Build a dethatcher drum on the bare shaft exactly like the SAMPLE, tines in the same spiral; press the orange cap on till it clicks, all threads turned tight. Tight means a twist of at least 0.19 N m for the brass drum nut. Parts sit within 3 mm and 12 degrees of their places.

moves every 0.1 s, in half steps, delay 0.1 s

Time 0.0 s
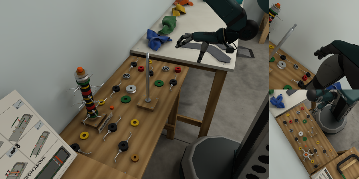C541 R554613442457588518422454541096t515488623i521606624m504606625e544517452

hold
Rm500498500
Ri498500500m500481499
Ri496500500m500456485
Ri495500500m501445462
Rm502459456
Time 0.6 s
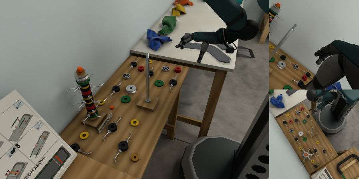C541 R554613442457588518422454541081t515488623i518606624m504561609e544517452

Ri498500500m502482469
Rm501496487
Rm500499494
Rt500501500i499499500m500500495
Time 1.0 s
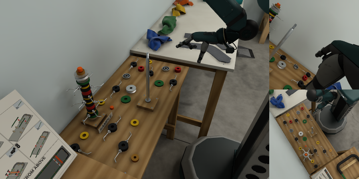C541 R554613442457588518422454541072t515488623i516605624m506544578e544517452

R486504510496502500500t500511501i499489501
R465512525491508499500t500514501
R439520544484512499500t500515501i500486501
R419526557479516499500t500503500i501497500
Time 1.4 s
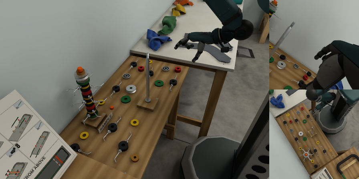C541 R547616447458590514424457548052t515501624i515593625m506544574e544511454

R410528564477516499500t500511501i501487501m500500499
R409528565475518498500t500505500i500495500m500500501
R409528565475518498500t500512500i500489500m500500499
R410528568478516498500t501524497i501478497m500500497
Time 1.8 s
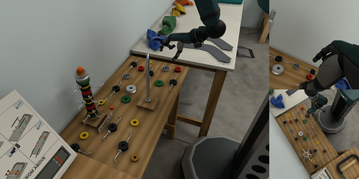C541 R528622459459591503430467564039t515510625i515583626m506544574e545501457

R410528568478516498500t500498500i500503500m500499500
R411528567478516498500m500500501
R411528567477518499500m500500502
R411530567477518499500
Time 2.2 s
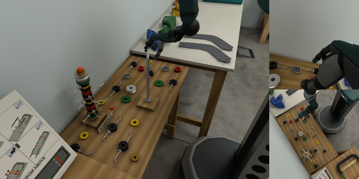C541 R508629472460591493438479576039t515510625i515585626m506543574e546499458

R411530567479518499500
R411530567479516499500
R416528565479516499500
R422528560482516498500
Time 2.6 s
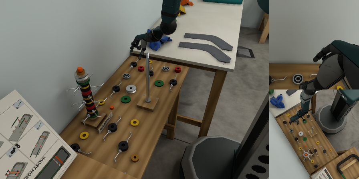C541 R489635484460590484448492585042t515508625i515586626m506543574e547506459

R437522550487514499500
R455516538489510498500
R476508523
R492504509499502502500
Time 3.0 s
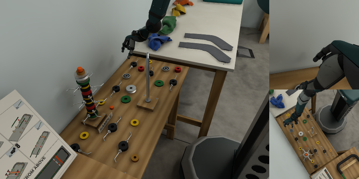C541 R479639492460589479454500589042t515508625i515586626m506543574e547513460

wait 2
R502500501500500500500
hold
R500502500
R500510500e500510500
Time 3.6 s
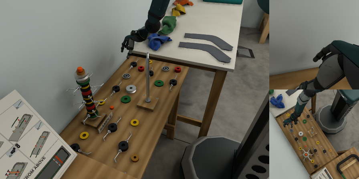C541 R479639492459589479455500589042t515508625i515586626m506543574e547514460

R500526500e500526500
R500542500e500542500
R500554500e500552500
R500556500e501556498
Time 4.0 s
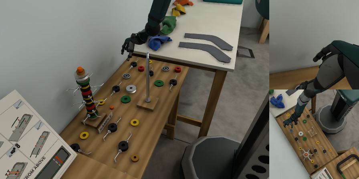C541 R479645492459589479455500589042t515508625i515586626m506543574e548522460

R502550501e500550500
R500544500e500544500
R500544500e500544500
R500540500e500540500
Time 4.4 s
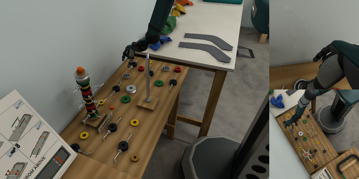C541 R479656492459589479455500589042t515508625i515586626m506543574e548532460

R500526500e499526502
hold
hold
hold
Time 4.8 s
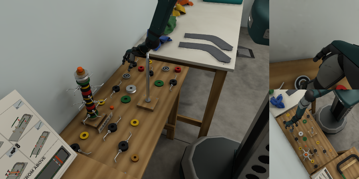C541 R479660492459589479455500589042t515508625i515586626m506543574e547535460

hold
hold
R505514496
R509526494
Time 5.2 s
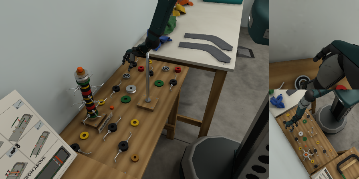C541 R479661492459589479455500589042t515508625i515586626m506543574e547536460

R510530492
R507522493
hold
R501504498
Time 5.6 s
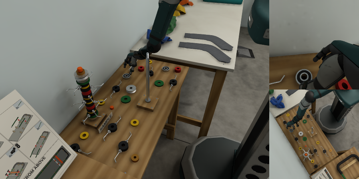C541 R480666490459589479455500589042t515508625i515586626m506543574e548540459

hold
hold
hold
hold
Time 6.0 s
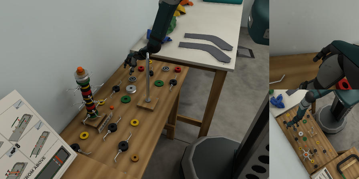C541 R480666490459589479455500589042t515508625i515586626m506543574e548540459

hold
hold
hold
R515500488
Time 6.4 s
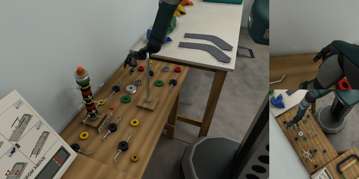C541 R480666491459589479455500589042t515508625i515586626m506543574e548540459

R528500475499498497500
R530498472
R524500477500498500500
R514502485
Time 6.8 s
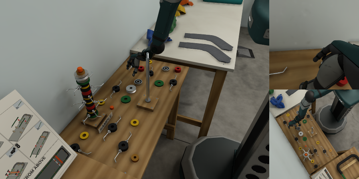C541 R486666486460589478454500589042t515508625i515586626m506543574e547537459

hold
hold
hold
R516498486
R532500473
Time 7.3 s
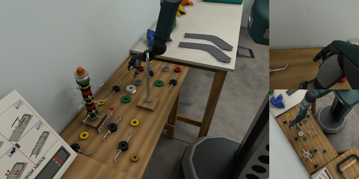C541 R487666485459589478453500589042t515508625i515586626m506543574e547536459

R542500463500498500500
R545502460
R536500466500498500500
R525500476
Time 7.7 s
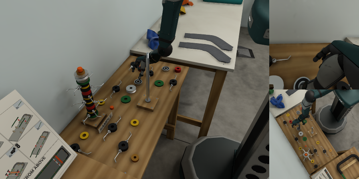C541 R496666478460589478452500588042t515508625i515586626m506543574e546533458

R513500487
hold
R501500498
hold
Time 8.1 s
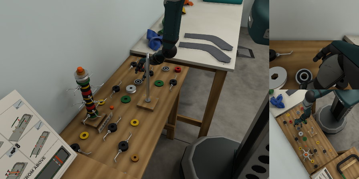C541 R498666475460589478452500588042t515508625i515586626m506543574e546533458

R498502499
R492512495500498500500
R486522491500496500500
R486528491
R492530495500498500500
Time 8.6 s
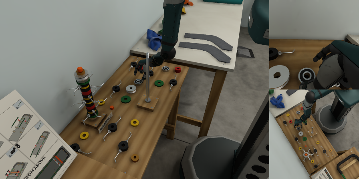C541 R496670474460589477451500587042t515508625i515586626m506543574e546537456

R497526498
R500522500
R500514500
hold
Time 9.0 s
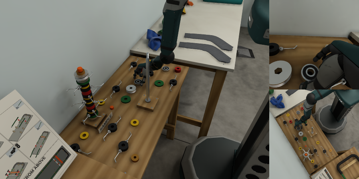C541 R496674473460589477450500587042t515508625i515586626m506543574e546542455

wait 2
R499502502
R499506502
R500510500
R500512500
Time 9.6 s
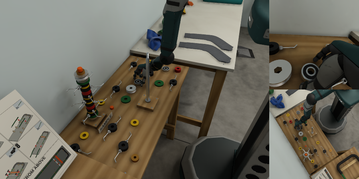C541 R495675474460589477450500587042t515508625i515586626m506543574e546543455

R503512499
R502500501
hold
hold
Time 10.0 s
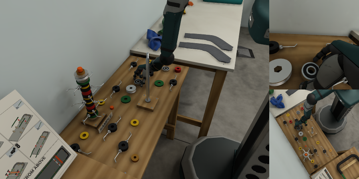C541 R495675473460589477450501587042t516508625i515586626m506543574e546543455

hold
hold
R500500500
Rt500511500i500490500
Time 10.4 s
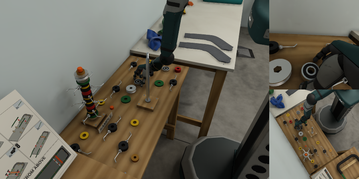C541 R495675474460589477450500587042t516508625i515586626m506543574e546543455

Ri500489500
Rt500511500i500489500
Rt499508500
Rt499498499i500498499
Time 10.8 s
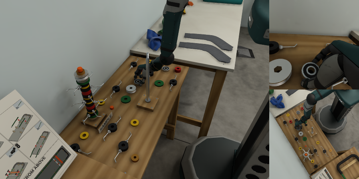C541 R495675474460589477450500587028t516517625i515576626m506543574e546543455

Rt499502499i500494499m500500499
Rt500506498i501490498m500500497
Rt500508499i501492499
R503488499t501510499i501491499m500500497
R500460500t500510499m500500497
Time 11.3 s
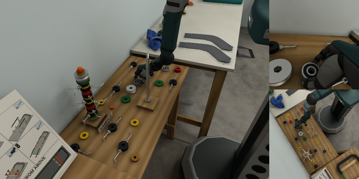C541 R496675473460589477450500587027t516517624i516573625m506544571e546543455

R501428498m500500497
R504404493m500500497
R509390486500498500500
R512386477t501509499m500500497
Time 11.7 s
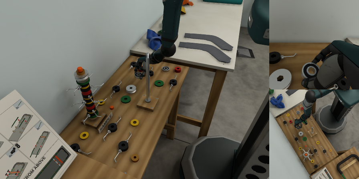C541 R497657473460589477450500587027t515517624i515574626m506544567e545524456

R518390468500496500500
R523394460500494500500m500500497
R526396455498494499500
R528396452498494499500
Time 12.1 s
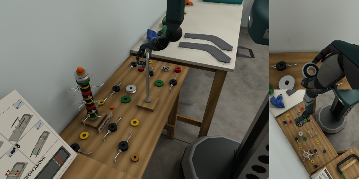C541 R502635466461589476447500585027t515517624i515574626m506544564e546502453

R527396451500492500500m500501499
R528398449500492500500
R525400445498492499500
R523400441498490499500
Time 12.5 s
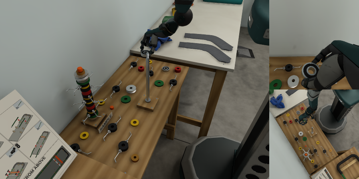C541 R508614456462589474443500582027t515517624i515574626m506545563e553481445

R517402435500488500500
R509410425500484500500
R496428417500480500500
R481452410500478500500
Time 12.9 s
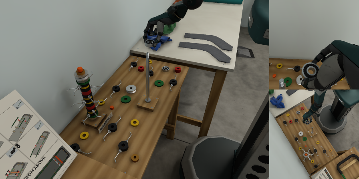C541 R510595442465589470435499576027t515517624i515574626m506545563e563463434

R475480420498480499500
R480504445498486499500
R488514471
R494510487
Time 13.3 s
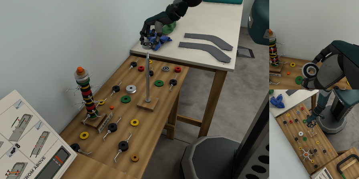C541 R507594431468589467427500569027t515517624i515574626m506545563e562463428

R499504494500498500500
hold
hold
R500508500t502509499
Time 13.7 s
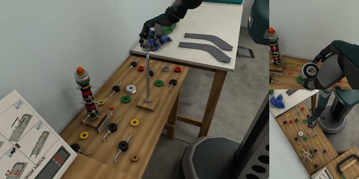C541 R507595430469589466427500568027t515517624i515574626m506545563e562463427

R500518500
R500524500
R500526500
R502528501
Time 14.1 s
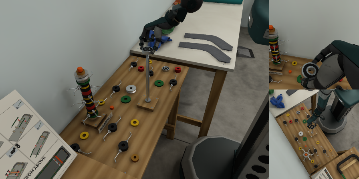C541 R507600430469589466427500568027t517517624i515573626m506545563e558467428

R502532501
R500534500
R499538502
R502552501
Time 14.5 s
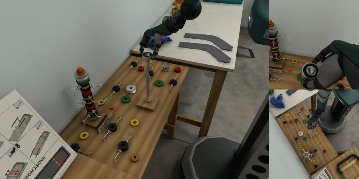C541 R507607430469589466427500568027t517517624i515573626m506545563e553474429

R502568501
R500586500
R499602502
R500608500
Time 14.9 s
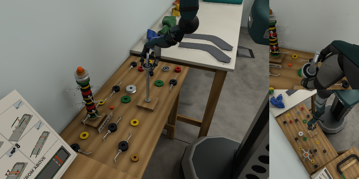C541 R507624430469589466427500568027t517517624i515573626m506545563e543491431

R502610501
R502610501
R501608503
R501604503
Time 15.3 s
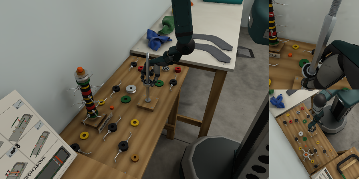C541 R507647430469589466427500568027t516517624i515573626m506545563e537514432

R501596503
R501578503
R502558501
R502540501
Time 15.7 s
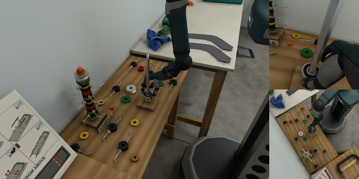C541 R507664430469589466427500568027t516517624i515573626m506545563e536531432

R502526501
R501514503
hold
hold
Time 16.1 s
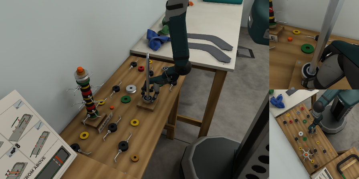C541 R507668430469589466427500568027t517517624i515573626m506545563e537535433

hold
R500500500t499508499i500493499
Rt499500501i500503501m500500501
Rt499489502i500514502m500499505
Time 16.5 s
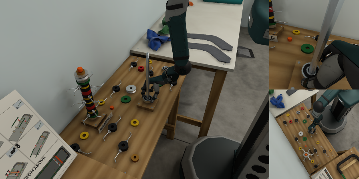C541 R507668430469589466427500568028t516516625i515574626m506545563e537535433

Rt499479500i500527499m500500507
Rt500477499i500527497m500501507
Rt500484498m500500506
Rt500489498m500499504
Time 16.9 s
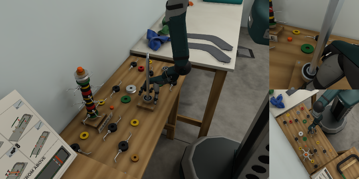C541 R507668430469589466427500568066t516493624i515604624m506545572e537535433

Rm500499503
hold
R500486500t500514501i500488502
R500460500t500516500
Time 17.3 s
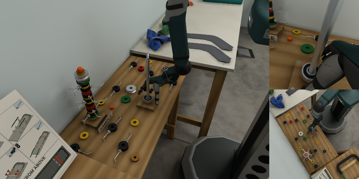C541 R507667430469589466427500568067t515491624i515602625m506543574e537534433

R510450518499506502500t500514497i500487499
R527462548500514500500t500510492i500490492
R540488575498522499500t499505494i500492491
R547512591500526500500t499503495i500496492
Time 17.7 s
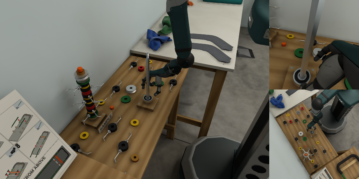C541 R511659439466589469433500574040t515509618i515584619m506544575e538527440

R552528597500528500500t500502498i500500501
R552530597500530500500t500506497i500497501m500500498
R552528594500530500500t500501499i500499499m500500499
R548526589500526500500t500503499i500496497m500500499
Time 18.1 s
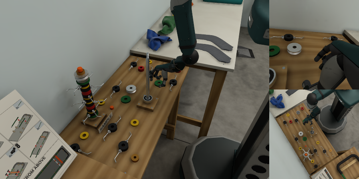C541 R521665458460588476450501586035t515513615i515582618m506544573e545533455

R540524575501522498500t501504500i501495498m500500497
R530516557501516498500
R521510534501510498500t500497499i500504499m500500502
R511504516
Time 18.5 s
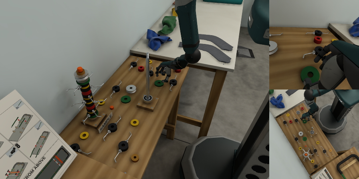C541 R527669470458589481460501592031t516515615i516578616m506543571e550537464

R503500507500502500500i499505499
hold
hold
R494514498500498500500t500499500
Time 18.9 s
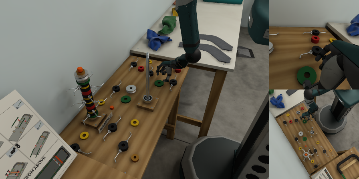C541 R527669471458589481461501592038t515511614i515583615m506544574e551537464

R488526497
R489532495500498500500
R490530496500498500500
R495528497
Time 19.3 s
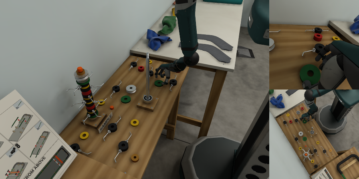C541 R525675470458589480460501592038t515510614i515583615m506544574e551542463

R498522499
R500514500
hold
hold
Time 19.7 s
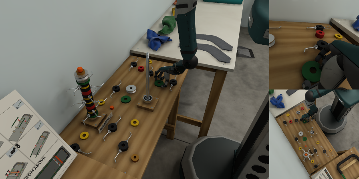C541 R525678470458589480460501591038t516510614i515583614m506544574e551545462

R498506499500498500500t500504495i501494493
R497510498t500507497i500495498
R497510498t499504500i500497500m500500499
Rt499505500i500496501m500500497
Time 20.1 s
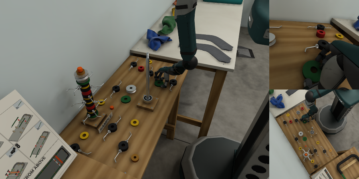C541 R524679469458589480459501591033t516514611i515579611m506544574e551546461

hold
Rt500505499i501495499m500500497
Ri501496499m500500497
Rm500500497
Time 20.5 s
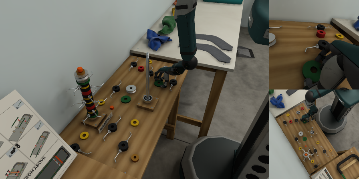C541 R524679469458589480459501591032t516514610i516578611m506544570e551546461

R500504500
R500498500i500496499m500500497
R500492500
R499476502m500500497
R502456501
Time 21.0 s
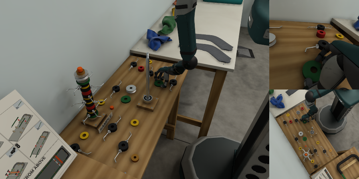C541 R524678469458589480459501591032t516514611i516578611m506544567e551544462

R500428500t500505499m500500497
R500406500
R497394498
R495392492500498500500m500501499
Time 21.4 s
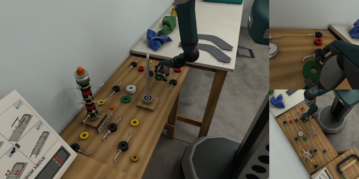C541 R524662470458589480459501591031t516514610i515578611m506544564e549527463

R492392483500496500500
R489394476500494500500
R485396472500492500500
R484396466500490500500
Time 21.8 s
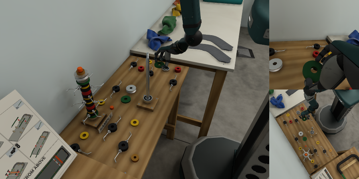C541 R523640466459589479456501590032t515514610i515578611m506545563e549504459

R481398462500490500500
R481400459498488499500
R478400456498488499500
R478402453500486500500
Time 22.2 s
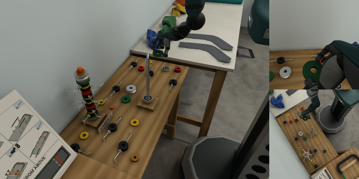C541 R520619459461589476449501586032t515514610i515578611m506545563e554482450

R475408446500484500500
R472414440500484500500
R466432426498480499500
R461454416500476500500
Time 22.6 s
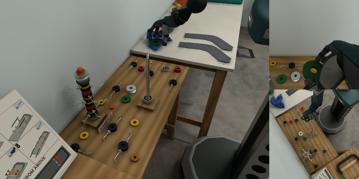C541 R515600448463589472440501580032t515514610i515578611m506545563e562465437

R458480412500476500500
R461500419499478502500
R473518442497486501500
R486524470498492499500
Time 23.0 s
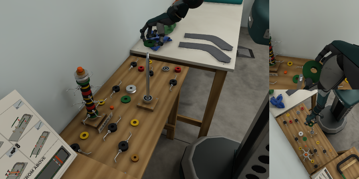C541 R508597432468589467428500569032t516514610i515578611m506545563e560465428

R496518488
hold
R499500497499500502500
hold
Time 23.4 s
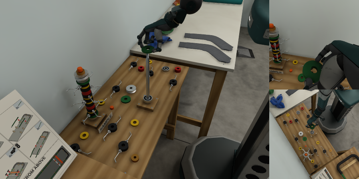C541 R507600429470589466427501568032t515514610i515578611m506545563e558467428

R500500500
R499502502
R499512502
R499520502
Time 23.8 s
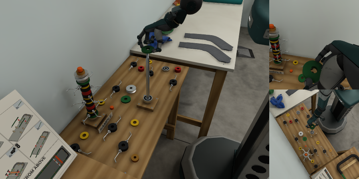C541 R506600429469589465427501568032t515514610i515578611m506545563e557468428

R499528502
R500530500
R500532500
R500536500
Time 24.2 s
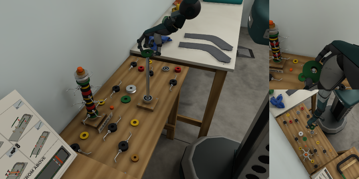C541 R506606429469589465427501568032t515514610i515578611m506545563e553473429

R500544500
R502554501
R501574503
R501596503
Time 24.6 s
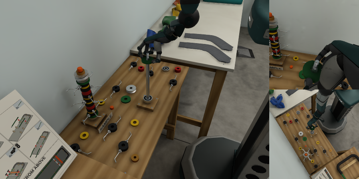C541 R506616429469589465427501568032t515514610i515578611m506545563e546485430

R500608500
R500610500
R501610503
R501610503
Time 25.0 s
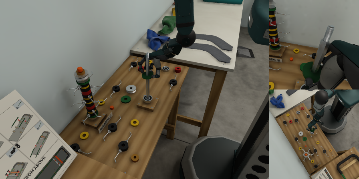C541 R506638429469589465427501568031t515515610i516577611m506545563e537508431

R501606503
R501596503
R501578503
R501558503
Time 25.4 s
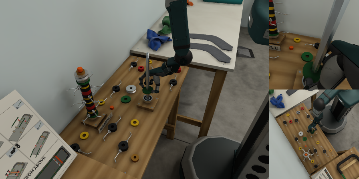C541 R506659429469589465427501568031t515515610i516577611m506545563e536528432

R501540503
R501528503
R501514503
hold
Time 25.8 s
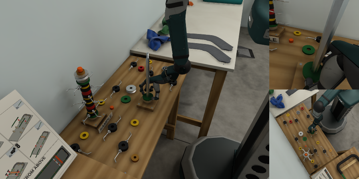C541 R506667429469589466427501568031t515515610i516576610m506545563e536534432

R500504500
hold
Ri500498500
Rt500504501i499501504
Rt500496510i498511513m500500503
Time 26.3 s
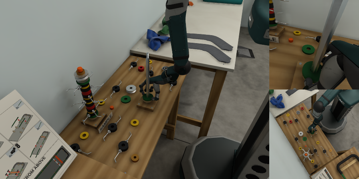C541 R506667429469589466427500568031t516514610i516576610m506545563e536534432

Rt497485514i498528513m500500506
Rt499476510i500525508
Rt500480503m500500506
Rt502488499m500500506
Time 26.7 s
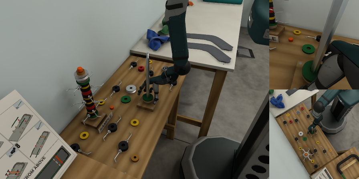C541 R506667429469589466427501568067t515493624i515605624m506544569e536534432

Rt501495499i501500500m500499505
Rt500497500
hold
hold
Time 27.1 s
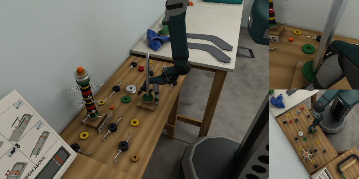C541 R506667429469589465427501568071t515487623i515603625m506544574e536534432

hold
R500476500t500512502i500490501
R504454505500500500500t500514502i500488501
R521454523500506500500t500514501i500489500
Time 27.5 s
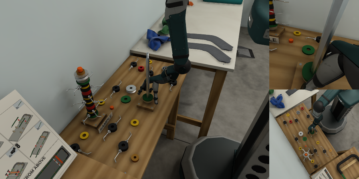C541 R506663429469589466427501568058t515495624i516594626m506544574e536530432

R539472546500514500500i500491499
R536494570500520500500i500490499
R519514586500522500500t500503498i500495500
R489520592500522500500t500509499i500495500
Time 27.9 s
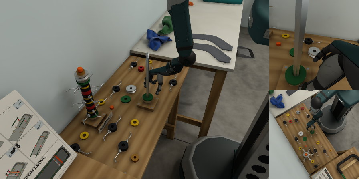C541 R512660442465589470436501577044t516504624i516583625m506544574e539528442

R463514592502518501500t500502500i500496500
R443508587502514501500t500505500i500491499m500500497
R432508578502510501500t500501500i500499500m500500501
R417508561t500506500i500497500m500500499
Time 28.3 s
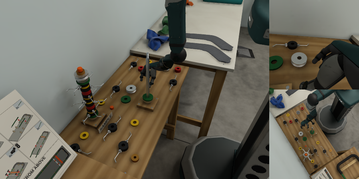C541 R501663459461588474444500583035t515510624i516576625m506544573e542530450

R407506543500498500500t500503500i500504501m500500502
R401504522500494500500
R400504505502492501500m500500501
R406506495502490501500
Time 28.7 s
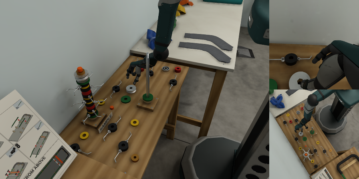C541 R481665464462588473442500581033t515513624i516580626m506543574e541535448

R417504493500492500500
R438504494500494500500
R460502496500496500500
R479502499
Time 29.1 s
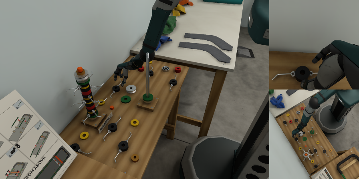C541 R467666463464589471438500579033t515513624i516580626m506543574e541540444

hold
R500500500
hold
R500502500
R494512494500498500500
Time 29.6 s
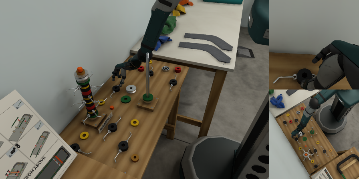C541 R466666462464589471438500578033t515513624i516580626m506543574e541541444

R488524490
R488530490500498500500
R494532494502498501500
R498528499
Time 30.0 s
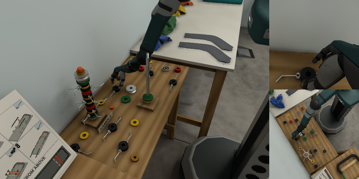C541 R464671461464589471437500577033t515513624i516580626m506543574e542548442

R500524500
hold
R500506500
hold
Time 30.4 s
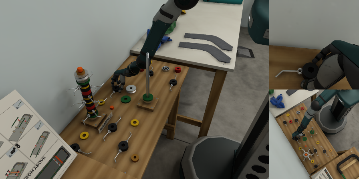C541 R464675460464589471436500577033t515513624i516580626m506543574e543552442

hold
Rt500506500i500494500
Rt500502500i500498500
Rt500506499i500494499m500500498
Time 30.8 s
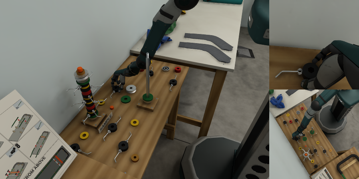C541 R464675460464589471436500577029t515517624i516577626m506543574e543553442

Rt500504500i500494500m500500499
Rm500500501
Rt500499500i499500500m500500501
Rt500503500i500497499m500500499
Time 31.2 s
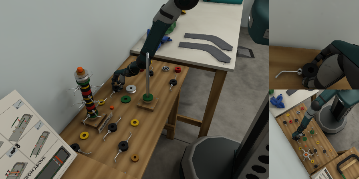C541 R464675461464589471436500577025t516519624i515573626m506543574e543553442

Rt500505500i500496499m500500497
R500496500t500506499i501495499m500500497
R500474500t500506499i501494499m500500497
R500446500m500500497
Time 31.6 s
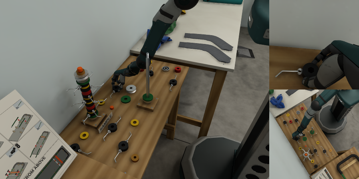C541 R464673460464589471436500577023t515520624i516573625m506544571e543550442

R500416500m500500497
R503400499m500500497
R505390496
R513390491
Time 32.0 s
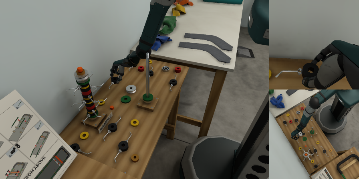C541 R465654461464589471437499577023t515520624i516573625m506544567e539529444

R522392483
R533396478499498497500
R542402475
R550406470
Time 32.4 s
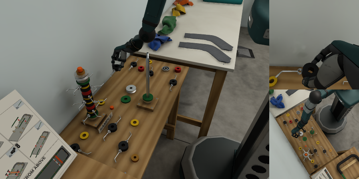C541 R471632457464589471436499577023t515520624i516573625m506544567e541505442

R554408468500498500500
R556410464
R557412463498498499500
R557412463498496499500
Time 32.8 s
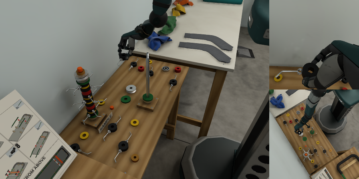C541 R483614451464589470435499576023t515520624i516573625m506544567e548485439

R558414461
R561418456499494497500
R564426451499494497500
R567436443500492500500
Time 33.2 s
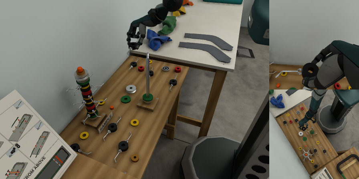C541 R496597443466589469433500574023t515520624i516573625m506544567e559467433

R562464435500490500500
R552494433498488499500
R532518449498490499500
R515526472
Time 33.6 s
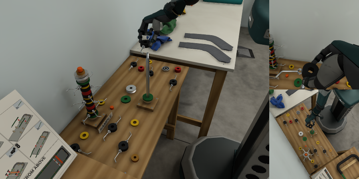C541 R507593432468589467428499569023t515520624i516573625m506544567e563462428

R506520487
hold
R501500498
hold
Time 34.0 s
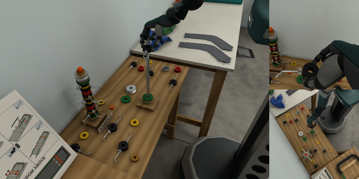C541 R508596430468589466427500569023t515520624i516573625m506544567e561464428

R500502500
R500510500
R500520500
R500524500499502502500
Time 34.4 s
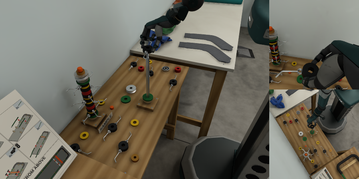C541 R508598430468589466427500569023t515520624i516573625m506544567e559466428

R500524500494506506500
R503522502487516513500
R505520503482522522500
R505518503482520522500
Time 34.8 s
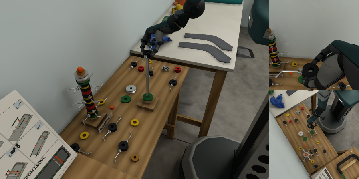C541 R508602430457582463434500575023t515520624i516573625m506544567e553473430

R504516500488514516500
R502516501
R502518501498502503500
R500522500
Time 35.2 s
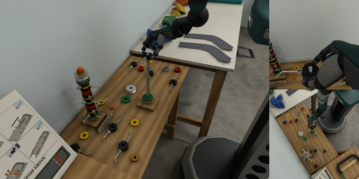C541 R508606430449577461439500579023t515520624i516572625m506544567e549479431

R500532500
R500556500
R500582500
R500602500
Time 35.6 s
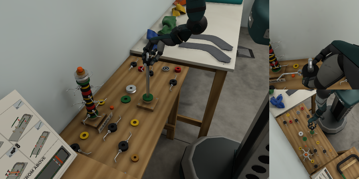C541 R508617430449577461439500579023t515520624i516572625m506544567e543491432

R501610503
R502614501
R502612501
R501610503
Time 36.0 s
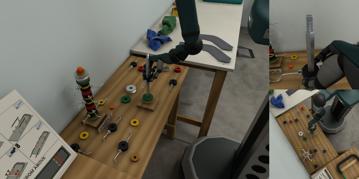C541 R508640430449577461439500579023t515520624i516572625m506544567e537515433

R501602503
R502582501
R502560501
R502542504t502505499i500495499m500501499
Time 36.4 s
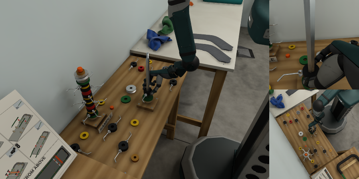C541 R508658430449577461439500579023t515520624i516573625m506544567e537533433

R502530504
R501516503
hold
hold
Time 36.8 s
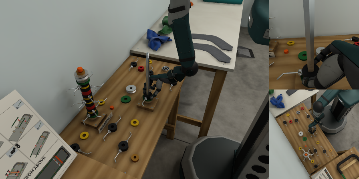C541 R508662430449577461439500579024t516520624i515572625m506545566e537537433

hold
Rt500503500i500498500
Rt499500500i500501500
Rt500498500i500502500
Rt500496500i500504500
Rt500492500i500508500m500500502
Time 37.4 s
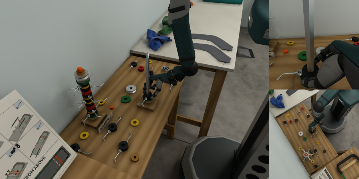C541 R508662430449577461439500579027t516518624i515574625m506545566e537537433

Rm500499505
Rt499496500i500505500m500500505
Rm500499505
Ri500501500
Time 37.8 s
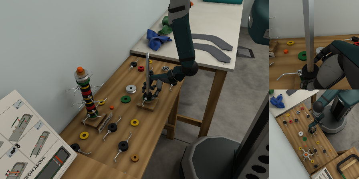C541 R508662430449577461439500579037t516511624i515582625m506544571e537537433

Rm500500502
Rm500500501
Rm500500501
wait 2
R500474500t500495500i500505500
R505446503
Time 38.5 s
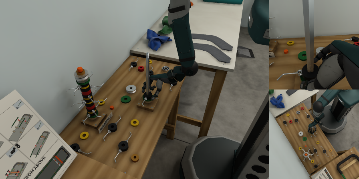C541 R508660430449577461439500579038t515510624i515583625m506543574e537535433

R524434518502504497500
R549438535505508496500
R569450551506512494500
R581462558507514493500
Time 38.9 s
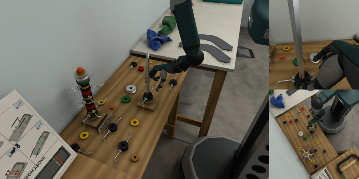C541 R516648437449579466443499582044t515506624i515587625m506543574e538523440

R584470562506518490500
R582472566506520490500
R572472576506522490500
R563472584506522490500
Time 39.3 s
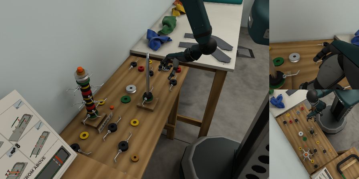C541 R533642451451584477455499589044t515506624i515587625m506543574e544518455

R548470592505522489500
R540470598505522489500
R529470604505520489500
R523470607503518488500
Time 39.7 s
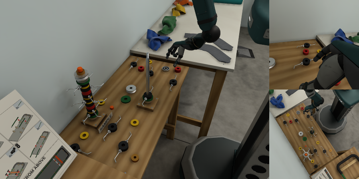C541 R541636471455588487469498595044t515506624i515587625m506543574e556507469

R516470609503516488500
R512472609502514489500
R506472610502512489500
R503472608502508489500
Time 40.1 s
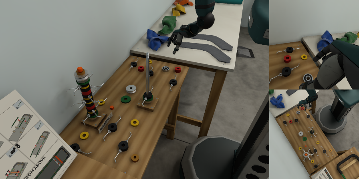C541 R543630493460591492478499598044t515506624i515587625m506543574e568496477

R500474602502506489500
R499478592501506491500
R499482573
R500488549500502496500
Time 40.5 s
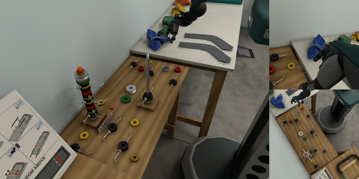C541 R542626512465594494482500598044t515506624i515587625m506543574e575490479

R501494524
hold
hold
R502500501
hold
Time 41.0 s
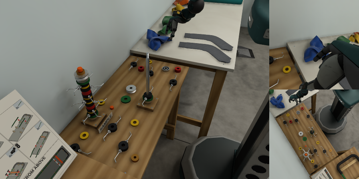C541 R542625515467594494482500598044t515506624i515587625m506543574e576489480

hold
B496500500
B485500500
B470500500
B456500500
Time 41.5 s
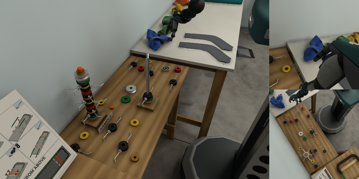C541 R545625514467594494482500598044t515506624i515587625m506543574e581489477

B445500500
B441500500
B442500500
B448500500
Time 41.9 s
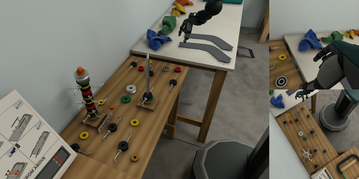C541 R565625503466594494482500598044t515506624i515587625m506543574e601489466

B459500500
B474500500
B490500502
B499500511
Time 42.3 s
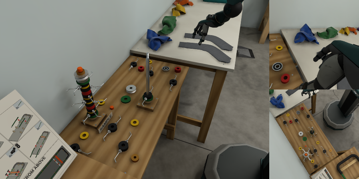C541 R579624496466594494482500598044t515506624i515587625m506543574e612489461

B501500528
R498500499 B500500546
B500500559
R499498497 B500500567
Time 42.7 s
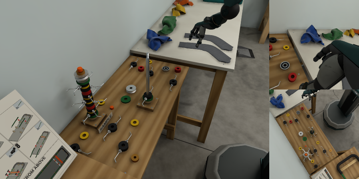C541 R569625487467594491473500596044t515506624i515587625m506543574e604489454

B500500569
B500500567
B500500558
B500500545
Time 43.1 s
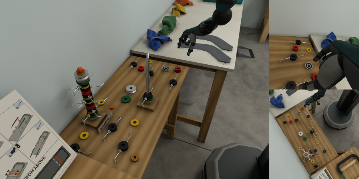C541 R552625466470594485455500589044t515506624i515587625m506543574e593489440

B500500528
B502500511
R501500503 B508500501
B519500499
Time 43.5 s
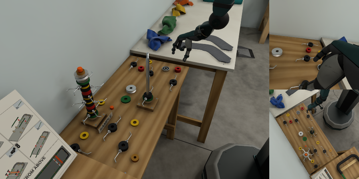C541 R546625458471594483449500586044t515506624i515587625m506543574e590489437

B532500500
B543500500
B552500500
B560500500
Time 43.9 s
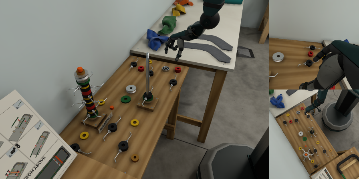C541 R532625460471594483449500586044t515506624i515587625m506543574e573489439

B565500501
B568500501
B569500501
B567500501
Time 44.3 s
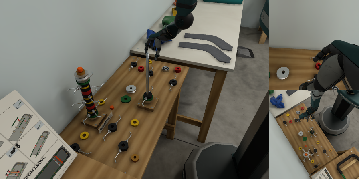C541 R505625463471594483449500586044t515506624i515587625m506543574e546489442

B562500501
B555500501
B546500501
B535500501
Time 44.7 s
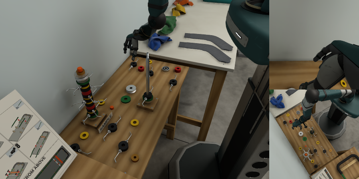C541 R480625465471594482449500586044t515506624i515587625m506543574e523489444

B524500500
B512500500
hold
hold
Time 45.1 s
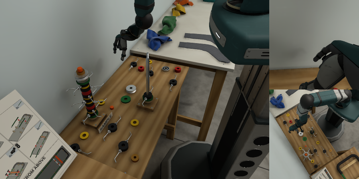C541 R472625466471594482449500586044t515506624i515587625m506543574e516489445

hold
hold
hold
hold
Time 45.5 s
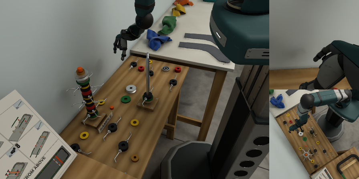C541 R472625466471594482449500586044t515506624i515587625m506543574e516489445

hold
R500502500
R500510500e500510500
R500522500e500522500
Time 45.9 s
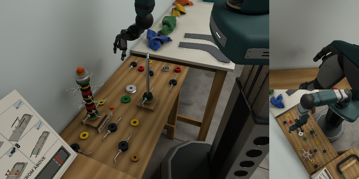C541 R472625466471594482449500586044t515506624i515587625m506543574e516490445

R500534500e500534500
R500544500e499544502
R500552500e496552502
R500548500e499548502
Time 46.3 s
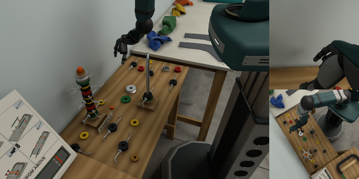C541 R472633466471594482449500586044t515506624i515587625m506543574e516499445

R500546500e500546500
R500544500e500544500
R500544500e500544500
R500544500e500544500
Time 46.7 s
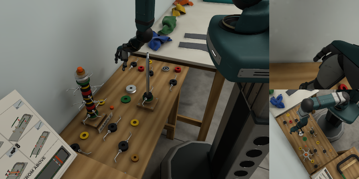C541 R472643466471594482449500586044t515506624i515587625m506543574e516508445

R500544500e500544500
R500542500e500544500
R500542500e500542500
R502542501e500542500
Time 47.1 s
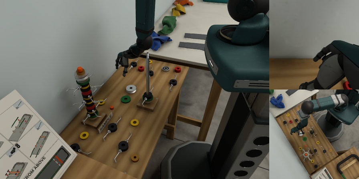C541 R472652466471594482449500586044t515506624i515587625m506543574e516517445

R502542501e500542500
R500542500e500542500
R500540500e501540498
R500536500e504538498
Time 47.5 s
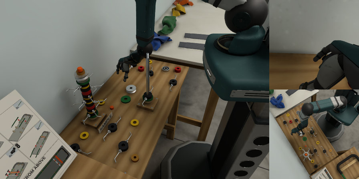C541 R472661466471594482449500586044t515506624i515587625m506543574e516526445

R500530500e505530496
R500520500
hold
hold
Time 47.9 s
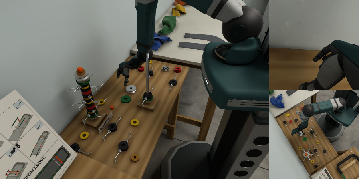C541 R472666466471594482449500586044t515506624i515587625m506543574e516530445

hold
hold
R500476500
R501446498
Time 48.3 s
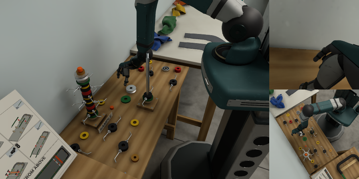C541 R472664466471594482449500586044t515506624i515587625m506543574e517529444

R507418497
R517408492
R541422481500502500500
R561452470
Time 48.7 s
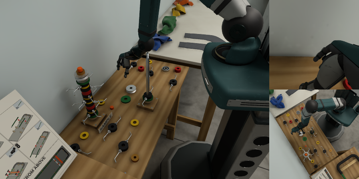C541 R476647464470594483449500586044t515506624i515587625m506543574e525513439

R562510469500504500500
R549562474
R528588485
R511586493
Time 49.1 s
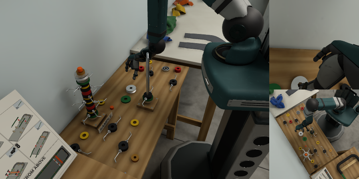C541 R487656460470594483451500587044t515506624i515587625m506543574e522519443

R504566498
R503546499
R502524501
hold
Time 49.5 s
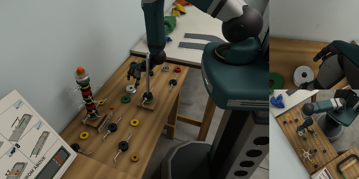C541 R487666459470594483451500587044t515506624i515587625m506543574e518530446

hold
hold
R493512496
R487524494500498500500
R489532495
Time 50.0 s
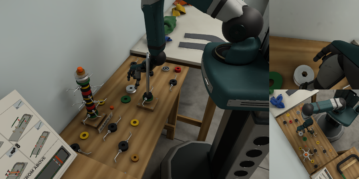C541 R487668459470594483450500587044t515506624i515587625m506543574e516532446

R493530496500498500500
R498528496
R498524499
R500516500
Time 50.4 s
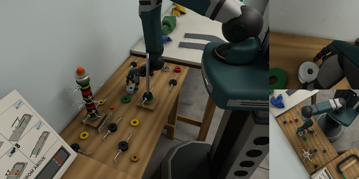C541 R485674458470594483449500586044t515506624i515587625m506543574e514538447

hold
hold
hold
Rt500512500i500489500
Rt500505500i500495500m500500499
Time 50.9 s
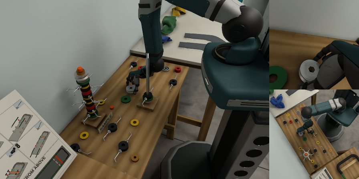C541 R485675458470594483449500586044t515506624i515587625m506543574e514539447

Rt500504500i500496500m500500501
Rt500503500i500495500
Ri500495500m500500501
hold
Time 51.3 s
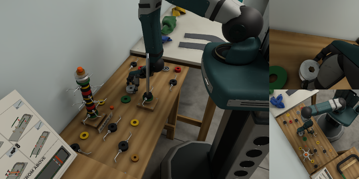C541 R485675458470594483449500586032t515514624i515578625m506543575e514539447

Rt500501500m500500499
Rt501505500i501494500m500500497
R502496504t501506499
R505490510500502500500t501508499i501493499m500500497
R509490527500508500500i500493499m500500497
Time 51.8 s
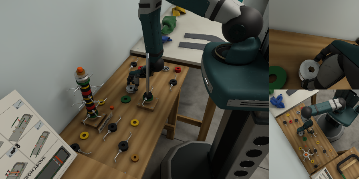C541 R486674459470594483450500587030t515515624i515576626m506543572e515538448

R517494548500512500500m500500497
R525496565500516500500m500500497
R528498572500518500500m500500497
R527498569500518500500
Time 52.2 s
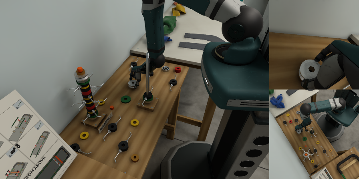C541 R489673471469594486459500591029t515515624i515576625m506543568e520537454

R524500560500514500500m500500497
R517502544500510500500
R512508526500506500500
R506508513
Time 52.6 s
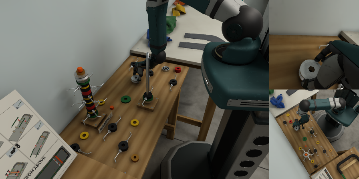C541 R493674480467594488467500594029t515515624i515576625m506543565e524538458

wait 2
R502500501
hold
Rt500503500i501497500m500501500
Rt500499500i500499500m500500501
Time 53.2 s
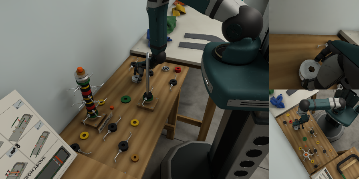C541 R493675481468594489467500594029t515515624i515576625m506543565e524538459

Rt500498500i500502500m500499500
Rt500496500i500504500m500499500
Rt500491500i500511500m500500502
Rt500491500i500511500m500500505
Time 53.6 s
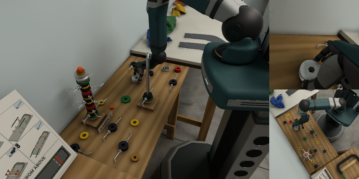C541 R493675481468594489467500594035t515512624i515579625m506543565e524538459

Rt500496500i500507500m500500506
Ri500501500m500500506
hold
Rm500501503
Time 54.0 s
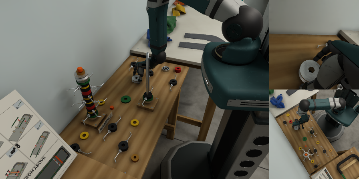C541 R493675481468594489467500594045t515506624i515588626m506543572e524538459

R500490500
R500474500
R500464500
R500466500
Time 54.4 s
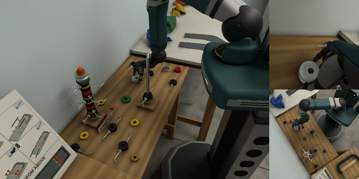C541 R493671481468594489467500594045t515506624i515587626m506544574e525534458

R500476500
R500488500
hold
hold
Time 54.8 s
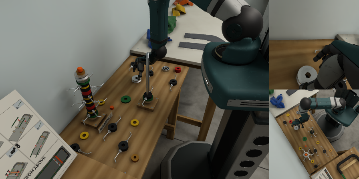C541 R493667481468594489467500594045t515506624i515588626m506544574e526531457

hold
Ri500501500
Rt500496500i500505500
Rt500489501i500512500
Rt500485499i500514499
Rt501487498i501512498
hold
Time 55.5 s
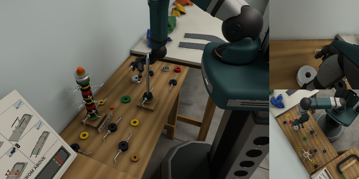C541 R493667481468594489467500594066t515492624i515603625m506544574e526531457

Rt500496499
hold
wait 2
R498496496502492494500t500510502i499495502
R495490492503484488500t500516500i499489501
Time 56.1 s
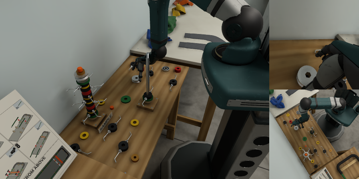C541 R493667480469594489465500594069t515490623i515604624m506544574e526531457

R493484489503478481500t500515498i500489501
R491480487502472478500t500511494i500488496
R490480486503470476500t500506493i500488489
R489480484503468476500i500493493
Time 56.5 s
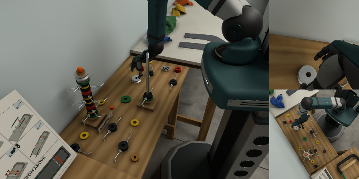C541 R492664478486598487449504586042t515508619i515586621m506544574e527524453

R489480484502468478500t500503496
R491480485502468478500t500506497i500498501m500500499
R491482485502466478500t500501497i500499497m500499500
R489482484502466478500t500502499i500498499m500500499
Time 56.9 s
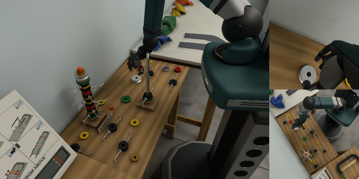C541 R491660475505599488431512572036t515512615i515582617m506544574e527519448

R490482482501466479500t500503500i500497500m500500497
R491480485501466479500t500499500i500501499m500500501
R491480485500466481500m500500501
R489482484500466481500m500500502
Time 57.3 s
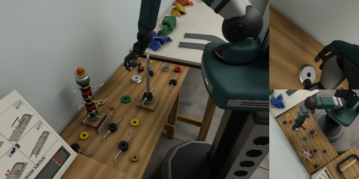C541 R490656472522597493418522553036t515512614i515582615m506543574e527515444

R490484482500466481500
R490482482499466483500
R492484483499466483500
R492486483499464483500
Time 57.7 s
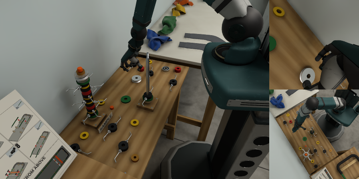C541 R489652469535594500411533532038t515511614i515583615m506544574e527513441

R492490483499464483500
R492490483498464485500
R492492483498464485500
R492494483498464485500
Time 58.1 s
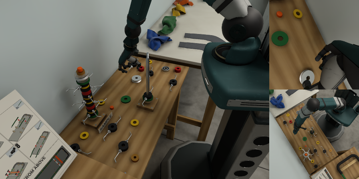C541 R488650466544589510410544508038t515511614i515583615m506544574e525512438

R494496484498464485500
R494498484495464485500
R494498484495464485500
R494500484495464485500
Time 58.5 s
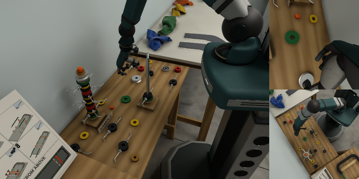C541 R487649463550584520417553484038t515511614i515583615m506544574e523514436

R492500483496464488500
R495500482496464488500
R495502482494464487500
R494504484494464487500
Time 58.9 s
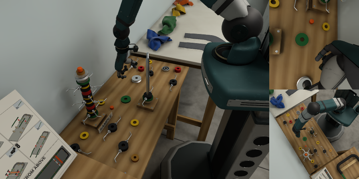C541 R486649460550581531429559461038t515511614i515583615m506544574e520516434

R494506484493464489500
R495506485493462489500
R496506483491462487500
R495506485491464487500
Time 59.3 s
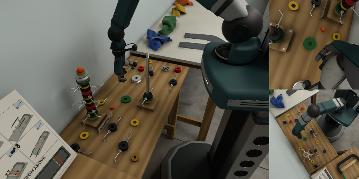C541 R484651457548578540448562441038t515511614i515583615m506544574e516519433

R494506484490464489500
R496508483490464489500
R496510483490464489500
R495510485489464491500
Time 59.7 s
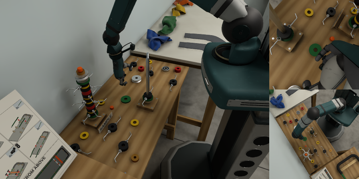C541 R483652454542578547470561426038t515511614i515583615m506544574e513522431

R495510485488464490500
R495510485488464490500
R495512485488464490500
R494512484486466491500
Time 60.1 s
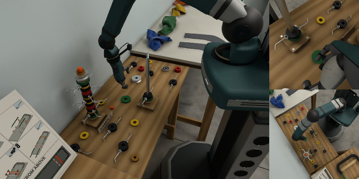C541 R482654450535579550495555417038t515511614i515583615m506544574e510527429

R495514485485466490500
R495514485485466490500
R495514485485466490500
R495514485484466492500
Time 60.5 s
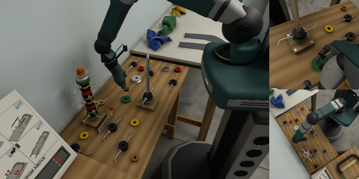C541 R480657447529582549520545413038t515511614i515583615m506544574e507532428

R495516485482466491500
R495516485482466491500
R495518485482466491500
R495516485479466492500
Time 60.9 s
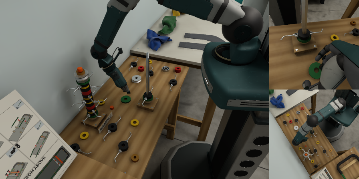C541 R479661444522587545544532416038t515511614i515583615m506544574e504538426

R495518485479468492500
R495518485479468492500
R494518484479470492500
R494520484478470491500
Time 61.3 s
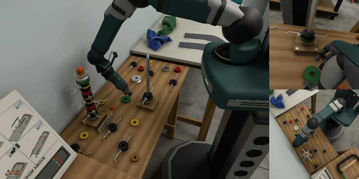C541 R478665441518591536564517425038t515511614i515583615m506544574e501545425

R495520485479472492500
R496518488480474494500
R496512491484480495500
R497508493489486495500
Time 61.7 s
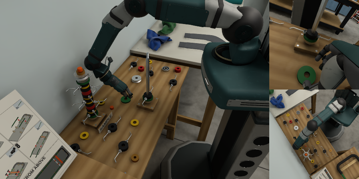C541 R477668438518595526577503437038t515511614i515583615m506544574e499552424

hold
hold
R500500500
hold
R502504501500500500500
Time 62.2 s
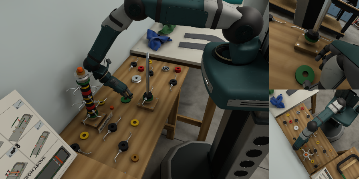C541 R477669437518595524579501439038t515511614i515583615m506544574e499553423

R504520505
R508538510500502500500
R506544509
R504538505500502500500
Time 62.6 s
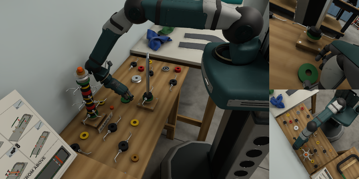C541 R478675439518595524578500438038t515511614i515583615m506544574e499558425

R501522503
hold
hold
hold
R502506501t501510493i501489493
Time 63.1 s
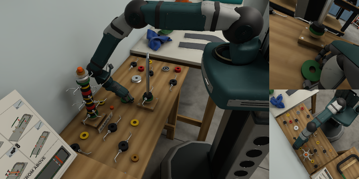C541 R478678439518595524578501437037t515511614i515583615m506544574e499561425

R503512502t500502500i500497500
Rt499503500i500497500m500500498
Rt499502501i500497501m500500497
Rm500500497
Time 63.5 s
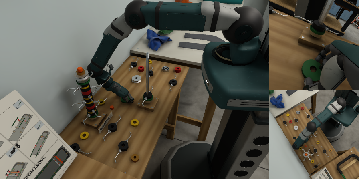C541 R478678439518595524578501437031t516515612i515579613m506544573e499561425

Rt500504499i501496499m500500497
Rm500500497
hold
Ri500496499m500500497
R500500500
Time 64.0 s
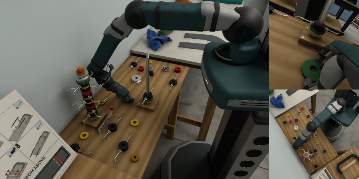C541 R478679439518595524578501437031t516515611i516578612m506544568e499562425

R500492500t499504499m500500497
R502472501
R503454502502504501500t500504499m500500497
R510452506511514505500
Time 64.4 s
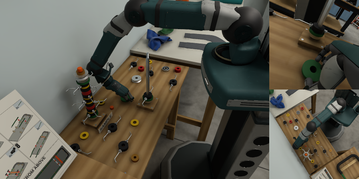C541 R479674439518595524577501437031t515515611i515578612m506544565e499556425

R515464510518524505500
R519478515522530507500m500501499
R521490516522530507500
R521494516522532507500
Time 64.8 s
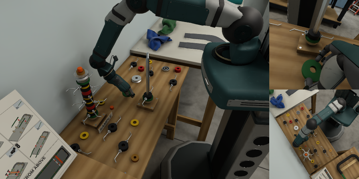C541 R482668442519592534564515424031t515515611i515578612m506544563e501546427

R519494515520532506500
R518494516519532507500
R519496515519532507500
R519494515519534507500
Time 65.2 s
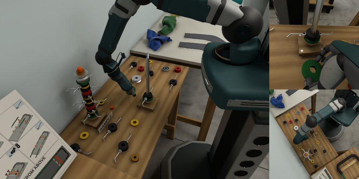C541 R486667446523587543544530415031t515515611i515578612m506545563e504540429

R519494515518534509500
R518494516518532509500
R520494517516534508500
R518496516516534508500
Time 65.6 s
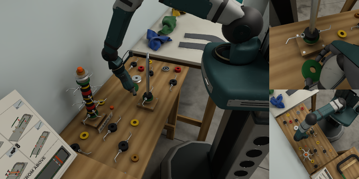C541 R490666449529583547520543412031t515515611i515578612m506545563e507535432

R519496515516534508500
R519496515515534507500
R519494515514534509500
R518496513514534509500
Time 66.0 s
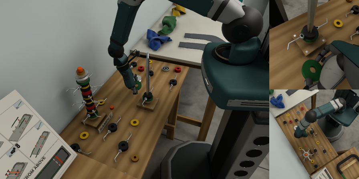C541 R494665452536580548496553415031t515515611i515578612m506545563e510531435

R518496513514536509500
R518496513514536509500
R518498513512536507500
R516498512511536509500
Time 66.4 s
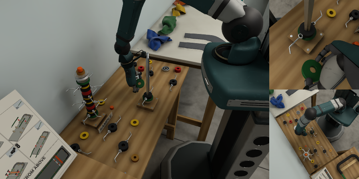C541 R498664455544578545471559425031t515515611i515578612m506545563e513527437

R516498512511536509500
R518498513511536509500
R516498512511536509500
R516498512510536511500
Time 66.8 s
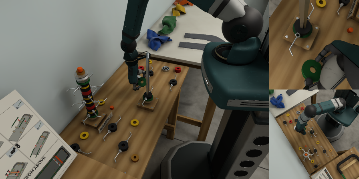C541 R502664457549578538449562440031t515515611i515578612m506545563e517524440

R517500511508536510500
R514500511508536510500
R514502511508536510500
R515502510508536510500
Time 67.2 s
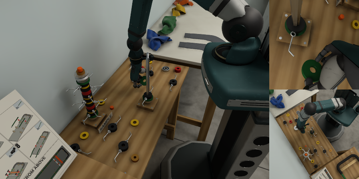C541 R505664460553580530432561459031t515515611i515578612m506545563e520522442

R515502510507536511500
R514502511507536511500
R515504510507536511500
R514504509507536511500
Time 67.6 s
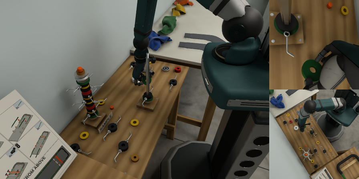C541 R508665461553583520419556482031t515515611i515578612m506545563e523520445

R514504509506536513500
R514504509506536513500
R514506509506536513500
R512508507506536513500
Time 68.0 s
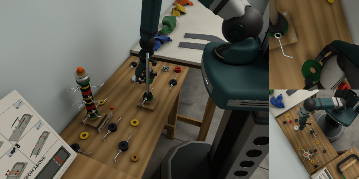C541 R511666463549587510413548507031t515515611i515578612m506545563e525520447

R512508507503536514500
R515506507503534514500
R515506507505534515500
R515506507504536517500
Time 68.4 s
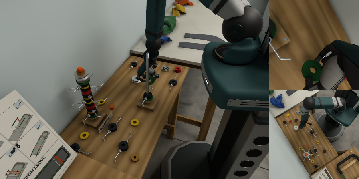C541 R513668464541591500413539530031t515515611i515578612m506545563e527521450

R512506507504536517500
R512504507502534515500
R513506506502534515500
R513506506503534518500
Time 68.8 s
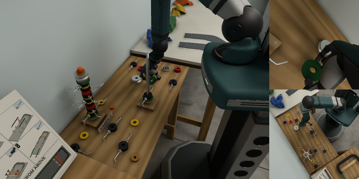C541 R515669465529595493420528552031t515515611i515578612m506545563e529522453

R512506507503534518500
R512504507503534518500
R511504505502534520500
R511504505502534520500
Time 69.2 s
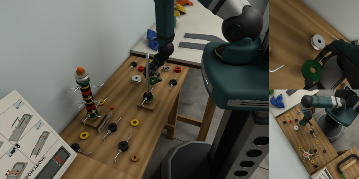C541 R516670466513598489432517571031t515515611i515578612m506545563e530525456

R511504505500532519500
R511504505500532519500
R511506505501532522500
R511506505502532523500
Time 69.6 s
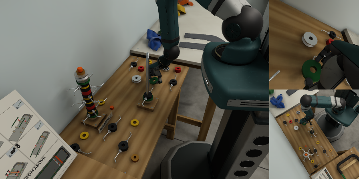C541 R518671467496599487448509585031t515515611i515578612m506545563e531529460

R510506504499530523500
R510506504499530523500
R510508504499528521500t501504500i500496499
R508516503499520516500
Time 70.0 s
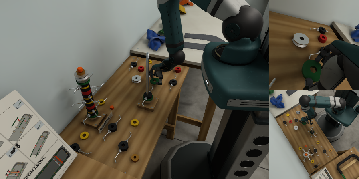C541 R519672467478597489467503594031t516515611i515578612m506545563e531536463

R505524503500514512500
R503530502500508507500
R502530501
R502518501
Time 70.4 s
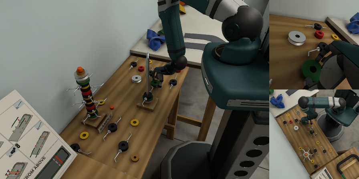C541 R519678468471595491473501596031t516515611i515578611m506545563e530544466

R500506500
hold
hold
R500496500t500502500i500498500
R502492501t500501500i500500501
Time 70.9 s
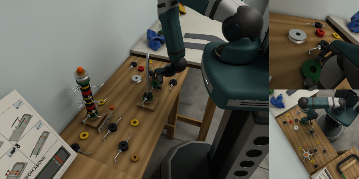C541 R519678468471595491473501596031t516515611i515578611m506545563e530544466

R502492501t500498503i500502503
R500494500
R500484500
R500472500t500498501i500502501m500499505
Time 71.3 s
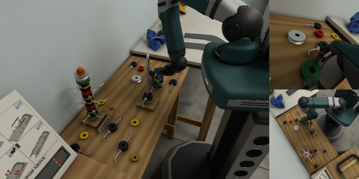C541 R519677468471595491473501596034t516513614i515580614m506545563e530542466

R500470500t499498500m500500506
R501476498i500502500m500500506
R500486500m500500506
Rt500499500i500501500m500499505
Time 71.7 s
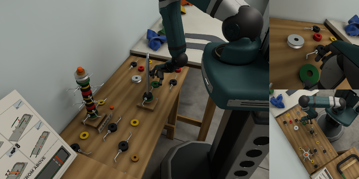C541 R520671468471595491473501596037t515511614i515582615m506544569e532536464

hold
hold
Ri500502501
Rt500495505i499507506
Rt501488509i499515509
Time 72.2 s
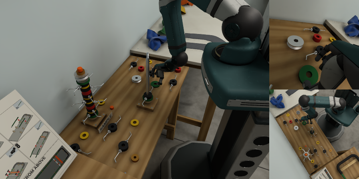C541 R519671468471595491473501596040t515509615i515586617m506543574e532536464

Rt497482509i500515508m500500501
Rt500483504i501511503
Ri501507500
hold
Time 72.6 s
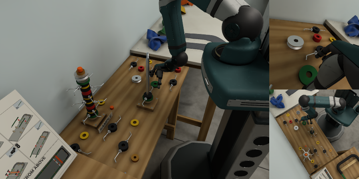C541 R519671468471595491473501596069t515489623i515603624m506543574e532536464

hold
Rt500499500
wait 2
R491478504t499512502i500489502
R476460508500496500500t499513502
R444462517498490499500t500513501i500485501
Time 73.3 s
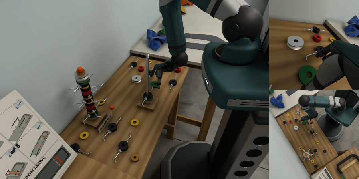C541 R518668469471595491473501596064t515492624i515599625m506543575e532531462

R412476520495486497500t500508500i500489500
R392486505492482497500i500490500
R390490483494478498500i500490500
R392494465495476497500t500502498i500496500
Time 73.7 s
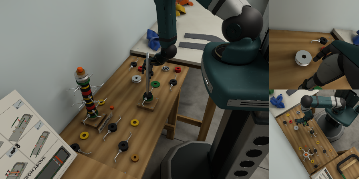C541 R500664470474595484463505593045t515504626i515585626m506543575e526525452

R395496457495478497500t500508499i500496499
R395498453494478498500t500511500i500498500
R397498446494480498500t500501500i500496500m500500499
R399500443494482498500t501504500i501492500m500500497
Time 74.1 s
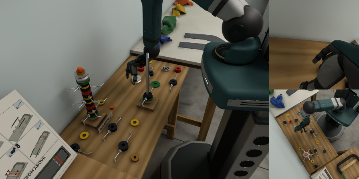C541 R479663461479595477448509585034t515512624i515579625m506543575e518525442

R401500442494482501500t500499500i500499500m500501500
R405504437497486508500t500506500i500497500m500500499
R412506433499488513500t500503500i500504500m500500502
R428510434499494521500i500503500m500500501
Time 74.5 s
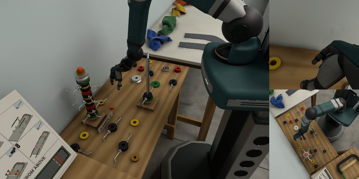C541 R460664449480594472439510578030t515514625i515575625m506544573e510528432

R447514438498498525500
R467514451499500523500
R480510468498500518500
R489506484
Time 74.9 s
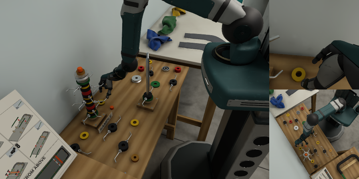C541 R449666438467590471436502577031t515515624i515578625m506544574e505534427

R497504493500500504500
hold
hold
R493512496500498500500
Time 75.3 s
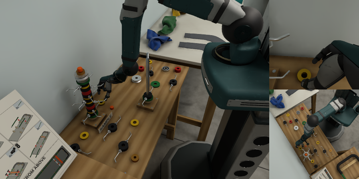C541 R449667437464589471436500577031t515515624i515578625m506544574e505535426

R488526490
R488532490500498500500
R492530495500498500500
R497528498
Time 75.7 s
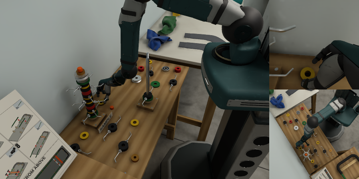C541 R446672435465589470435500576031t515515624i515578625m506544574e502541426

R498522499
R501514498
hold
hold
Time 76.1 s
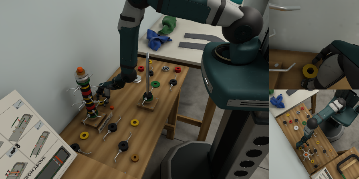C541 R446675435465589470435500576030t516516624i515578625m506544574e502544426

Rt499499500
Rt499506500i500494500
Rt500501500i500498500
Rt500506499i500495499m500500498
Rt500509499i501492499m500500497
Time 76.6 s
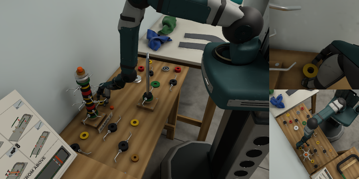C541 R446675434465589470435500576027t516518624i515575625m506544574e502544426

R499498502m500500497
R499478502t499507499m500500497
R501452506i500495499m500500497
R507428519500504500500t500503500i500497500m500500497
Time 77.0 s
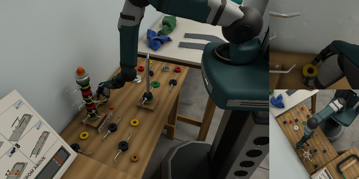C541 R446671435465589470435500576020t515522624i516571625m506544570e503539425

R515414536500508500500m500500497
R521412549500512500500
R525416558500514500500
R526420564500514500500t501505499i500496499
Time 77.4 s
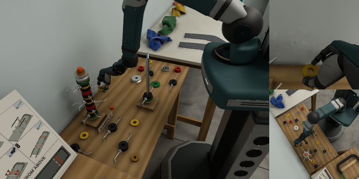C541 R450653444463589473441500581021t515522624i516572626m506544567e511524428

R528422565500514500500i500495499m500500499
R528422565500514500500t501506499i500494499m500501498
R526422564500514500500t501507499i501493499
R525426558500512500500m500501498
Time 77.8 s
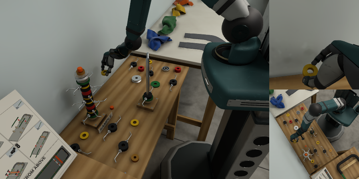C541 R455637457460588477449500586021t516522624i515571625m506545565e523510431

R522436552501512498500t500507499m500500498
R517452541501508498500t500504499i500496499m500500499
R512466529500506500500m500499502
R506482516500504500500m500499503
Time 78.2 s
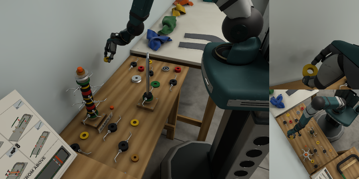C541 R459626466458589479455500589021t516522624i515571625m506545564e531503431

Rt500504500
hold
hold
B497500500
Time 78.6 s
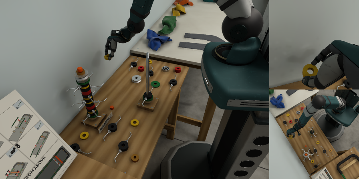C541 R459626467458589480456500590021t516522625i515571625m506544567e531503431

B487500500
Rm500500501 B472500500
B458500499
B447500499
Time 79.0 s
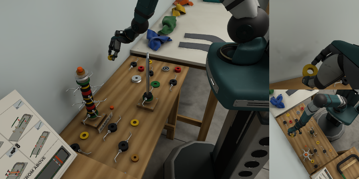C541 R469626466459589480456500590021t516522625i515571625m506544567e541503430

B440500499
B437500499
B439500498
B444500499
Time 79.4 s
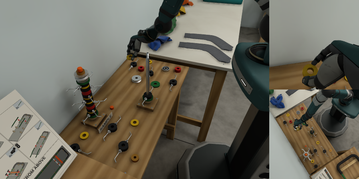C541 R494626463458589480456500590021t516522625i515571625m506544567e566503427

B453500499
B465500499
B480500499
hold
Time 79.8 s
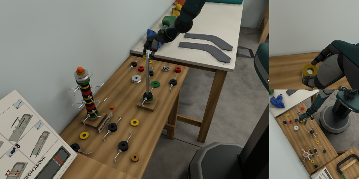C541 R510625462458588480456500590021t516522625i515571625m506544567e581503426

hold
hold
hold
hold
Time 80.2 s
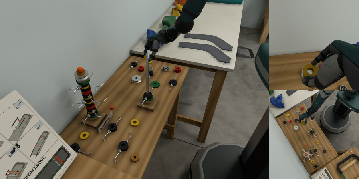C541 R509626462458589480456500590021t516522625i515571625m506544567e581503426

hold
hold
hold
R501472498
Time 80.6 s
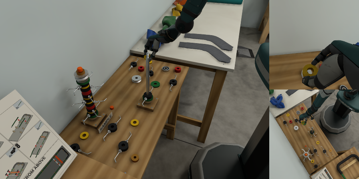C541 R509626462458589480456500590021t516522625i515571625m506544567e581503426

R500444493
R498416480500496500500
R498404466500494500500
R497402453500490500500
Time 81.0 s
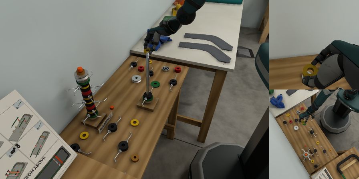C541 R509611458458589479454500589021t516522625i515571625m506544567e591494419

R495408440500488500500t499506499
R493420425498484499500i501495500
R492434412498482499500t500507498i501494499m500500499
R492464408498482499500t501508499i501493499m500501498
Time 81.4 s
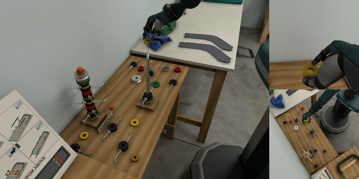C541 R509594444461589475446500584020t515522624i515571625m506544567e603486408

R493492410500482500500i501492498m500500497
R492514434500486500500m500500497
R493522462500492500500m500501498
R496520483t500507498i500494499
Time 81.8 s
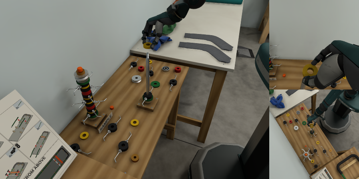C541 R508595431464589472438500578020t516522625i515570625m506544564e604485404

Rt500505499i500497500m500500501
Rm500499502
Rt500504499m500499503
hold
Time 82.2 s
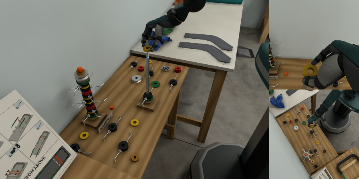C541 R508596430464589471437500578021t515522624i515572626m506544566e603485405

R500510500
R500520500
R498526499
R497526501500500500500
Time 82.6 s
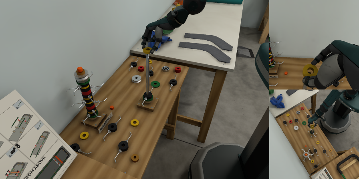C541 R508599430464589471437500578021t515522624i515572626m506544567e600486405

R500530500
R500532500
R500538500
R499542502
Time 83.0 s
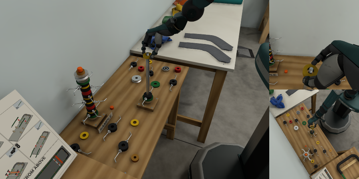C541 R508606430464589471437500578021t515522624i515572626m506544567e595489407

R500560500
R502580501
R500598500
R499604502
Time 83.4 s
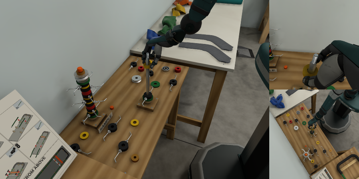C541 R508621430464589471437500578021t515522624i515572626m506544567e583497412

R500608500
R502608501
R502604501
R502594501
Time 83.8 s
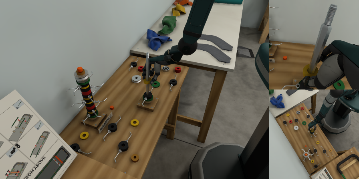C541 R507644430464589471437500578021t515522624i515572626m506544567e567513417

R502574501t501505500i501494499
R502556501
R502538501t501504500i500496499
R502528501m500500501
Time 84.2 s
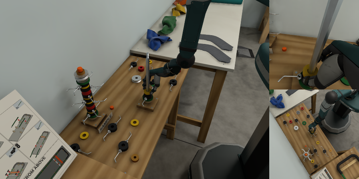C541 R508656430464589471437500578021t515522625i515571625m506544567e560524420

R500516500
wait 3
Rt500502500i500498500
Rt500499500i500499500
R499498502t500498500i500502500
Rt500496500i500504500
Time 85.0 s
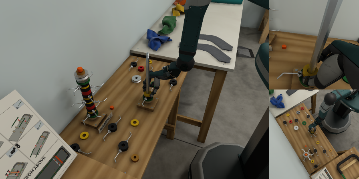C541 R508658430464589471437500578022t516521625i515572625m506544568e559526420

Rt500491500i500509500m500500502
Rt500493500i501507500m500500504
Rm500500505
Ri500501500
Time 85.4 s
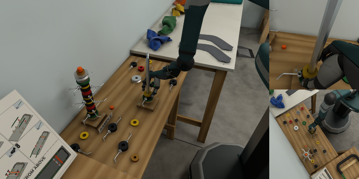C541 R507658430464589471437500578033t516514625i515580625m506544570e559526420

Rm500500503
hold
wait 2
R501474498
R505450503501500498500
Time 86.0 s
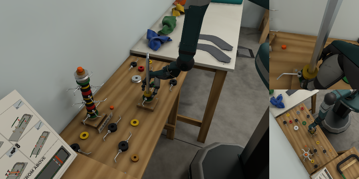C541 R508658430464589471437500578034t516513625i515581625m506544574e560524420

R524452525510494492500
R547476546520490487500
R560504562525486483500
R566524568527484479500
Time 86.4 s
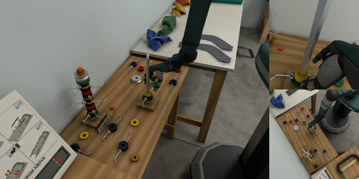C541 R514650436471593478434497575034t516513625i515581625m506544574e566517424

R570534573527484477500
R572536574527484477500
R572536576525484476500
R572536574523484474500
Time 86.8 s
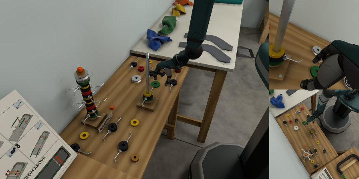C541 R529657451487599494424494565034t516513625i515581625m506544574e570520434

R568534572522484476500
R563530566518484478500
R549522550513488482500
R534514536510492488500
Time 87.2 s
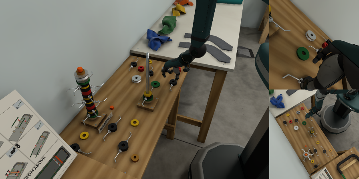C541 R542664466503600508417498556034t516513625i515581625m506544574e574524443

R520508520
hold
hold
hold
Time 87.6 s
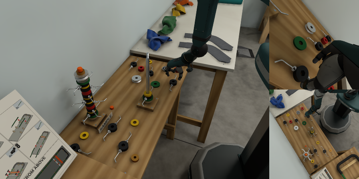C541 R545666469507599511416500554034t516513625i515581625m506544574e575525445

R500514500
R500528500
R500534500
R500530500
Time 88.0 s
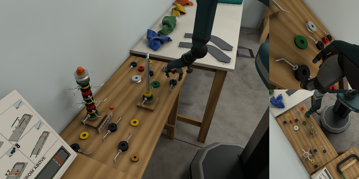C541 R545669469507599511416500554034t516513625i515581625m506544574e573529447

R501526498
R500522500
R500514500
hold
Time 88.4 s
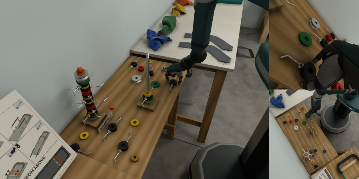C541 R545674469507599511416500554034t516513625i515581625m506544574e572534448

hold
hold
Rt499512500i500488500
Rt500503500i501497500
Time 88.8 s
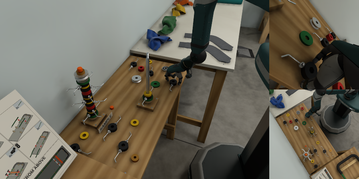C541 R546675469507599511416500554031t515515625i515578626m506544574e572534448

Rt500506499i501495499m500500497
Rt500501499i500498499m500499500
Rt500505499i500493499m500500499
Rt500505500m500500497
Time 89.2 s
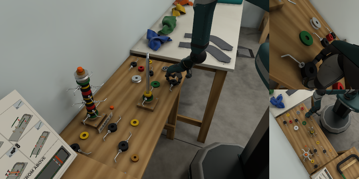C541 R546675469507599511416500554024t515519624i515573625m506543573e572534448

R500486500m500500497
R500460500t500505499m500500497
R497432498m500500497
R494408494500498500500m500500497
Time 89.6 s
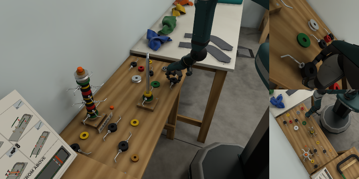C541 R545667469507599511416500554023t515520624i515573625m506544569e574527446

R489394491500496500500
R485392486498494499500
R478394479498492499500
R472396473500490500500
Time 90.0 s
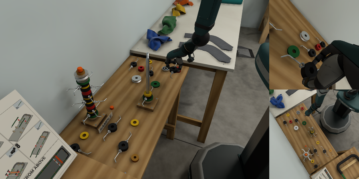C541 R542645466506599511414500550023t515520624i515573625m506543567e582507435

R468398468500488500500
R468400465498488499500
R466402464498488499500
R464402463500488500500
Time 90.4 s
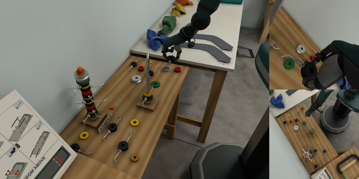C541 R536625460506599512410500543023t515520624i515573625m506543567e593493421

R459404460500486500500
R457406456500486500500
R453410451498486499500
R447418445498484499500
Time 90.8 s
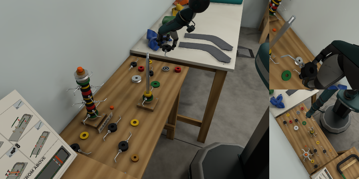C541 R528605451504599513406500534023t515520624i515573625m506543567e604486410

R440432438500480500500
R431452430500478500500
R428470426500478500500
R430484427499480502500
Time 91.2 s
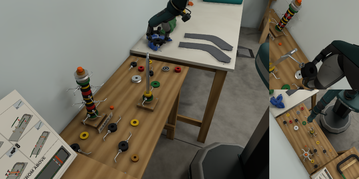C541 R515594438503599513402500519023t515520624i515573625m506543567e605484404

R445498441499486502500
R467512463499492502500
R484518480500496500500
hold
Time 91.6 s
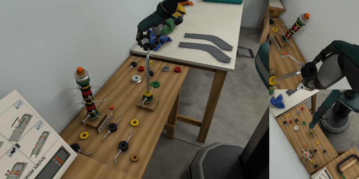C541 R507595430502599513401500512023t515520624i515573625m506543567e600486404

R498504496
hold
R500500500500500500500
R500506500
R500516500
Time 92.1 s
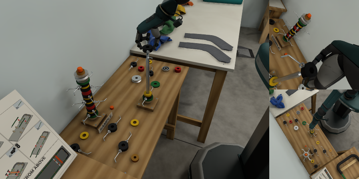C541 R507596429502599513401500512023t515520624i515573625m506543567e600486404

R500522500500498500500
R500522500503496499500
R499518497512486500500
R502512494522470499500
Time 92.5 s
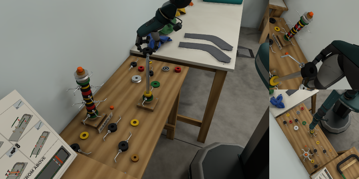C541 R507600429502599515400500509023t515520624i515573625m506543567e597487404

R502508494532458501500
R503508492538454503500
R504510493541454507500
R506510494541458510500
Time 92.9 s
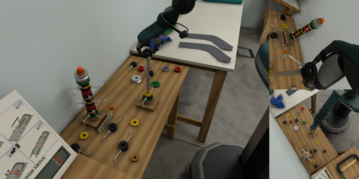C541 R507602429492593537402500480023t515520624i515573625m506543567e597487403

R506510494537464512500
R505508496529474511500
R502510497519484507500
R501514498510492504500
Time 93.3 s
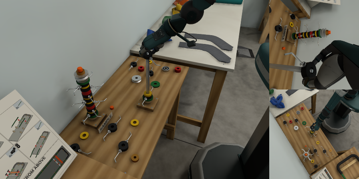C541 R507603429475580554409500458023t515520624i515572625m506543567e596488403

R500518500
R500520500
R500528500
R500546500
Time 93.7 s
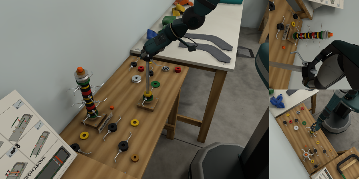C541 R507607429473579556410500456023t515520624i515572625m506543567e592490404

R500570500
R500594500
R500608500502500501500
R500612500
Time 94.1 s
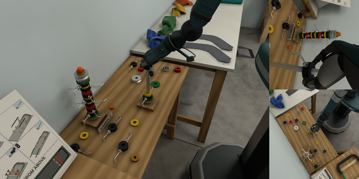C541 R507623429473579556410500456023t515520624i515572625m506543567e577500407

R500608500
R501604498
R501590498
R501570498
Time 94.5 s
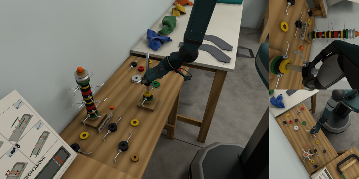C541 R507645429473578556410500456023t515520624i515573625m506543567e562517411

R501548498
R501534498500500500500
R501522498
hold
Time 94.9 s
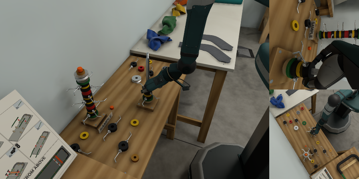C541 R507655429473578556410500456023t515520624i515573625m506543567e558524412

hold
hold
Rt500502500i500497500
R500498500t501500500i500499500
Rt500498500i500502500
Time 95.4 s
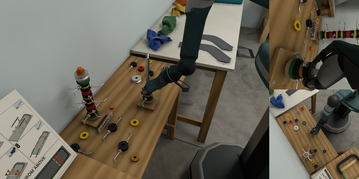C541 R507655429473578556410500456024t515519624i515573625m506543567e558524412

Rt500496500i500504500
Rt500496500i500504500
Ri500504500m500500502
Rm500500504
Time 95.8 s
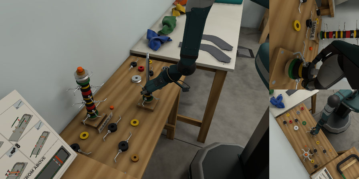C541 R507655429473578556410500456030t515515624i515577625m506543567e558524412

Ri500502500m500500505
Rm500500504
Rm500500503
hold
Rm500500502
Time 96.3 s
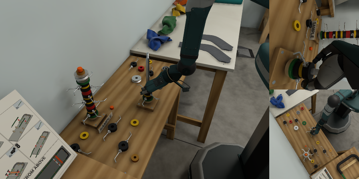C541 R508655428473578556410500456032t515514624i515579625m507543573e558524412

hold
R499486502t500501500m499501502
R497460501
R497426501
R497400501
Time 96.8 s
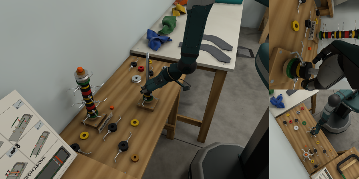C541 R508650428473578556410500456031t515515624i515579625m506544574e562517411

R499386502i500499500
R499382502
R499382502m501500501
R497382501
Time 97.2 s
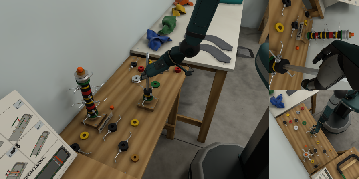C541 R508627428472578556410500456031t515515624i515579625m506544574e578499407

R497384505497502501500
R494390513494506501500
R492418528490514501500m500500499
R487462544483524501500
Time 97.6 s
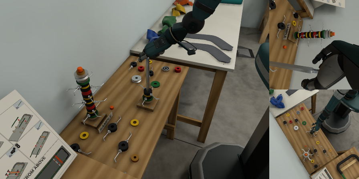C541 R507604430473579555409498459031t515515624i515578625m507544575e595488404

R484500556479530503500
R482518562478532505500
R482522562477532507500
R485524561479532508500
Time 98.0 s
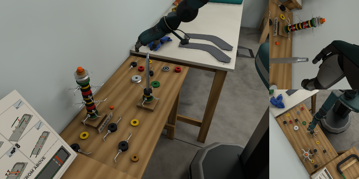C541 R504605441482587547403492479031t515515624i515578625m507544574e591491409

R484526563479530508500
R484526563479530508500
R487526562479532508500
R489528562479532508500
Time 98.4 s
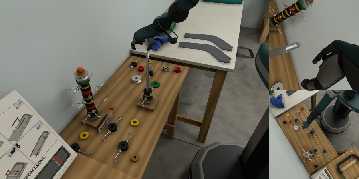C541 R500610453488592536401485503031t515515624i515578625m507544574e585496415

R492532561480530509500
R493536560480530509500
R496540559479532510500
R499542558479532510500
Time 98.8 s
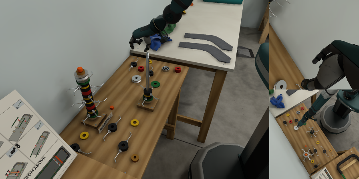C541 R498617464489597524406482528031t515515624i515578625m507544574e580503423

R502544556481530512500
R502546556481530512500
R504548554481532512500
R505550555481532512500
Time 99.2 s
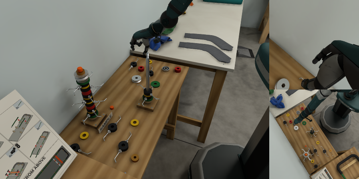C541 R498627475485598512416481551031t515515624i515578625m507544574e575511430

R508550555481530512500
R509552553481530512500
R510554551480532513500
R511556550481532514500
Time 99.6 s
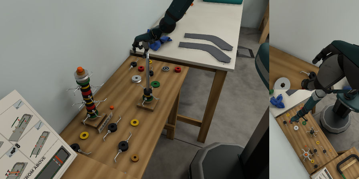C541 R499638486479598501431484570031t515515624i515578625m507544574e572520438

R513558551481530514500
R514560549483530513500
R516560550481532514500
R516562550481532514500
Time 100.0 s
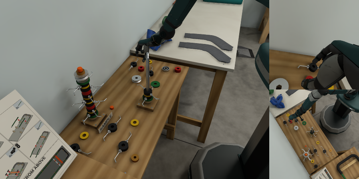C541 R500650495469595493450490586031t515515624i515578625m507544574e571532446

R517560548483530513500
R517558544485528512500
R515548536488524511500
R512536526492518509500
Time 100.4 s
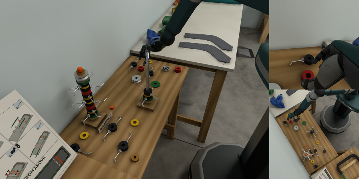C541 R503662504459590489470498595031t515515624i515578625m507544574e571543452

R508520517494510506500
hold
hold
R502500501
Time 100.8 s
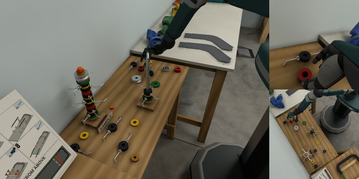C541 R504665507455589489476500597031t515515624i515578625m507544574e571546453

hold
R496506500
R486518496500498500500
R483528494
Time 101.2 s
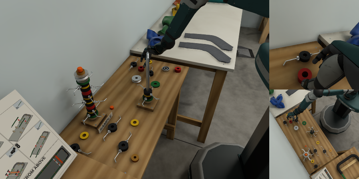C541 R503667507455589488475500597031t515515624i515578625m507544574e570548453

R488530497500498500500
R494528498
R498528499
R500522500
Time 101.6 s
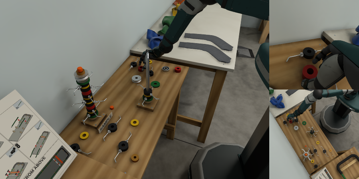C541 R501673506456589488474500597031t515515624i515578625m507544574e569554453

hold
hold
hold
Rt500511500i500489500
Rt501504500i501496500
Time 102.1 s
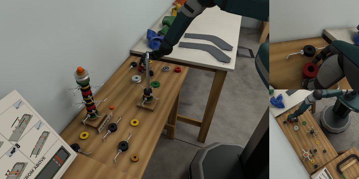C541 R501675506455589488474500597030t515516624i515578625m507544574e569555453

Rt500503500i500497500
Ri500499500
Rt500504499i500494499m500500499
Rt501506499i501492499m500500497
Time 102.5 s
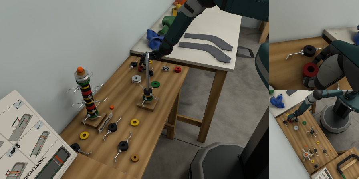C541 R501674506455589488474500597023t515520624i515572625m507544574e569555453

R500486500
R500462500m500500497
R502434489t500506499m500500497
R508414472500498500500m500500497
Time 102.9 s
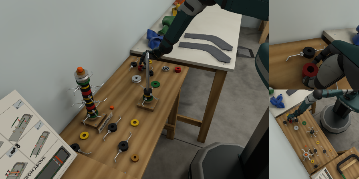C541 R501670506455589488474500597021t515521624i515570625m507544570e570548452

R512408455500496500500m500500497
R516408444500494500500
R516410437500494500500m500500497
R517412435498494499500
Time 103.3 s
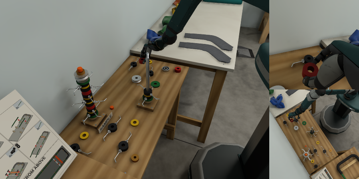C541 R504651497455589487472499596021t515522624i515570625m507544567e573528446

R516412434498492499500
R516412434499492497500
R516410434500492500500
R514412433500492500500
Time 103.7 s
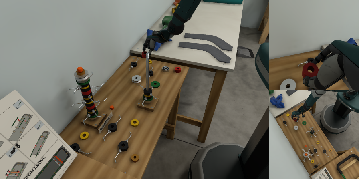C541 R508633485456589485467500595021t515522624i515570625m507544565e580510436

R513414430498492499500
R513416428498490499500
R509418423498488499500
R505420421498488499500
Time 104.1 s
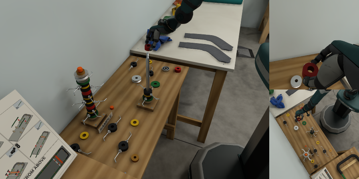C541 R512615471457589483462499592021t515522624i515570625m507544565e590496423

R501426416498486499500
R496432410500484500500
R488442403500480500500
R480456397498478499500
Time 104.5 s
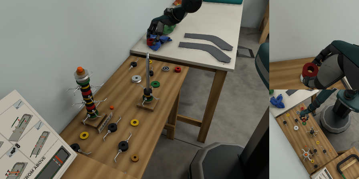C541 R513600454459589479453499588021t515522624i515570625m507544565e600487411

R476468400498478499500
R473474405498478499500
R478486422500482500500
R486506451
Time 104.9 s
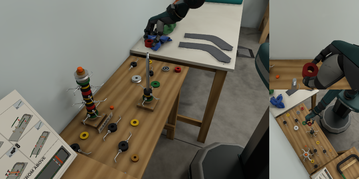C541 R509594435463589473440500580021t515522624i515570625m507544565e604485405

R493514474497496501500
R495510490
R499502494500498500500
R499500497
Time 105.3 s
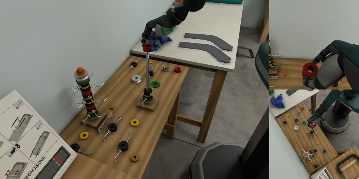C541 R508596430464589471438500578021t515522624i515570625m507544565e603485405

hold
R498506499
R500516500
R500524500t501506500m500501499
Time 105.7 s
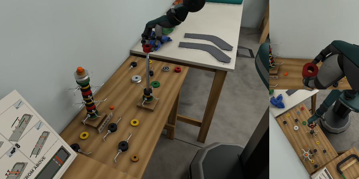C541 R508597430464589471437500578021t515522624i515570625m507544565e602486405

R499528502
R499530502
R502534501
R502538501
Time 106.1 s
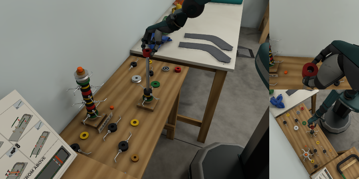C541 R507602430464589471437500578021t515522625i515570625m507545564e597488407

R500544500
R500560500
R500584500
R499602502
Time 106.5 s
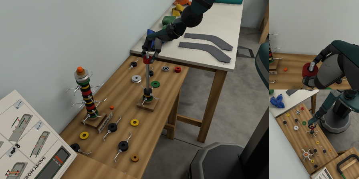C541 R508613430464589471437500578021t515522625i515571625m507545564e587494410

R499610502
R500608500
R502604501
R502590501
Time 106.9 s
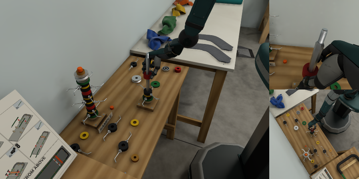C541 R507636430464589471437500578021t515522625i515571625m507545564e570509416

R502568501
R502548501
R500534500
R500522500
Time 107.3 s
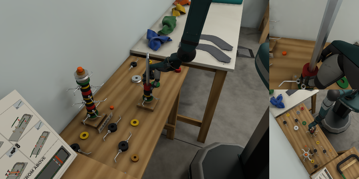C541 R508649430464589471437500578021t515522625i515571625m507545564e563518419

hold
R502502501
hold
hold
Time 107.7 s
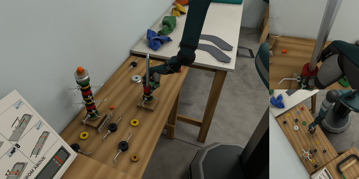C541 R508651430464589471437500578021t516522625i515571625m507545564e563519419

Rt500503499i500497499
R500500500t499500500i499500500
Rt500498500i500502500
Rt500496500i501504500
Rt500491500i501509500m500499502
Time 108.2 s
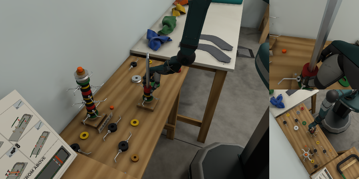C541 R508651430464589471437500578023t515520625i515572625m507545564e563519419

Rt500493500m500499505
Ri500504500m500500506
Rt500499500m500500506
Rm500500505
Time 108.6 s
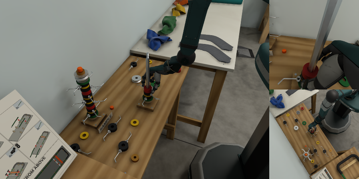C541 R508651430464589471437500578034t515513625i516580625m507544569e563519419

hold
hold
R500470500
R500438500m500500501
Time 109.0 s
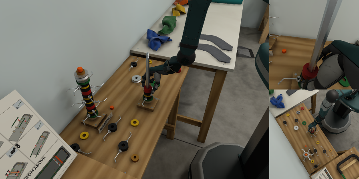C541 R508651430464589471437500578034t515513625i516580625m507544573e564518419

R500406500
R500392500
R500382500
R500382500
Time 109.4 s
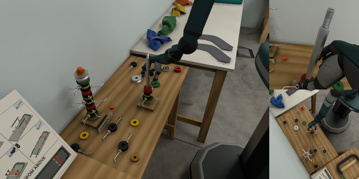C541 R508631430464589471437500578034t515513625i516580625m507544574e578501414

R500382500
R498384496
R492392486501494498500
R485410472505488496500
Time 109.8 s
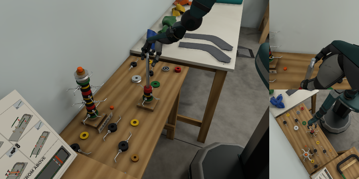C541 R507607430464589471437500578034t515513625i516580625m507544574e596488407

R472460447509478494500
R460514428510468492500
R454544416513464491500
R454550412513462491500
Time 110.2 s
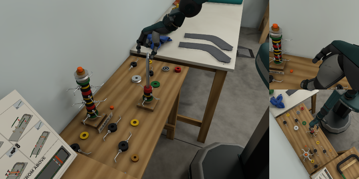C541 R502602419473592472424498566034t515513625i516580625m507544574e594489403

R456550408513462491500
R456550408513464494500
R454552407513464494500
R454552407513462494500
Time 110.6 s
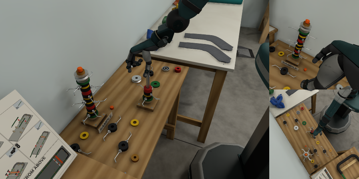C541 R494612401486596476410498543034t515513625i516580625m507544574e582495399

R456552406515462495500
R456552406515464495500
R455554403514464497500
R456556406514464497500
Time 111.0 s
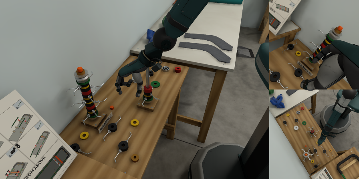C541 R485623383496599484402499518034t515513625i516580625m507544574e570505391

R462570417511470498500
R471588434508476498500
R483606463506486499500
R494614484
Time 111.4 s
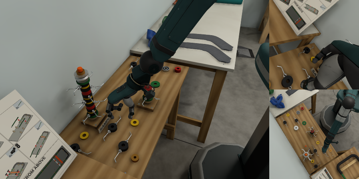C541 R478638368501600491400501497034t515513625i516580625m507544574e559519384

R499612497
R502602501
R502580501
R502554501
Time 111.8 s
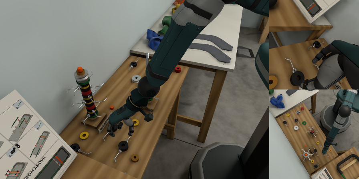C541 R478660367501600492400501496034t515513625i516580625m507544574e552534383

R502528501
hold
hold
hold
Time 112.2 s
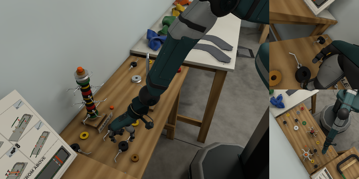C541 R478666367501600492400500497034t515513625i516580625m507544574e551537383

hold
R498512499
R499526497
R499534497
R501532498
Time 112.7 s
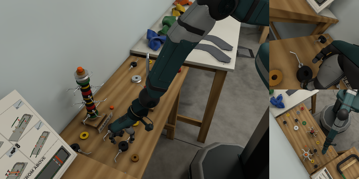C541 R478670367501600491400501497034t515513625i516580625m507544574e549541382

R500526500
R500522500
R500514500
hold
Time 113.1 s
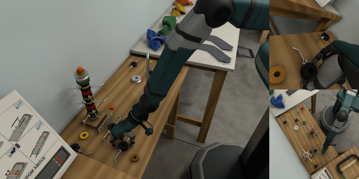C541 R478675367501600491400501496034t515513625i516580625m507544574e548545382

hold
hold
Rt500512500i500489500
Rt500504500i500497500m500500499
Rt500503500i500497500m499500500
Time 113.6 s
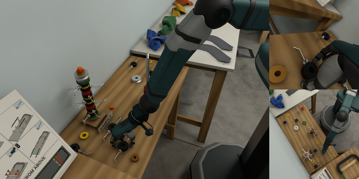C541 R478675367501600491400500496026t515518625i516575625m507544574e548545382

Rt500501500i500498500
Rt500506499i500493499m500500498
Rm500500497
R500484500t500506499m500500497
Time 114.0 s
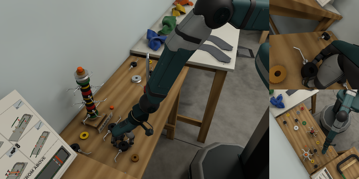C541 R478675367501600491400500496024t515520625i515573625m506544572e548545382

R499458502m500500497
R506428509m500500497
R521408523500504500500m500500497
R532400535500506500500m500500497
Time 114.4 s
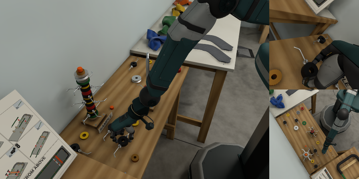C541 R480662369500600491400500498024t515520624i515573625m506544568e552533384

R539400543500508500500
R541402547500508500500
R543402548501508498500
R544402549501508498500
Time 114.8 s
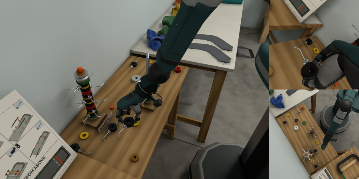C541 R488641378499600491400499503023t515520624i515573625m506544567e562514389

R543404551499510497500
R542404553499512497500
R541404554501512498500
R541406559501512498500
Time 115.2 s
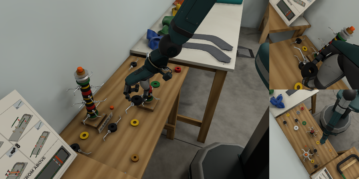C541 R496622388499600491401500511023t515520624i515573625m506544567e578498394

R539410565501514498500
R535414572501516498500
R532420580501518498500
R528432591501520498500
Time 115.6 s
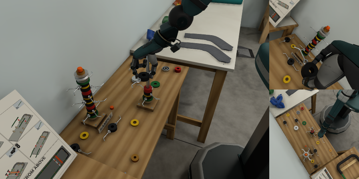C541 R503604402498600491402500521023t515520624i515573625m506544567e594488398

R520446603501524498500
R514460608501524498500
R511468606501522498500
R508482588500518500500
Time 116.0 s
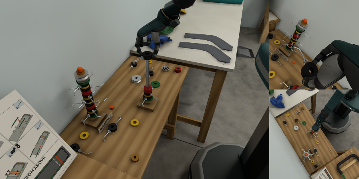C541 R506595422497600492407500537023t515520624i515573625m506544567e601485402

R504504557500512500500
R502514530
R500510514
hold
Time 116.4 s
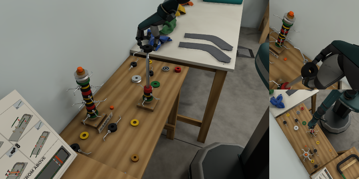C541 R507596429497600492409500542023t515520624i515573625m506544567e600486404

R502500504502500501500
hold
hold
R500510500
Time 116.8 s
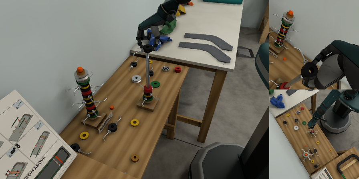C541 R507596430496600492409500542023t515520624i515573625m506544567e600486404

R498520499
R498524499497502501500
R499522502496508502500
R503516502489520507500
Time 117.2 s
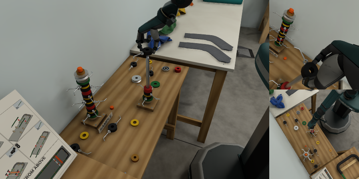C541 R507600430495599491410500544023t515520624i515573625m506544567e597487405

R505510503480532513500
R507508504474542519500
R506510506472546522500
R507510504472542525500
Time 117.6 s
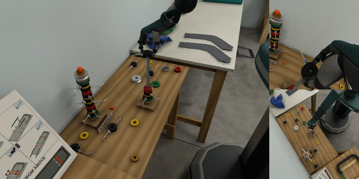C541 R507602430479595477425500566023t515520624i515573625m506544567e597488406

R507510504478534524500
R506510502484524518500
R503512502491514511500
R500514500497506505500
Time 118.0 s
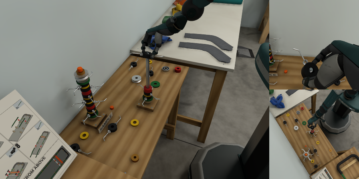C541 R508604430462588471439500579023t515520624i515573625m506544567e596488407

R500518500499502502500
R500522500
R500526500
R500550500
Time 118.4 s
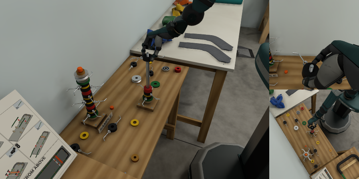C541 R508608430461587471439500579023t515520624i515573625m506544567e593490408

R500576500
R499596502
R499602502
R500602500
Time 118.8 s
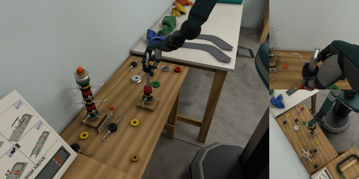C541 R507626430462588471439500579024t515520624i515573625m506544567e579500413

R500596500
R502576501
R502554501
R502536501
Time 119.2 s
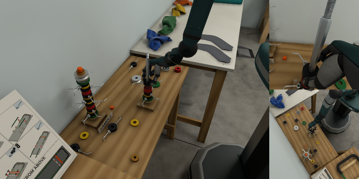C541 R507643430462588471439500579024t515520624i515573625m506544567e567513417

R500528500
R500516500
hold
hold
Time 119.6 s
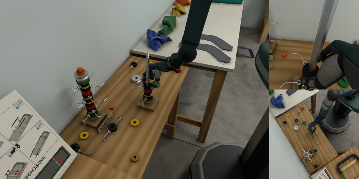C541 R507646430461587471439500579024t515520624i515573625m506544567e565516418

Rt500504500i501496500
Rt500501500i500499500
Rt500499500i500501500
Rt500497500i500503500
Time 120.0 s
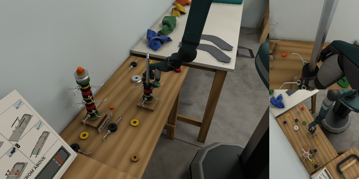C541 R507646430462587471439500579025t515519625i515574625m506544567e565516418

Rt500495500i500505500
hold
Rm500500503
Rm500500505
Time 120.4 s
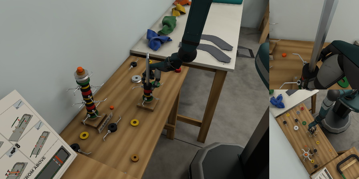C541 R507646430461587471439500579031t514515625i515578625m506544567e565516418

Rt501499500i500501500m500500506
hold
Rm500500503
hold
hold
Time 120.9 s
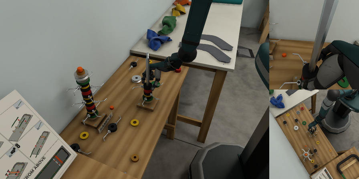C541 R507646430461587471439500579032t515514625i515579625m506544574e565516418

R500472500t500501500i500499500
R500440500
R502410501
R502394501
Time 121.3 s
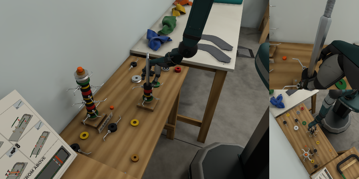C541 R508636430461587471439500579032t515515625i515578625m506544574e572507416

R500386500
R498386499
R493386496
R483394489501496498500
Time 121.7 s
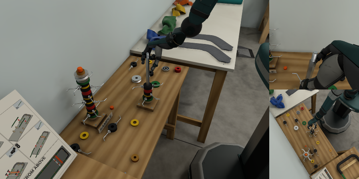C541 R507612430461587471439500579031t515515625i515578625m506544574e589492409

R453430470502488497500
R422474451503480495500
R415518437506474494500
R426546430506474494500
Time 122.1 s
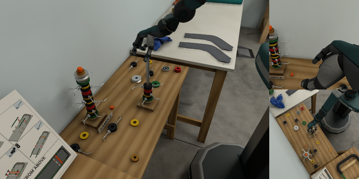C541 R495605422468589469430500571031t515515625i515578625m506544574e589492406

R456568427506476494500
R481586429505480496500
R501596434504482498500
R509600442504484498500
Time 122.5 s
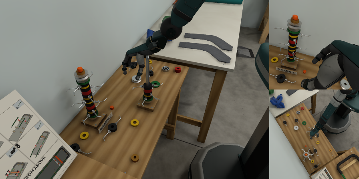C541 R490621408476592468420500560031t515515625i515578625m506544574e575501403

R511604453504486498500
R507610467503490499500
R502614482
R502614494
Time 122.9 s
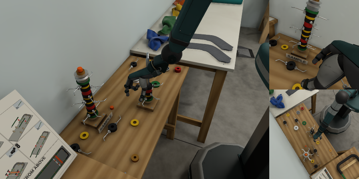C541 R491644400480593468415500553031t515515625i515578625m506544574e562515401

R501606498
R502596501
R502574501
R502550501
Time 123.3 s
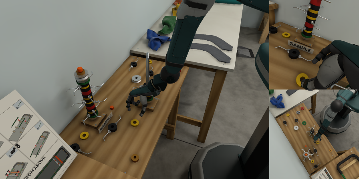C541 R491663400480592468416500553031t515515625i515578625m506544574e552531402

R502524501
hold
hold
R499500502
R498502499
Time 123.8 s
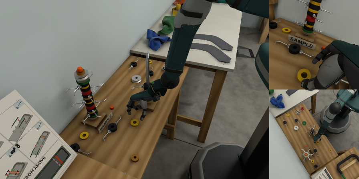C541 R492666400479592468416500554031t515515625i515578625m506544574e551534402

R496514495
R495526490500498500500
R495532490
R495530492500498500500
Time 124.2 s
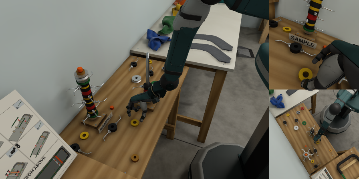C541 R491670399480592468415500553031t515515625i515578625m506544574e550538402

R497526498
R498522499
R500514500
hold
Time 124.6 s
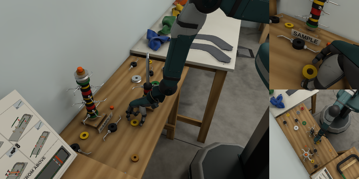C541 R490675398480592467415500552031t515515625i515578625m506544574e548542401

hold
Rt500506500i500494500
Rt500501500i500498500
Rt500506499i500495499m500500499
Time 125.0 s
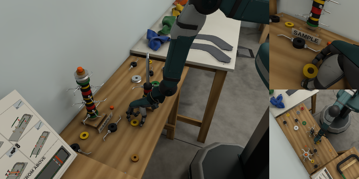C541 R490675398480592467415500552028t516516625i515575625m506544574e548542401

Rt500509499i501493499m500500497
hold
Rt500508499i501494499m500500497
R499496502m500500497
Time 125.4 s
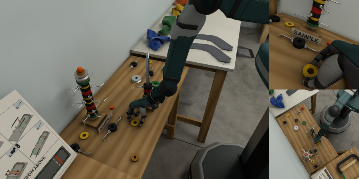C541 R490675398480592467415500552022t516521624i516571625m506544571e548543401

R499474502t499507499i500495499m500500497
R499444502t500507499m500500497
R502412501t500505500i500495500m500500497
R502394501t501503500i500498500m500500497
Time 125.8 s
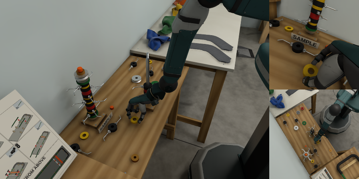C541 R490665398480592467415500552021t515522624i515571625m506544567e551533401

R500386500t500502500m500500499
R500386500t500503499i500497499
R501384498t500504499i500496499
R502384501t500505499i500495499
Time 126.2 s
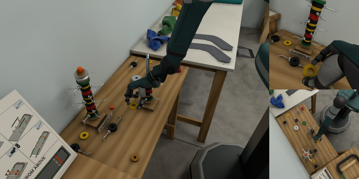C541 R490641399479592468415499553022t515521624i515571625m506544566e563514400

R505386508500502500500t501506499i501494499m500501499
R508388514500504500500t501507499m500501498
R515390526499506497500
R521394534499508497500i500493499m500500498
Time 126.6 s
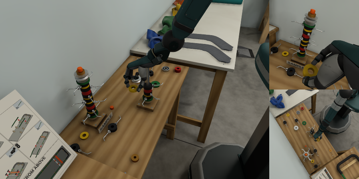C541 R492618402479592468416500555021t516522624i516571625m506545564e578498400

R527400548500510500500
R532410558500512500500
R539422570500516500500
R544436580500518500500
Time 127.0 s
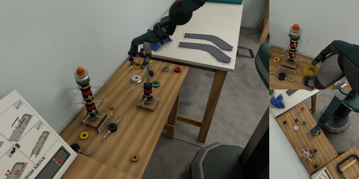C541 R498599413476592470422500562021t516522624i515571625m506545563e595488402

R548460585501520498500
R545482583501520498500
R531506560501514498500
R518520535500508500500
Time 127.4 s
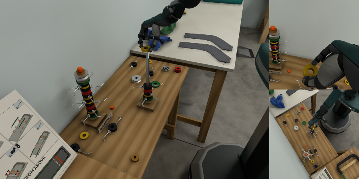C541 R507594428472592473430500571021t516522624i515571625m506545563e603485404

R506518516
R502508508
R501502503501500498500
R501500503
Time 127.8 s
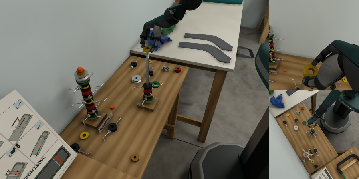C541 R507596430472592474431500572021t516522624i515571625m506545563e602486405

hold
R500502500
R500510500t499507499
R498522499
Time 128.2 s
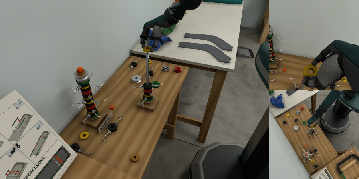C541 R507597430473593474431500572021t516522624i515571625m506545563e601486405

R497530501
R498532499
R500532500
R501538498
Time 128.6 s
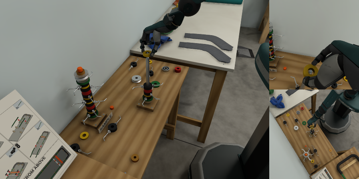C541 R507604430473593474431500572021t515522624i515571625m506545563e596488407

R500546500
R500558500
R500580500t501506499i502494499
R500598500t500503500i501497500m500500501
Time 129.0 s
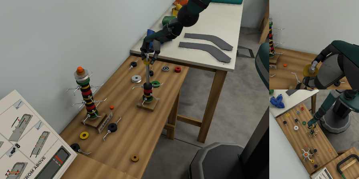C541 R507616430473593474431500572021t515522624i515571625m506545563e587493410

R499606502m500500503
R502600501m500499503
R502582501t501504499m500499503
R502560501
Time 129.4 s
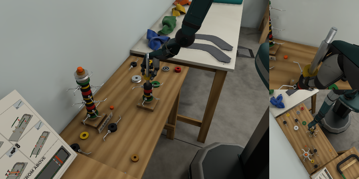C541 R507636430473593474431500572022t515521624i515571625m506544566e573506415

R502542501
R500530500
R500516500
hold
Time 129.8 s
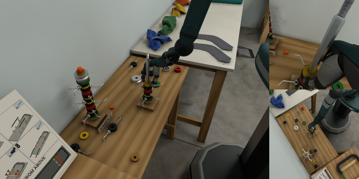C541 R507643430473592474431500572021t515521624i515571625m506544567e568511417

hold
Rt500502500i500497500m500500501
Rt500501500i500499500m500500501
Rt500499500i500501500m500500499
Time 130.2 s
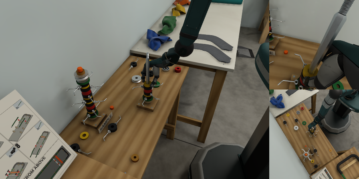C541 R507643430473592474431500572022t515521624i515572626m506544568e568511417

Rt500497500i500503500m500500499
Rt500495500i500505500
Rt500493500i500508500m500500503
Rt500495500i500506500m500500505
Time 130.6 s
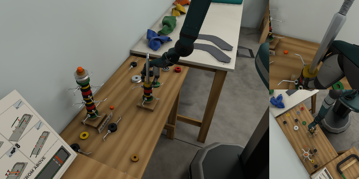C541 R507643430473592474431500572029t515516624i515577626m506543567e568511417

Rm500500506
hold
hold
Rm500500501
Rm500500501
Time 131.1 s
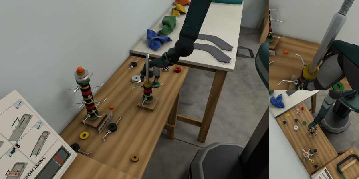C541 R507643430473593474431500572034t515513624i515580626m506543574e568511417

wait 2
R500474500
R504450505
R526446523503504499500
R549462545504510498500
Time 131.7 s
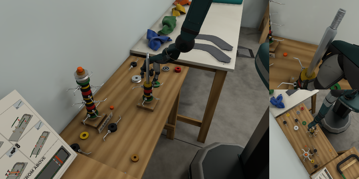C541 R509635432473593475432500573034t515513624i515580626m506543574e574505416

R564484564503514495500
R569504574504514493500
R557520586506514494500
R538528597506516494500
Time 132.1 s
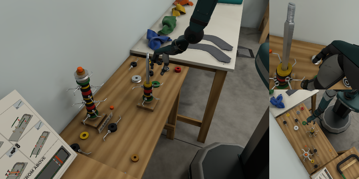C541 R522635446473594480439499579034t515513624i515580626m506543574e580503423

R513534603504514493500
R493536604503512495500
R480536603503510495500
R471538602503508495500
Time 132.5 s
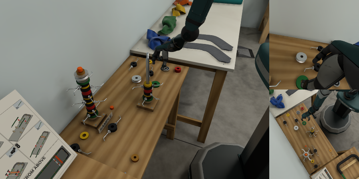C541 R521642467476596484446500584034t515513624i515580626m506543574e578511434

R463538600
R458538596504504498500
R455536594504504498500
R451536592
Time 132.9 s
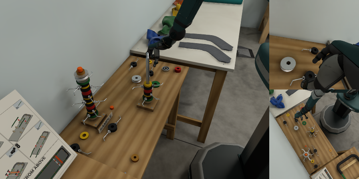C541 R512650486478597487449500586034t515513624i515580626m506543574e574523443

R447538592504502498500
R446538589
R446538589502500497500
R447536587
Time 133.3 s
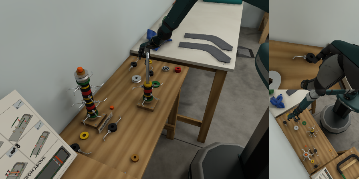C541 R500658504480597488450501586034t515513624i515580626m506543574e570540450

R450534582503500499500
R456530574503500499500
R466524557
R476516537
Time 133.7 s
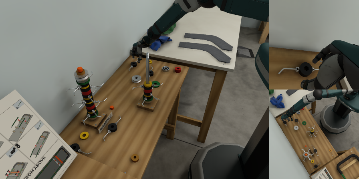C541 R491665519482598488450501587034t515513624i515580626m506543574e569560454

R488508519
hold
hold
R499498502
hold
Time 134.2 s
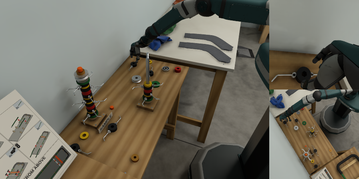C541 R490666522481598489450500587034t515513624i515580626m506543574e569564454

R500500500500500500500
R500502500
R497512498
R493526496
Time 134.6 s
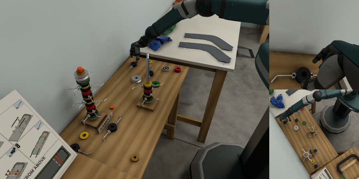C541 R490666522481598489450500587034t515513624i515580626m506543574e569565454

R493534496500498500500
R495530497
R498526499
R498524499
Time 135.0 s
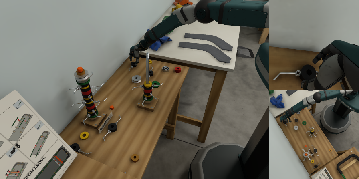C541 R489673521482598489449500586034t515513624i515580626m506543574e569573453

R500514500
hold
hold
R500500500
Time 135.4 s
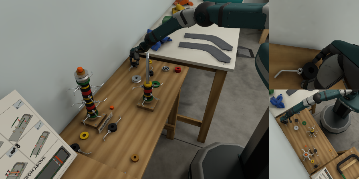C541 R489675521482598489449500586034t515513624i515580626m506543574e569575453

Rt500506500i500494500
Rt500502500i500498500
Rt500506500i500494500m500500498
Ri500494500m500500501
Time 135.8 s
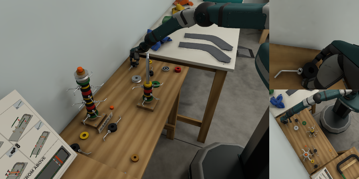C541 R488675521482598489449500586029t515517624i515577626m506543574e569575453

Rt500504500m500500501
Rt500504500i500497500m500500501
Rt500503500i500496499m500500499
Rt500504499i500494498m500500497
R500496500m500500497
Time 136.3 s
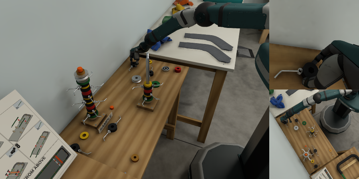C541 R488675521482598489449500586024t515519625i515573626m506543574e569575453

R500472500t501506499i501494499m500500497
R501444498m500500497
R503414492m500500497
R506398483
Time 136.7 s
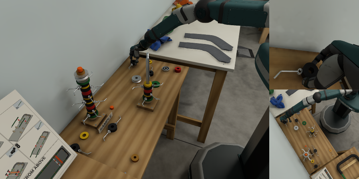C541 R489667521481598489449500586024t515519624i515572625m506543570e568563454

R510392469500498500500t500506499m500500497
R517398454498496499500
R521404440498494499500
R523412430498494499500
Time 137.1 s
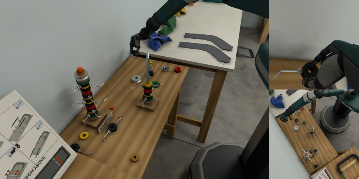C541 R491646514481598489448499586024t515519624i515572625m506543566e571538449

R526416424498494499500
R526418424498494499500
R525418423498492499500
R526418422498492499500
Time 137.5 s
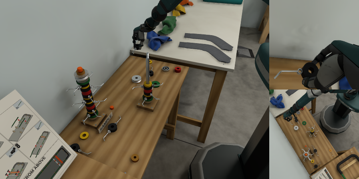C541 R497629499481598489445499583024t515519624i515572625m506543566e577517440

R524420421498492499500
R524422418498492499500
R521424414499490497500
R519428410499488497500
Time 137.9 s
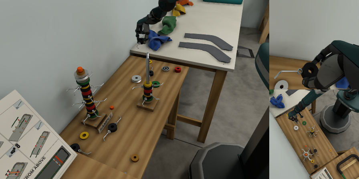C541 R503612483482598488440499580024t515519624i515572625m506543566e586501428

R518432407498488499500
R514438403498486499500
R510448398498484499500
R505460392498482499500
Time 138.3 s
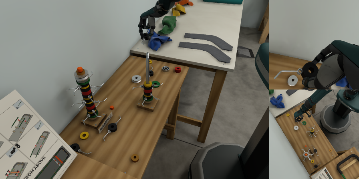C541 R507599465483598486433499574024t515519624i515572625m506543566e596490416

R499472386498480499500
R494484383498478499500
R492490389498478499500
R491494402498480499500
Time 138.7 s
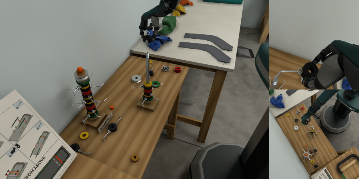C541 R508594442486598484423499564023t515519624i515572625m506543566e602486407

R493508429498486499500
R493518458498492499500
R496516481
hold
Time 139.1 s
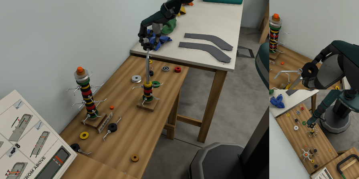C541 R507596430488598482418500557024t515519624i515572625m506543566e601486405

hold
hold
R497510501
R497522501
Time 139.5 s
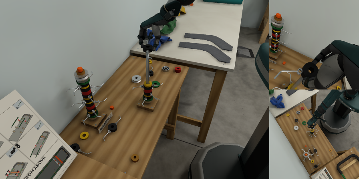C541 R507596430488598482418500557023t515519624i515572625m506543566e601486405

R499526502499502502500
R502522501495506504500
R503516502488520511500
R505512503479532518500
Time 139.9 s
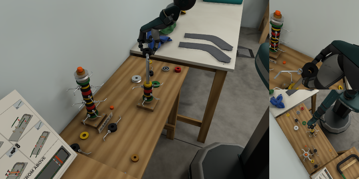C541 R507601430485597480420500560023t515519624i515572625m506543566e598487406

R508512503475538524500
R508512503476536527500
R506510502480530525500
R503510502484522521500
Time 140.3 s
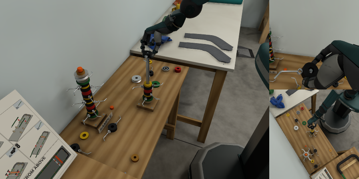C541 R507603430463588471438500578024t515519624i515572625m506543566e597488407

R503512502491512514500
R502516501497506505500
R500518500
R500520500
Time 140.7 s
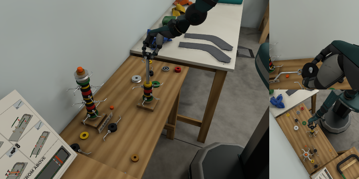C541 R507605430454583469445500583024t515519624i515572625m506543566e594489408

R500532500500500500500
R500546500
R500572500
R500592500
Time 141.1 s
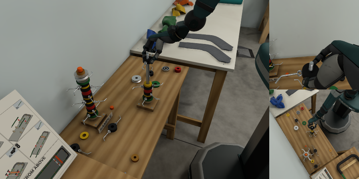C541 R508613430454583469445500583023t515519624i515572625m506543566e586494411

R499598502t502506500m500501500
R500592500
R500572500
R500554500
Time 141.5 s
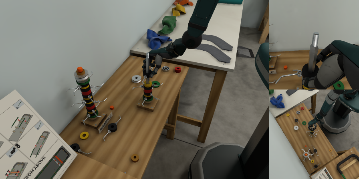C541 R508632430454583469445500583024t516519625i515572625m506544566e572507416

R500538500
R500528500
R499514502
hold
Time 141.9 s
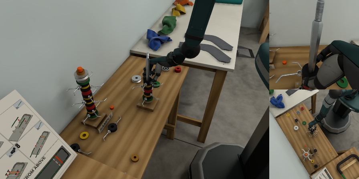C541 R507640430454583469445500583024t516519625i515572625m506544566e568512417

R500500500
hold
Rt500505499i500496500
Rt500502500i500499500
Rt500499500i500501500
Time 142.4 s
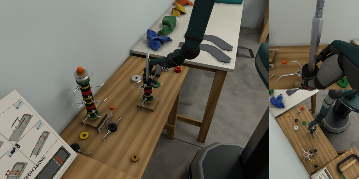C541 R508640430454583469445500583024t516519625i515572625m506544566e568512417

Rt500496500i500503500
Rt500495500i500505500
Rt500495500i500506500m500499504
Rt500498500i500504500m500499505
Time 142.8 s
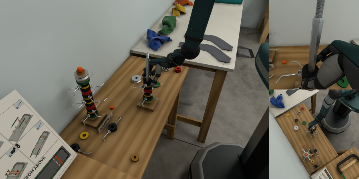C541 R507640430454583469445500583030t516515625i515576625m506544566e568512417

Rm500500506
Rm500500504
Rm500500503
hold
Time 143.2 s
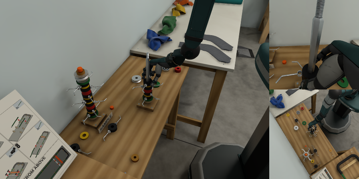C541 R507640430454583469445500583032t515514625i515579625m506543574e568512418

hold
R500470500t499501500i500499500
R505444503503498499500
R527444517512494496500t500501500
R549464531523488491500
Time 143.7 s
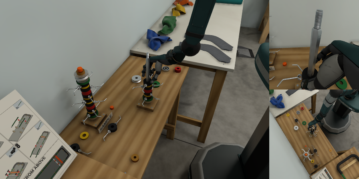C541 R508633431454584470444499583031t515514625i515578625m506543574e574505416

R561486541530484486500
R565502543533482485500
R567510544533484485500
R564514548533484485500
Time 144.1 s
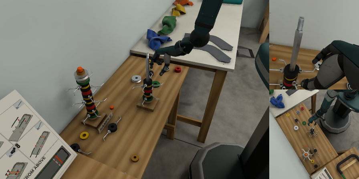C541 R521631440465592485435487574031t515515625i515578625m506543574e580501420

R557518555532484483500
R548522563532486480500
R532526572532486480500
R521530579532486480500
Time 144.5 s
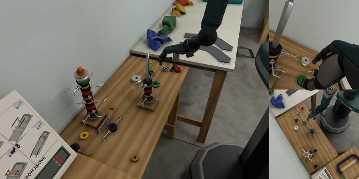C541 R532635452477597504425480563031t515515625i515578625m506543574e581504427

R508536588530484479500
R498540596530484479500
R488542601528484478500
R483544603527484479500
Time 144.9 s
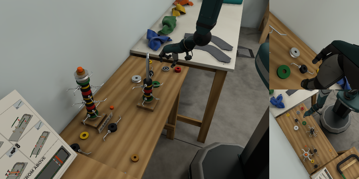C541 R533643471490597523415479549031t515515625i515578625m506543574e579512437

R474546604524484480500
R468546603524484480500
R463546600522482481500
R461544599521484482500
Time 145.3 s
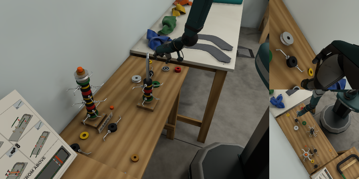C541 R528652492500592539408485535031t515515625i515578625m506543574e576525446

R460544598521484482500
R460544598521482482500
R461542591520484484500
R465538582517486485500
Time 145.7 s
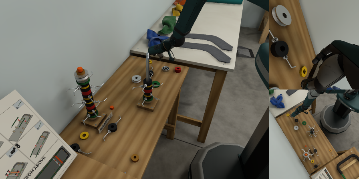C541 R519661513507585552403494522031t515515625i515578625m506543574e574540453

R472530563513488487500
R478520543510492492500
R487510520
R494502506503498499500
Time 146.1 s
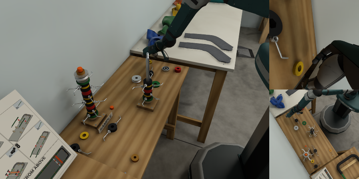C541 R514667526509580560401500514031t515515625i515578625m506543574e573550456

hold
hold
hold
hold
R501514498
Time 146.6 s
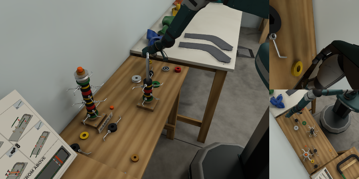C541 R514667526509579560401500514031t515515625i515578625m506543574e573550456

R501528498
R500534500
R500532500
R500526500
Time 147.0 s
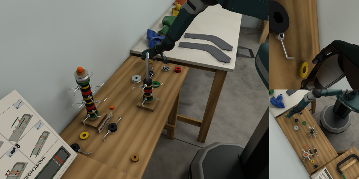C541 R514673526509579560401500514031t515515625i515578625m506543574e572556457

R499522497
R498512499
hold
R500500500
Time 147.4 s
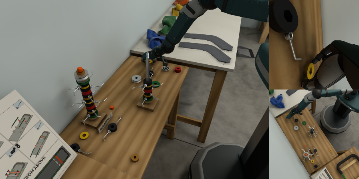C541 R514676526509579560401500514031t515515625i515578625m506543574e572559457

hold
Rt500506500i500494500
Rt500502500i500498500
Rt501506499i501494499m500500499
Rt501509499i501492499m500500497
R500496500
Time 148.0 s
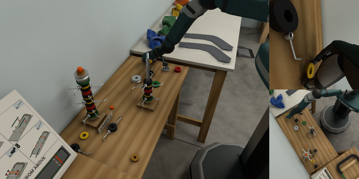C541 R514676526509579560401500514024t515519624i515573625m506543573e572558457

R500474500t500507499i500494499m500500497
R500446496t500504499i500495499m500500497
R503422476500498500500t500502500i500497500m500500497
R506412454500496500500m500500497
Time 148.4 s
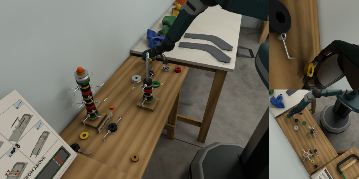C541 R514668525508579560401500514020t515522624i515571625m506543569e573549455

R506410438500494500500t500504500i500496500m500501498
R509412430498494499500t500505499
R510414428498492499500i501495499m500501499
R511416426498492499500t500506499i501494499m500500498
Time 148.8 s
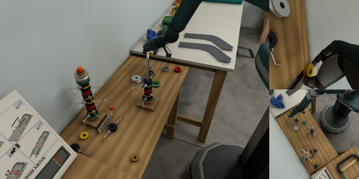C541 R515650512505579561400500509021t515522624i515571626m506544567e575528448

R509416425500492500500t500507499i501493498
R509416425500490500500m500500497
R509416425498490499500t501508499i501492499
R509416423498490499500i501492499
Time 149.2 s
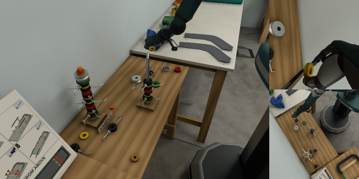C541 R517633496501579561400499502021t515522624i515571625m506544564e580510436

R505418421498488499500
R502422418498488499500
R500426415498486499500
R498428413500484500500
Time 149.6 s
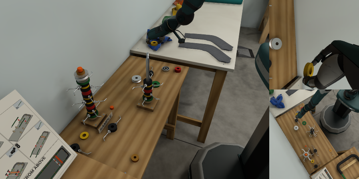C541 R518616480496579561400500494020t515522624i515571625m506544563e589496423

R494432409500482500500
R487438404498482499500
R481448398498480499500
R476458395498478499500
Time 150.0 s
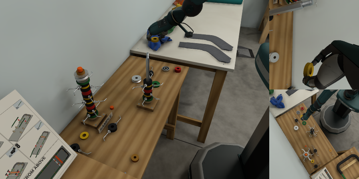C541 R517602461489579560402500482020t515522624i515571625m506544563e599488411

R470468394500476500500
R466476393500474500500
R465480398498476499500
R468484409498480499500
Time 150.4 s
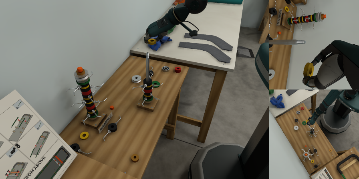C541 R511596440479579558406500466020t515522624i515571625m506544563e603485403

R478500434498486499500
R487514461500492500500
R493516481500496500500t499505499i500494499
Rt499504499i500496499m500500502
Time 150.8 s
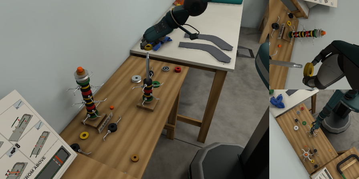C541 R508596429474579555410500457020t515522624i515571625m506544563e601485402

R499500497m500500503
Rm500500503
R500500500m500500503
R500510496
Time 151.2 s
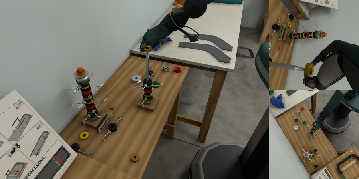C541 R507597429474579555410500457021t514522624i515571625m506544566e601485402

R502520494
R500528496500500500500
R501530498
R500532500
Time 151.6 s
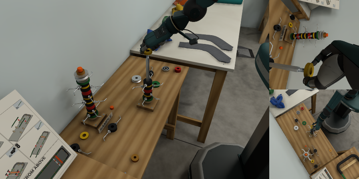C541 R508601428474579555410500457021t514522624i515571625m506544568e597487402

R500532500
R500536500
R500544500
R500564500
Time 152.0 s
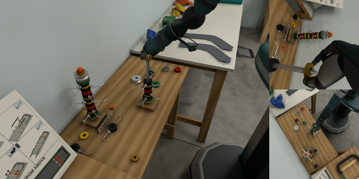C541 R508608428474579555410500457021t514522624i515571625m506544568e591490404

R498584499t502504500
R498592499
R501588498
R501570498
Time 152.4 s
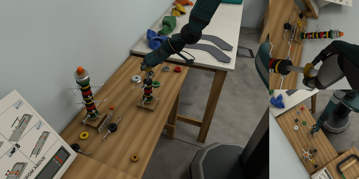C541 R507625428474580555410500457021t515521625i515571625m506544568e576500407

R501552498t500505499
R501536498t500506499i501495499
R501526498t500505499i501496499
R499514497
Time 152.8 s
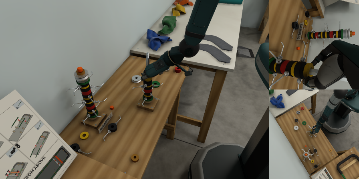C541 R508635428474579555410500457021t514522624i515571625m506544568e570507409

hold
Ri500496500
hold
Rt501503500i500497500
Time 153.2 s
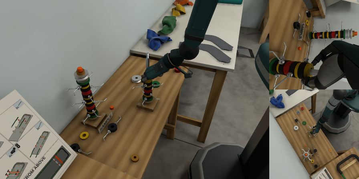C541 R508637428474579555410500457021t514521624i515571625m506544568e569507409

Rt500501500i500499500
R500498500t500499500i501501499
Rt500497500i501503500
Rt500495500i500505500
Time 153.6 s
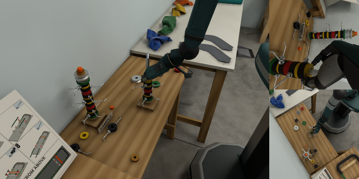C541 R507636428474579555410500457023t514520625i516571625m506544568e569507409

Rt500493500i499508500m500499503
Rt501495500m500499505
hold
Rm500500503
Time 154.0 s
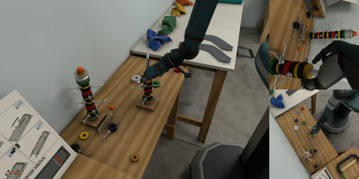C541 R508636428474579555410500457032t515514625i515579625m506543571e569507409

Rm500500502
hold
hold
R500474500
R500444500
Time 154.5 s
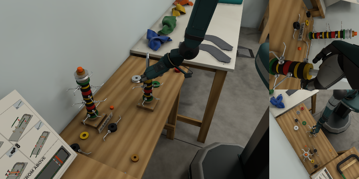C541 R507635428474579555410500457033t515513625i515580625m506543574e571506409

R502414501
R502396501
R500388500
R500388500
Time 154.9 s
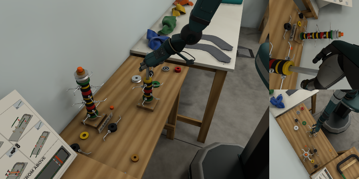C541 R507615428474579555410500457033t515513625i515580625m506543574e586493405

R501388506498502499500
R500396514498506499500
R502442542491516499500
R503496566485528498500
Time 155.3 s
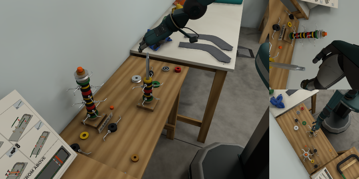C541 R508595431476581554408499461033t515513625i515580625m506543574e602485402

R503532582482532498500
R505544586482534498500
R508548585482534498500
R508550588482534498500
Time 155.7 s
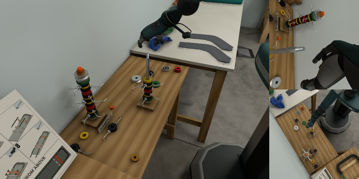C541 R509604447490588546401497484033t515513625i515580625m506543574e595489409

R507550590484534499500
R508550588483534501500
R509550586485534502500
R510552589485534502500
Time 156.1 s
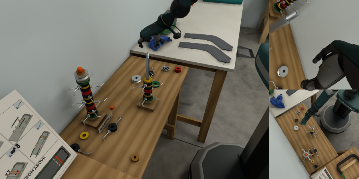C541 R511614464500593536400497509033t515513625i515580625m506543574e587496419

R509552591485534502500
R509552591485534502500
R512552590485534502500
R511556587485532502500
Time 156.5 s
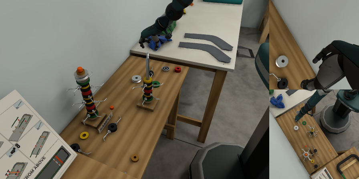C541 R512625482507597523406499533033t515513625i515580625m506543574e582505431

R509574572489526502500
R507592552492518502500
R505606527496510502500
R502610511
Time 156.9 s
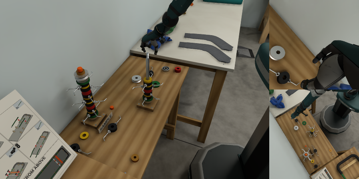C541 R513643493509599515411501546033t515513625i515580625m506543574e576519441

R502604501
R501594498
R501572498
R500550500
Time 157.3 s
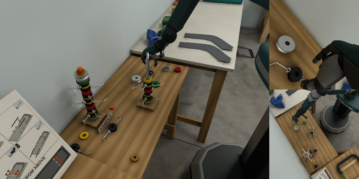C541 R514663493508599515412500547033t515513625i515580625m506543574e570534446

R500524500
hold
hold
R499514497
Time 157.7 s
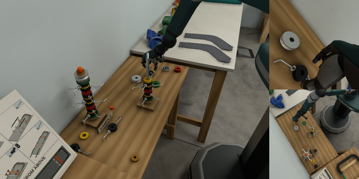C541 R513666494508598515411500546033t515513625i515580625m506543574e569536447

R499528497
R501534498
R500528500
R500524500
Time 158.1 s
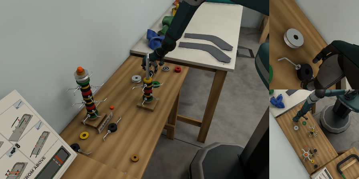C541 R513672493508598515411500546033t515513625i515580625m506543574e568541448

R500522500
R500514500
hold
hold
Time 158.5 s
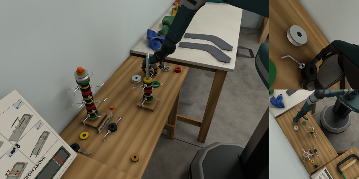C541 R513675493508598515411500546033t515513625i515580625m506543574e568544448

Rt500506500i500494501
Rt500502500i500499501
Rt500506500i500495500m500500498
Rt500505500i500493500m500500501
Rm500500501
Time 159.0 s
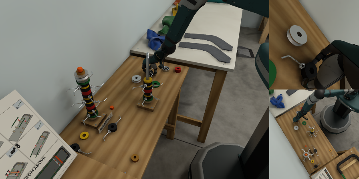C541 R513675493508598515411500546025t515519625i515574626m506543573e568544448

Rt500504500i500497500
Rt500503499i501496499m500500499
Rt500505499i501494499m500500497
R500496500
R500472500t500507499i500493499m500500497
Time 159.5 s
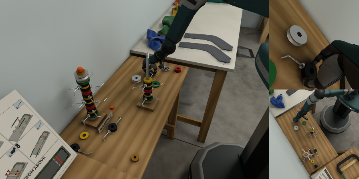C541 R513675493508598515411500546023t515519624i515572626m506543572e568544448

R501442498m500500497
R502412494m500500497
R502394485500498500500
R504388474500496500500m500500498
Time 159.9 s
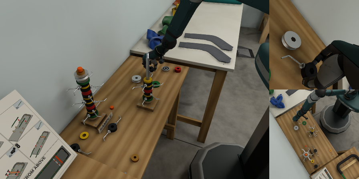C541 R514661492508598516411499546023t515520624i515572626m506543569e571530445

R507390462498496499500
R510396450498494499500
R511400441498492499500
R512402436498490499500
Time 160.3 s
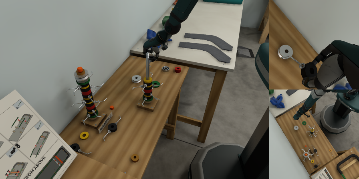C541 R515639484507598516410499543023t515520624i515572626m506543567e579511435

R511404434498490499500
R509404433498490499500
R508404432498490499500
R505408428498488499500
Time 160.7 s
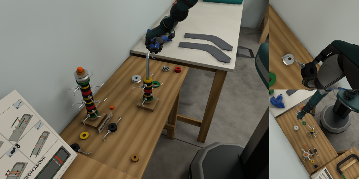C541 R518619471506598516407500537023t515520624i515572626m506543567e589496422

R501412423498486499500m500501499
R493416417498484499500
R486422410498482499500
R473440405498478499500
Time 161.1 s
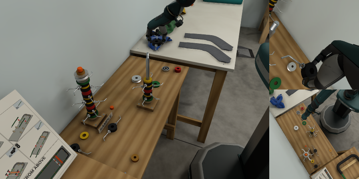C541 R518601455505598517404500527024t515520624i515572626m506544566e601487410

R460460399498476499500
R452476401500476500500
R451488410500478500500
R463504434498484499500
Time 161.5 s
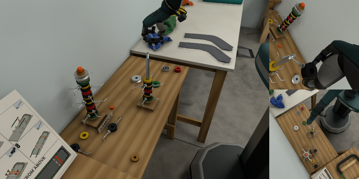C541 R511593436502598518401500511024t515520624i515572626m506544566e603485404

R478518460
R490516482499498502500
hold
hold
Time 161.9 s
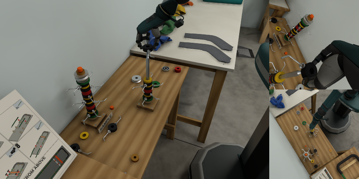C541 R507596430501598517400500506024t515520624i515572626m506544566e600486404

R499500497
hold
hold
R498512499
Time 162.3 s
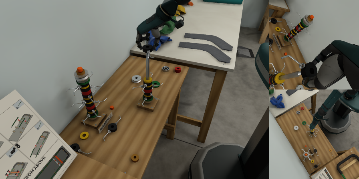C541 R507596429501598517400500506024t515520624i515572626m506544566e600486404

R498522499500498500500
R498526499503494499500
R499520497507488500500
R502514497519476500500
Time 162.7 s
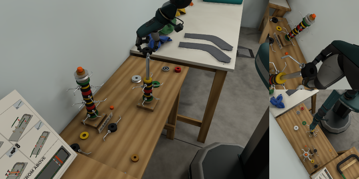C541 R507600429501598519400500503024t515520624i515572626m506544566e597487404

R503510495531462503500
R504512493539454506500
R505512492542454508500
R506512494539462510500
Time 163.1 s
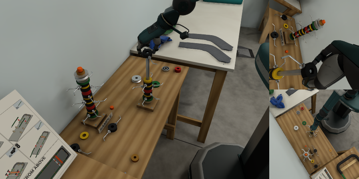C541 R507602429490591539403500476024t515520624i515572626m506544566e597487403

R505510496531472510500
R502512497521482508500
R501514498511490505500
R500516500
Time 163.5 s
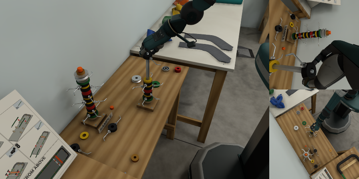C541 R507604428476581553409500459023t515520624i515572626m506544566e595488403

R500518500502498501500
R503522499502498501500
R501526498503498502500
R500536500502498501500
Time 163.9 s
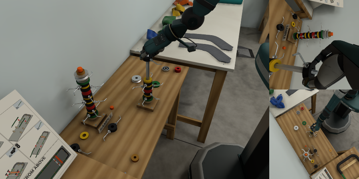C541 R507608428474580555410500457024t515519624i515572626m506544566e591490404

R499548502
R499572502
R500588500
R500582500
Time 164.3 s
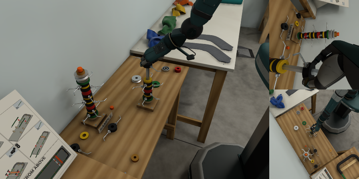C541 R507620428474579555410500457024t515519624i515572626m506544566e580498407

R500564500
R500544500500500500500
R500530500
R500516500
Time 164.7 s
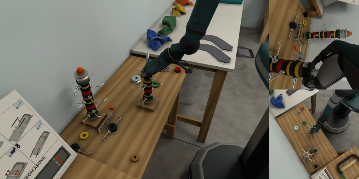C541 R507632428474579555410500457024t515519624i515572626m506544566e572505409

hold
hold
hold
Rt500503500i500497500
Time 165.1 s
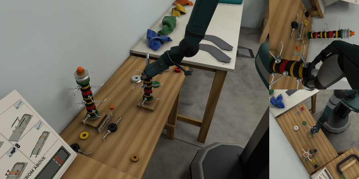C541 R507634428474579555410500457024t515519624i515572626m506544566e571505409

Rt500501500i500500501
Rt500498500i500502500
Rt500496500i500504500
Rt500493500i500508499m500500502
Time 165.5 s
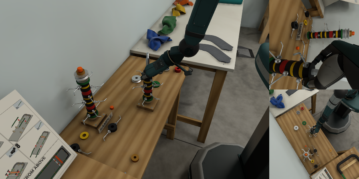C541 R507634428474579555410500457026t515518625i515573626m506544566e571505409

Rt500495500m500499505
Rt500499500i500503500m500500506
Rm500500505
hold
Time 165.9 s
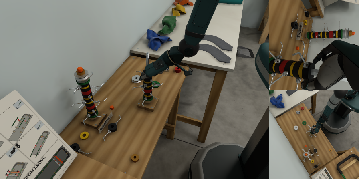C541 R507634428474579555410500457033t515514625i514580626m507544572e571505409

Ri501500500m500500503
hold
Rm499500503
hold
R497486501t500501500i500499500
R497460501
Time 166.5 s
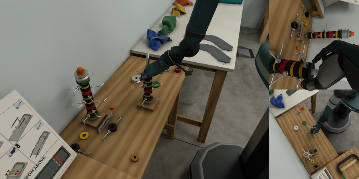C541 R508633428474579555410500457032t515514625i515580626m506543574e572505409

R497426501
R499402502
R499388502m501500500
R499382502
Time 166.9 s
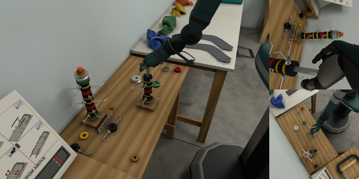C541 R507615428473579556410500457032t515515625i515579626m506544575e586493405

R499384502497502498500
R501388506496506500500
R506420520492512502500
R512474541485522502500
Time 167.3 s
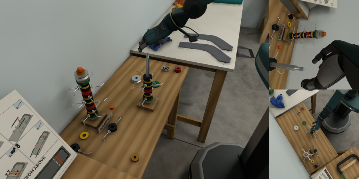C541 R508593430475581554408498461032t515515625i515579626m507544575e604484401

R515520555480530502500
R518542558479532503500
R520544558481532504500
R522546559480532506500
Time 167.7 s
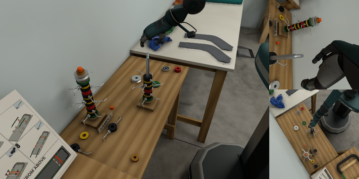C541 R512600441485588546402492482032t515515625i515579626m507544575e600486406

R521546561481534507500
R522548559481534507500
R523548557481532507500
R524546555481532507500
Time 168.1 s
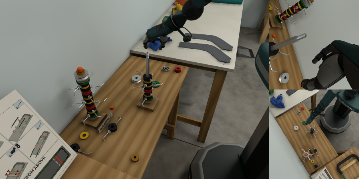C541 R516610452490593536401487507032t515515625i515579626m507544575e594490413

R526546557481532507500
R530548554481532507500
R532548554483532508500
R533548552483534508500
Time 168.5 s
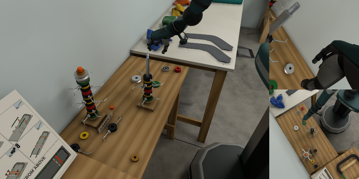C541 R521620462493597525407485532032t515515625i515579626m507544575e589495421

R535548550482534510500
R538548548483534508500
R541548547485532509500
R541546547485532509500
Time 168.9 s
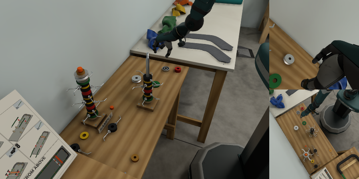C541 R528630471491599514418485555032t515515625i515579626m507544575e586501430

R539546546485534512500
R542548546485534512500
R544548542485534512500
R546548543485534512500
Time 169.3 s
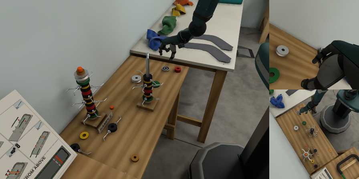C541 R536640480485599505435486575032t515515625i515579626m507544575e585508439

R547548542485534512500
R547548542485534512500
R548548540488532511500
R549548538488532511500
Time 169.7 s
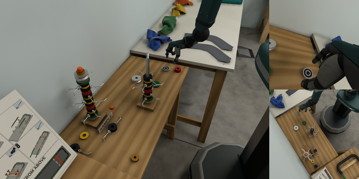C541 R545650488477597500456490589032t515515625i515579626m507544575e586516448

R549548538487534513500
R549548538487534513500
R551546535490532512500
R548544533490530512500
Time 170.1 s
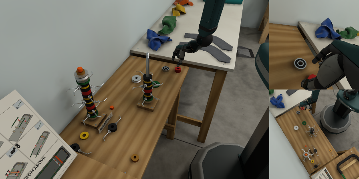C541 R554660495468595497479496598032t515515625i515579626m507544575e588525457

R540536527491526511500
R529526521495520508500
R520516513497512505500
hold
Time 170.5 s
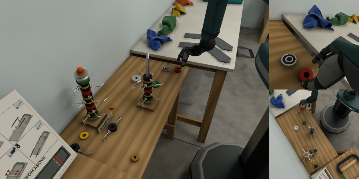C541 R560665499462592498494500600032t515515625i515579626m507544575e591531462

hold
hold
hold
R493512500500498500500
R487524499500496500500
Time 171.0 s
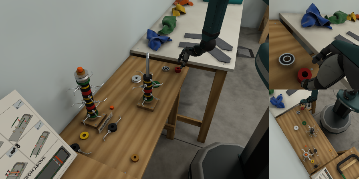C541 R560666500462592498494500600032t515515625i515579626m507544575e591532462

R487532499
R491530499
R497528498
R500524500
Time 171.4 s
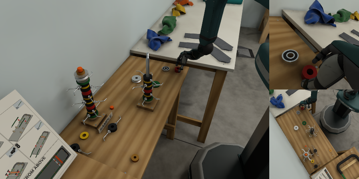C541 R558673499462592497493500600032t515515625i515579626m507544575e588538464

R500516500
hold
hold
hold
Rt500512500i500488500
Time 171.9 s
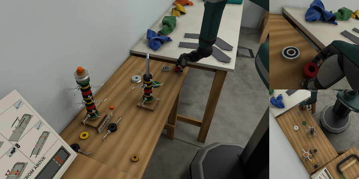C541 R558675499462592497493500600032t515515625i515579626m507544575e588540464

Rt500504499i500496499m500500499
Rt500503500i500496500
Rt500501499i500496499
Rt500506499i500491499m500500498
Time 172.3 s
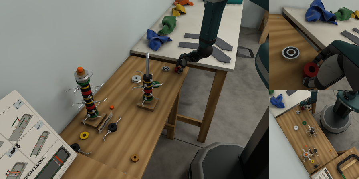C541 R558675499462592497493500600023t515520624i515573626m507544574e588540464

Rt501507499i501491498m500500497
R500486500m500500497
R500460500m500500497
R500432500t500507499i500494499m500500497
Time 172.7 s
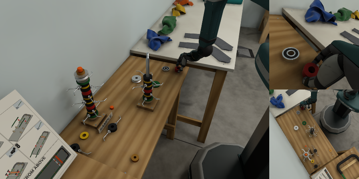C541 R558671499462592497493500600021t515520624i516570625m507544571e589536463

R500408500m500500497
R496394495500498500500
R490392489500496500500m500500497
R483396478500494500500
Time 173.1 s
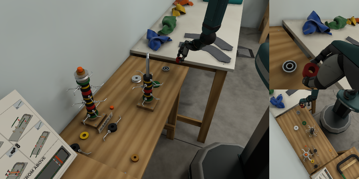C541 R557651499462592497492500600021t515521624i515570625m507544567e593518455

R474402467500490500500
R463408453498488499500i501494499m500501498
R455416443498484499500
R451424436500482500500
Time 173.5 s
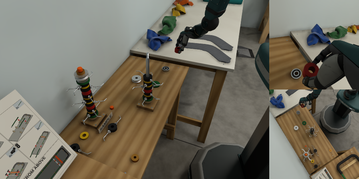C541 R551632490462592494484500599022t515521624i515570625m507545565e597502440

R447428434500480500500
R445430430500480500500
R443432429497480501500
R443436426497480501500
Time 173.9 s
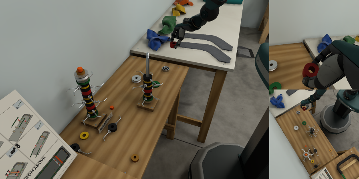C541 R541617476464593489470500596022t515521624i515570625m507545564e600492426

R439438424500478500500
R438442423500476500500
R437448420500476500500
R435452416499476502500
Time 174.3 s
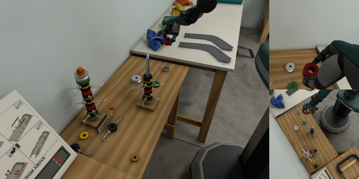C541 R530605461466593484455500590022t515521624i515570625m507545564e605486414

R433458415497476501500
R431464414497476501500
R431468411500474500500
R432470412499476502500
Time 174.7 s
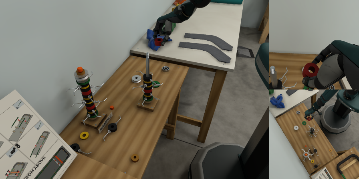C541 R517597444470593478441500581022t515521624i515570625m507545564e606485407

R438474418499478502500
R451486436499484502500
R469506459500490500500
R485514479
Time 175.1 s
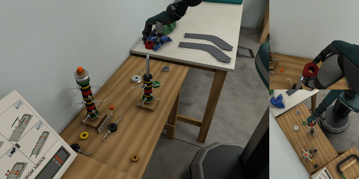C541 R508595431472593474432500573022t515521624i515570625m507545564e604485404

R494510491
R498502496500500500500
R499500497
hold
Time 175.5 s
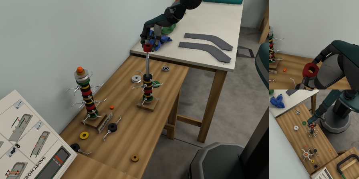C541 R508596430472592474431500572022t515521624i515570625m507545564e602485405

hold
R497512501
R497522501500500500500
R497528501
R499530502
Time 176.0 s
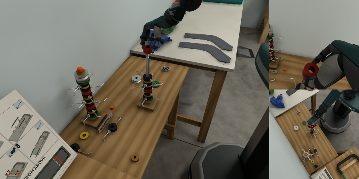C541 R507599430472592474431500572022t515521624i515570625m507545564e599487406

R500532500
R500538500
R500544500
R500554500
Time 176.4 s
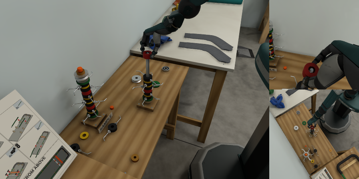C541 R507606430473592474431500572022t515521624i515570625m507545564e594489408

R500570500
R500584500
R502578501
R502560501
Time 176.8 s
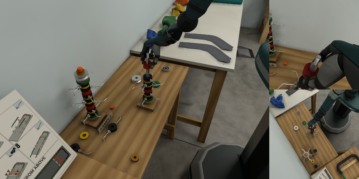C541 R507621430473592474431500572022t515521624i515570625m507545564e582497412

R502542501
R500530500
R499516502
hold
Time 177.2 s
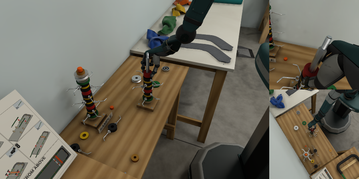C541 R507629430473592474431500572022t515521624i515570625m507545564e577501413

hold
hold
R500500500t499505499i501495499
Rt500502500i500498500
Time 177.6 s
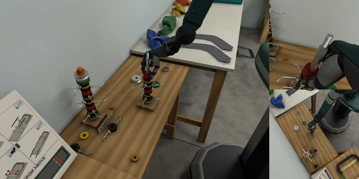C541 R507629430472592474431500572022t515521624i515570625m507545564e577501414

Rt500499500i500501500
Rt501497500i500503500
Rt500495500i500505500
Rt500492500i500509500m500499504
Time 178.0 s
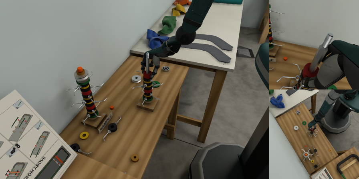C541 R507629430472592474431500572025t515519624i515572625m507545564e577501414

Rt500495500i500507500m500500506
Rt500498500m500500506
Rm499500505
Rm499499504
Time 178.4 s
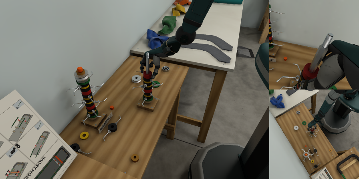C541 R507629430472592474431500572034t515513624i515580625m507544570e577501414

hold
Rm500500502
hold
hold
R500474500
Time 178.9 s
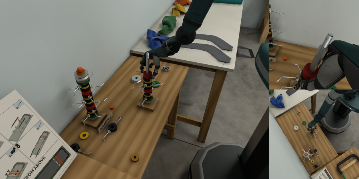C541 R507629430472592474431500572034t515513624i515580625m506544574e577501414

R500448500
R500420500
R502404501
R500396500
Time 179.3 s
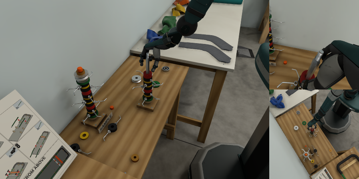C541 R507615430472592474431500572034t515513624i515580625m506544574e588493410

R504400505500502500500
R514426530500508500500
R526460559500514500500
R535498579498520499500
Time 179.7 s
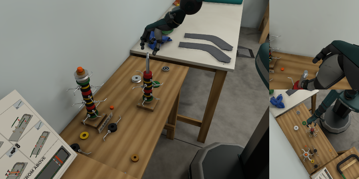C541 R510599436471592475435500576034t515513624i515580625m506544574e600486407

R539524588500522500500
R539538591500522500500
R539544588501520498500
R533556568501516498500
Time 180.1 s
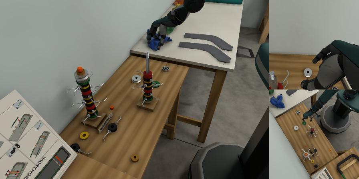C541 R517606454468592479447501585034t515513624i515580625m506544574e598489414

R522564544502510501500
R510558521
R505544510
R504522505
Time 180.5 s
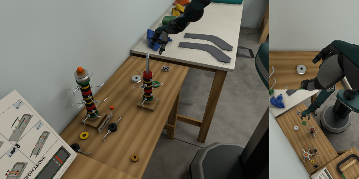C541 R519617459466592481451500587034t515513624i515580625m506544574e591494421

R502508501
hold
R500500500
B499500500
B490500500
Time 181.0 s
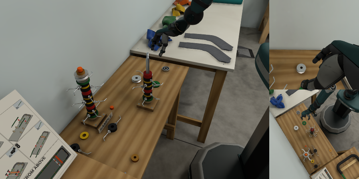C541 R519618459466592482451500587034t515513624i515580625m506544574e591495421

B475500500
B460500500
B453500500
B454500500
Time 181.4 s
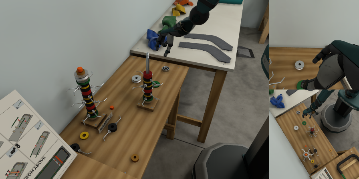C541 R531618458466592482451500587034t515513624i515580625m506544574e605495419

B465500499
B481500500
B495500503
B501500512
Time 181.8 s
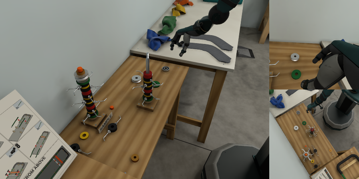C541 R544618456466592482451499587034t515513624i515580625m506544574e614495418

B501500522
B500500533
B500500541
R498500499 B500500550
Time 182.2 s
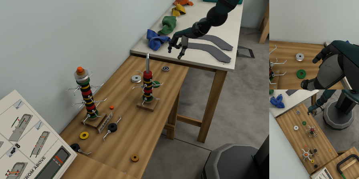C541 R539618448468592479445500584034t515513624i515580625m506544574e612495414

B500500558
R501500498 B500500566
B500500572
R501500498 B500500577
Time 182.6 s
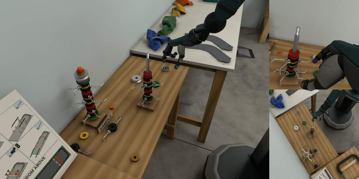C541 R530618424472592474432500573034t515513624i515580625m506544574e608495403

B500500580
B500500583
R498500499 B500500585
B500500586
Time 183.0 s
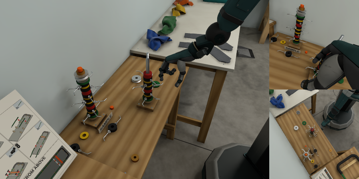C541 R526618391479592468416500555034t515513624i515580625m506544574e607495388

B500500585
B500500583
B500500579
B500500574
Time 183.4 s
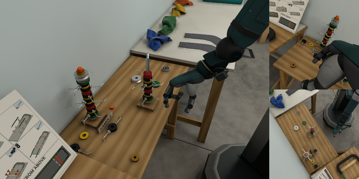C541 R530618357487592464406500533034t515513624i515580625m506544574e609495374

B500500569
B500500563
R502500501 B500500555
B500500547
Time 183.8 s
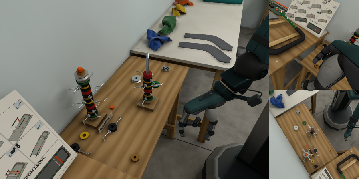C541 R539618331494592462401500514034t515513624i515580625m506544574e613495363

R499500502 B500500537
B500500528
B500500518
B501500509
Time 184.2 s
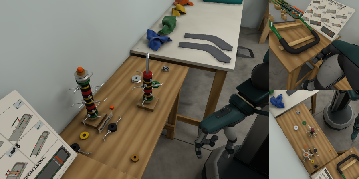C541 R546618318498592462400500505034t515513624i515580625m506544574e616495359

R499500502 B505500502
B514500499
R498500499 B525500499
R498502496501500498500 B537500499
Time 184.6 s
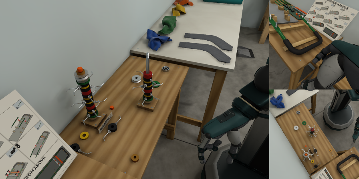C541 R544618315498592462400499504034t515513624i515580625m506544574e613495354

B547500500
B555500500
B561500500
B566500500
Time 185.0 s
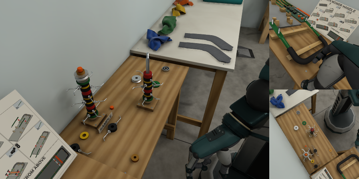C541 R532618299499592462400500504034t515513624i515580625m506544574e599495337

B570500500
B571500500
B570500499
B567500499
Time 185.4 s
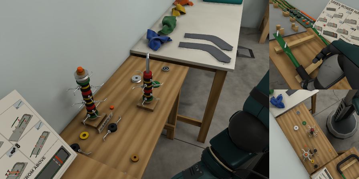C541 R514618277499592462400500504034t515513624i515580625m506544574e581495315

B562500500
B556500500
B548500500
B538500500
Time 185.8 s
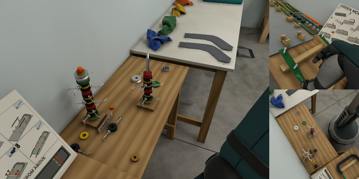C541 R498618257499593462400500504034t515513624i515580625m506544574e566495296

B527500500
B516500500
hold
hold
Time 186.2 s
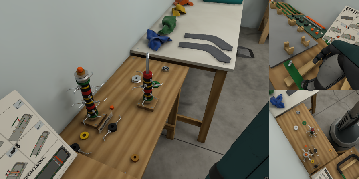C541 R492618249499593462400500504034t515513624i515580625m506544574e562495290

hold
hold
hold
R497498527497508501500
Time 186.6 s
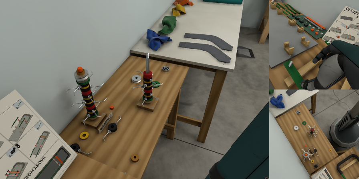C541 R492618249499592462400500504034t515513624i515580625m506544574e562495290

R497494557497516501500
R496492585494524501500
R494492603493528503500
R492492613493532503500
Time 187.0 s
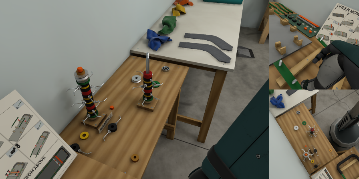C541 R491617262493591459401500516034t515513624i515580625m506544574e563492296

R491490615493534503500
R488492616493534503500
R484494615493534503500
R477498615495534504500
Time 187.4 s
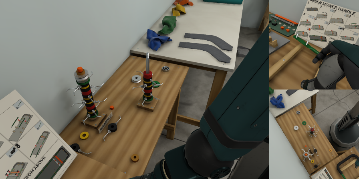C541 R488615284482589458408499539034t515513624i515580625m506544574e564491305

R472502615495532504500
R464506612495532504500
R457510610494530506500
R452514607497528505500
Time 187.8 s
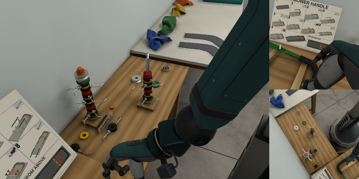C541 R481615306470586459419500559034t515513624i515580625m506544574e559493313

R446516603497526505500
R441518600497524505500
R438520598497522505500
R436522594497520505500
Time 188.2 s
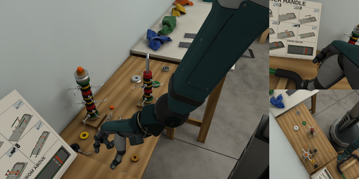C541 R469619325460584462431499572034t515513624i515580625m506544574e551500320

R432524592496520507500
R430526588496518507500
R429528586497516505500
R428526587497514505500
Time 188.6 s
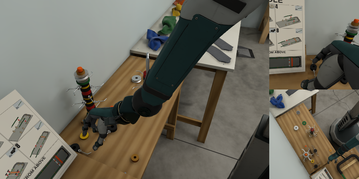C541 R455624343453581465440500580034t515513624i515580625m506544574e543510328

R428528587497514505500
R430532584497514505500
R433542580497512505500
R442560570498510506500
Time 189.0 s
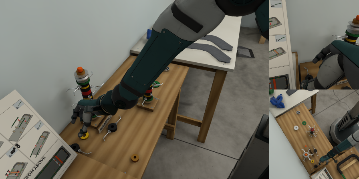C541 R440630359447579468449501586034t515513624i515580625m506544574e535523335

R454580558498508506500
R471596538500506504500
R484604521
R496602510
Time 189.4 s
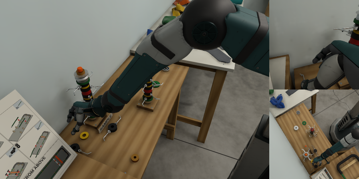C541 R431647369444577470453500588034t515513624i515580625m506544574e528543340

R500594504
R501574503
R502550501
R502524501
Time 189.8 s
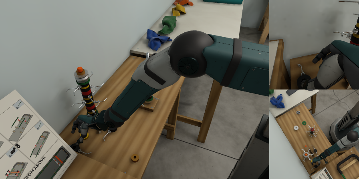C541 R430664369444577470453500588034t515513624i515580625m506544574e526557341

R502508501
hold
hold
R490510489498500503500
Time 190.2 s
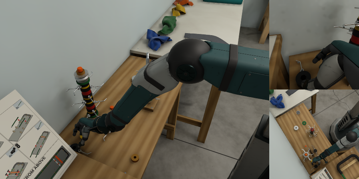C541 R431666369443577470453500588034t515513624i515580625m506544574e526558341

R481522481497500505500
R481530481497500505500
R488532485498500503500
R495530492
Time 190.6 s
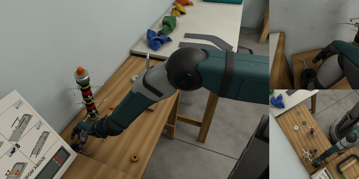C541 R428671366441574469453500588034t515513624i515580625m506544574e525565340

R499526497499500502500
R500516500
hold
hold
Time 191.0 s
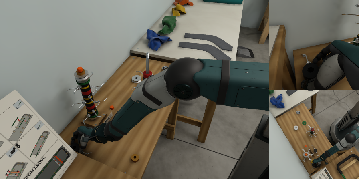C541 R427675365441574468453500588034t515513624i515580625m506544574e525569339

hold
Rt500512500i500488500
Rt500504500i500496500m500500499
Rt500503500i500497500m500499500
Ri500498500
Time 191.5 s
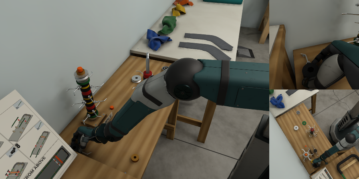C541 R427675365441574468453500588026t515519624i515575625m506544574e525569339

Rt501505499i501493499m500500498
Rm500500497
R500486500m500500497
R500460500t500505499m500500497
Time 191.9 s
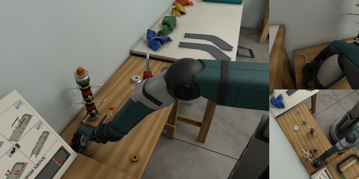C541 R427674365441574468453500588024t515519624i516572625m506543571e525568339

R500428500m500500497
R500404500t500505500m500500497
R500390500
R500386500m500501498
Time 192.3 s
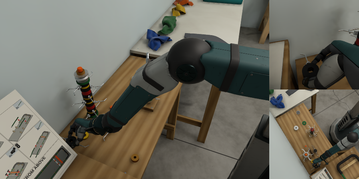C541 R427656366440574468453500588023t515519624i516572625m506543568e526551339

R499386497
R499386497
R499386497
R501386498
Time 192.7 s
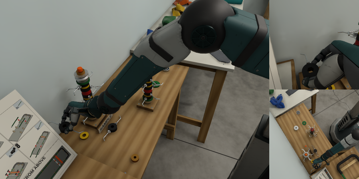C541 R427633366440574468453500588024t515519625i516572625m506544567e531532337

R510388504500500500500
R524392511500502500500
R544402521500506500500
R563418528500508500500
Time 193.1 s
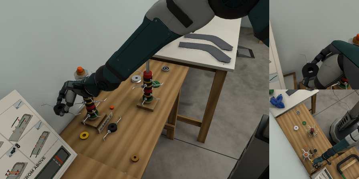C541 R432611368439574470455500589024t515519625i516572625m506544567e540516335

R579436536500510500500
R590450541500512500500
R594458545499514497500
R594462545499514497500
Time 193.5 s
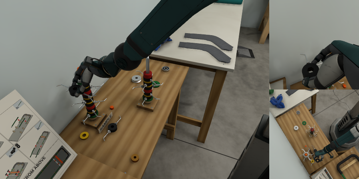C541 R450599377437574475463500593024t515519625i516572625m506544567e553503336

R595466548500516500500
R596468554500516500500
R595472560500518500500
R593476563499518497500
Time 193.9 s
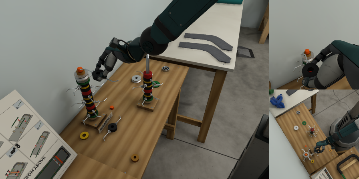C541 R469592387434573483474500597024t515519625i516572625m506544567e566494335

R589482568499520497500
R588488574500522500500
R585494579500522500500
R580500583500522500500
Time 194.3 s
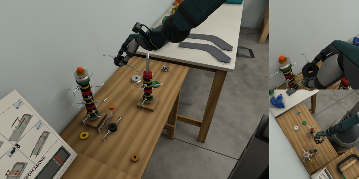C541 R486589402433573492488500599024t515519625i516572625m506544567e574491337

R578504587501522498500
R577508589501522498500
R570510587500520500500
R566510582500520500500t502505499
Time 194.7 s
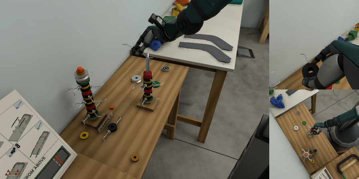C541 R500591420432574502503500600024t515519625i516572625m506544567e578491342

R552512564500514500500
R535520539501508498500
R516520520501504498500
R506512509
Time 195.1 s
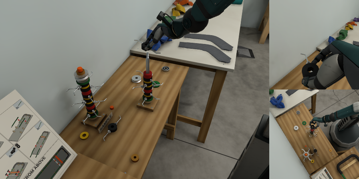C541 R507594429433574507510500599024t516520624i516572625m506544567e578494347

hold
hold
hold
R502510501
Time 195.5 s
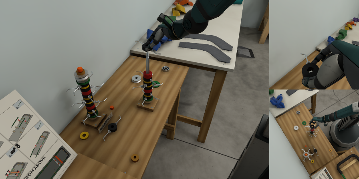C541 R508594429433574507510500599024t516520624i516572625m506544567e578494348

R502522501t499505499
R502528501
R500526500
R500520500501494491500
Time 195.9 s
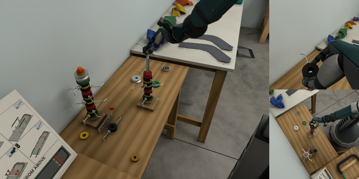C541 R508599430433574507511500599024t515520624i516572625m506544567e576496350

R497512501500488481500
R493504503500478467500
R492500505500466455500
R492498502503458450500
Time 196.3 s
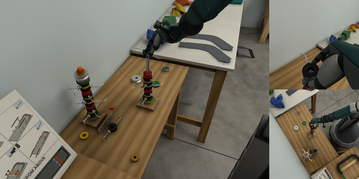C541 R508602430450587499495499600024t515520624i516572625m506544567e575497351

R492500502507454452500
R493500500511452457500
R493500500513452461500
R491502499516450463500
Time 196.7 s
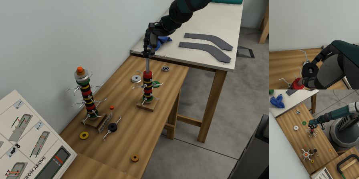C541 R507602430481598494462499592024t515520624i516572625m506544567e574498352

R492502497518448464500
R493502496520448468500
R494502494525448471500
R495504492526450474500
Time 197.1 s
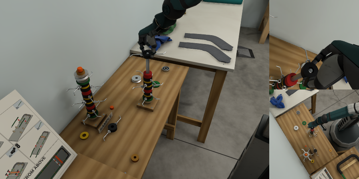C541 R507603430505600507430499571024t515520624i516573625m506544567e572499352

R497504493524456477500
R496504495520466484500
R498506496514478490500
R499510497508488495500
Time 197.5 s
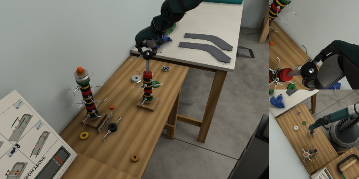C541 R507604429513596523414500551024t515520624i516573625m506544567e571499351

R500516500
R502516501497502501500
R502516501493508503500
R502510504486522510500
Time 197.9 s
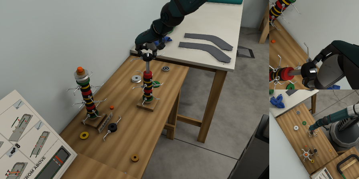C541 R507607429514596523414500552024t515520624i516573625m506544567e570500352

R501504506479536518500
R503500507475546524500
R506500506474550526500
R507502504476552530500t503505500
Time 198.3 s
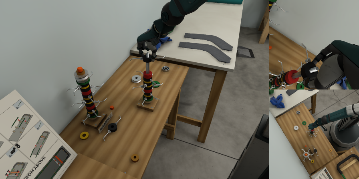C541 R507608430503600504434499575024t513520624i516572625m506544567e570501354

R507502504478554531500
R510504504481552533500
R511504502485552535500
R511504502488548537500
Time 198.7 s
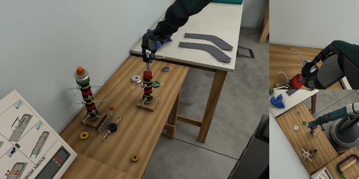C541 R507608430478597493466499594024t515520624i516573625m506544567e572500354

R510504499491544537500
R507504500494534532500
R507504500495524523500
R504504500500504504500
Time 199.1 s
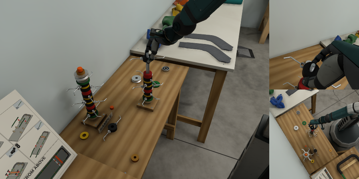C541 R508609430455589496491500600024t515520624i516573625m506544567e573500354

R499510502502490489500
R499532502501486487500
R499552502501492491500
R499558502
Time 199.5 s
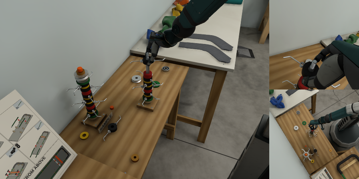C541 R508615430462592494484500599024t516520624i516573625m506544567e571503357

R500552500
R500542500
R500532500
R500516500
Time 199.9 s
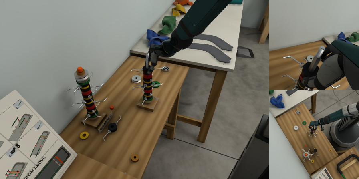C541 R507624430462592494484500599024t516520625i516572625m506544567e568508361

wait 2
R502500501t500504500i500496500
Rt500501500i500499500
Rt500499500i500501500
R500498500t500497500i500504500
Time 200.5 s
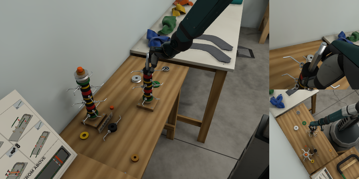C541 R508625430462592494484499599025t516518625i515573625m506544567e568508361

Rt500495500i500505500
hold
Ri500503500m500500503
Rm500499505
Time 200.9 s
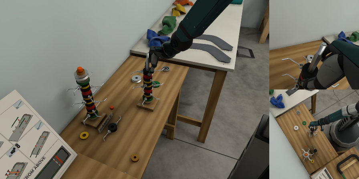C541 R508624430462592494484500599032t516514625i515578625m506544567e568508361

Rt499500500m500500505
Ri500501500m500500504
Rm500500503
hold
hold
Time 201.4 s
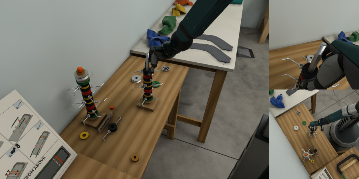C541 R508624430462592494484500599033t515514625i515579625m506544574e568508361

R500474500t500501500i500499500
R500444500
R501412498
R501396498
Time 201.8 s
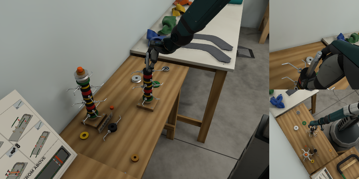C541 R508614430462592494484499599032t515514625i515578625m506544574e571503357

R499388497499498497500
R498396489500494496500
R494432468507484493500
R491472447512474489500
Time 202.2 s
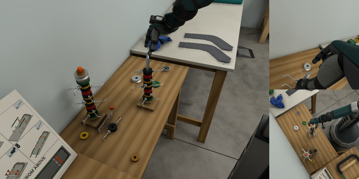C541 R508594427465593495479498598031t515515625i515578625m506544574e577493347

R487504435514470485500
R488520433514468485500
R489528431514468485500
R489526431516468486500
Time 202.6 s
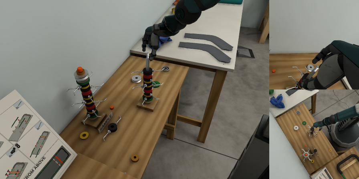C541 R506597414475597498457491590031t515515625i515578625m506544574e578491341

R486526432515468488500
R487528435515468488500
R482530439515468488500
R478530441515468488500
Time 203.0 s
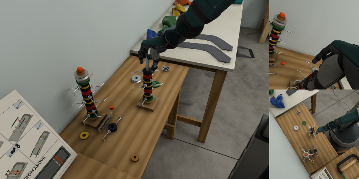C541 R504603401484599505437486576031t515515625i515578625m506544574e576490338

R472532447515468488500
R467534451515468488500
R462536455516468489500
R458538457516468489500
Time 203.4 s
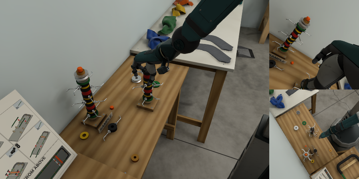C541 R499610392490599513420484558031t515515625i515578625m506544574e571492338

R454542461518468490500
R446542466518468490500
R439544469518468490500
R434548473518468490500
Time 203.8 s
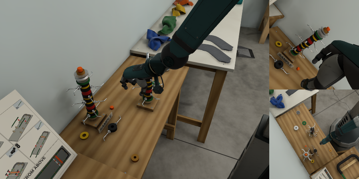C541 R489619385493597524408485535031t515515625i515578625m506544574e561498339

R430552477519468493500
R425554481519470493500
R417556485520470494500
R410560488521470492500
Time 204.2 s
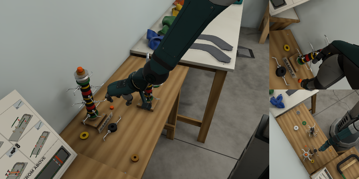C541 R473630382492593535402487512031t515515625i515578625m506544574e549509341

R405562492521470492500
R405562492520470494500
R404562494522472495500
R404562494522472495500
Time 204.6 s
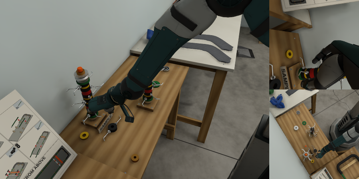C541 R454643382489587547401493489031t515515625i515578625m506544574e536526341

R407564493522472495500
R412566494519474496500
R432572495515482498500
R456576496510488499500
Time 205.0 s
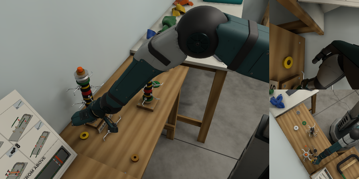C541 R437656381483581556404499472031t515515625i515578625m506544574e528547341

R479566496
R492546497502498501500
R498524499
hold
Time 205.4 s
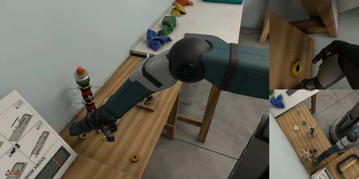C541 R434667381482580558405500469031t515515625i515578625m506544574e526558341

hold
hold
R500512500
R500526500
R500534500
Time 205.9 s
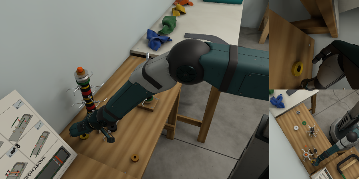C541 R434669381482580558405500470031t515515625i515578625m506544574e526560341

R500532500
R500526500
R501522498
R498512499
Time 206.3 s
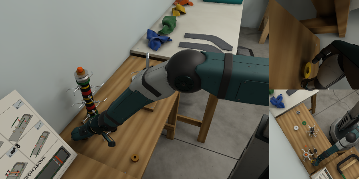C541 R434675381482580558405500470031t515515625i515578625m506544574e525566341

hold
hold
Rt501506500i500494500
Rt501502500i500497500
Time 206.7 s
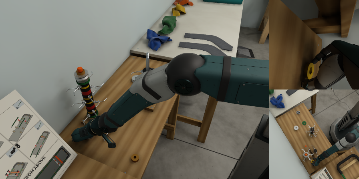C541 R434676381482580558405500470030t515515625i515577625m506544574e525566341

Rt501506499i500495499m500500499
Rt501509499i501492499m500500497
R500496500
R501474498t501507499i500494499m500500497
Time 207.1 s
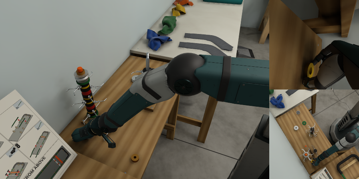C541 R434676381482580558405500470021t515521624i516571625m506544572e525566341

R505450496m500500497
R530442479500498500500t500503500i500497500m500500497
R557446463i500498500m500500497
R574442476500500500500i500497500
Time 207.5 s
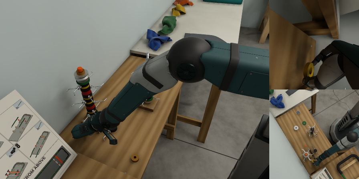C541 R439665377481579558405500469021t515521624i515571625m506544568e526551340

R579432503501504498500t500504499i500496499
R577426525499508497500t500505499i501495499
R573424534498510499500t500506499i501494499m500501498
R569422541500512500500t500507499
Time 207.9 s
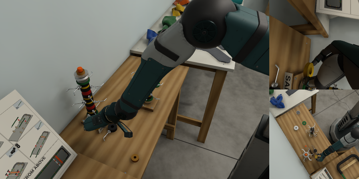C541 R455650379483579559404500473021t515521624i516571625m506544567e533531341

R568420545500512500500i500494499m500501497
R567420547499512497500t501508499i501493499
R566420549499514497500m500500498
R563420549500514500500
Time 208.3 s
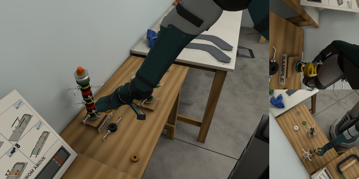C541 R468634388488579560402500481021t515522624i516571625m506545564e544516343

R565420551500514500500
R566422553501514498500
R565422555501514498500
R565422555499516497500
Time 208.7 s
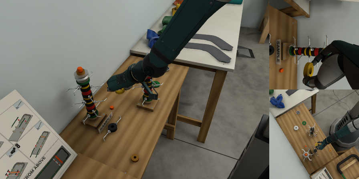C541 R481618398494579561400500491021t515522624i516571625m506545563e556503342

R564424557498516499500
R564426559500516500500
R564432564500516500500
R564438571500518500500
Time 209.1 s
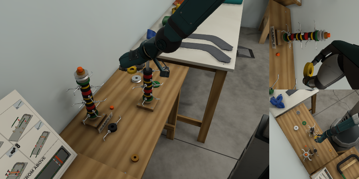C541 R494603409501579561400500502021t515522624i516571625m506545563e568495341

R561448579500518500500
R555462582500518500500t500506499i500493499
R545478578500516500500i500494499m500500501
R531500555500510500500i500493499
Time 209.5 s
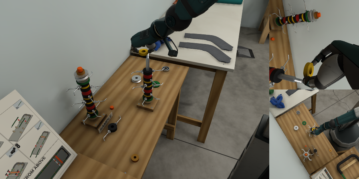C541 R504594425509580560401500515021t515522624i515571625m506545563e574493343

R519516531501506498500i501494499
R509516513t501505499m500500501
Rt500503499i500496499m500500502
Rm500499503
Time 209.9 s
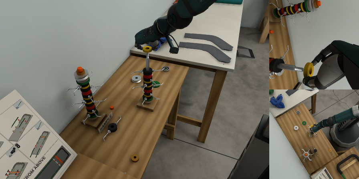C541 R507597429511579560401500517021t515521624i516571625m506545565e574494346

hold
R500502500
R498510499
R498522496
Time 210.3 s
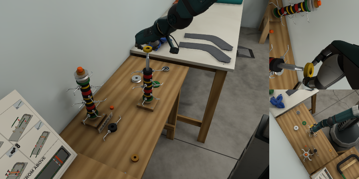C541 R507597429510579560401500517021t515521624i515571625m506544567e574495346

R498530496500500500500
R498532499
R500532500
R500538500
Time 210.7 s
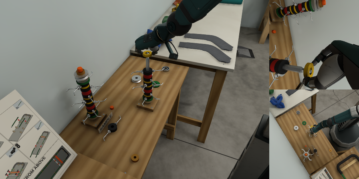C541 R506604428510579560401500517021t515521624i515571625m506544567e571497348

R500546500
R500554500
R498554499
R498552499
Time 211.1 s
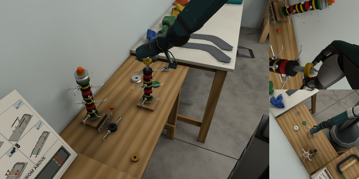C541 R506614428510579560401500517021t514521624i515571625m506544567e567502353

R499542497
R501532498
hold
R500506500
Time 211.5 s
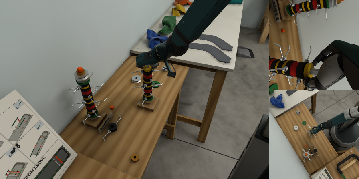C541 R507621428510579560401500517021t514521624i515571625m506544567e565506356

hold
hold
Rt501503500i501497500m500500501
Rt500501500i500499500
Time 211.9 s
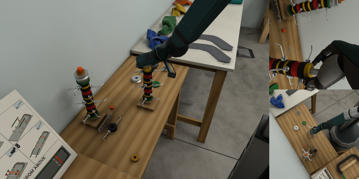C541 R506621428510579560401500517021t514521624i515571625m506544567e565506356

R498498499t500499500i500501500m500500499
Rt500497500i500503500m500500499
Rt500495500i500505500
hold
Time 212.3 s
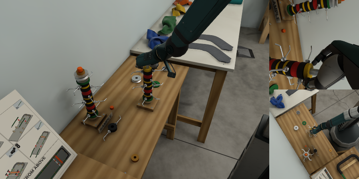C541 R506621428510579560401500517026t514518624i515574625m506544567e565506356

Ri500504500m500500503
Rt501499500m500500505
Rt501500500m500500506
Ri500501500
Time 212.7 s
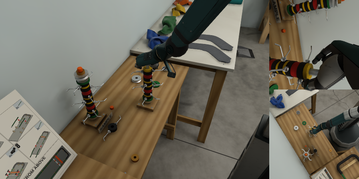C541 R506621428510579560401500517030t515515624i515577625m506543571e565506356

Rm500500503
hold
hold
R501472498t500505500i500495500
R500450496499502502500
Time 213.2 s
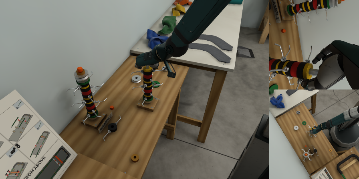C541 R506619428510579560401500517029t515516624i515577625m506543574e565505355

R495460478489508507500t500505500i500495500
R489494458478514512500t500504500i500495500
R481524448473518513500t500504500
R478544446472520515500t500504500i500497500
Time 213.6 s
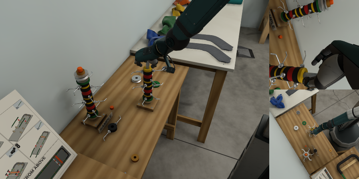C541 R504617421509587549403496525020t515522624i515571625m506543574e566501351

R467554458472520515500t500502500i500497500
R452556472470520514500t501506499i501493499m500500497
R431554489471522512500t500502500i500498500m500501500
R414552505471522512500t500500501i500501500m500500501
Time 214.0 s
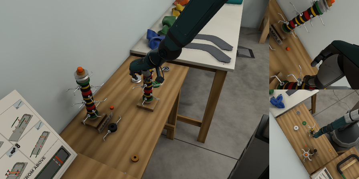C541 R495628414506596528409494541013t515527624i516566625m506544572e559509354

R405550520475522510500t500498501
R401548530477520509500t500499500
R402548535480520509500
R407554536483518508500
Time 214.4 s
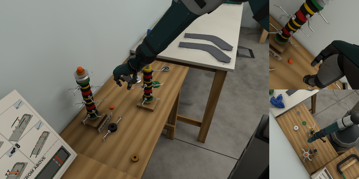C541 R475639419503599510417497555016t515525624i516568625m506543574e548525359

R419570531486516508500
R435584525489514507500
R459592517492508505500
R479590510498504503500
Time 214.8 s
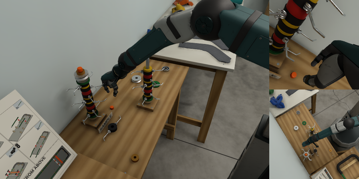C541 R462655423501600500422501563016t515525624i516568625m506543574e540549363

R492574505
R499552502
R500526500
hold
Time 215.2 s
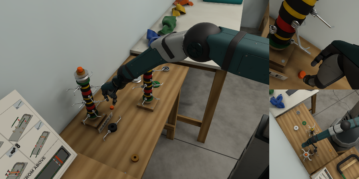C541 R460667424500600500423500563016t515525624i516568625m506543574e539560364

R500500500500500500500
hold
hold
R500512500
R500526500
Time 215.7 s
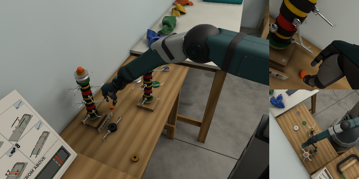C541 R460667424500600500423500564016t515525624i516568625m506543574e539561364

R501534498
R501530498
R500526500
R502522501
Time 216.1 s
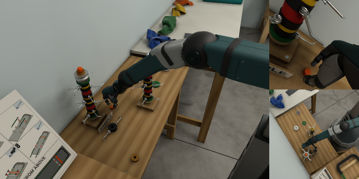C541 R461673424500600500423500563016t515525624i516568625m506543574e539567364

R500514500
hold
hold
hold
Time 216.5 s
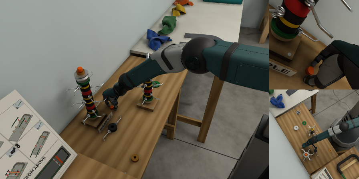C541 R461675424500600500423500563016t515525624i516568625m506543574e539569364

Rt500505500i499496500
hold
Rt500505500i500496500
Rt500505500i500495500
Rt500502500i500497500
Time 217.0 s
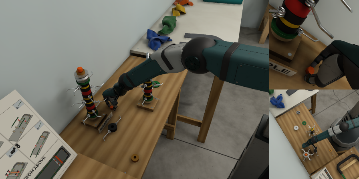C541 R461675424500600500423500563010t515529624i515565625m506543574e539569364

Rt501504499i501496499m500500499
R502496501i501496499m500500497
R502472501t500504499
R500442500m500500497
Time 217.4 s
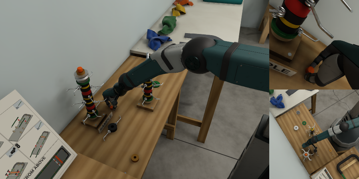C541 R461675424500600500423500563007t515531624i516563625m506543572e539566364

R502412497m500500497
R512398489
R537414464
R561444437500498500500
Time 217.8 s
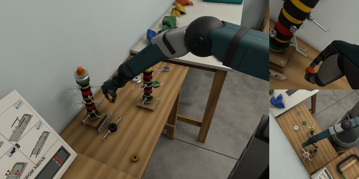C541 R462657422499600500423499563007t515531624i516563625m506544569e541546363

R576472420
R578492417498498499500
R568526422499496497500
R551558431499496497500
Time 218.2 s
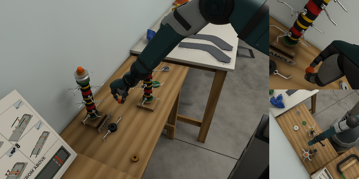C541 R478652407499600501422499563007t515531624i516563625m506544569e544529358

R530580448498496499500
R514580466498498499500
R506566480498498499500
R502548489
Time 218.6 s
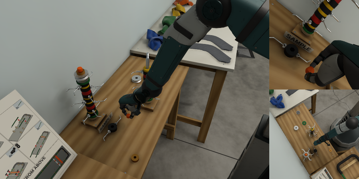C541 R484667397500600500420500561007t515531624i516563625m506544569e541537359

R500538496
R501532498
R500520500
hold
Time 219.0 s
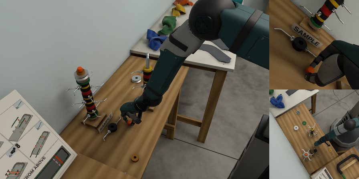C541 R484675397500600500420500560007t515531624i516563625m506544569e539543360

hold
Rt501503499m500500499
Rt500501500i500499500
Rt500499500i500501500m500500501
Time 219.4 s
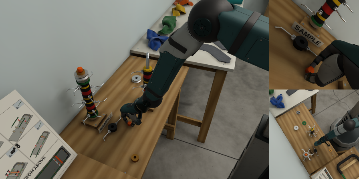C541 R484675397500600500420500560007t515531624i516562625m506544569e539543360

Rt500497500i500503500m500500501
Rt500495500i500505500
hold
Ri500504500
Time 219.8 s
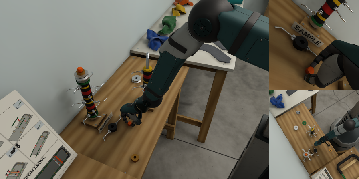C541 R484675397500600500420500560013t515527624i516566625m507544569e539543360

hold
Ri500502500
Ri500501500
R500496500i500499500
R500482500i500499500
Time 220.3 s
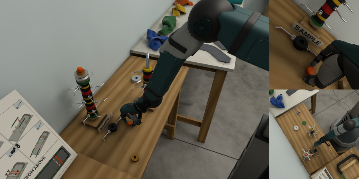C541 R484675397500600500420500560015t515526624i516569625m507544569e539543360

R500468500m500500501
R500464500t500499500i499501500m500500502
R500470500
R500482500m500500502
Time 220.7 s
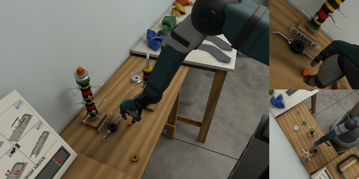C541 R484669397500600500420500560016t515525624i515569625m507543571e541537359

Rm500500502
Rm500500502
Rm500500502
Rt500493500i500506500
R497492498497506505500t500489500i500511500
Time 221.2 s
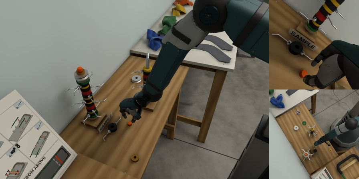C541 R484668397500600500420500560018t515524624i515570625m507543574e541537358

R492484497495514511500
R489474498492520516500
R488470497491524522500
R485468498489526524500
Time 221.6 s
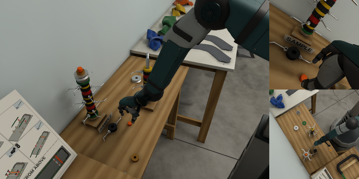C541 R481663396489599496429495570032t515514624i515580625m507543574e542534357

R486474496487526525500
R486480496487526525500
R486488496487526525500
R486496496487524525500
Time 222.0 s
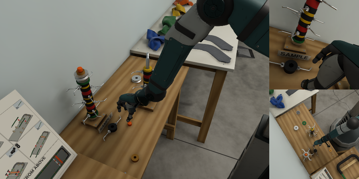C541 R478659395470595490445491583033t515514624i515580625m507543574e542532357

R486504496486524526500
R486510496484524525500
R486516496484522525500
R486520496486522526500
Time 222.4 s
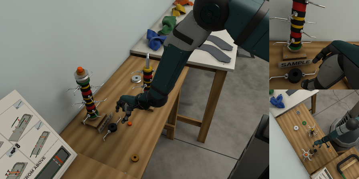C541 R474660394452587486461493592033t515514624i515580625m507543574e540536357

R486522496486522526500
R486524496484520525500
R489524495486516522500
R492520497489512517500
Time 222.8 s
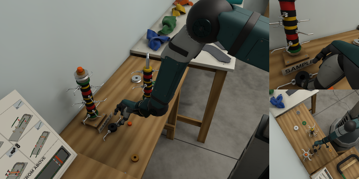C541 R471664393436575485475498597033t515514624i515580625m507543574e537544357

R494514498493508512500
R498506499496504507500
hold
hold
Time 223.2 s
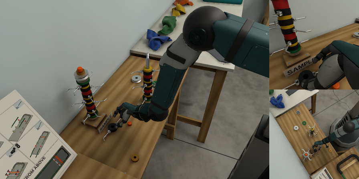C541 R470666393431571485479500598033t515514624i515580625m507543574e536547357

R500500500
R497502501
R488512497500498500500
R477522495
R477530495500496500500
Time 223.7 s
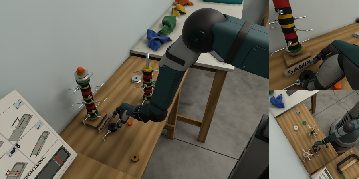C541 R467668392431571484478500598033t515514624i515580625m507543574e535550357

R485530498
R494528498
R498524499
R500516500
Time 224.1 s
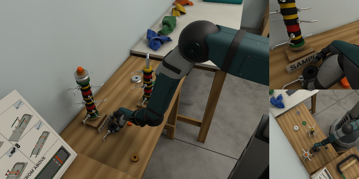C541 R465674391431571484477500597033t515514624i515580625m507543574e534556357

hold
hold
hold
Rt500511500i500489500
Rt500504500i500497500
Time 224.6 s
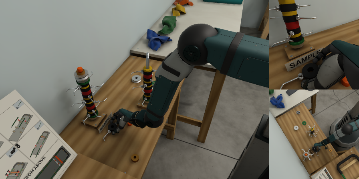C541 R465675392431571484477500597030t515516624i515578625m507543574e534557357

Rt500504500i500497500
Ri500498500
Rt501505499i501493499m500500498
Rm500500497
R500486500t501505499m500500497
R500462500m500500497
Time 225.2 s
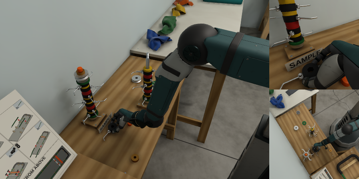C541 R465675392431571484477500597024t515520624i516573625m507543572e534556357

R500432500m500500497
R501410498m500500497
R501396498
R498392499m500501498
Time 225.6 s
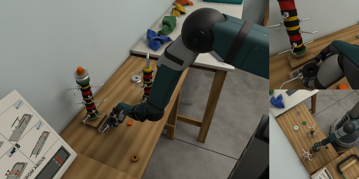C541 R465660392431571484477500597023t515520624i516573625m507543568e537540355

R502392497
R504392493
R510392488
R518394483
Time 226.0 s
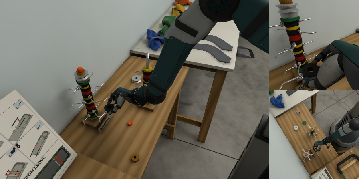C541 R466638391431571484477500597024t515520624i516573625m507544567e544521350

R525398476
R533400471
R536402466500498500500
R539406465
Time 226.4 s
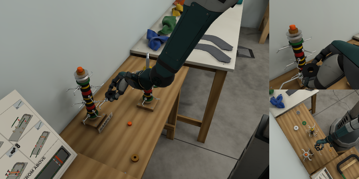C541 R473616387431571484477500597024t515520624i516573625m507544567e556503342

R539412465
R535418468
R527432472
R520450480
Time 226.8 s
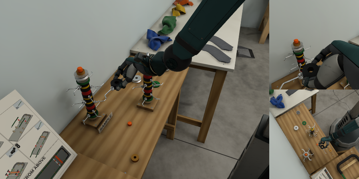C541 R481599380431571483476500597024t515520624i516573625m507544567e570491333

R510470488
hold
R499498497
hold
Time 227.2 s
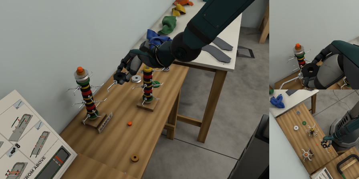C541 R483593378431571483476500597024t515520624i516573625m507544567e573489330

hold
B497500500
B488500500
R502500501500500500500 B475500500
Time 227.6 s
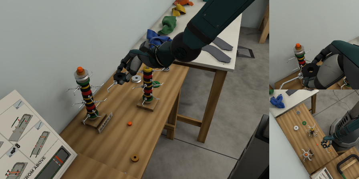C541 R483593378431571483476500597024t515520624i516573625m507544567e574489332

B462500500
B451500500
B442500499
B436500499
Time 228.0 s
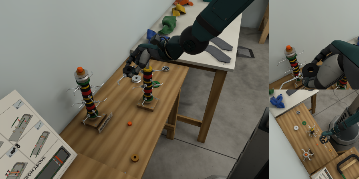C541 R493593391431571483476500597024t515520624i516573625m507544567e586489347

B433500499
B434500500
B437500500
B444500500
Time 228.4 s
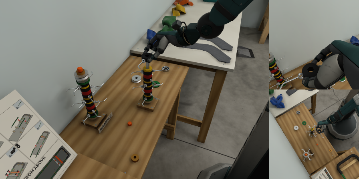C541 R511593413431571483476500597024t515520624i516573625m507544567e603489368

R498500499 B453500500
B465500500
B477500500
hold
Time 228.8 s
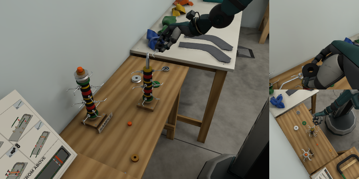C541 R522593427431571483476500597024t515520624i516573625m507544567e613489380

hold
hold
hold
hold
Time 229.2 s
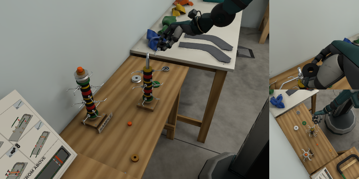C541 R522593428431571483476500597024t515520624i516573625m507544567e613489380

R479500503500498500500
R454500506500496500500
R437500510500496500500
R436500512500496500500
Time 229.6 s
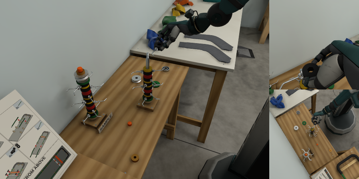C541 R516594429432571482474500597024t515520624i516573625m507544567e609491382

R454510506500496500500
R477518502
R492516502
R499506502
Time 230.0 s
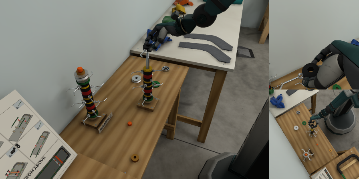C541 R508596430432571480472500596024t515520624i516573625m507544567e604495384

hold
hold
R500508500
R500518500
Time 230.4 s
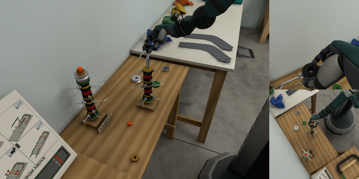C541 R508596430432571480472500596024t515520624i516573625m507544567e603495384

R500524500501500498500
R500522500502498497500
R499516502504494490500
R497512501504492486500
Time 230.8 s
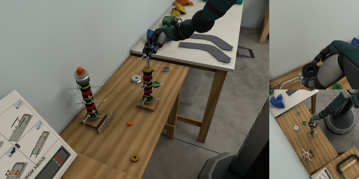C541 R508601430434572480471500596024t515520624i516573625m507544567e601497386

R497508501505490484500
R498508499505490484500
R500510500503492488500
R500514500502496494500
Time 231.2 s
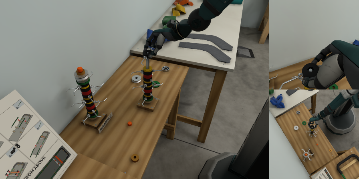C541 R508603430443580479465500594024t515520624i516573625m507544567e600497386

R499516502
R500518500
R500526500
R500534500
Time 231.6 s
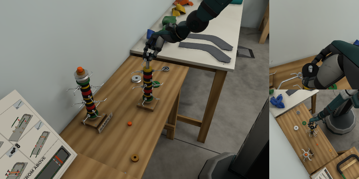C541 R508607430445580478464500593024t516520624i516573625m507544567e598499387

R500540500
R500542500
R502536501
R502526501
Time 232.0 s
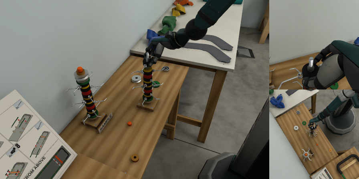C541 R508615430445580478464500593024t516520624i516573625m507544567e594504390

R502514501
hold
hold
R500500500
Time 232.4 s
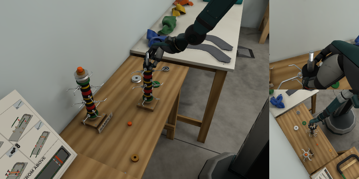C541 R508618430445580478464500593024t516520624i516573625m507544567e593505390

Rt499505500i500496500
Rt499501501i499501501
Rt499493502i499511502m500499502
Rt500480501i500525500m500499505
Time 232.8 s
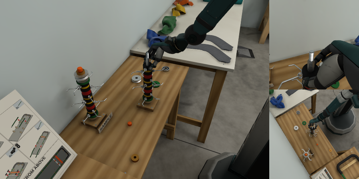C541 R508618430445580478464500593025t515519625i515574626m507544567e593505390

Rt501475499i501528498m500499507
Rt501476497i501518497
Ri500509497
Ri500504499
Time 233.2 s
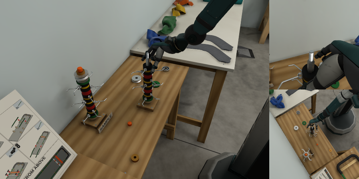C541 R508618430445580478464500593066t515492624i515602625m507543574e593505390

hold
hold
hold
R500474500t500512501i500492502
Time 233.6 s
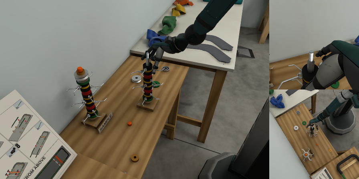C541 R508618430445580478464500593071t515488623i515606624m507543574e593505390

R505452503501500498500t500516501i500489502
R527444517502502497500t500514499i500487501
R553458536502506494500t500510494i500488495
R566486553501510491500t500506493i500489490
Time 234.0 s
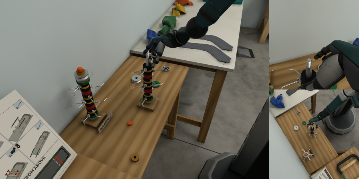C541 R511609433446582480465500594048t516504624i515592626m507543574e600498388

R567514566502510489500i500495492
R550542574502510489500t499502494i499498494
R531558581504508490500t500504498i500499501
R511570583503508492500t500501498i500501500
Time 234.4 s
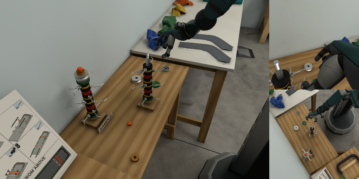C541 R523614446450585485472501596039t515510616i515583616m507543574e601501396

R502574579502506494500t499500499i500500499
R497580572502504494500t500499499
R497586564502504494500
R498594551t500500499
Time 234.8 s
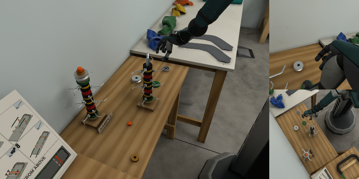C541 R523630461454588487475501597038t515511614i515583615m507543574e594515407

R500600540501502498500
R501604524
R501606513
R501600506
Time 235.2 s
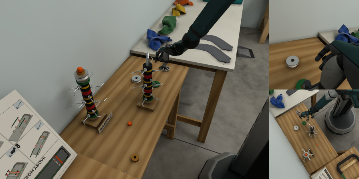C541 R522650468456589488476502597037t515511614i515583615m507543574e588533415

R501588503
R502566501
R503546499
R502522501
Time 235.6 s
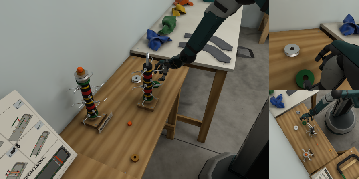C541 R522667469456589488476501597037t515511614i515583615m507543574e586545418

R502508501500500500500
hold
hold
R494512498
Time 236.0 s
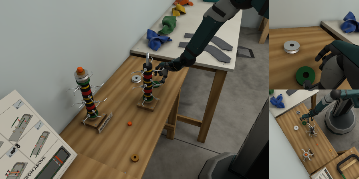C541 R522669469455589488477501597037t515511614i515583615m507543574e586546418

R488526497500498500500
R487534494
R489530495
R492526497
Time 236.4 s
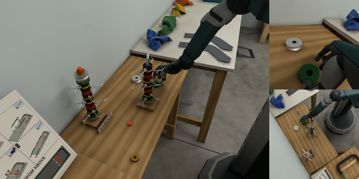C541 R520675468456589487475501597037t515511614i515583615m507543574e584552418

R497522498
R500514500
hold
R500502500500500500500
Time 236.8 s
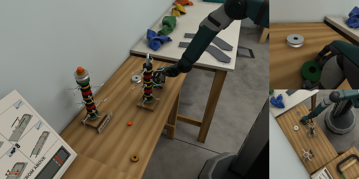C541 R520678468455589488475501597037t515511614i515583615m507543574e583555418

hold
Rt501503496i501495493
R498506499t501506497i501495497
R497510498t500503499i500497500m500500499
R497506498t500505499i500496500m500500497
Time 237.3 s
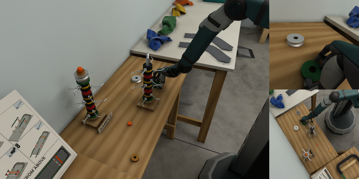C541 R519679468455589487475501597032t516514611i516579611m507543574e583556418

hold
Rm500500497
R498504499t500504499m500500497
Rm500500497
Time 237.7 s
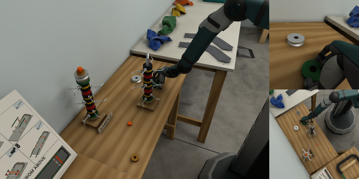C541 R519679468455589487475501597031t516515610i516578611m507543570e583556418

Rm500500497
R498502499m500500497
R498496499
R498488499m500500497
R498468499
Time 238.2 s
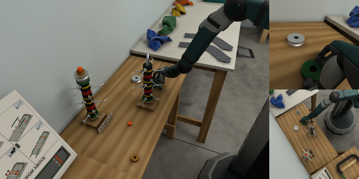C541 R519678468455589487475501597031t516515610i516578611m507543566e583555418

R500444500
R500414500i501496499m500501499
R500394500
R500382500
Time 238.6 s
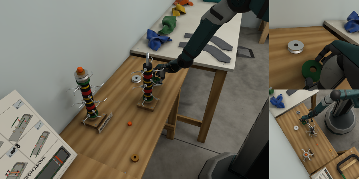C541 R519665468455588487475501597031t516515610i516578611m507544564e585541416

R499380497
R498380496
R497382493500498500500t500504499m500501499
R494384487500496500500
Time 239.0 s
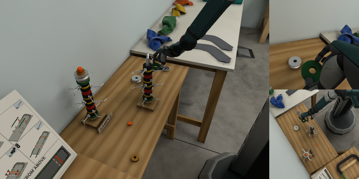C541 R519641468455588488475501597030t515516610i516577610m507544563e591522410

R490386475
R484390462498494499500i500497499
R482394451499490497500
R476402437501488498500
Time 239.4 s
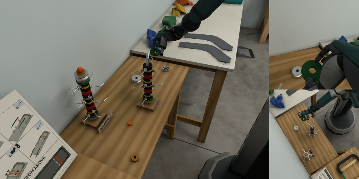C541 R517617462456588486472501596030t515516610i516577610m507545563e598507401

R473412426500486500500
R467426413500486500500
R465442405498484499500
R465464402498482499500
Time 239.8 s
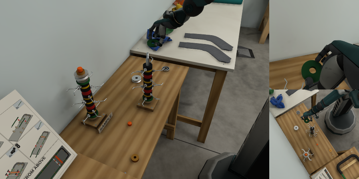C541 R512600446457589482462501593030t515516610i516577610m507545563e603497389

R466484408500482500500
R474506432500488500500
R484518462500494500500
R492516483
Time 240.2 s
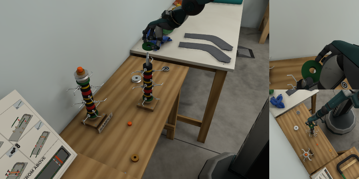C541 R507598430460589478453501588030t515516610i516577610m507545563e602496385

R495506492500498500500
hold
hold
R501510503
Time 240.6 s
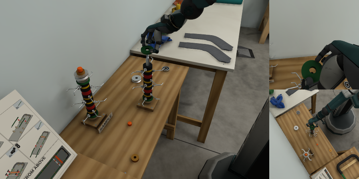C541 R506599429460589477452501588030t515516610i516577610m507545563e602496384

R502520504
R502526501
R502526501
R500528500
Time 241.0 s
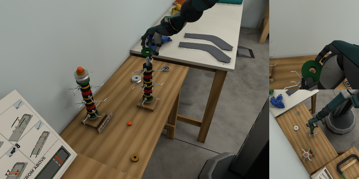C541 R506603429460589477452501588030t515516610i516577610m507545563e599498386

R500530500
R500532500
R500532500500502500500
R502534501
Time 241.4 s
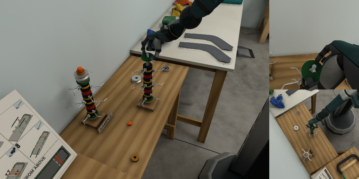C541 R507610429460589477452501588030t515516610i516577610m507545563e596501388

R500534500
R500532500500500500500
R500524500
hold
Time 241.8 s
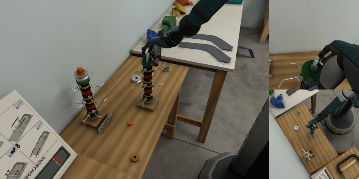C541 R506616429460589477453501588030t515516610i516577610m507545563e593504389

R500504500
hold
hold
Ri500497500
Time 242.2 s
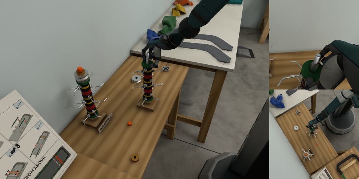C541 R506617429460589477453501588030t516516609i516577610m507545563e593504389

Rt501502502i500500505m500500501
Rt501495510i499510512m500499503
Rt501484514i498523512m500499506
Rt498475511i500522508m500498508
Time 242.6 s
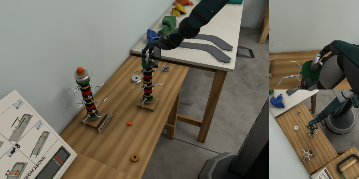C541 R507617429460589477453501588042t517510619i514590622m507544566e593504390

Rt497479504i501516501m500499508
Rt501488500
Rt500496500m500501503
Rt500498500i500501500
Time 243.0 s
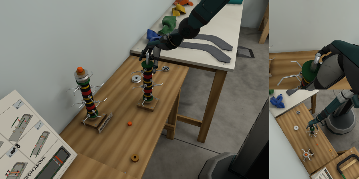C541 R506618429460589477453501588070t516489623i515605623m507543573e593504390

Rt499498499
hold
Rt500499500
hold
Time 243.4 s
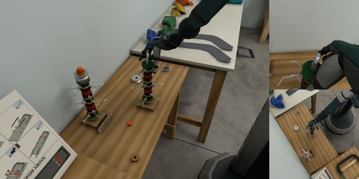C541 R506617429460589477453501588072t515488623i515606624m507544574e593504390

hold
R500474500t500516502i500484502
R505450503i500482502
R532444518501504498500t500514501i500485501
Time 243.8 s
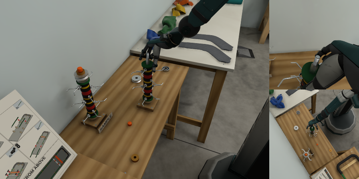C541 R507613430460589477453501588054t515500625i515592626m507544574e595502388

R561456531502508497500t500509500i500490500
R581478544502512497500t500508500i500496500
R591496550502514497500t500504500i500496500
R590514559503516495500t500503500
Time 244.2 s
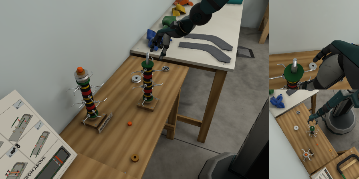C541 R522607438460590482460501592040t515509625i515584626m507544574e605495388

R584524565502516494500t500500499i500498500
R572540574502516494500t500505500i500494500m500500498
R557552579503514495500t500499500i500498500m499500500
R543564582503512495500t500501500i500501500
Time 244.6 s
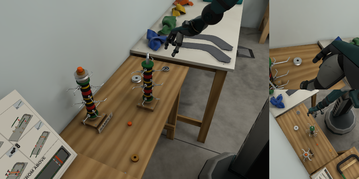C541 R536615452461591487470500595035t515512625i515579626m506544573e607498396

R535568583502512497500t500499500
R528572584502510497500m500500501
R521574582502510497500
R514576582502508497500
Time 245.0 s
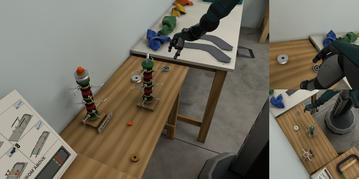C541 R541630469463592491477501597037t515511625i515582626m506544574e603509409

R510578582501508498500
R506580580501506498500
R503580578501506498500
R503580578501506498500
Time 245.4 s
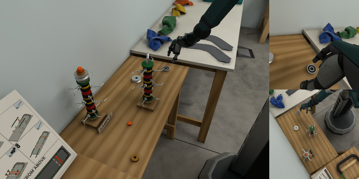C541 R542646485465593492481501598037t515511625i515582626m506544575e599526421

R504578576501504498500
R503574573504504498500
R502566565503504499500
R501550548
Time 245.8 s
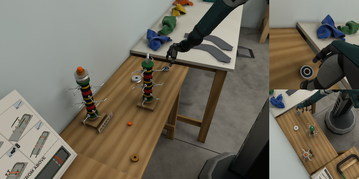C541 R542661500466594494484501599037t515511625i515582626m506544575e599545429

R500532533
R501516517
hold
R501498503500500500500
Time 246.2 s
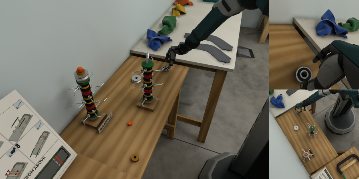C541 R542666504466594495485500599037t515511625i515582626m506544575e599551430

hold
hold
R494514498
R487526499500498500500
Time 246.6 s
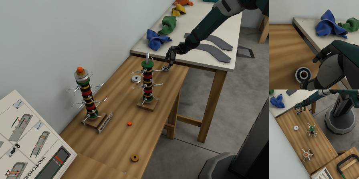C541 R541667504466594495485500599037t515511625i515582626m506544575e599552430

R487534499
R491530499502498501500
R497528498
R498522499
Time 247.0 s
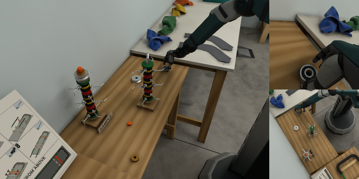C541 R539673504466594494484500599037t515511625i515582626m506544575e597558431

R500514500500500500500
hold
hold
hold
Rt500511500i500489500
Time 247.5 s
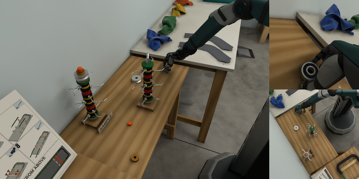C541 R539675504466594494484500599037t515511625i515582626m506544575e597560431

Rt500503500i500497500m500500499
Rt500503500i500497500
Ri500497499
Rt500505499i500492499
Rt501509499i501489499m500500497
Rt501509499i501490499
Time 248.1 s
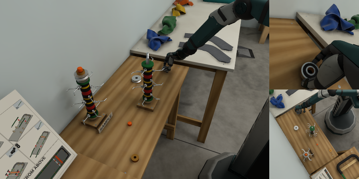C541 R539675504466594494484500599028t515517625i515575625m506544573e597560431

Rt500510499i501490499m500500497
R500486500i501490498m500500497
R500460500m500500497
R499430502t501510498m500500497
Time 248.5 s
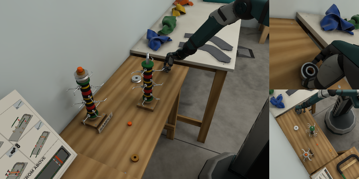C541 R539673504466594494484500599027t515517625i515573625m506544569e598557431

R500404500
R500392500m500500497
R498386499
R497388493m501500497
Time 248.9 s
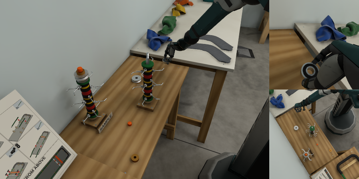C541 R540654504466594495484500599027t515517624i515573625m506544566e600540428

R494390484498498499500
R486394470498496499500m500501498
R478400456500492500500
R473410442500490500500
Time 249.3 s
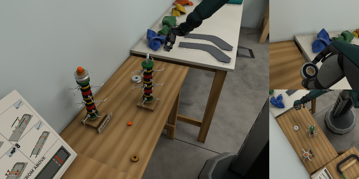C541 R538632500466594494482500598027t515517624i515573625m507545563e602523420

R467418432500488500500
R464426425498488499500
R461432419498486499500
R459436415498486499500
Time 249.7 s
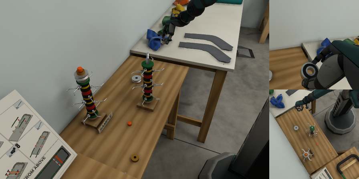C541 R532615486467594491474500597027t515517624i515573625m506545563e603510409

R458438412500484500500
R458444409500484500500
R456450406498484499500
R454458405498482499500
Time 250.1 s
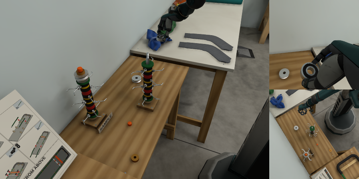C541 R524603468468594488464499593027t515517624i515573625m506545563e605500398

R453464402498482499500
R453470399500482500500t502510499
R451476398500480500500
R453482402500480500500
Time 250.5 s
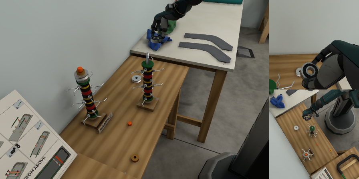C541 R516596448470594484452500588027t515517624i515573625m506545563e605496389

R456484408498482499500
R466494426497486501500
R479510454
R491516477500496500500
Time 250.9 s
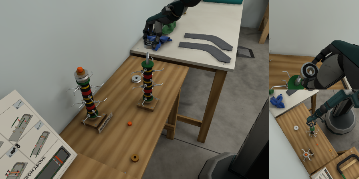C541 R508594432472594480443500582027t516517624i515573625m506545563e604494384

R495510492500498500500
hold
hold
hold
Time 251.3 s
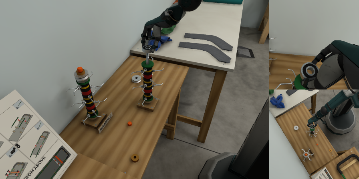C541 R508596430472594480442500581027t516517624i515573625m506545563e603495384

R497510501
R498522503
R499530502
R499530502
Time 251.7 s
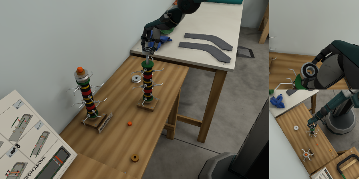C541 R507600430472594480442500581027t516517624i515573625m506545563e601496385

R500532500
R500534500
R500534500
R500530500
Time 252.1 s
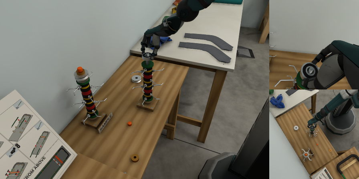C541 R507607430472594480442500581027t516517624i515573625m506545563e598499387

R502528501
R502526501
R500514500
hold
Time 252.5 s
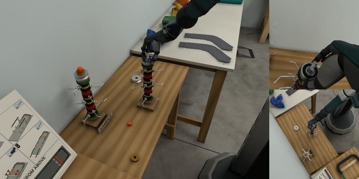C541 R507612430472594480442500581028t516516624i515573625m506545563e596502388

hold
Rt500508499i500493499
R500500500t500503500i500498500
Rt500499500i500501500
Rt500497500i500503500
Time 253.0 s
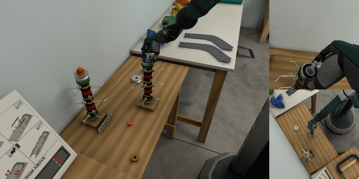C541 R507612430472594480442500581029t516516624i515574625m506545563e596502388

Rt500495500i500505500
Rt500490500i500511500m500499505
Rt500494500i500509500m500500506
Rm500500506
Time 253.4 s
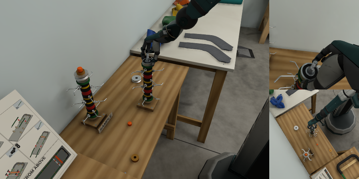C541 R507612430472594480442500581040t516509625i515582626m506544565e596502388

Rt500501500m500500506
Rm500499505
Rm500499504
hold
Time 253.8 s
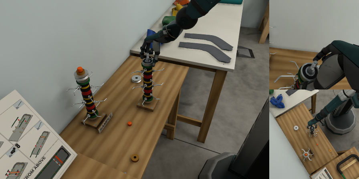C541 R507612430472594480442500581041t516508624i515585625m506544573e596502388

hold
R500472500t499498500i500502500
R501442503
R498414515500502500500t500498500
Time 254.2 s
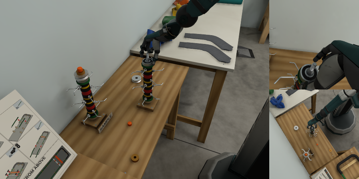C541 R507607431472594480442500581043t515507625i515587625m506543574e598499387

R493410533500504500500t500499500
R485440564500508500500
R480486591500512500500
R478528602500514500500
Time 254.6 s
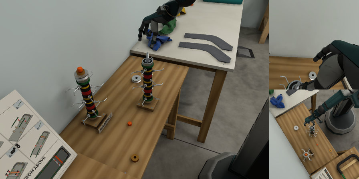C541 R504595442471594482446500584044t515506625i515587625m506543574e600499389

R479550600500512500500
R482566593500510500500
R483576586502510501500
R486586581502508501500
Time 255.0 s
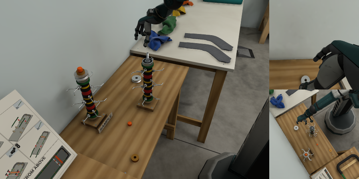C541 R500607461471594483453501588044t515506625i515587625m506543574e592512401

R486590574502508501500
R488594568502508501500
R489598562501506503500
R491604551502506501500
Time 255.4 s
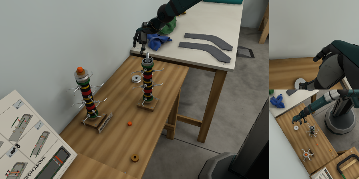C541 R496626475470594485457501590044t515506625i515587625m506543574e585531410

R493610541
R496614526
R498614515
R500608507501502503500
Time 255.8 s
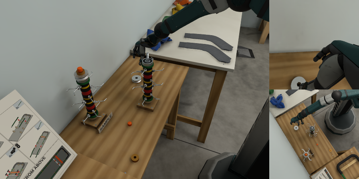C541 R495648481470594485459501591044t515506625i515587625m506543574e581551415

R503600502
R503578499
R502552501502500501500
R500526500
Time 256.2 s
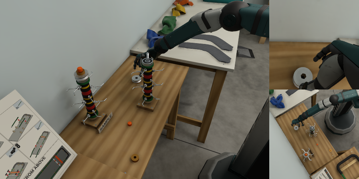C541 R495665482469594486459501591044t515506625i515587625m506543574e581566416

hold
hold
hold
R495512497
R489524495500498500500
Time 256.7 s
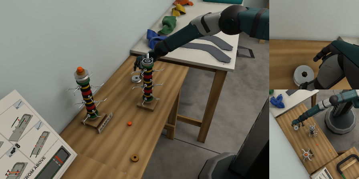C541 R495666482469594486459500591044t515506625i515587625m506543574e581568416

R489532495
R492530497
R499528497
R501524498
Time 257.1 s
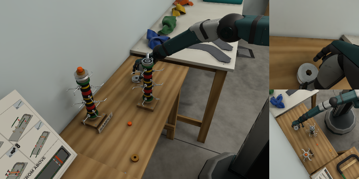C541 R493672481469594485458500591044t515506625i515587625m506543574e581576415

R500516500
hold
hold
hold
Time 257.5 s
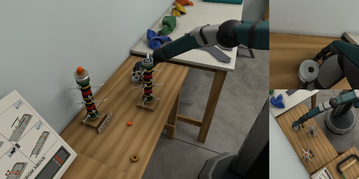C541 R493675481469594486458500591044t515506625i515587625m506543574e581579415

Rt500505500i500494500
Rt500511500i500488500
Rt500511500
Rt500502500i500497500
Rt501504499i501496499m500500497
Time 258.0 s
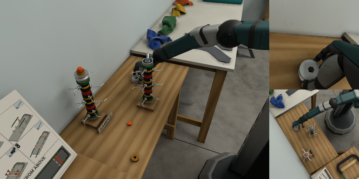C541 R493675481469594486458500591031t515514625i515578626m506543574e581579415

hold
R500496500t501507499i501494499m500500497
R500474500t500507500i500494500m500500497
R501446498i500494500m500500497
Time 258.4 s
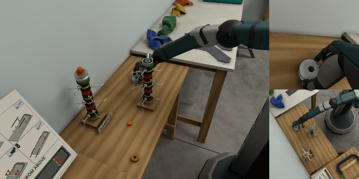C541 R493674481469594486458500591030t516515624i515577625m506543571e581577415

R500416496m500500497
R501400491i501493499m500500497
R503392483500498500500
R506392475m500501497
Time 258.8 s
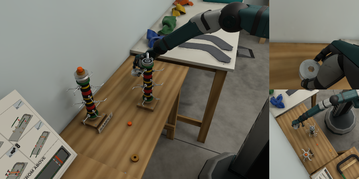C541 R493657480468594486458500591030t515515625i515576625m506543567e580556415

R509394468499496497500
R508396460499496497500
R509398456498496499500
R510398454498496499500
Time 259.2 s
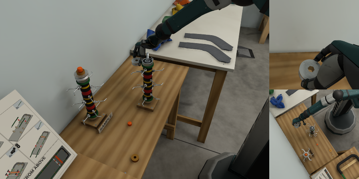C541 R495636473469594485456500590030t515515625i515576625m506544565e583534410

R513400454498496499500
R512400451500494500500
R513402446500494500500
R513406442498494499500
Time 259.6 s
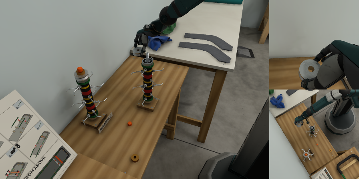C541 R498615464469594485453499588030t515515625i515576625m506544564e590516402

R515412436499492497500
R515420427499492497500
R518438415498490499500
R522456405498490499500
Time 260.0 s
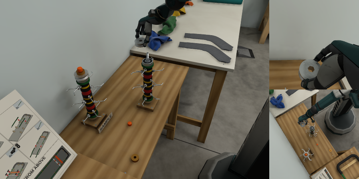C541 R502598450470594483449499586030t515515625i515576625m506544564e598502392

R522474405498488499500
R520488413498488499500
R512506439
R504516467498496499500
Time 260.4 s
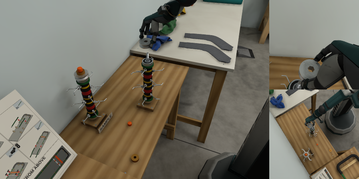C541 R507594432471594481443499582030t515515625i515576625m506544564e604495384

R500516488
hold
hold
hold
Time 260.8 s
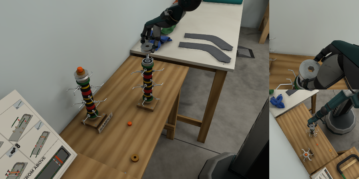C541 R508596430472594480442500582030t515515625i515576625m506544564e603495384

R500510500
R499520502
R500524500499502502500
R502522501497506505500t501507499i500495500
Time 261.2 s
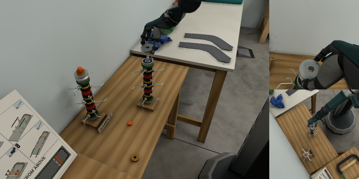C541 R507599430472594480442500582030t515515625i515576625m506544564e601496385

R504518500492518516500
R506516502486528526500
R507514500485530531500
R507514500487526527500
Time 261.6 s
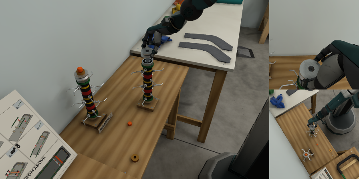C541 R508602430457588478454500589030t516516624i515577625m506544564e601497386

R504512500492518521500
R504512500494510513500
R503514499
R500518500
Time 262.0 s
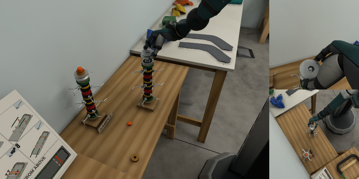C541 R508605430444580479464500593030t516516624i515577625m506544564e600498386

R500520500500500500500
R500518500
R500510500
hold
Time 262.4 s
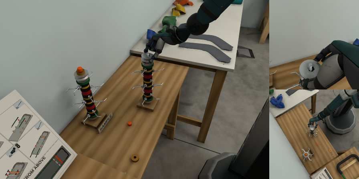C541 R508609430444580479465500593030t516516624i515576625m506544564e598500388

R502500501
hold
hold
hold
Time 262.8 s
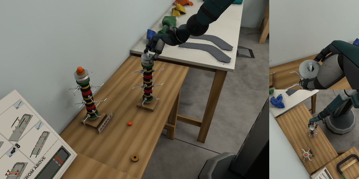C541 R508609430444580479465500593030t516516624i515576625m506544564e598500388

R500500500t500505500i501496500
Rt500498501i501505501m500497511
Rt500488502i503516502m499504536
Rt500479500i507525499m499539556
Rt500480499i506522497m500556548
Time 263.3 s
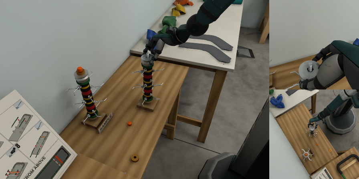C541 R508608430443580479465500593050t516504626i518592627m505545599e598500387

Rt500485497i506514497m499554528
Rt500491498i503505499m501542512
Ri501502499m500541506
R490528501m500545504
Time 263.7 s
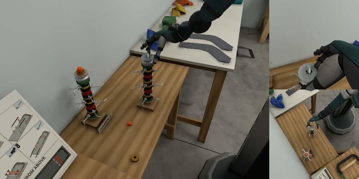C541 R509605430443580480464498593083t516488623i524605624m507568619e599498387

Rm500550503
Rm499518498
R500494493t499506501i501499500m500495501
R503472495t499516501i501490500m500480502
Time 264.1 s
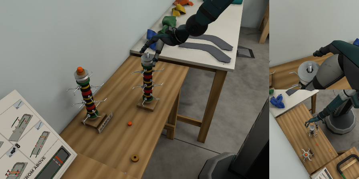C541 R508609430444580479465500594096t516489623i523601626m506613624e598500388

R498448499m500481502
R495426485502494497500t500512500m500487500
R492414464507486493500t500511500i500493499m500488500
R486444444509478489500t500513500i500489500m500488500
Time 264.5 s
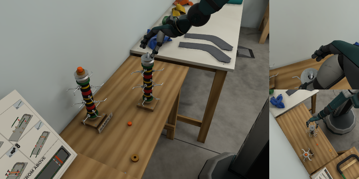C541 R507595427446581478460499592069t515507624i524590626m506592625e605493382

R478488430513470487500t500512500i500489500m500488500
R475526420514466485500t500504500i500489500m500488500
R474540417515466484500t500502500i500495500m500495500
R477544417514466485500t500502500i500495500m500495500
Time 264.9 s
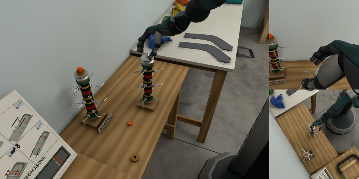C541 R504597412460589476441495580046t515516624i524577626m506578625e603493378

R477546417515466488500t500499500i500499500m500499500
R477546417515466488500t501504499i500496499m500496499
R477546417515464488500t500501500i500499500m500499500
R476544418515464488500t500505500i500497500m500498500
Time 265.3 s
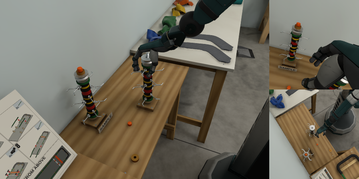C541 R500607396475594478422494563040t515519624i524574625m506575625e596497374

R476546418515464488500t500500501i500501500m500500501
R477546417514464490500
R479544418515466491500t500499500
R480544419515466491500
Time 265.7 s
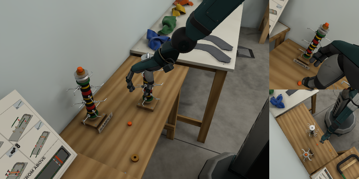C541 R496617380487598484409495540041t515519625i524575625m506575626e589502370

R479546418515464491500m500500499
R480550416514464492500
R481556417514466492500
R482570424513468494500
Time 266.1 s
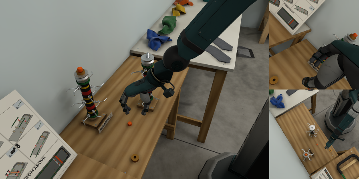C541 R493627364496600493401498515040t515519625i524575625m506575625e581509364

R482586432513470494500
R487602449509478496500
R493610467506488499500
R498610485502494501500
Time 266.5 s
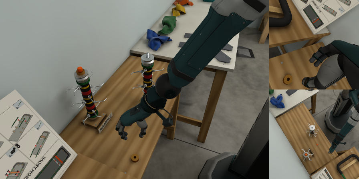C541 R490647354501600500400501499040t515519625i524575625m506575625e570523359

R500602493
R501582498
R500558500
R502532501
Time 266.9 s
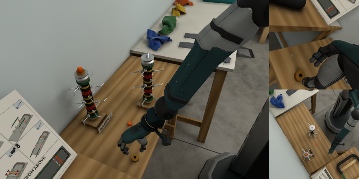C541 R490665353500600500400500498040t515519625i524575625m506575625e564537358

hold
hold
hold
R500514500
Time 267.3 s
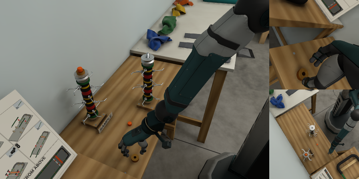C541 R490666353500600500400500498040t515519625i524575625m506575625e564538358

R500528500
R500534500
R500528500
R500526500
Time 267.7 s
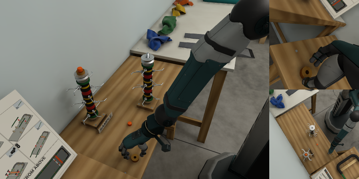C541 R490672353500600500400500498040t515519625i524575625m506575625e562543358

R500522500
R500514500
hold
hold
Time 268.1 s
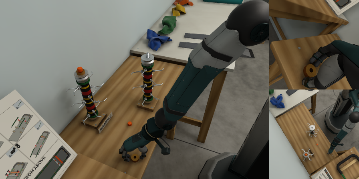C541 R490675353500600500400500498041t515519624i524575625m506575625e562546358

R500502500t500506500i500495500m500495500
Rt500511500i500489500m500489500
Rt500509500i500492501m500492501
Rt500506499i500499500m500499500
Rt501511497i499497498m500498498
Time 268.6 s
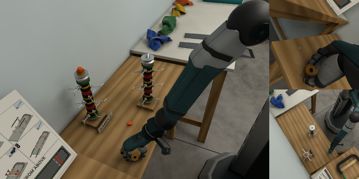C541 R490675353500600500400500498027t515525625i524567626m506567626e562546358

Rt501517495i499494497m500494497
Rt501514496i499493498
Ri499493499m500493498
hold
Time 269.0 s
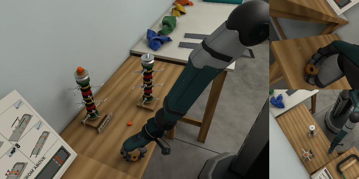C541 R490675353500600500400500498024t515528624i524567625m506567625e562546358

hold
Ri499493498
hold
R500498500
R500476500
R501446503
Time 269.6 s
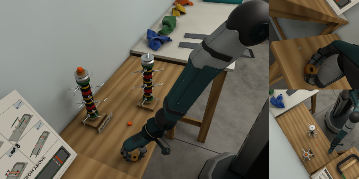C541 R490674353500600500400500498024t515528624i524567625m507567625e562544358

R503418518500504500500
R509406534500506500500
R512402548500510500500
R512402555501510498500
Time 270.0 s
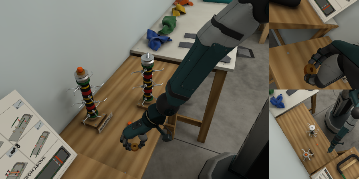C541 R492656359499600500400499502024t515528624i524567625m507567625e568529361

R513404558499510497500
R512404560501512498500
R512404560500512500500
R514404561500512500500
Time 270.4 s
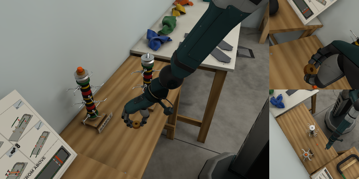C541 R494636370499600500400499510024t515528624i524567625m507567625e577514366

R515408562501512498500
R515408566501512498500
R514412571501512498500
R517416574500514500500
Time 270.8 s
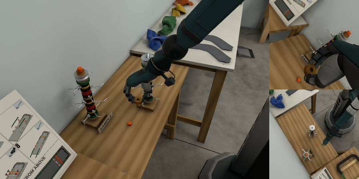C541 R497617383500600500402500518024t515528624i524567625m507567625e588503370

R519422578500516500500
R520426584500516500500
R521436591501518498500
R522448599501518498500
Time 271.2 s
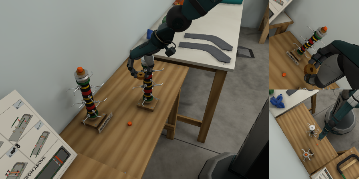C541 R501602400499600500405500530024t515528624i524567625m507567625e597496375

R524460605501520498500
R525470606500520500500
R524476600500518500500
R522482589500516500500
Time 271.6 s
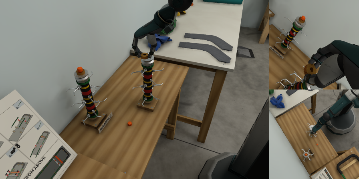C541 R505595421500600500410500543024t515528624i524567625m507567625e600495380

R516498565500510500500
R510514537500506500500
R505514515
hold
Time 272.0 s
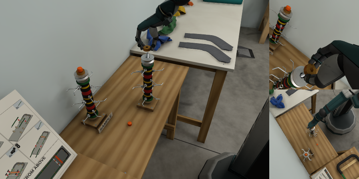C541 R507596429500600499412500548024t515528624i524567625m507567625e600497384

R502500501
hold
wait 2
R500502500
R502506501
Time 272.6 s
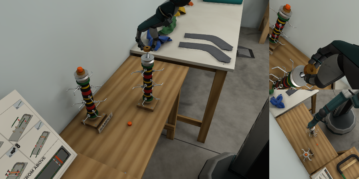C541 R507597430500600500412500548024t515528624i524567625m507567625e600497384

R503510499
R503512499500500500500
R501512498
R500510500
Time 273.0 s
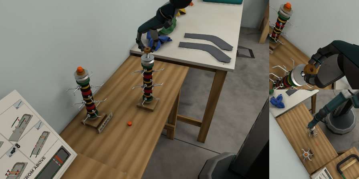C541 R507599430500600500412500548024t515528624i524567625m507567625e599497384

R500510500
R500512500
R500514500
R500512500
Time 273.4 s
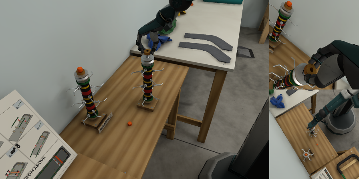C541 R507601430500600500412500548024t515528624i524567625m507567625e598498385

R500510500
hold
hold
hold
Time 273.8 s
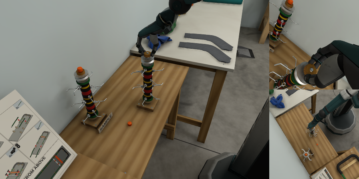C541 R507603430500600500412500548024t515528624i524566625m507566625e598499385

R496508502t500508498i499496499m500496498
R492514505t500501500i500499500m500499500
R486512508t500499500i500502500m500502500
R477510509t500498500i500505500m500505501
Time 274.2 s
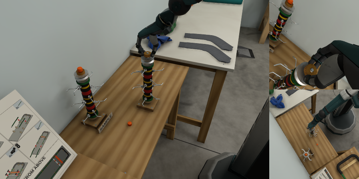C541 R506604430500600500412500548028t515523625i524566625m507566624e596500386

R467504500500496500500t501495499i500509500m500509500
R461502490500494500500t501498499i500509500m500509500
R456502496i500506501m500507501
R456500510t502506500i500503501
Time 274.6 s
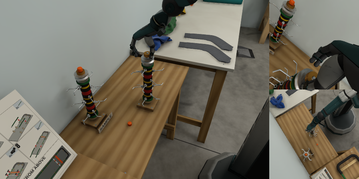C541 R500605429501600500411501545052t516509624i524576625m507576625e592503386

R471500531501502503500t500509500
R488500545502506501500t497510500
R514500545500506500500t493508500
R535502531500506500500t490502500
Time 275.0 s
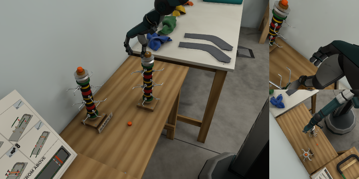C541 R496604436500600500412500548040t521523624i524577626m507577626e590507390

R546502506t490497500
R542502479t494493500
R524502463500496500500t498493500
R505502458500494500500t501493501
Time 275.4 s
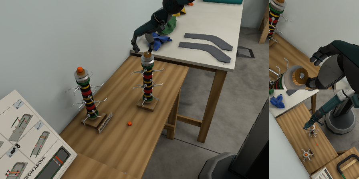C541 R504605435500600500413500549043t508519623i524577626m507577626e594502388

R486500463500494500500t505495501
R469500471500494500500t508498501
R459500490t510502501
R458500511t509507500
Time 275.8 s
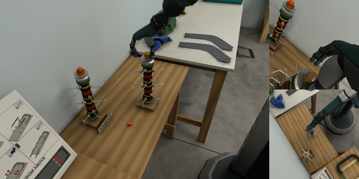C541 R500605429500600500411500545056t514507625i524577626m507577626e592503386

R470500533500502500500t505511500
R488500545500506500500t500512499
R514500542500508500500t495510499
R536500532500506500500t493504500
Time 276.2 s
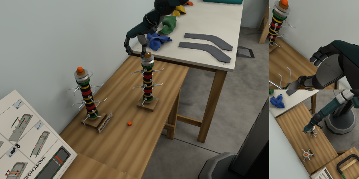C541 R496605436500600499413500548040t524522623i524577626m507577626e590507389

R547502508t491498500
R544504483t491492501
R525504461500496500500t494489501
R506502454500494500500t499487502
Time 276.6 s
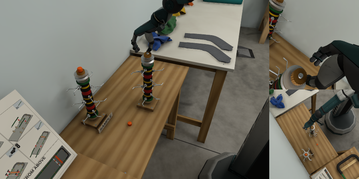C541 R504605435500600500413500549040t509523623i524577626m507577626e594502388

R485502460500492500500t504490502
R469500471500494500500t508495501
R459502490t509501501
R458500511t508506500
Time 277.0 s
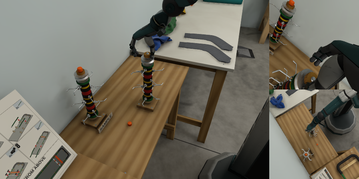C541 R500605429500600500411500545057t513505624i524577626m507577626e592503386

R471500531500502500500t505510500
R488500545500506500500t500513500
R514500545500508500500t496512500
R535500534500506500500t490507500
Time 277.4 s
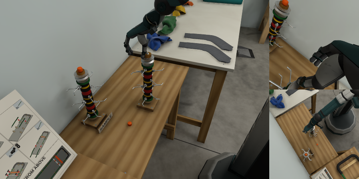C541 R496604436500600499413500549041t525521624i524577626m507577626e590507389

R547502508t491499500
R542504482t491493500
R525504461500496500500t495490500
R506502454500494500500t499489501
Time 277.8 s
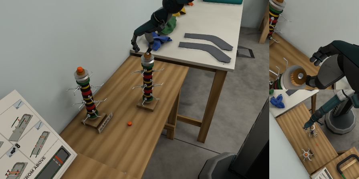C541 R504605435500600500413500549040t509523623i524577626m507577626e594502388

R485502460500492500500t504490501
R469500471500494500500t508496501
R459502490500496500500t510501501
R458500511t508506501
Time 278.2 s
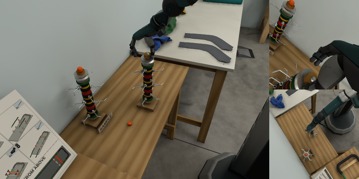C541 R500605429500600500411500545056t514506624i524577626m507577626e592503386

R471500531500502500500t505510500
R488498545500506500500t500512500
R514500545500508500500t495511500
R535502534500508500500t490506500
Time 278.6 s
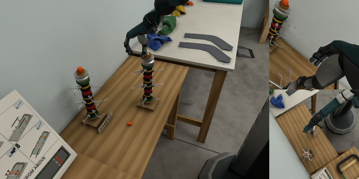C541 R496604436500600500412500548041t525521624i524577626m507577626e590507389

R547504508t491499500
R542502482t491493500
R525502461502496501500t496491501
R506502454500494500500t499489501
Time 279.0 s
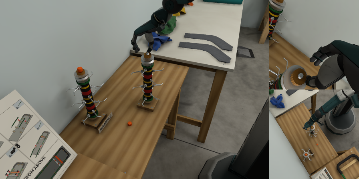C541 R504605435500600500413500549040t509523623i524577626m507577626e595502388

R485502460500492500500t504491501
R469500471500494500500t508495501
R459500490500496500500t510501501
R458500511t509506500
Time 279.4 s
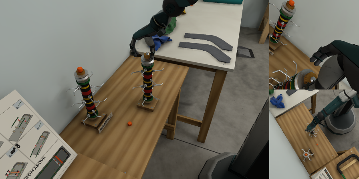C541 R500605429500600500411500545056t513506624i524577626m507577626e592503386

R470500533500502500500t505510500
R488500545500506500500t500512500
R514500545500508500500t496511500
R535500534500508500500t493505500
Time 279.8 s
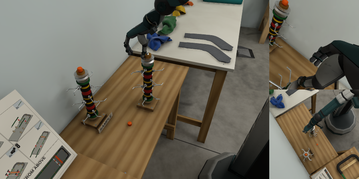C541 R496605436500600500412500548041t524521624i524577626m507577626e590507389

R545502507t491499500
R542502482t491494500
R526504462501496498500t493490501
R507504455501492498500t498487501
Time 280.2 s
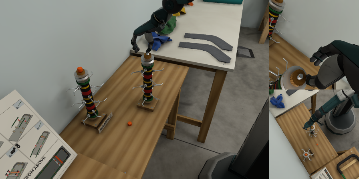C541 R504604436500600500413500550038t509524623i524577626m507577626e595502388

R486502458500492500500t504488501
R470500469500494500500t508494501
R459500490t510500501
R458500511t509506501
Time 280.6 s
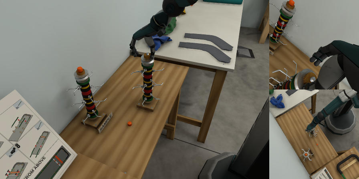C541 R500605429500600500411500545057t513506624i524577626m507577626e592503386

R470500533500502500500t505510501
R488500545500506500500t500512500
R513500544500508500500t496511500
R535500534502508501500t489509499
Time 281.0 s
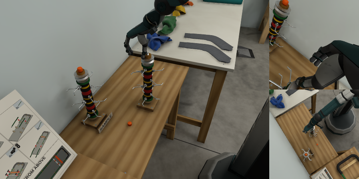C541 R496605435500600499412501548049t533513624i524577626m507577626e590507389

R544500516502504501500t482508500
R546504487t484496501
R531502458501496498500t490492501
R517502447501492498500t495491501
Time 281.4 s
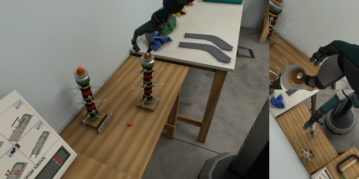C541 R505605435500600500413500550040t510523624i524577626m507577626e595502388

R506502464t500492500
Rt504495500
Rt505498500
Rt505500501
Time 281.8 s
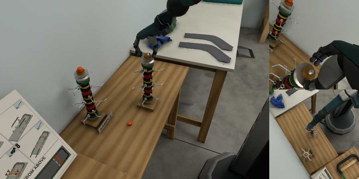C541 R506605431500600500412500547047t512515624i524577626m507577626e596501386

Rt503505501i500497500m500496500
R497498501t502509499i500495499m500495499
R493500500t501501500i500497500m500497500
R481500493500498500500t501511498i499494499m500495499
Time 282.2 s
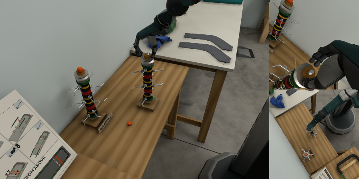C541 R505605431500600500412500547041t514517624i524573625m507573625e595501386

R467500484500494500500t502521495i499491498m499492497
R459500493t502524495i499491498m499492497
R455500512t502505500i501505501m500504501
R468500536501502503500t497497501
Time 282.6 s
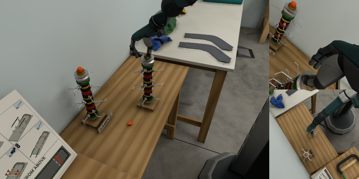C541 R498605429501600500411501545021t517531622i523566624m506567623e592504387

R491500544500506500500t497489502
R519498538500508500500t497492501
R535500527500508500500t496492501
R543502506t496491501
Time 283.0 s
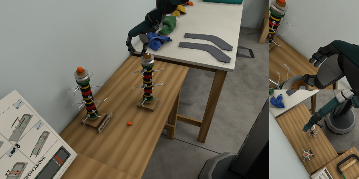C541 R499604437500600500413500549032t516526623i524573625m506573625e592505390

R544504483t497489501
R535504460500496500500t500489501
R521502452503492499500t503491501
R508498465507486497500
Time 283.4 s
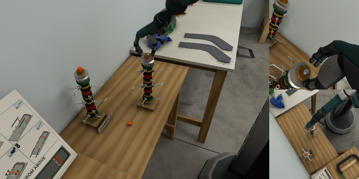C541 R506605431500600500412500548043t513515625i524573625m506573625e596501387

R502498485510482495500t502501500
R502498494513478494500t501505500
R502500494516478494500
R502498494516478494500t501504500
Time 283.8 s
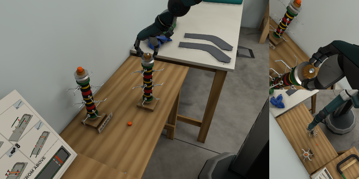C541 R507604430503599510406499534041t515518625i524573625m506573625e597500385

R502498497513480494500
R502500497509486496500
R501500498
hold
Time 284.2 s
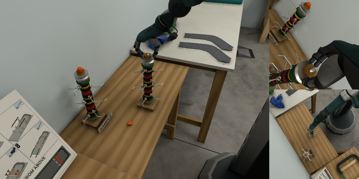C541 R507604429504598517403500524039t515519625i524573625m506573625e597499384

hold
Rt500506500i500495500m500495500
hold
Rt500506500i500494500m500495500
Rt500506500i500495500m500495500
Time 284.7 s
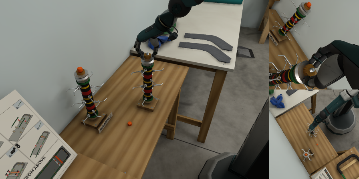C541 R507604429504598517403500525030t515524625i524569625m506569625e597499384

Rt500505500i500495500m500495500
Rt500500499i500499500m500498500
Rt501514496i499493498m500495498
Rt502527491i498487496m500489495
Rt504536485i497483494m499485493
Ri497483494m499485493
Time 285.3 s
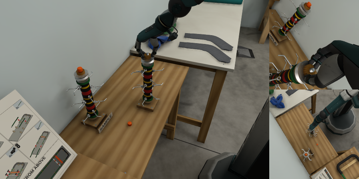C541 R507604429504598517403500525022t514528624i524565625m506566625e597499384

Ri497482494m499484493
R499500502496506502500t505534486
R499500502492512505500
R501498503490518505500
R500498504487522506500
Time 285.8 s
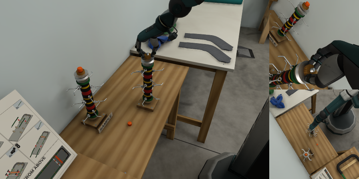C541 R507604429503599513404499530022t513528624i525565625m506566625e597499385

R500500504486524508500
R501500506485524509500
R501500506485524509500t510535485i497484494
R501500506485524509500
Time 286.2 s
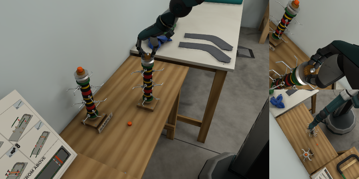C541 R507604429499600503411498545022t511528624i525564625m506566625e597499385

R501500506483524508500
R501500506483524508500
R502500504486522508500t512534485
R502500504489520507500
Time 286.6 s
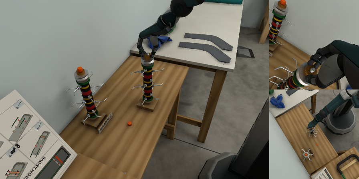C541 R507604429493599492419499559022t509529624i525563625m506567625e598499386

R502500504491516506500t514534485i496484494m499482492
R502500504492512505500
hold
hold
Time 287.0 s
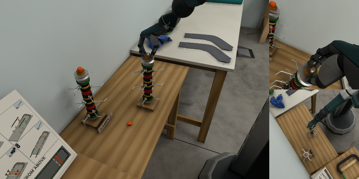C541 R507604429489599487425500566021t517529624i525563625m505567625e598499386

Rt506533486
hold
R500500500500500500500
hold
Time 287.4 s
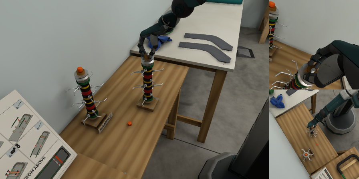C541 R506604429488599488425499566015t523533623i524560624m505566624e598499385

Rt498527488m501481492
Rt493514493m501484494
Ri499490497
Rt496512495m499485494
Rt495508497i499492498m499488495
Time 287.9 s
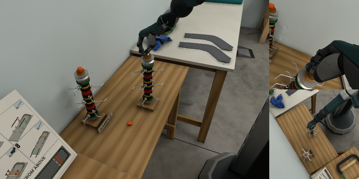C541 R505604429488598488425499566000t527550618i524557624m506563625e598499386

Rt493491503i499503500m500497498
Rt490474506i500514502m500508500
Rt489469506i501516502m501510501
Rt488466506m500511501
Rt489470504m500505501
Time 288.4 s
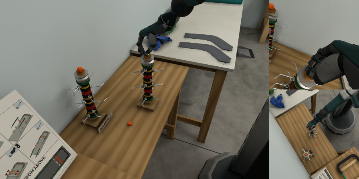C541 R506603429487598488425499567021t521535621i524571626m506571625e598498385

Ri500502500
Rt499499501
R503500502501498498500t503507500i500500499
R501500506505492496500t503508500
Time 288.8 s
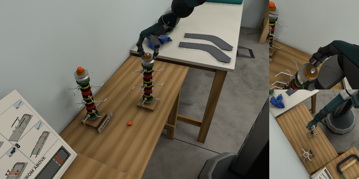C541 R507604429489599487425500566046t512513624i524574626m506574626e598499386

R498502506509486494500t502505500
R497502501513480491500
R497502498514478490500
R496502500513478491500
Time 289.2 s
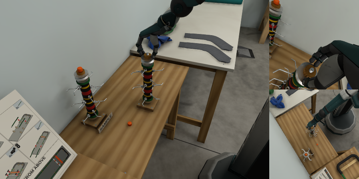C541 R507605430494600493418499558039t515520624i524574625m506574626e597500386

R497502501510482492500
R498500499506488494500
R498500499504492498500
hold
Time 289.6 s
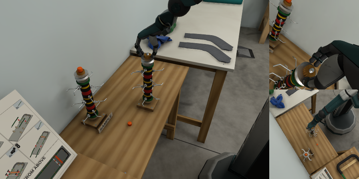C541 R506605430500600499412500548039t515520624i524574625m506574626e596500386

hold
hold
R496500502
R488500504
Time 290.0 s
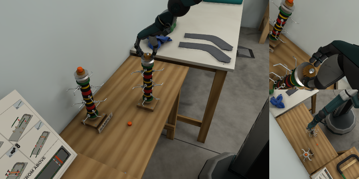C541 R506605430500600500412500547039t515520624i524574625m506574626e596500386

R477500495500498500500
R466502486500496500500
R458500495500496500500t502505500
R459500512t501508499
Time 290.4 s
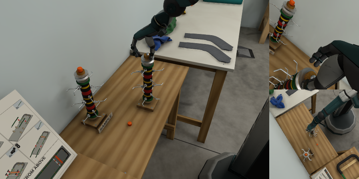C541 R501605429500600500411501545046t516513625i524574625m506574626e593503386

R470500533502502501500t499510499
R488500545502506501500t496511499
R515500543502508501500t492509499
R536502532500506500500t490505499
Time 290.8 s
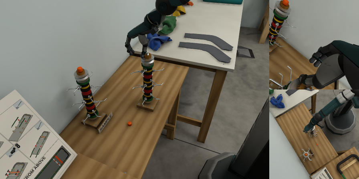C541 R497605436500600500413500548032t519527624i524574625m506574626e591506389

R543502506t492498500
R541500481t495495500
R529502462500496500500t498494501
R517502454501494498500t501492501
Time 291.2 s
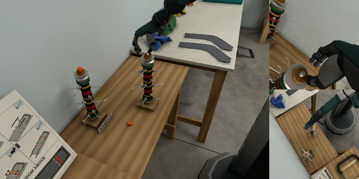C541 R505605434500600500413500549034t509525623i524574625m506574626e595502388

R508498465507486497500t504494501
R502498482510482495500t505496501
R502498494513478494500t504499501
R501500498514478492500
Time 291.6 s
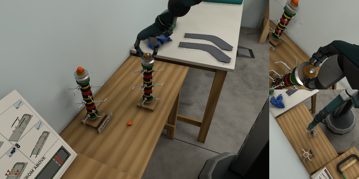C541 R507605430502600507408500538040t514518624i524574625m506574626e596500385

R502498497516478494500
R502498494515480495500t501501500
R502498497509486496500
hold
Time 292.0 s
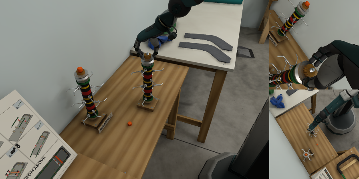C541 R507604429504599517403500525039t515519625i524574625m506574626e597499385

hold
hold
Rt500506500i500496501m500494500
hold
Rt500506499i500495500m500494499
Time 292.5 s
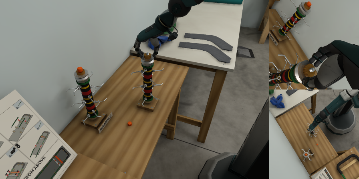C541 R507604429505598517403500525034t515522625i524572626m506571626e597499385

Rt500505500i500493500m500494500
Rt500504500i500494500m500495500
Rt500499500i500494500m500501500
Rt501512497i499494498m500495497
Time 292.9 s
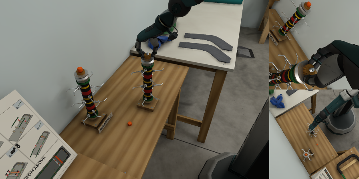C541 R507604429504598517403500525026t515525625i525566626m506567626e597499385

Rt502525492i498489496m500488495
Rt503530489i497486495m499486494
Rt502523492i498489496m499489496
hold
Ri498488496
R500500500499502502500
R499500502495508504500
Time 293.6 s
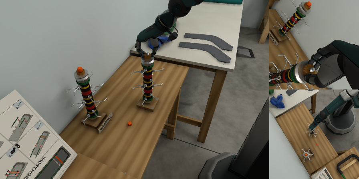C541 R507604429505599517403500525023t515528624i524566625m505565625e597499385

R501500503490514505500
R501500503487520506500
R501500503486522508500t503526491i498487496m500488495
R501500503485524509500t505529489i498485495m500486494
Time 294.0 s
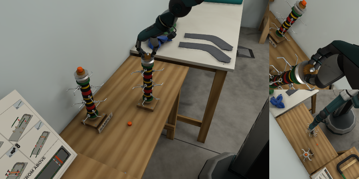C541 R507604429502600509406499535022t513528624i524565625m505565625e597499385

R501500503485524509500t507532487i497484495m500484494
R501500506485524509500m500484493
R502500504486524508500
R502500504485524509500t510532487
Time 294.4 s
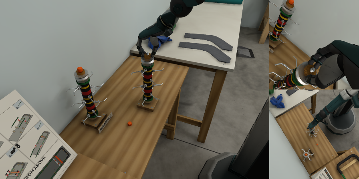C541 R507604429497600499414498551021t510529624i525564625m506566625e597499385

R502500504486524508500
R504500505486522508500t513532487
R504500505490518505500
R504500505492514505500t516532487m499482493
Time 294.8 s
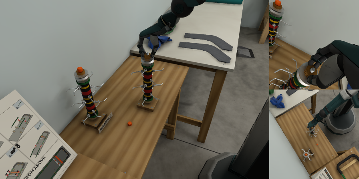C541 R507604429491599490423499563021t507529623i525564625m506567625e598499386

hold
R502500504497504501500
Rt517532486i497485494
hold
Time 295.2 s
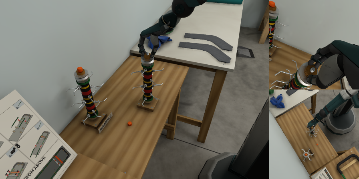C541 R507604429489599487425500566021t508529623i525564625m505567625e598499386

hold
Rt517532486i496484494
Rt513524492i497488496m500486495
Rt504509498i499496499m500495499
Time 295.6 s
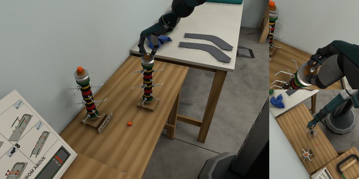C541 R507604429489599487425500566022t511529624i525564625m505567625e598499386

Rt498499500i500501500m500501500
Rt499498500i500503500m500503500
Rt500496500i500505500m500505500
Rt503493500i499507500m500507500
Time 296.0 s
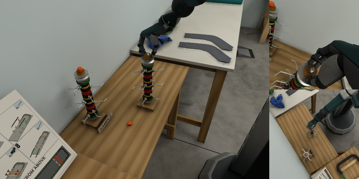C541 R507604429489599487425500567027t510526624i525567625m505569625e598499386

Rt504494500m501505500
Rt504497500i499503500
hold
Rm500499500
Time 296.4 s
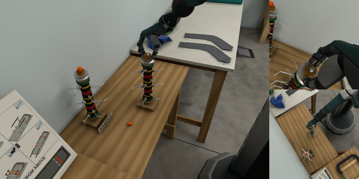C541 R507604430489599487426500567038t514520624i524573625m506574625e598499386

Rm500498500
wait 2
R500474500t501504501i500496500m500495500
R496454495m500496500
R481464474503490499500t501500500i500499500m500499500
R464498449507478497500t501507498i499496499m500496499
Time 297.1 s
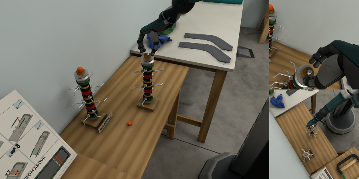C541 R507598429489599487425500566031t515523625i524570625m506569625e600497384

R448532432509470494500t500501500i500499500m500499500
R443552426509468494500
R445562423510468495500
R447564424509470496500m500501500
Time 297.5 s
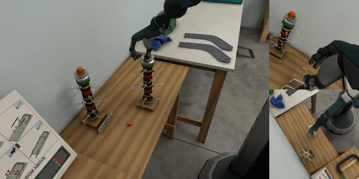C541 R497605416495600492413500550029t515525624i524569625m506568625e591502381

R448570425509472496500
R453578432509474496500
R460586444507478497500
R469594455506484499500
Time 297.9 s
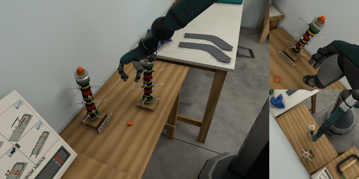C541 R487621402499600498405500531030t515524625i524569625m506569625e580513378

R480602471503490499500
R490608482502494501500
R497610493
R499610497
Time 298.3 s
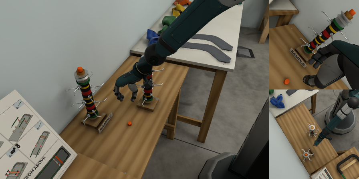C541 R484642396500600500403500524030t515524625i524569625m506569625e571527378

R500602500
R500590500
R502568501
R502546501
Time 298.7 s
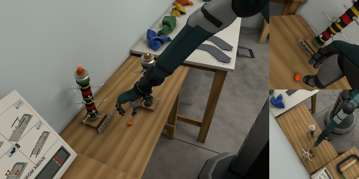C541 R484662396500600500403500524030t515524625i524569625m506569625e565541380

R500522500
hold
hold
hold
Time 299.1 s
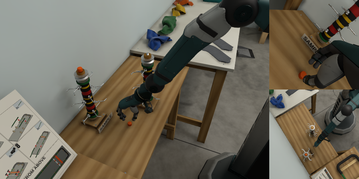C541 R484666396500600500403500524030t515524625i524569625m506569625e565544380

R502514501
R502528501
R503534499
R500528500
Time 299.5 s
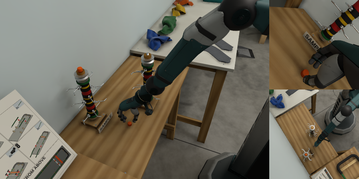C541 R484671396500600500403500524030t515524625i524569625m506569625e564547380

R500526500
R500522500
R500514500
hold
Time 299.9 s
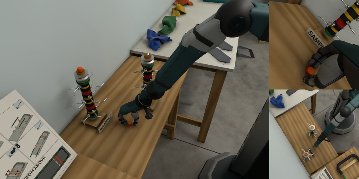C541 R484675396500600500403500524030t515524625i524569625m506569625e563551380

R502502501
Rt500501500
Rt500507500i500494500m500494500
Rt500503500i500497500m500499500
R500502500t500507498i499497499m500498499
Rt500512497i499495499m500495499
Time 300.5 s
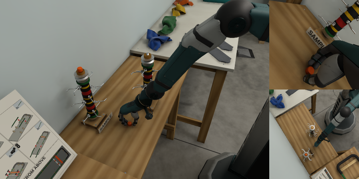C541 R484675397500600500403500524024t515527625i524565625m506566625e563551380

Rt501514496i499494498m500493498
hold
Ri500496499
hold
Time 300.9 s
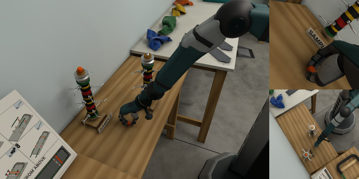C541 R484676397500600500403500524013t516535623i523562624m506563624e563552380

Rt500507498
Ri499495499m500496499
hold
R500496500
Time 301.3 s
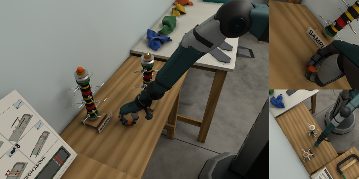C541 R484676397500600500403500524013t516535623i524562625m506563624e563551380

R500474500
R500444500
R500414500
R500396500
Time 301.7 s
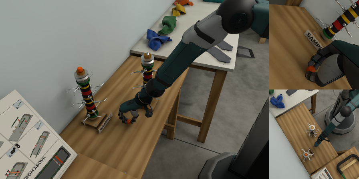C541 R484668396500600500403500524013t516535623i524562625m506563625e565543380

R500388500
R502386501
R506386506498502499500
R509388513
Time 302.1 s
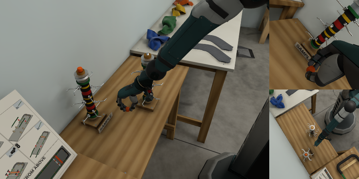C541 R484645397499600500403499525013t516535623i524562625m506563625e572525379

R514392523500504500500
R520394532500506500500
R528398539499508497500
R533402545499510497500
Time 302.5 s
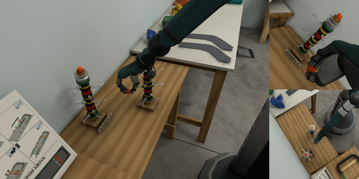C541 R488623402499600500404499528013t516535623i524562625m506563625e582511379

R538408552500510500500
R541412559500512500500
R547422568501514498500t500508498m500495498
R552434575499516497500
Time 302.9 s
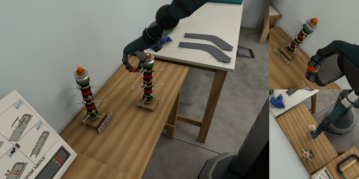C541 R495604413499600500407499536013t516535623i524562625m506563625e593500380

R553452576500516500500
R549468571500516500500
R536492551
R521510530501506498500
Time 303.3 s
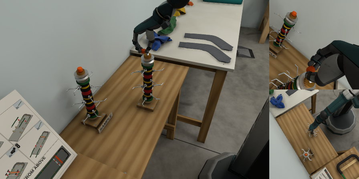C541 R505595427499600500411499546013t516534623i524562625m507563624e600496383

R508514514
hold
R502500501
hold
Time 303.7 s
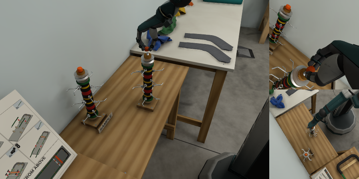C541 R507597430500600500412500547013t516534623i524562625m507563624e600497384

hold
R500504500
R503508499
R504512498
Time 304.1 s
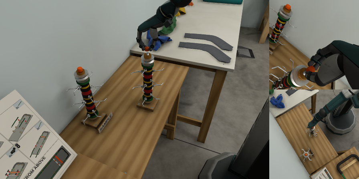C541 R507597429500600500412500547013t516534623i524562625m507563624e600497384

R504512498
R501512498
R501512498
R500512500
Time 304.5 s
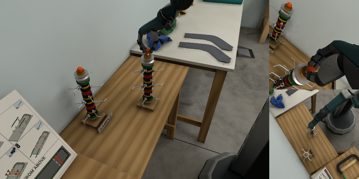C541 R508600429500600500412500547013t516534623i524562625m507563624e599497384

R500510500
R500506500500500500500
hold
hold
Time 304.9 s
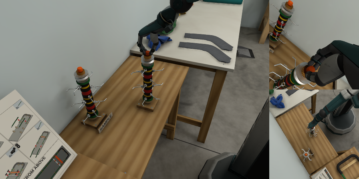C541 R508602429500600500412500547013t516535623i524562625m507563624e599498385

Rt501508498
Rt500503499i500498499m500498499
Rt500499500i500501500m500501500
Rt500497500i500503500m500503500
Rt500496500i500505500m500504500
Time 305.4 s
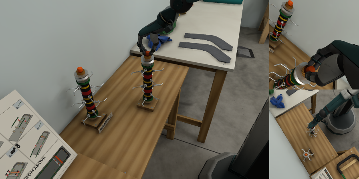C541 R508602429500600500412500547015t516533623i524563625m507564624e599498385

hold
Rt500496500
Rt500496501m500501501
R500498500t500496501i500501501m500501501
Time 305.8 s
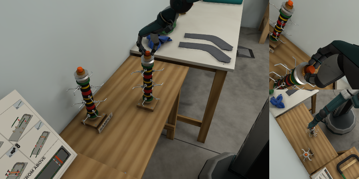C541 R508602429500600500412500547023t516529623i524567625m507567624e599498385

R499486502
R496470502m500501500
R484472511t500499500
R471486520
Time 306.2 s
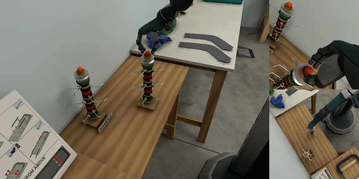C541 R507598430500600500412500547027t515526624i524568626m507568625e599497384

R471504520i500501500
R481514514
R494518506
R499522502
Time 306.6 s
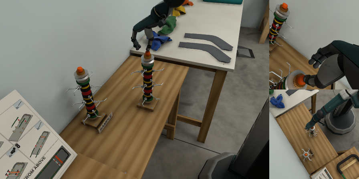C541 R502598433500600500412500547029t516525624i524569626m507569625e596500386

R499524502
Rt499500500
hold
Rt499501501
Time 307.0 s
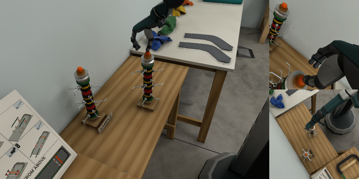C541 R502598433500600500412500548030t515524624i524569626m507569625e595501387

Rt499497501i500504500m500505500
R502504501t499488501i500511500m500511500
R502482501t499486500
R503452499t499485500
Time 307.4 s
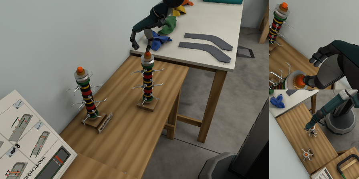C541 R502598433501600500412501548046t515516625i524578626m507578625e596500386

R509426496t500495500
R528428485t501501500
R549444474500502500500t501503500
R570460464
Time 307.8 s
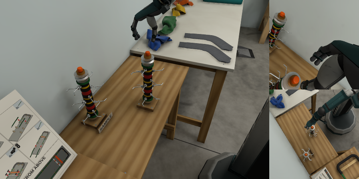C541 R507584430499600500412499548052t515512625i524580626m507580625e605493382

R582472457t500502500
R582482457
R571488462
R556492471
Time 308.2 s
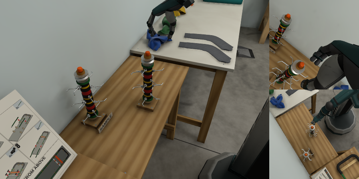C541 R523579422499600501412499548051t515514625i524580626m507580625e619485374

R539494480
R521496490
hold
hold
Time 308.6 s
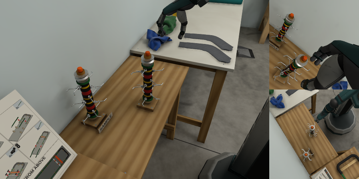C541 R529578419499600500412499548051t515514625i524580626m507580625e624483371

hold
hold
R501500498
hold
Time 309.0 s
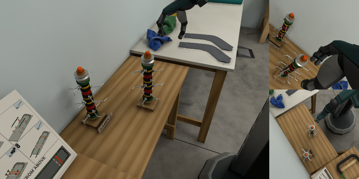C541 R529579419500600500412500548051t515514625i524580626m507580625e624483371

hold
hold
hold
hold
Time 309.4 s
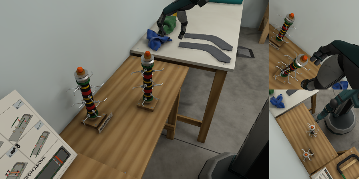C541 R529579419500600500412500548051t515514625i524580626m507580625e624483371

done
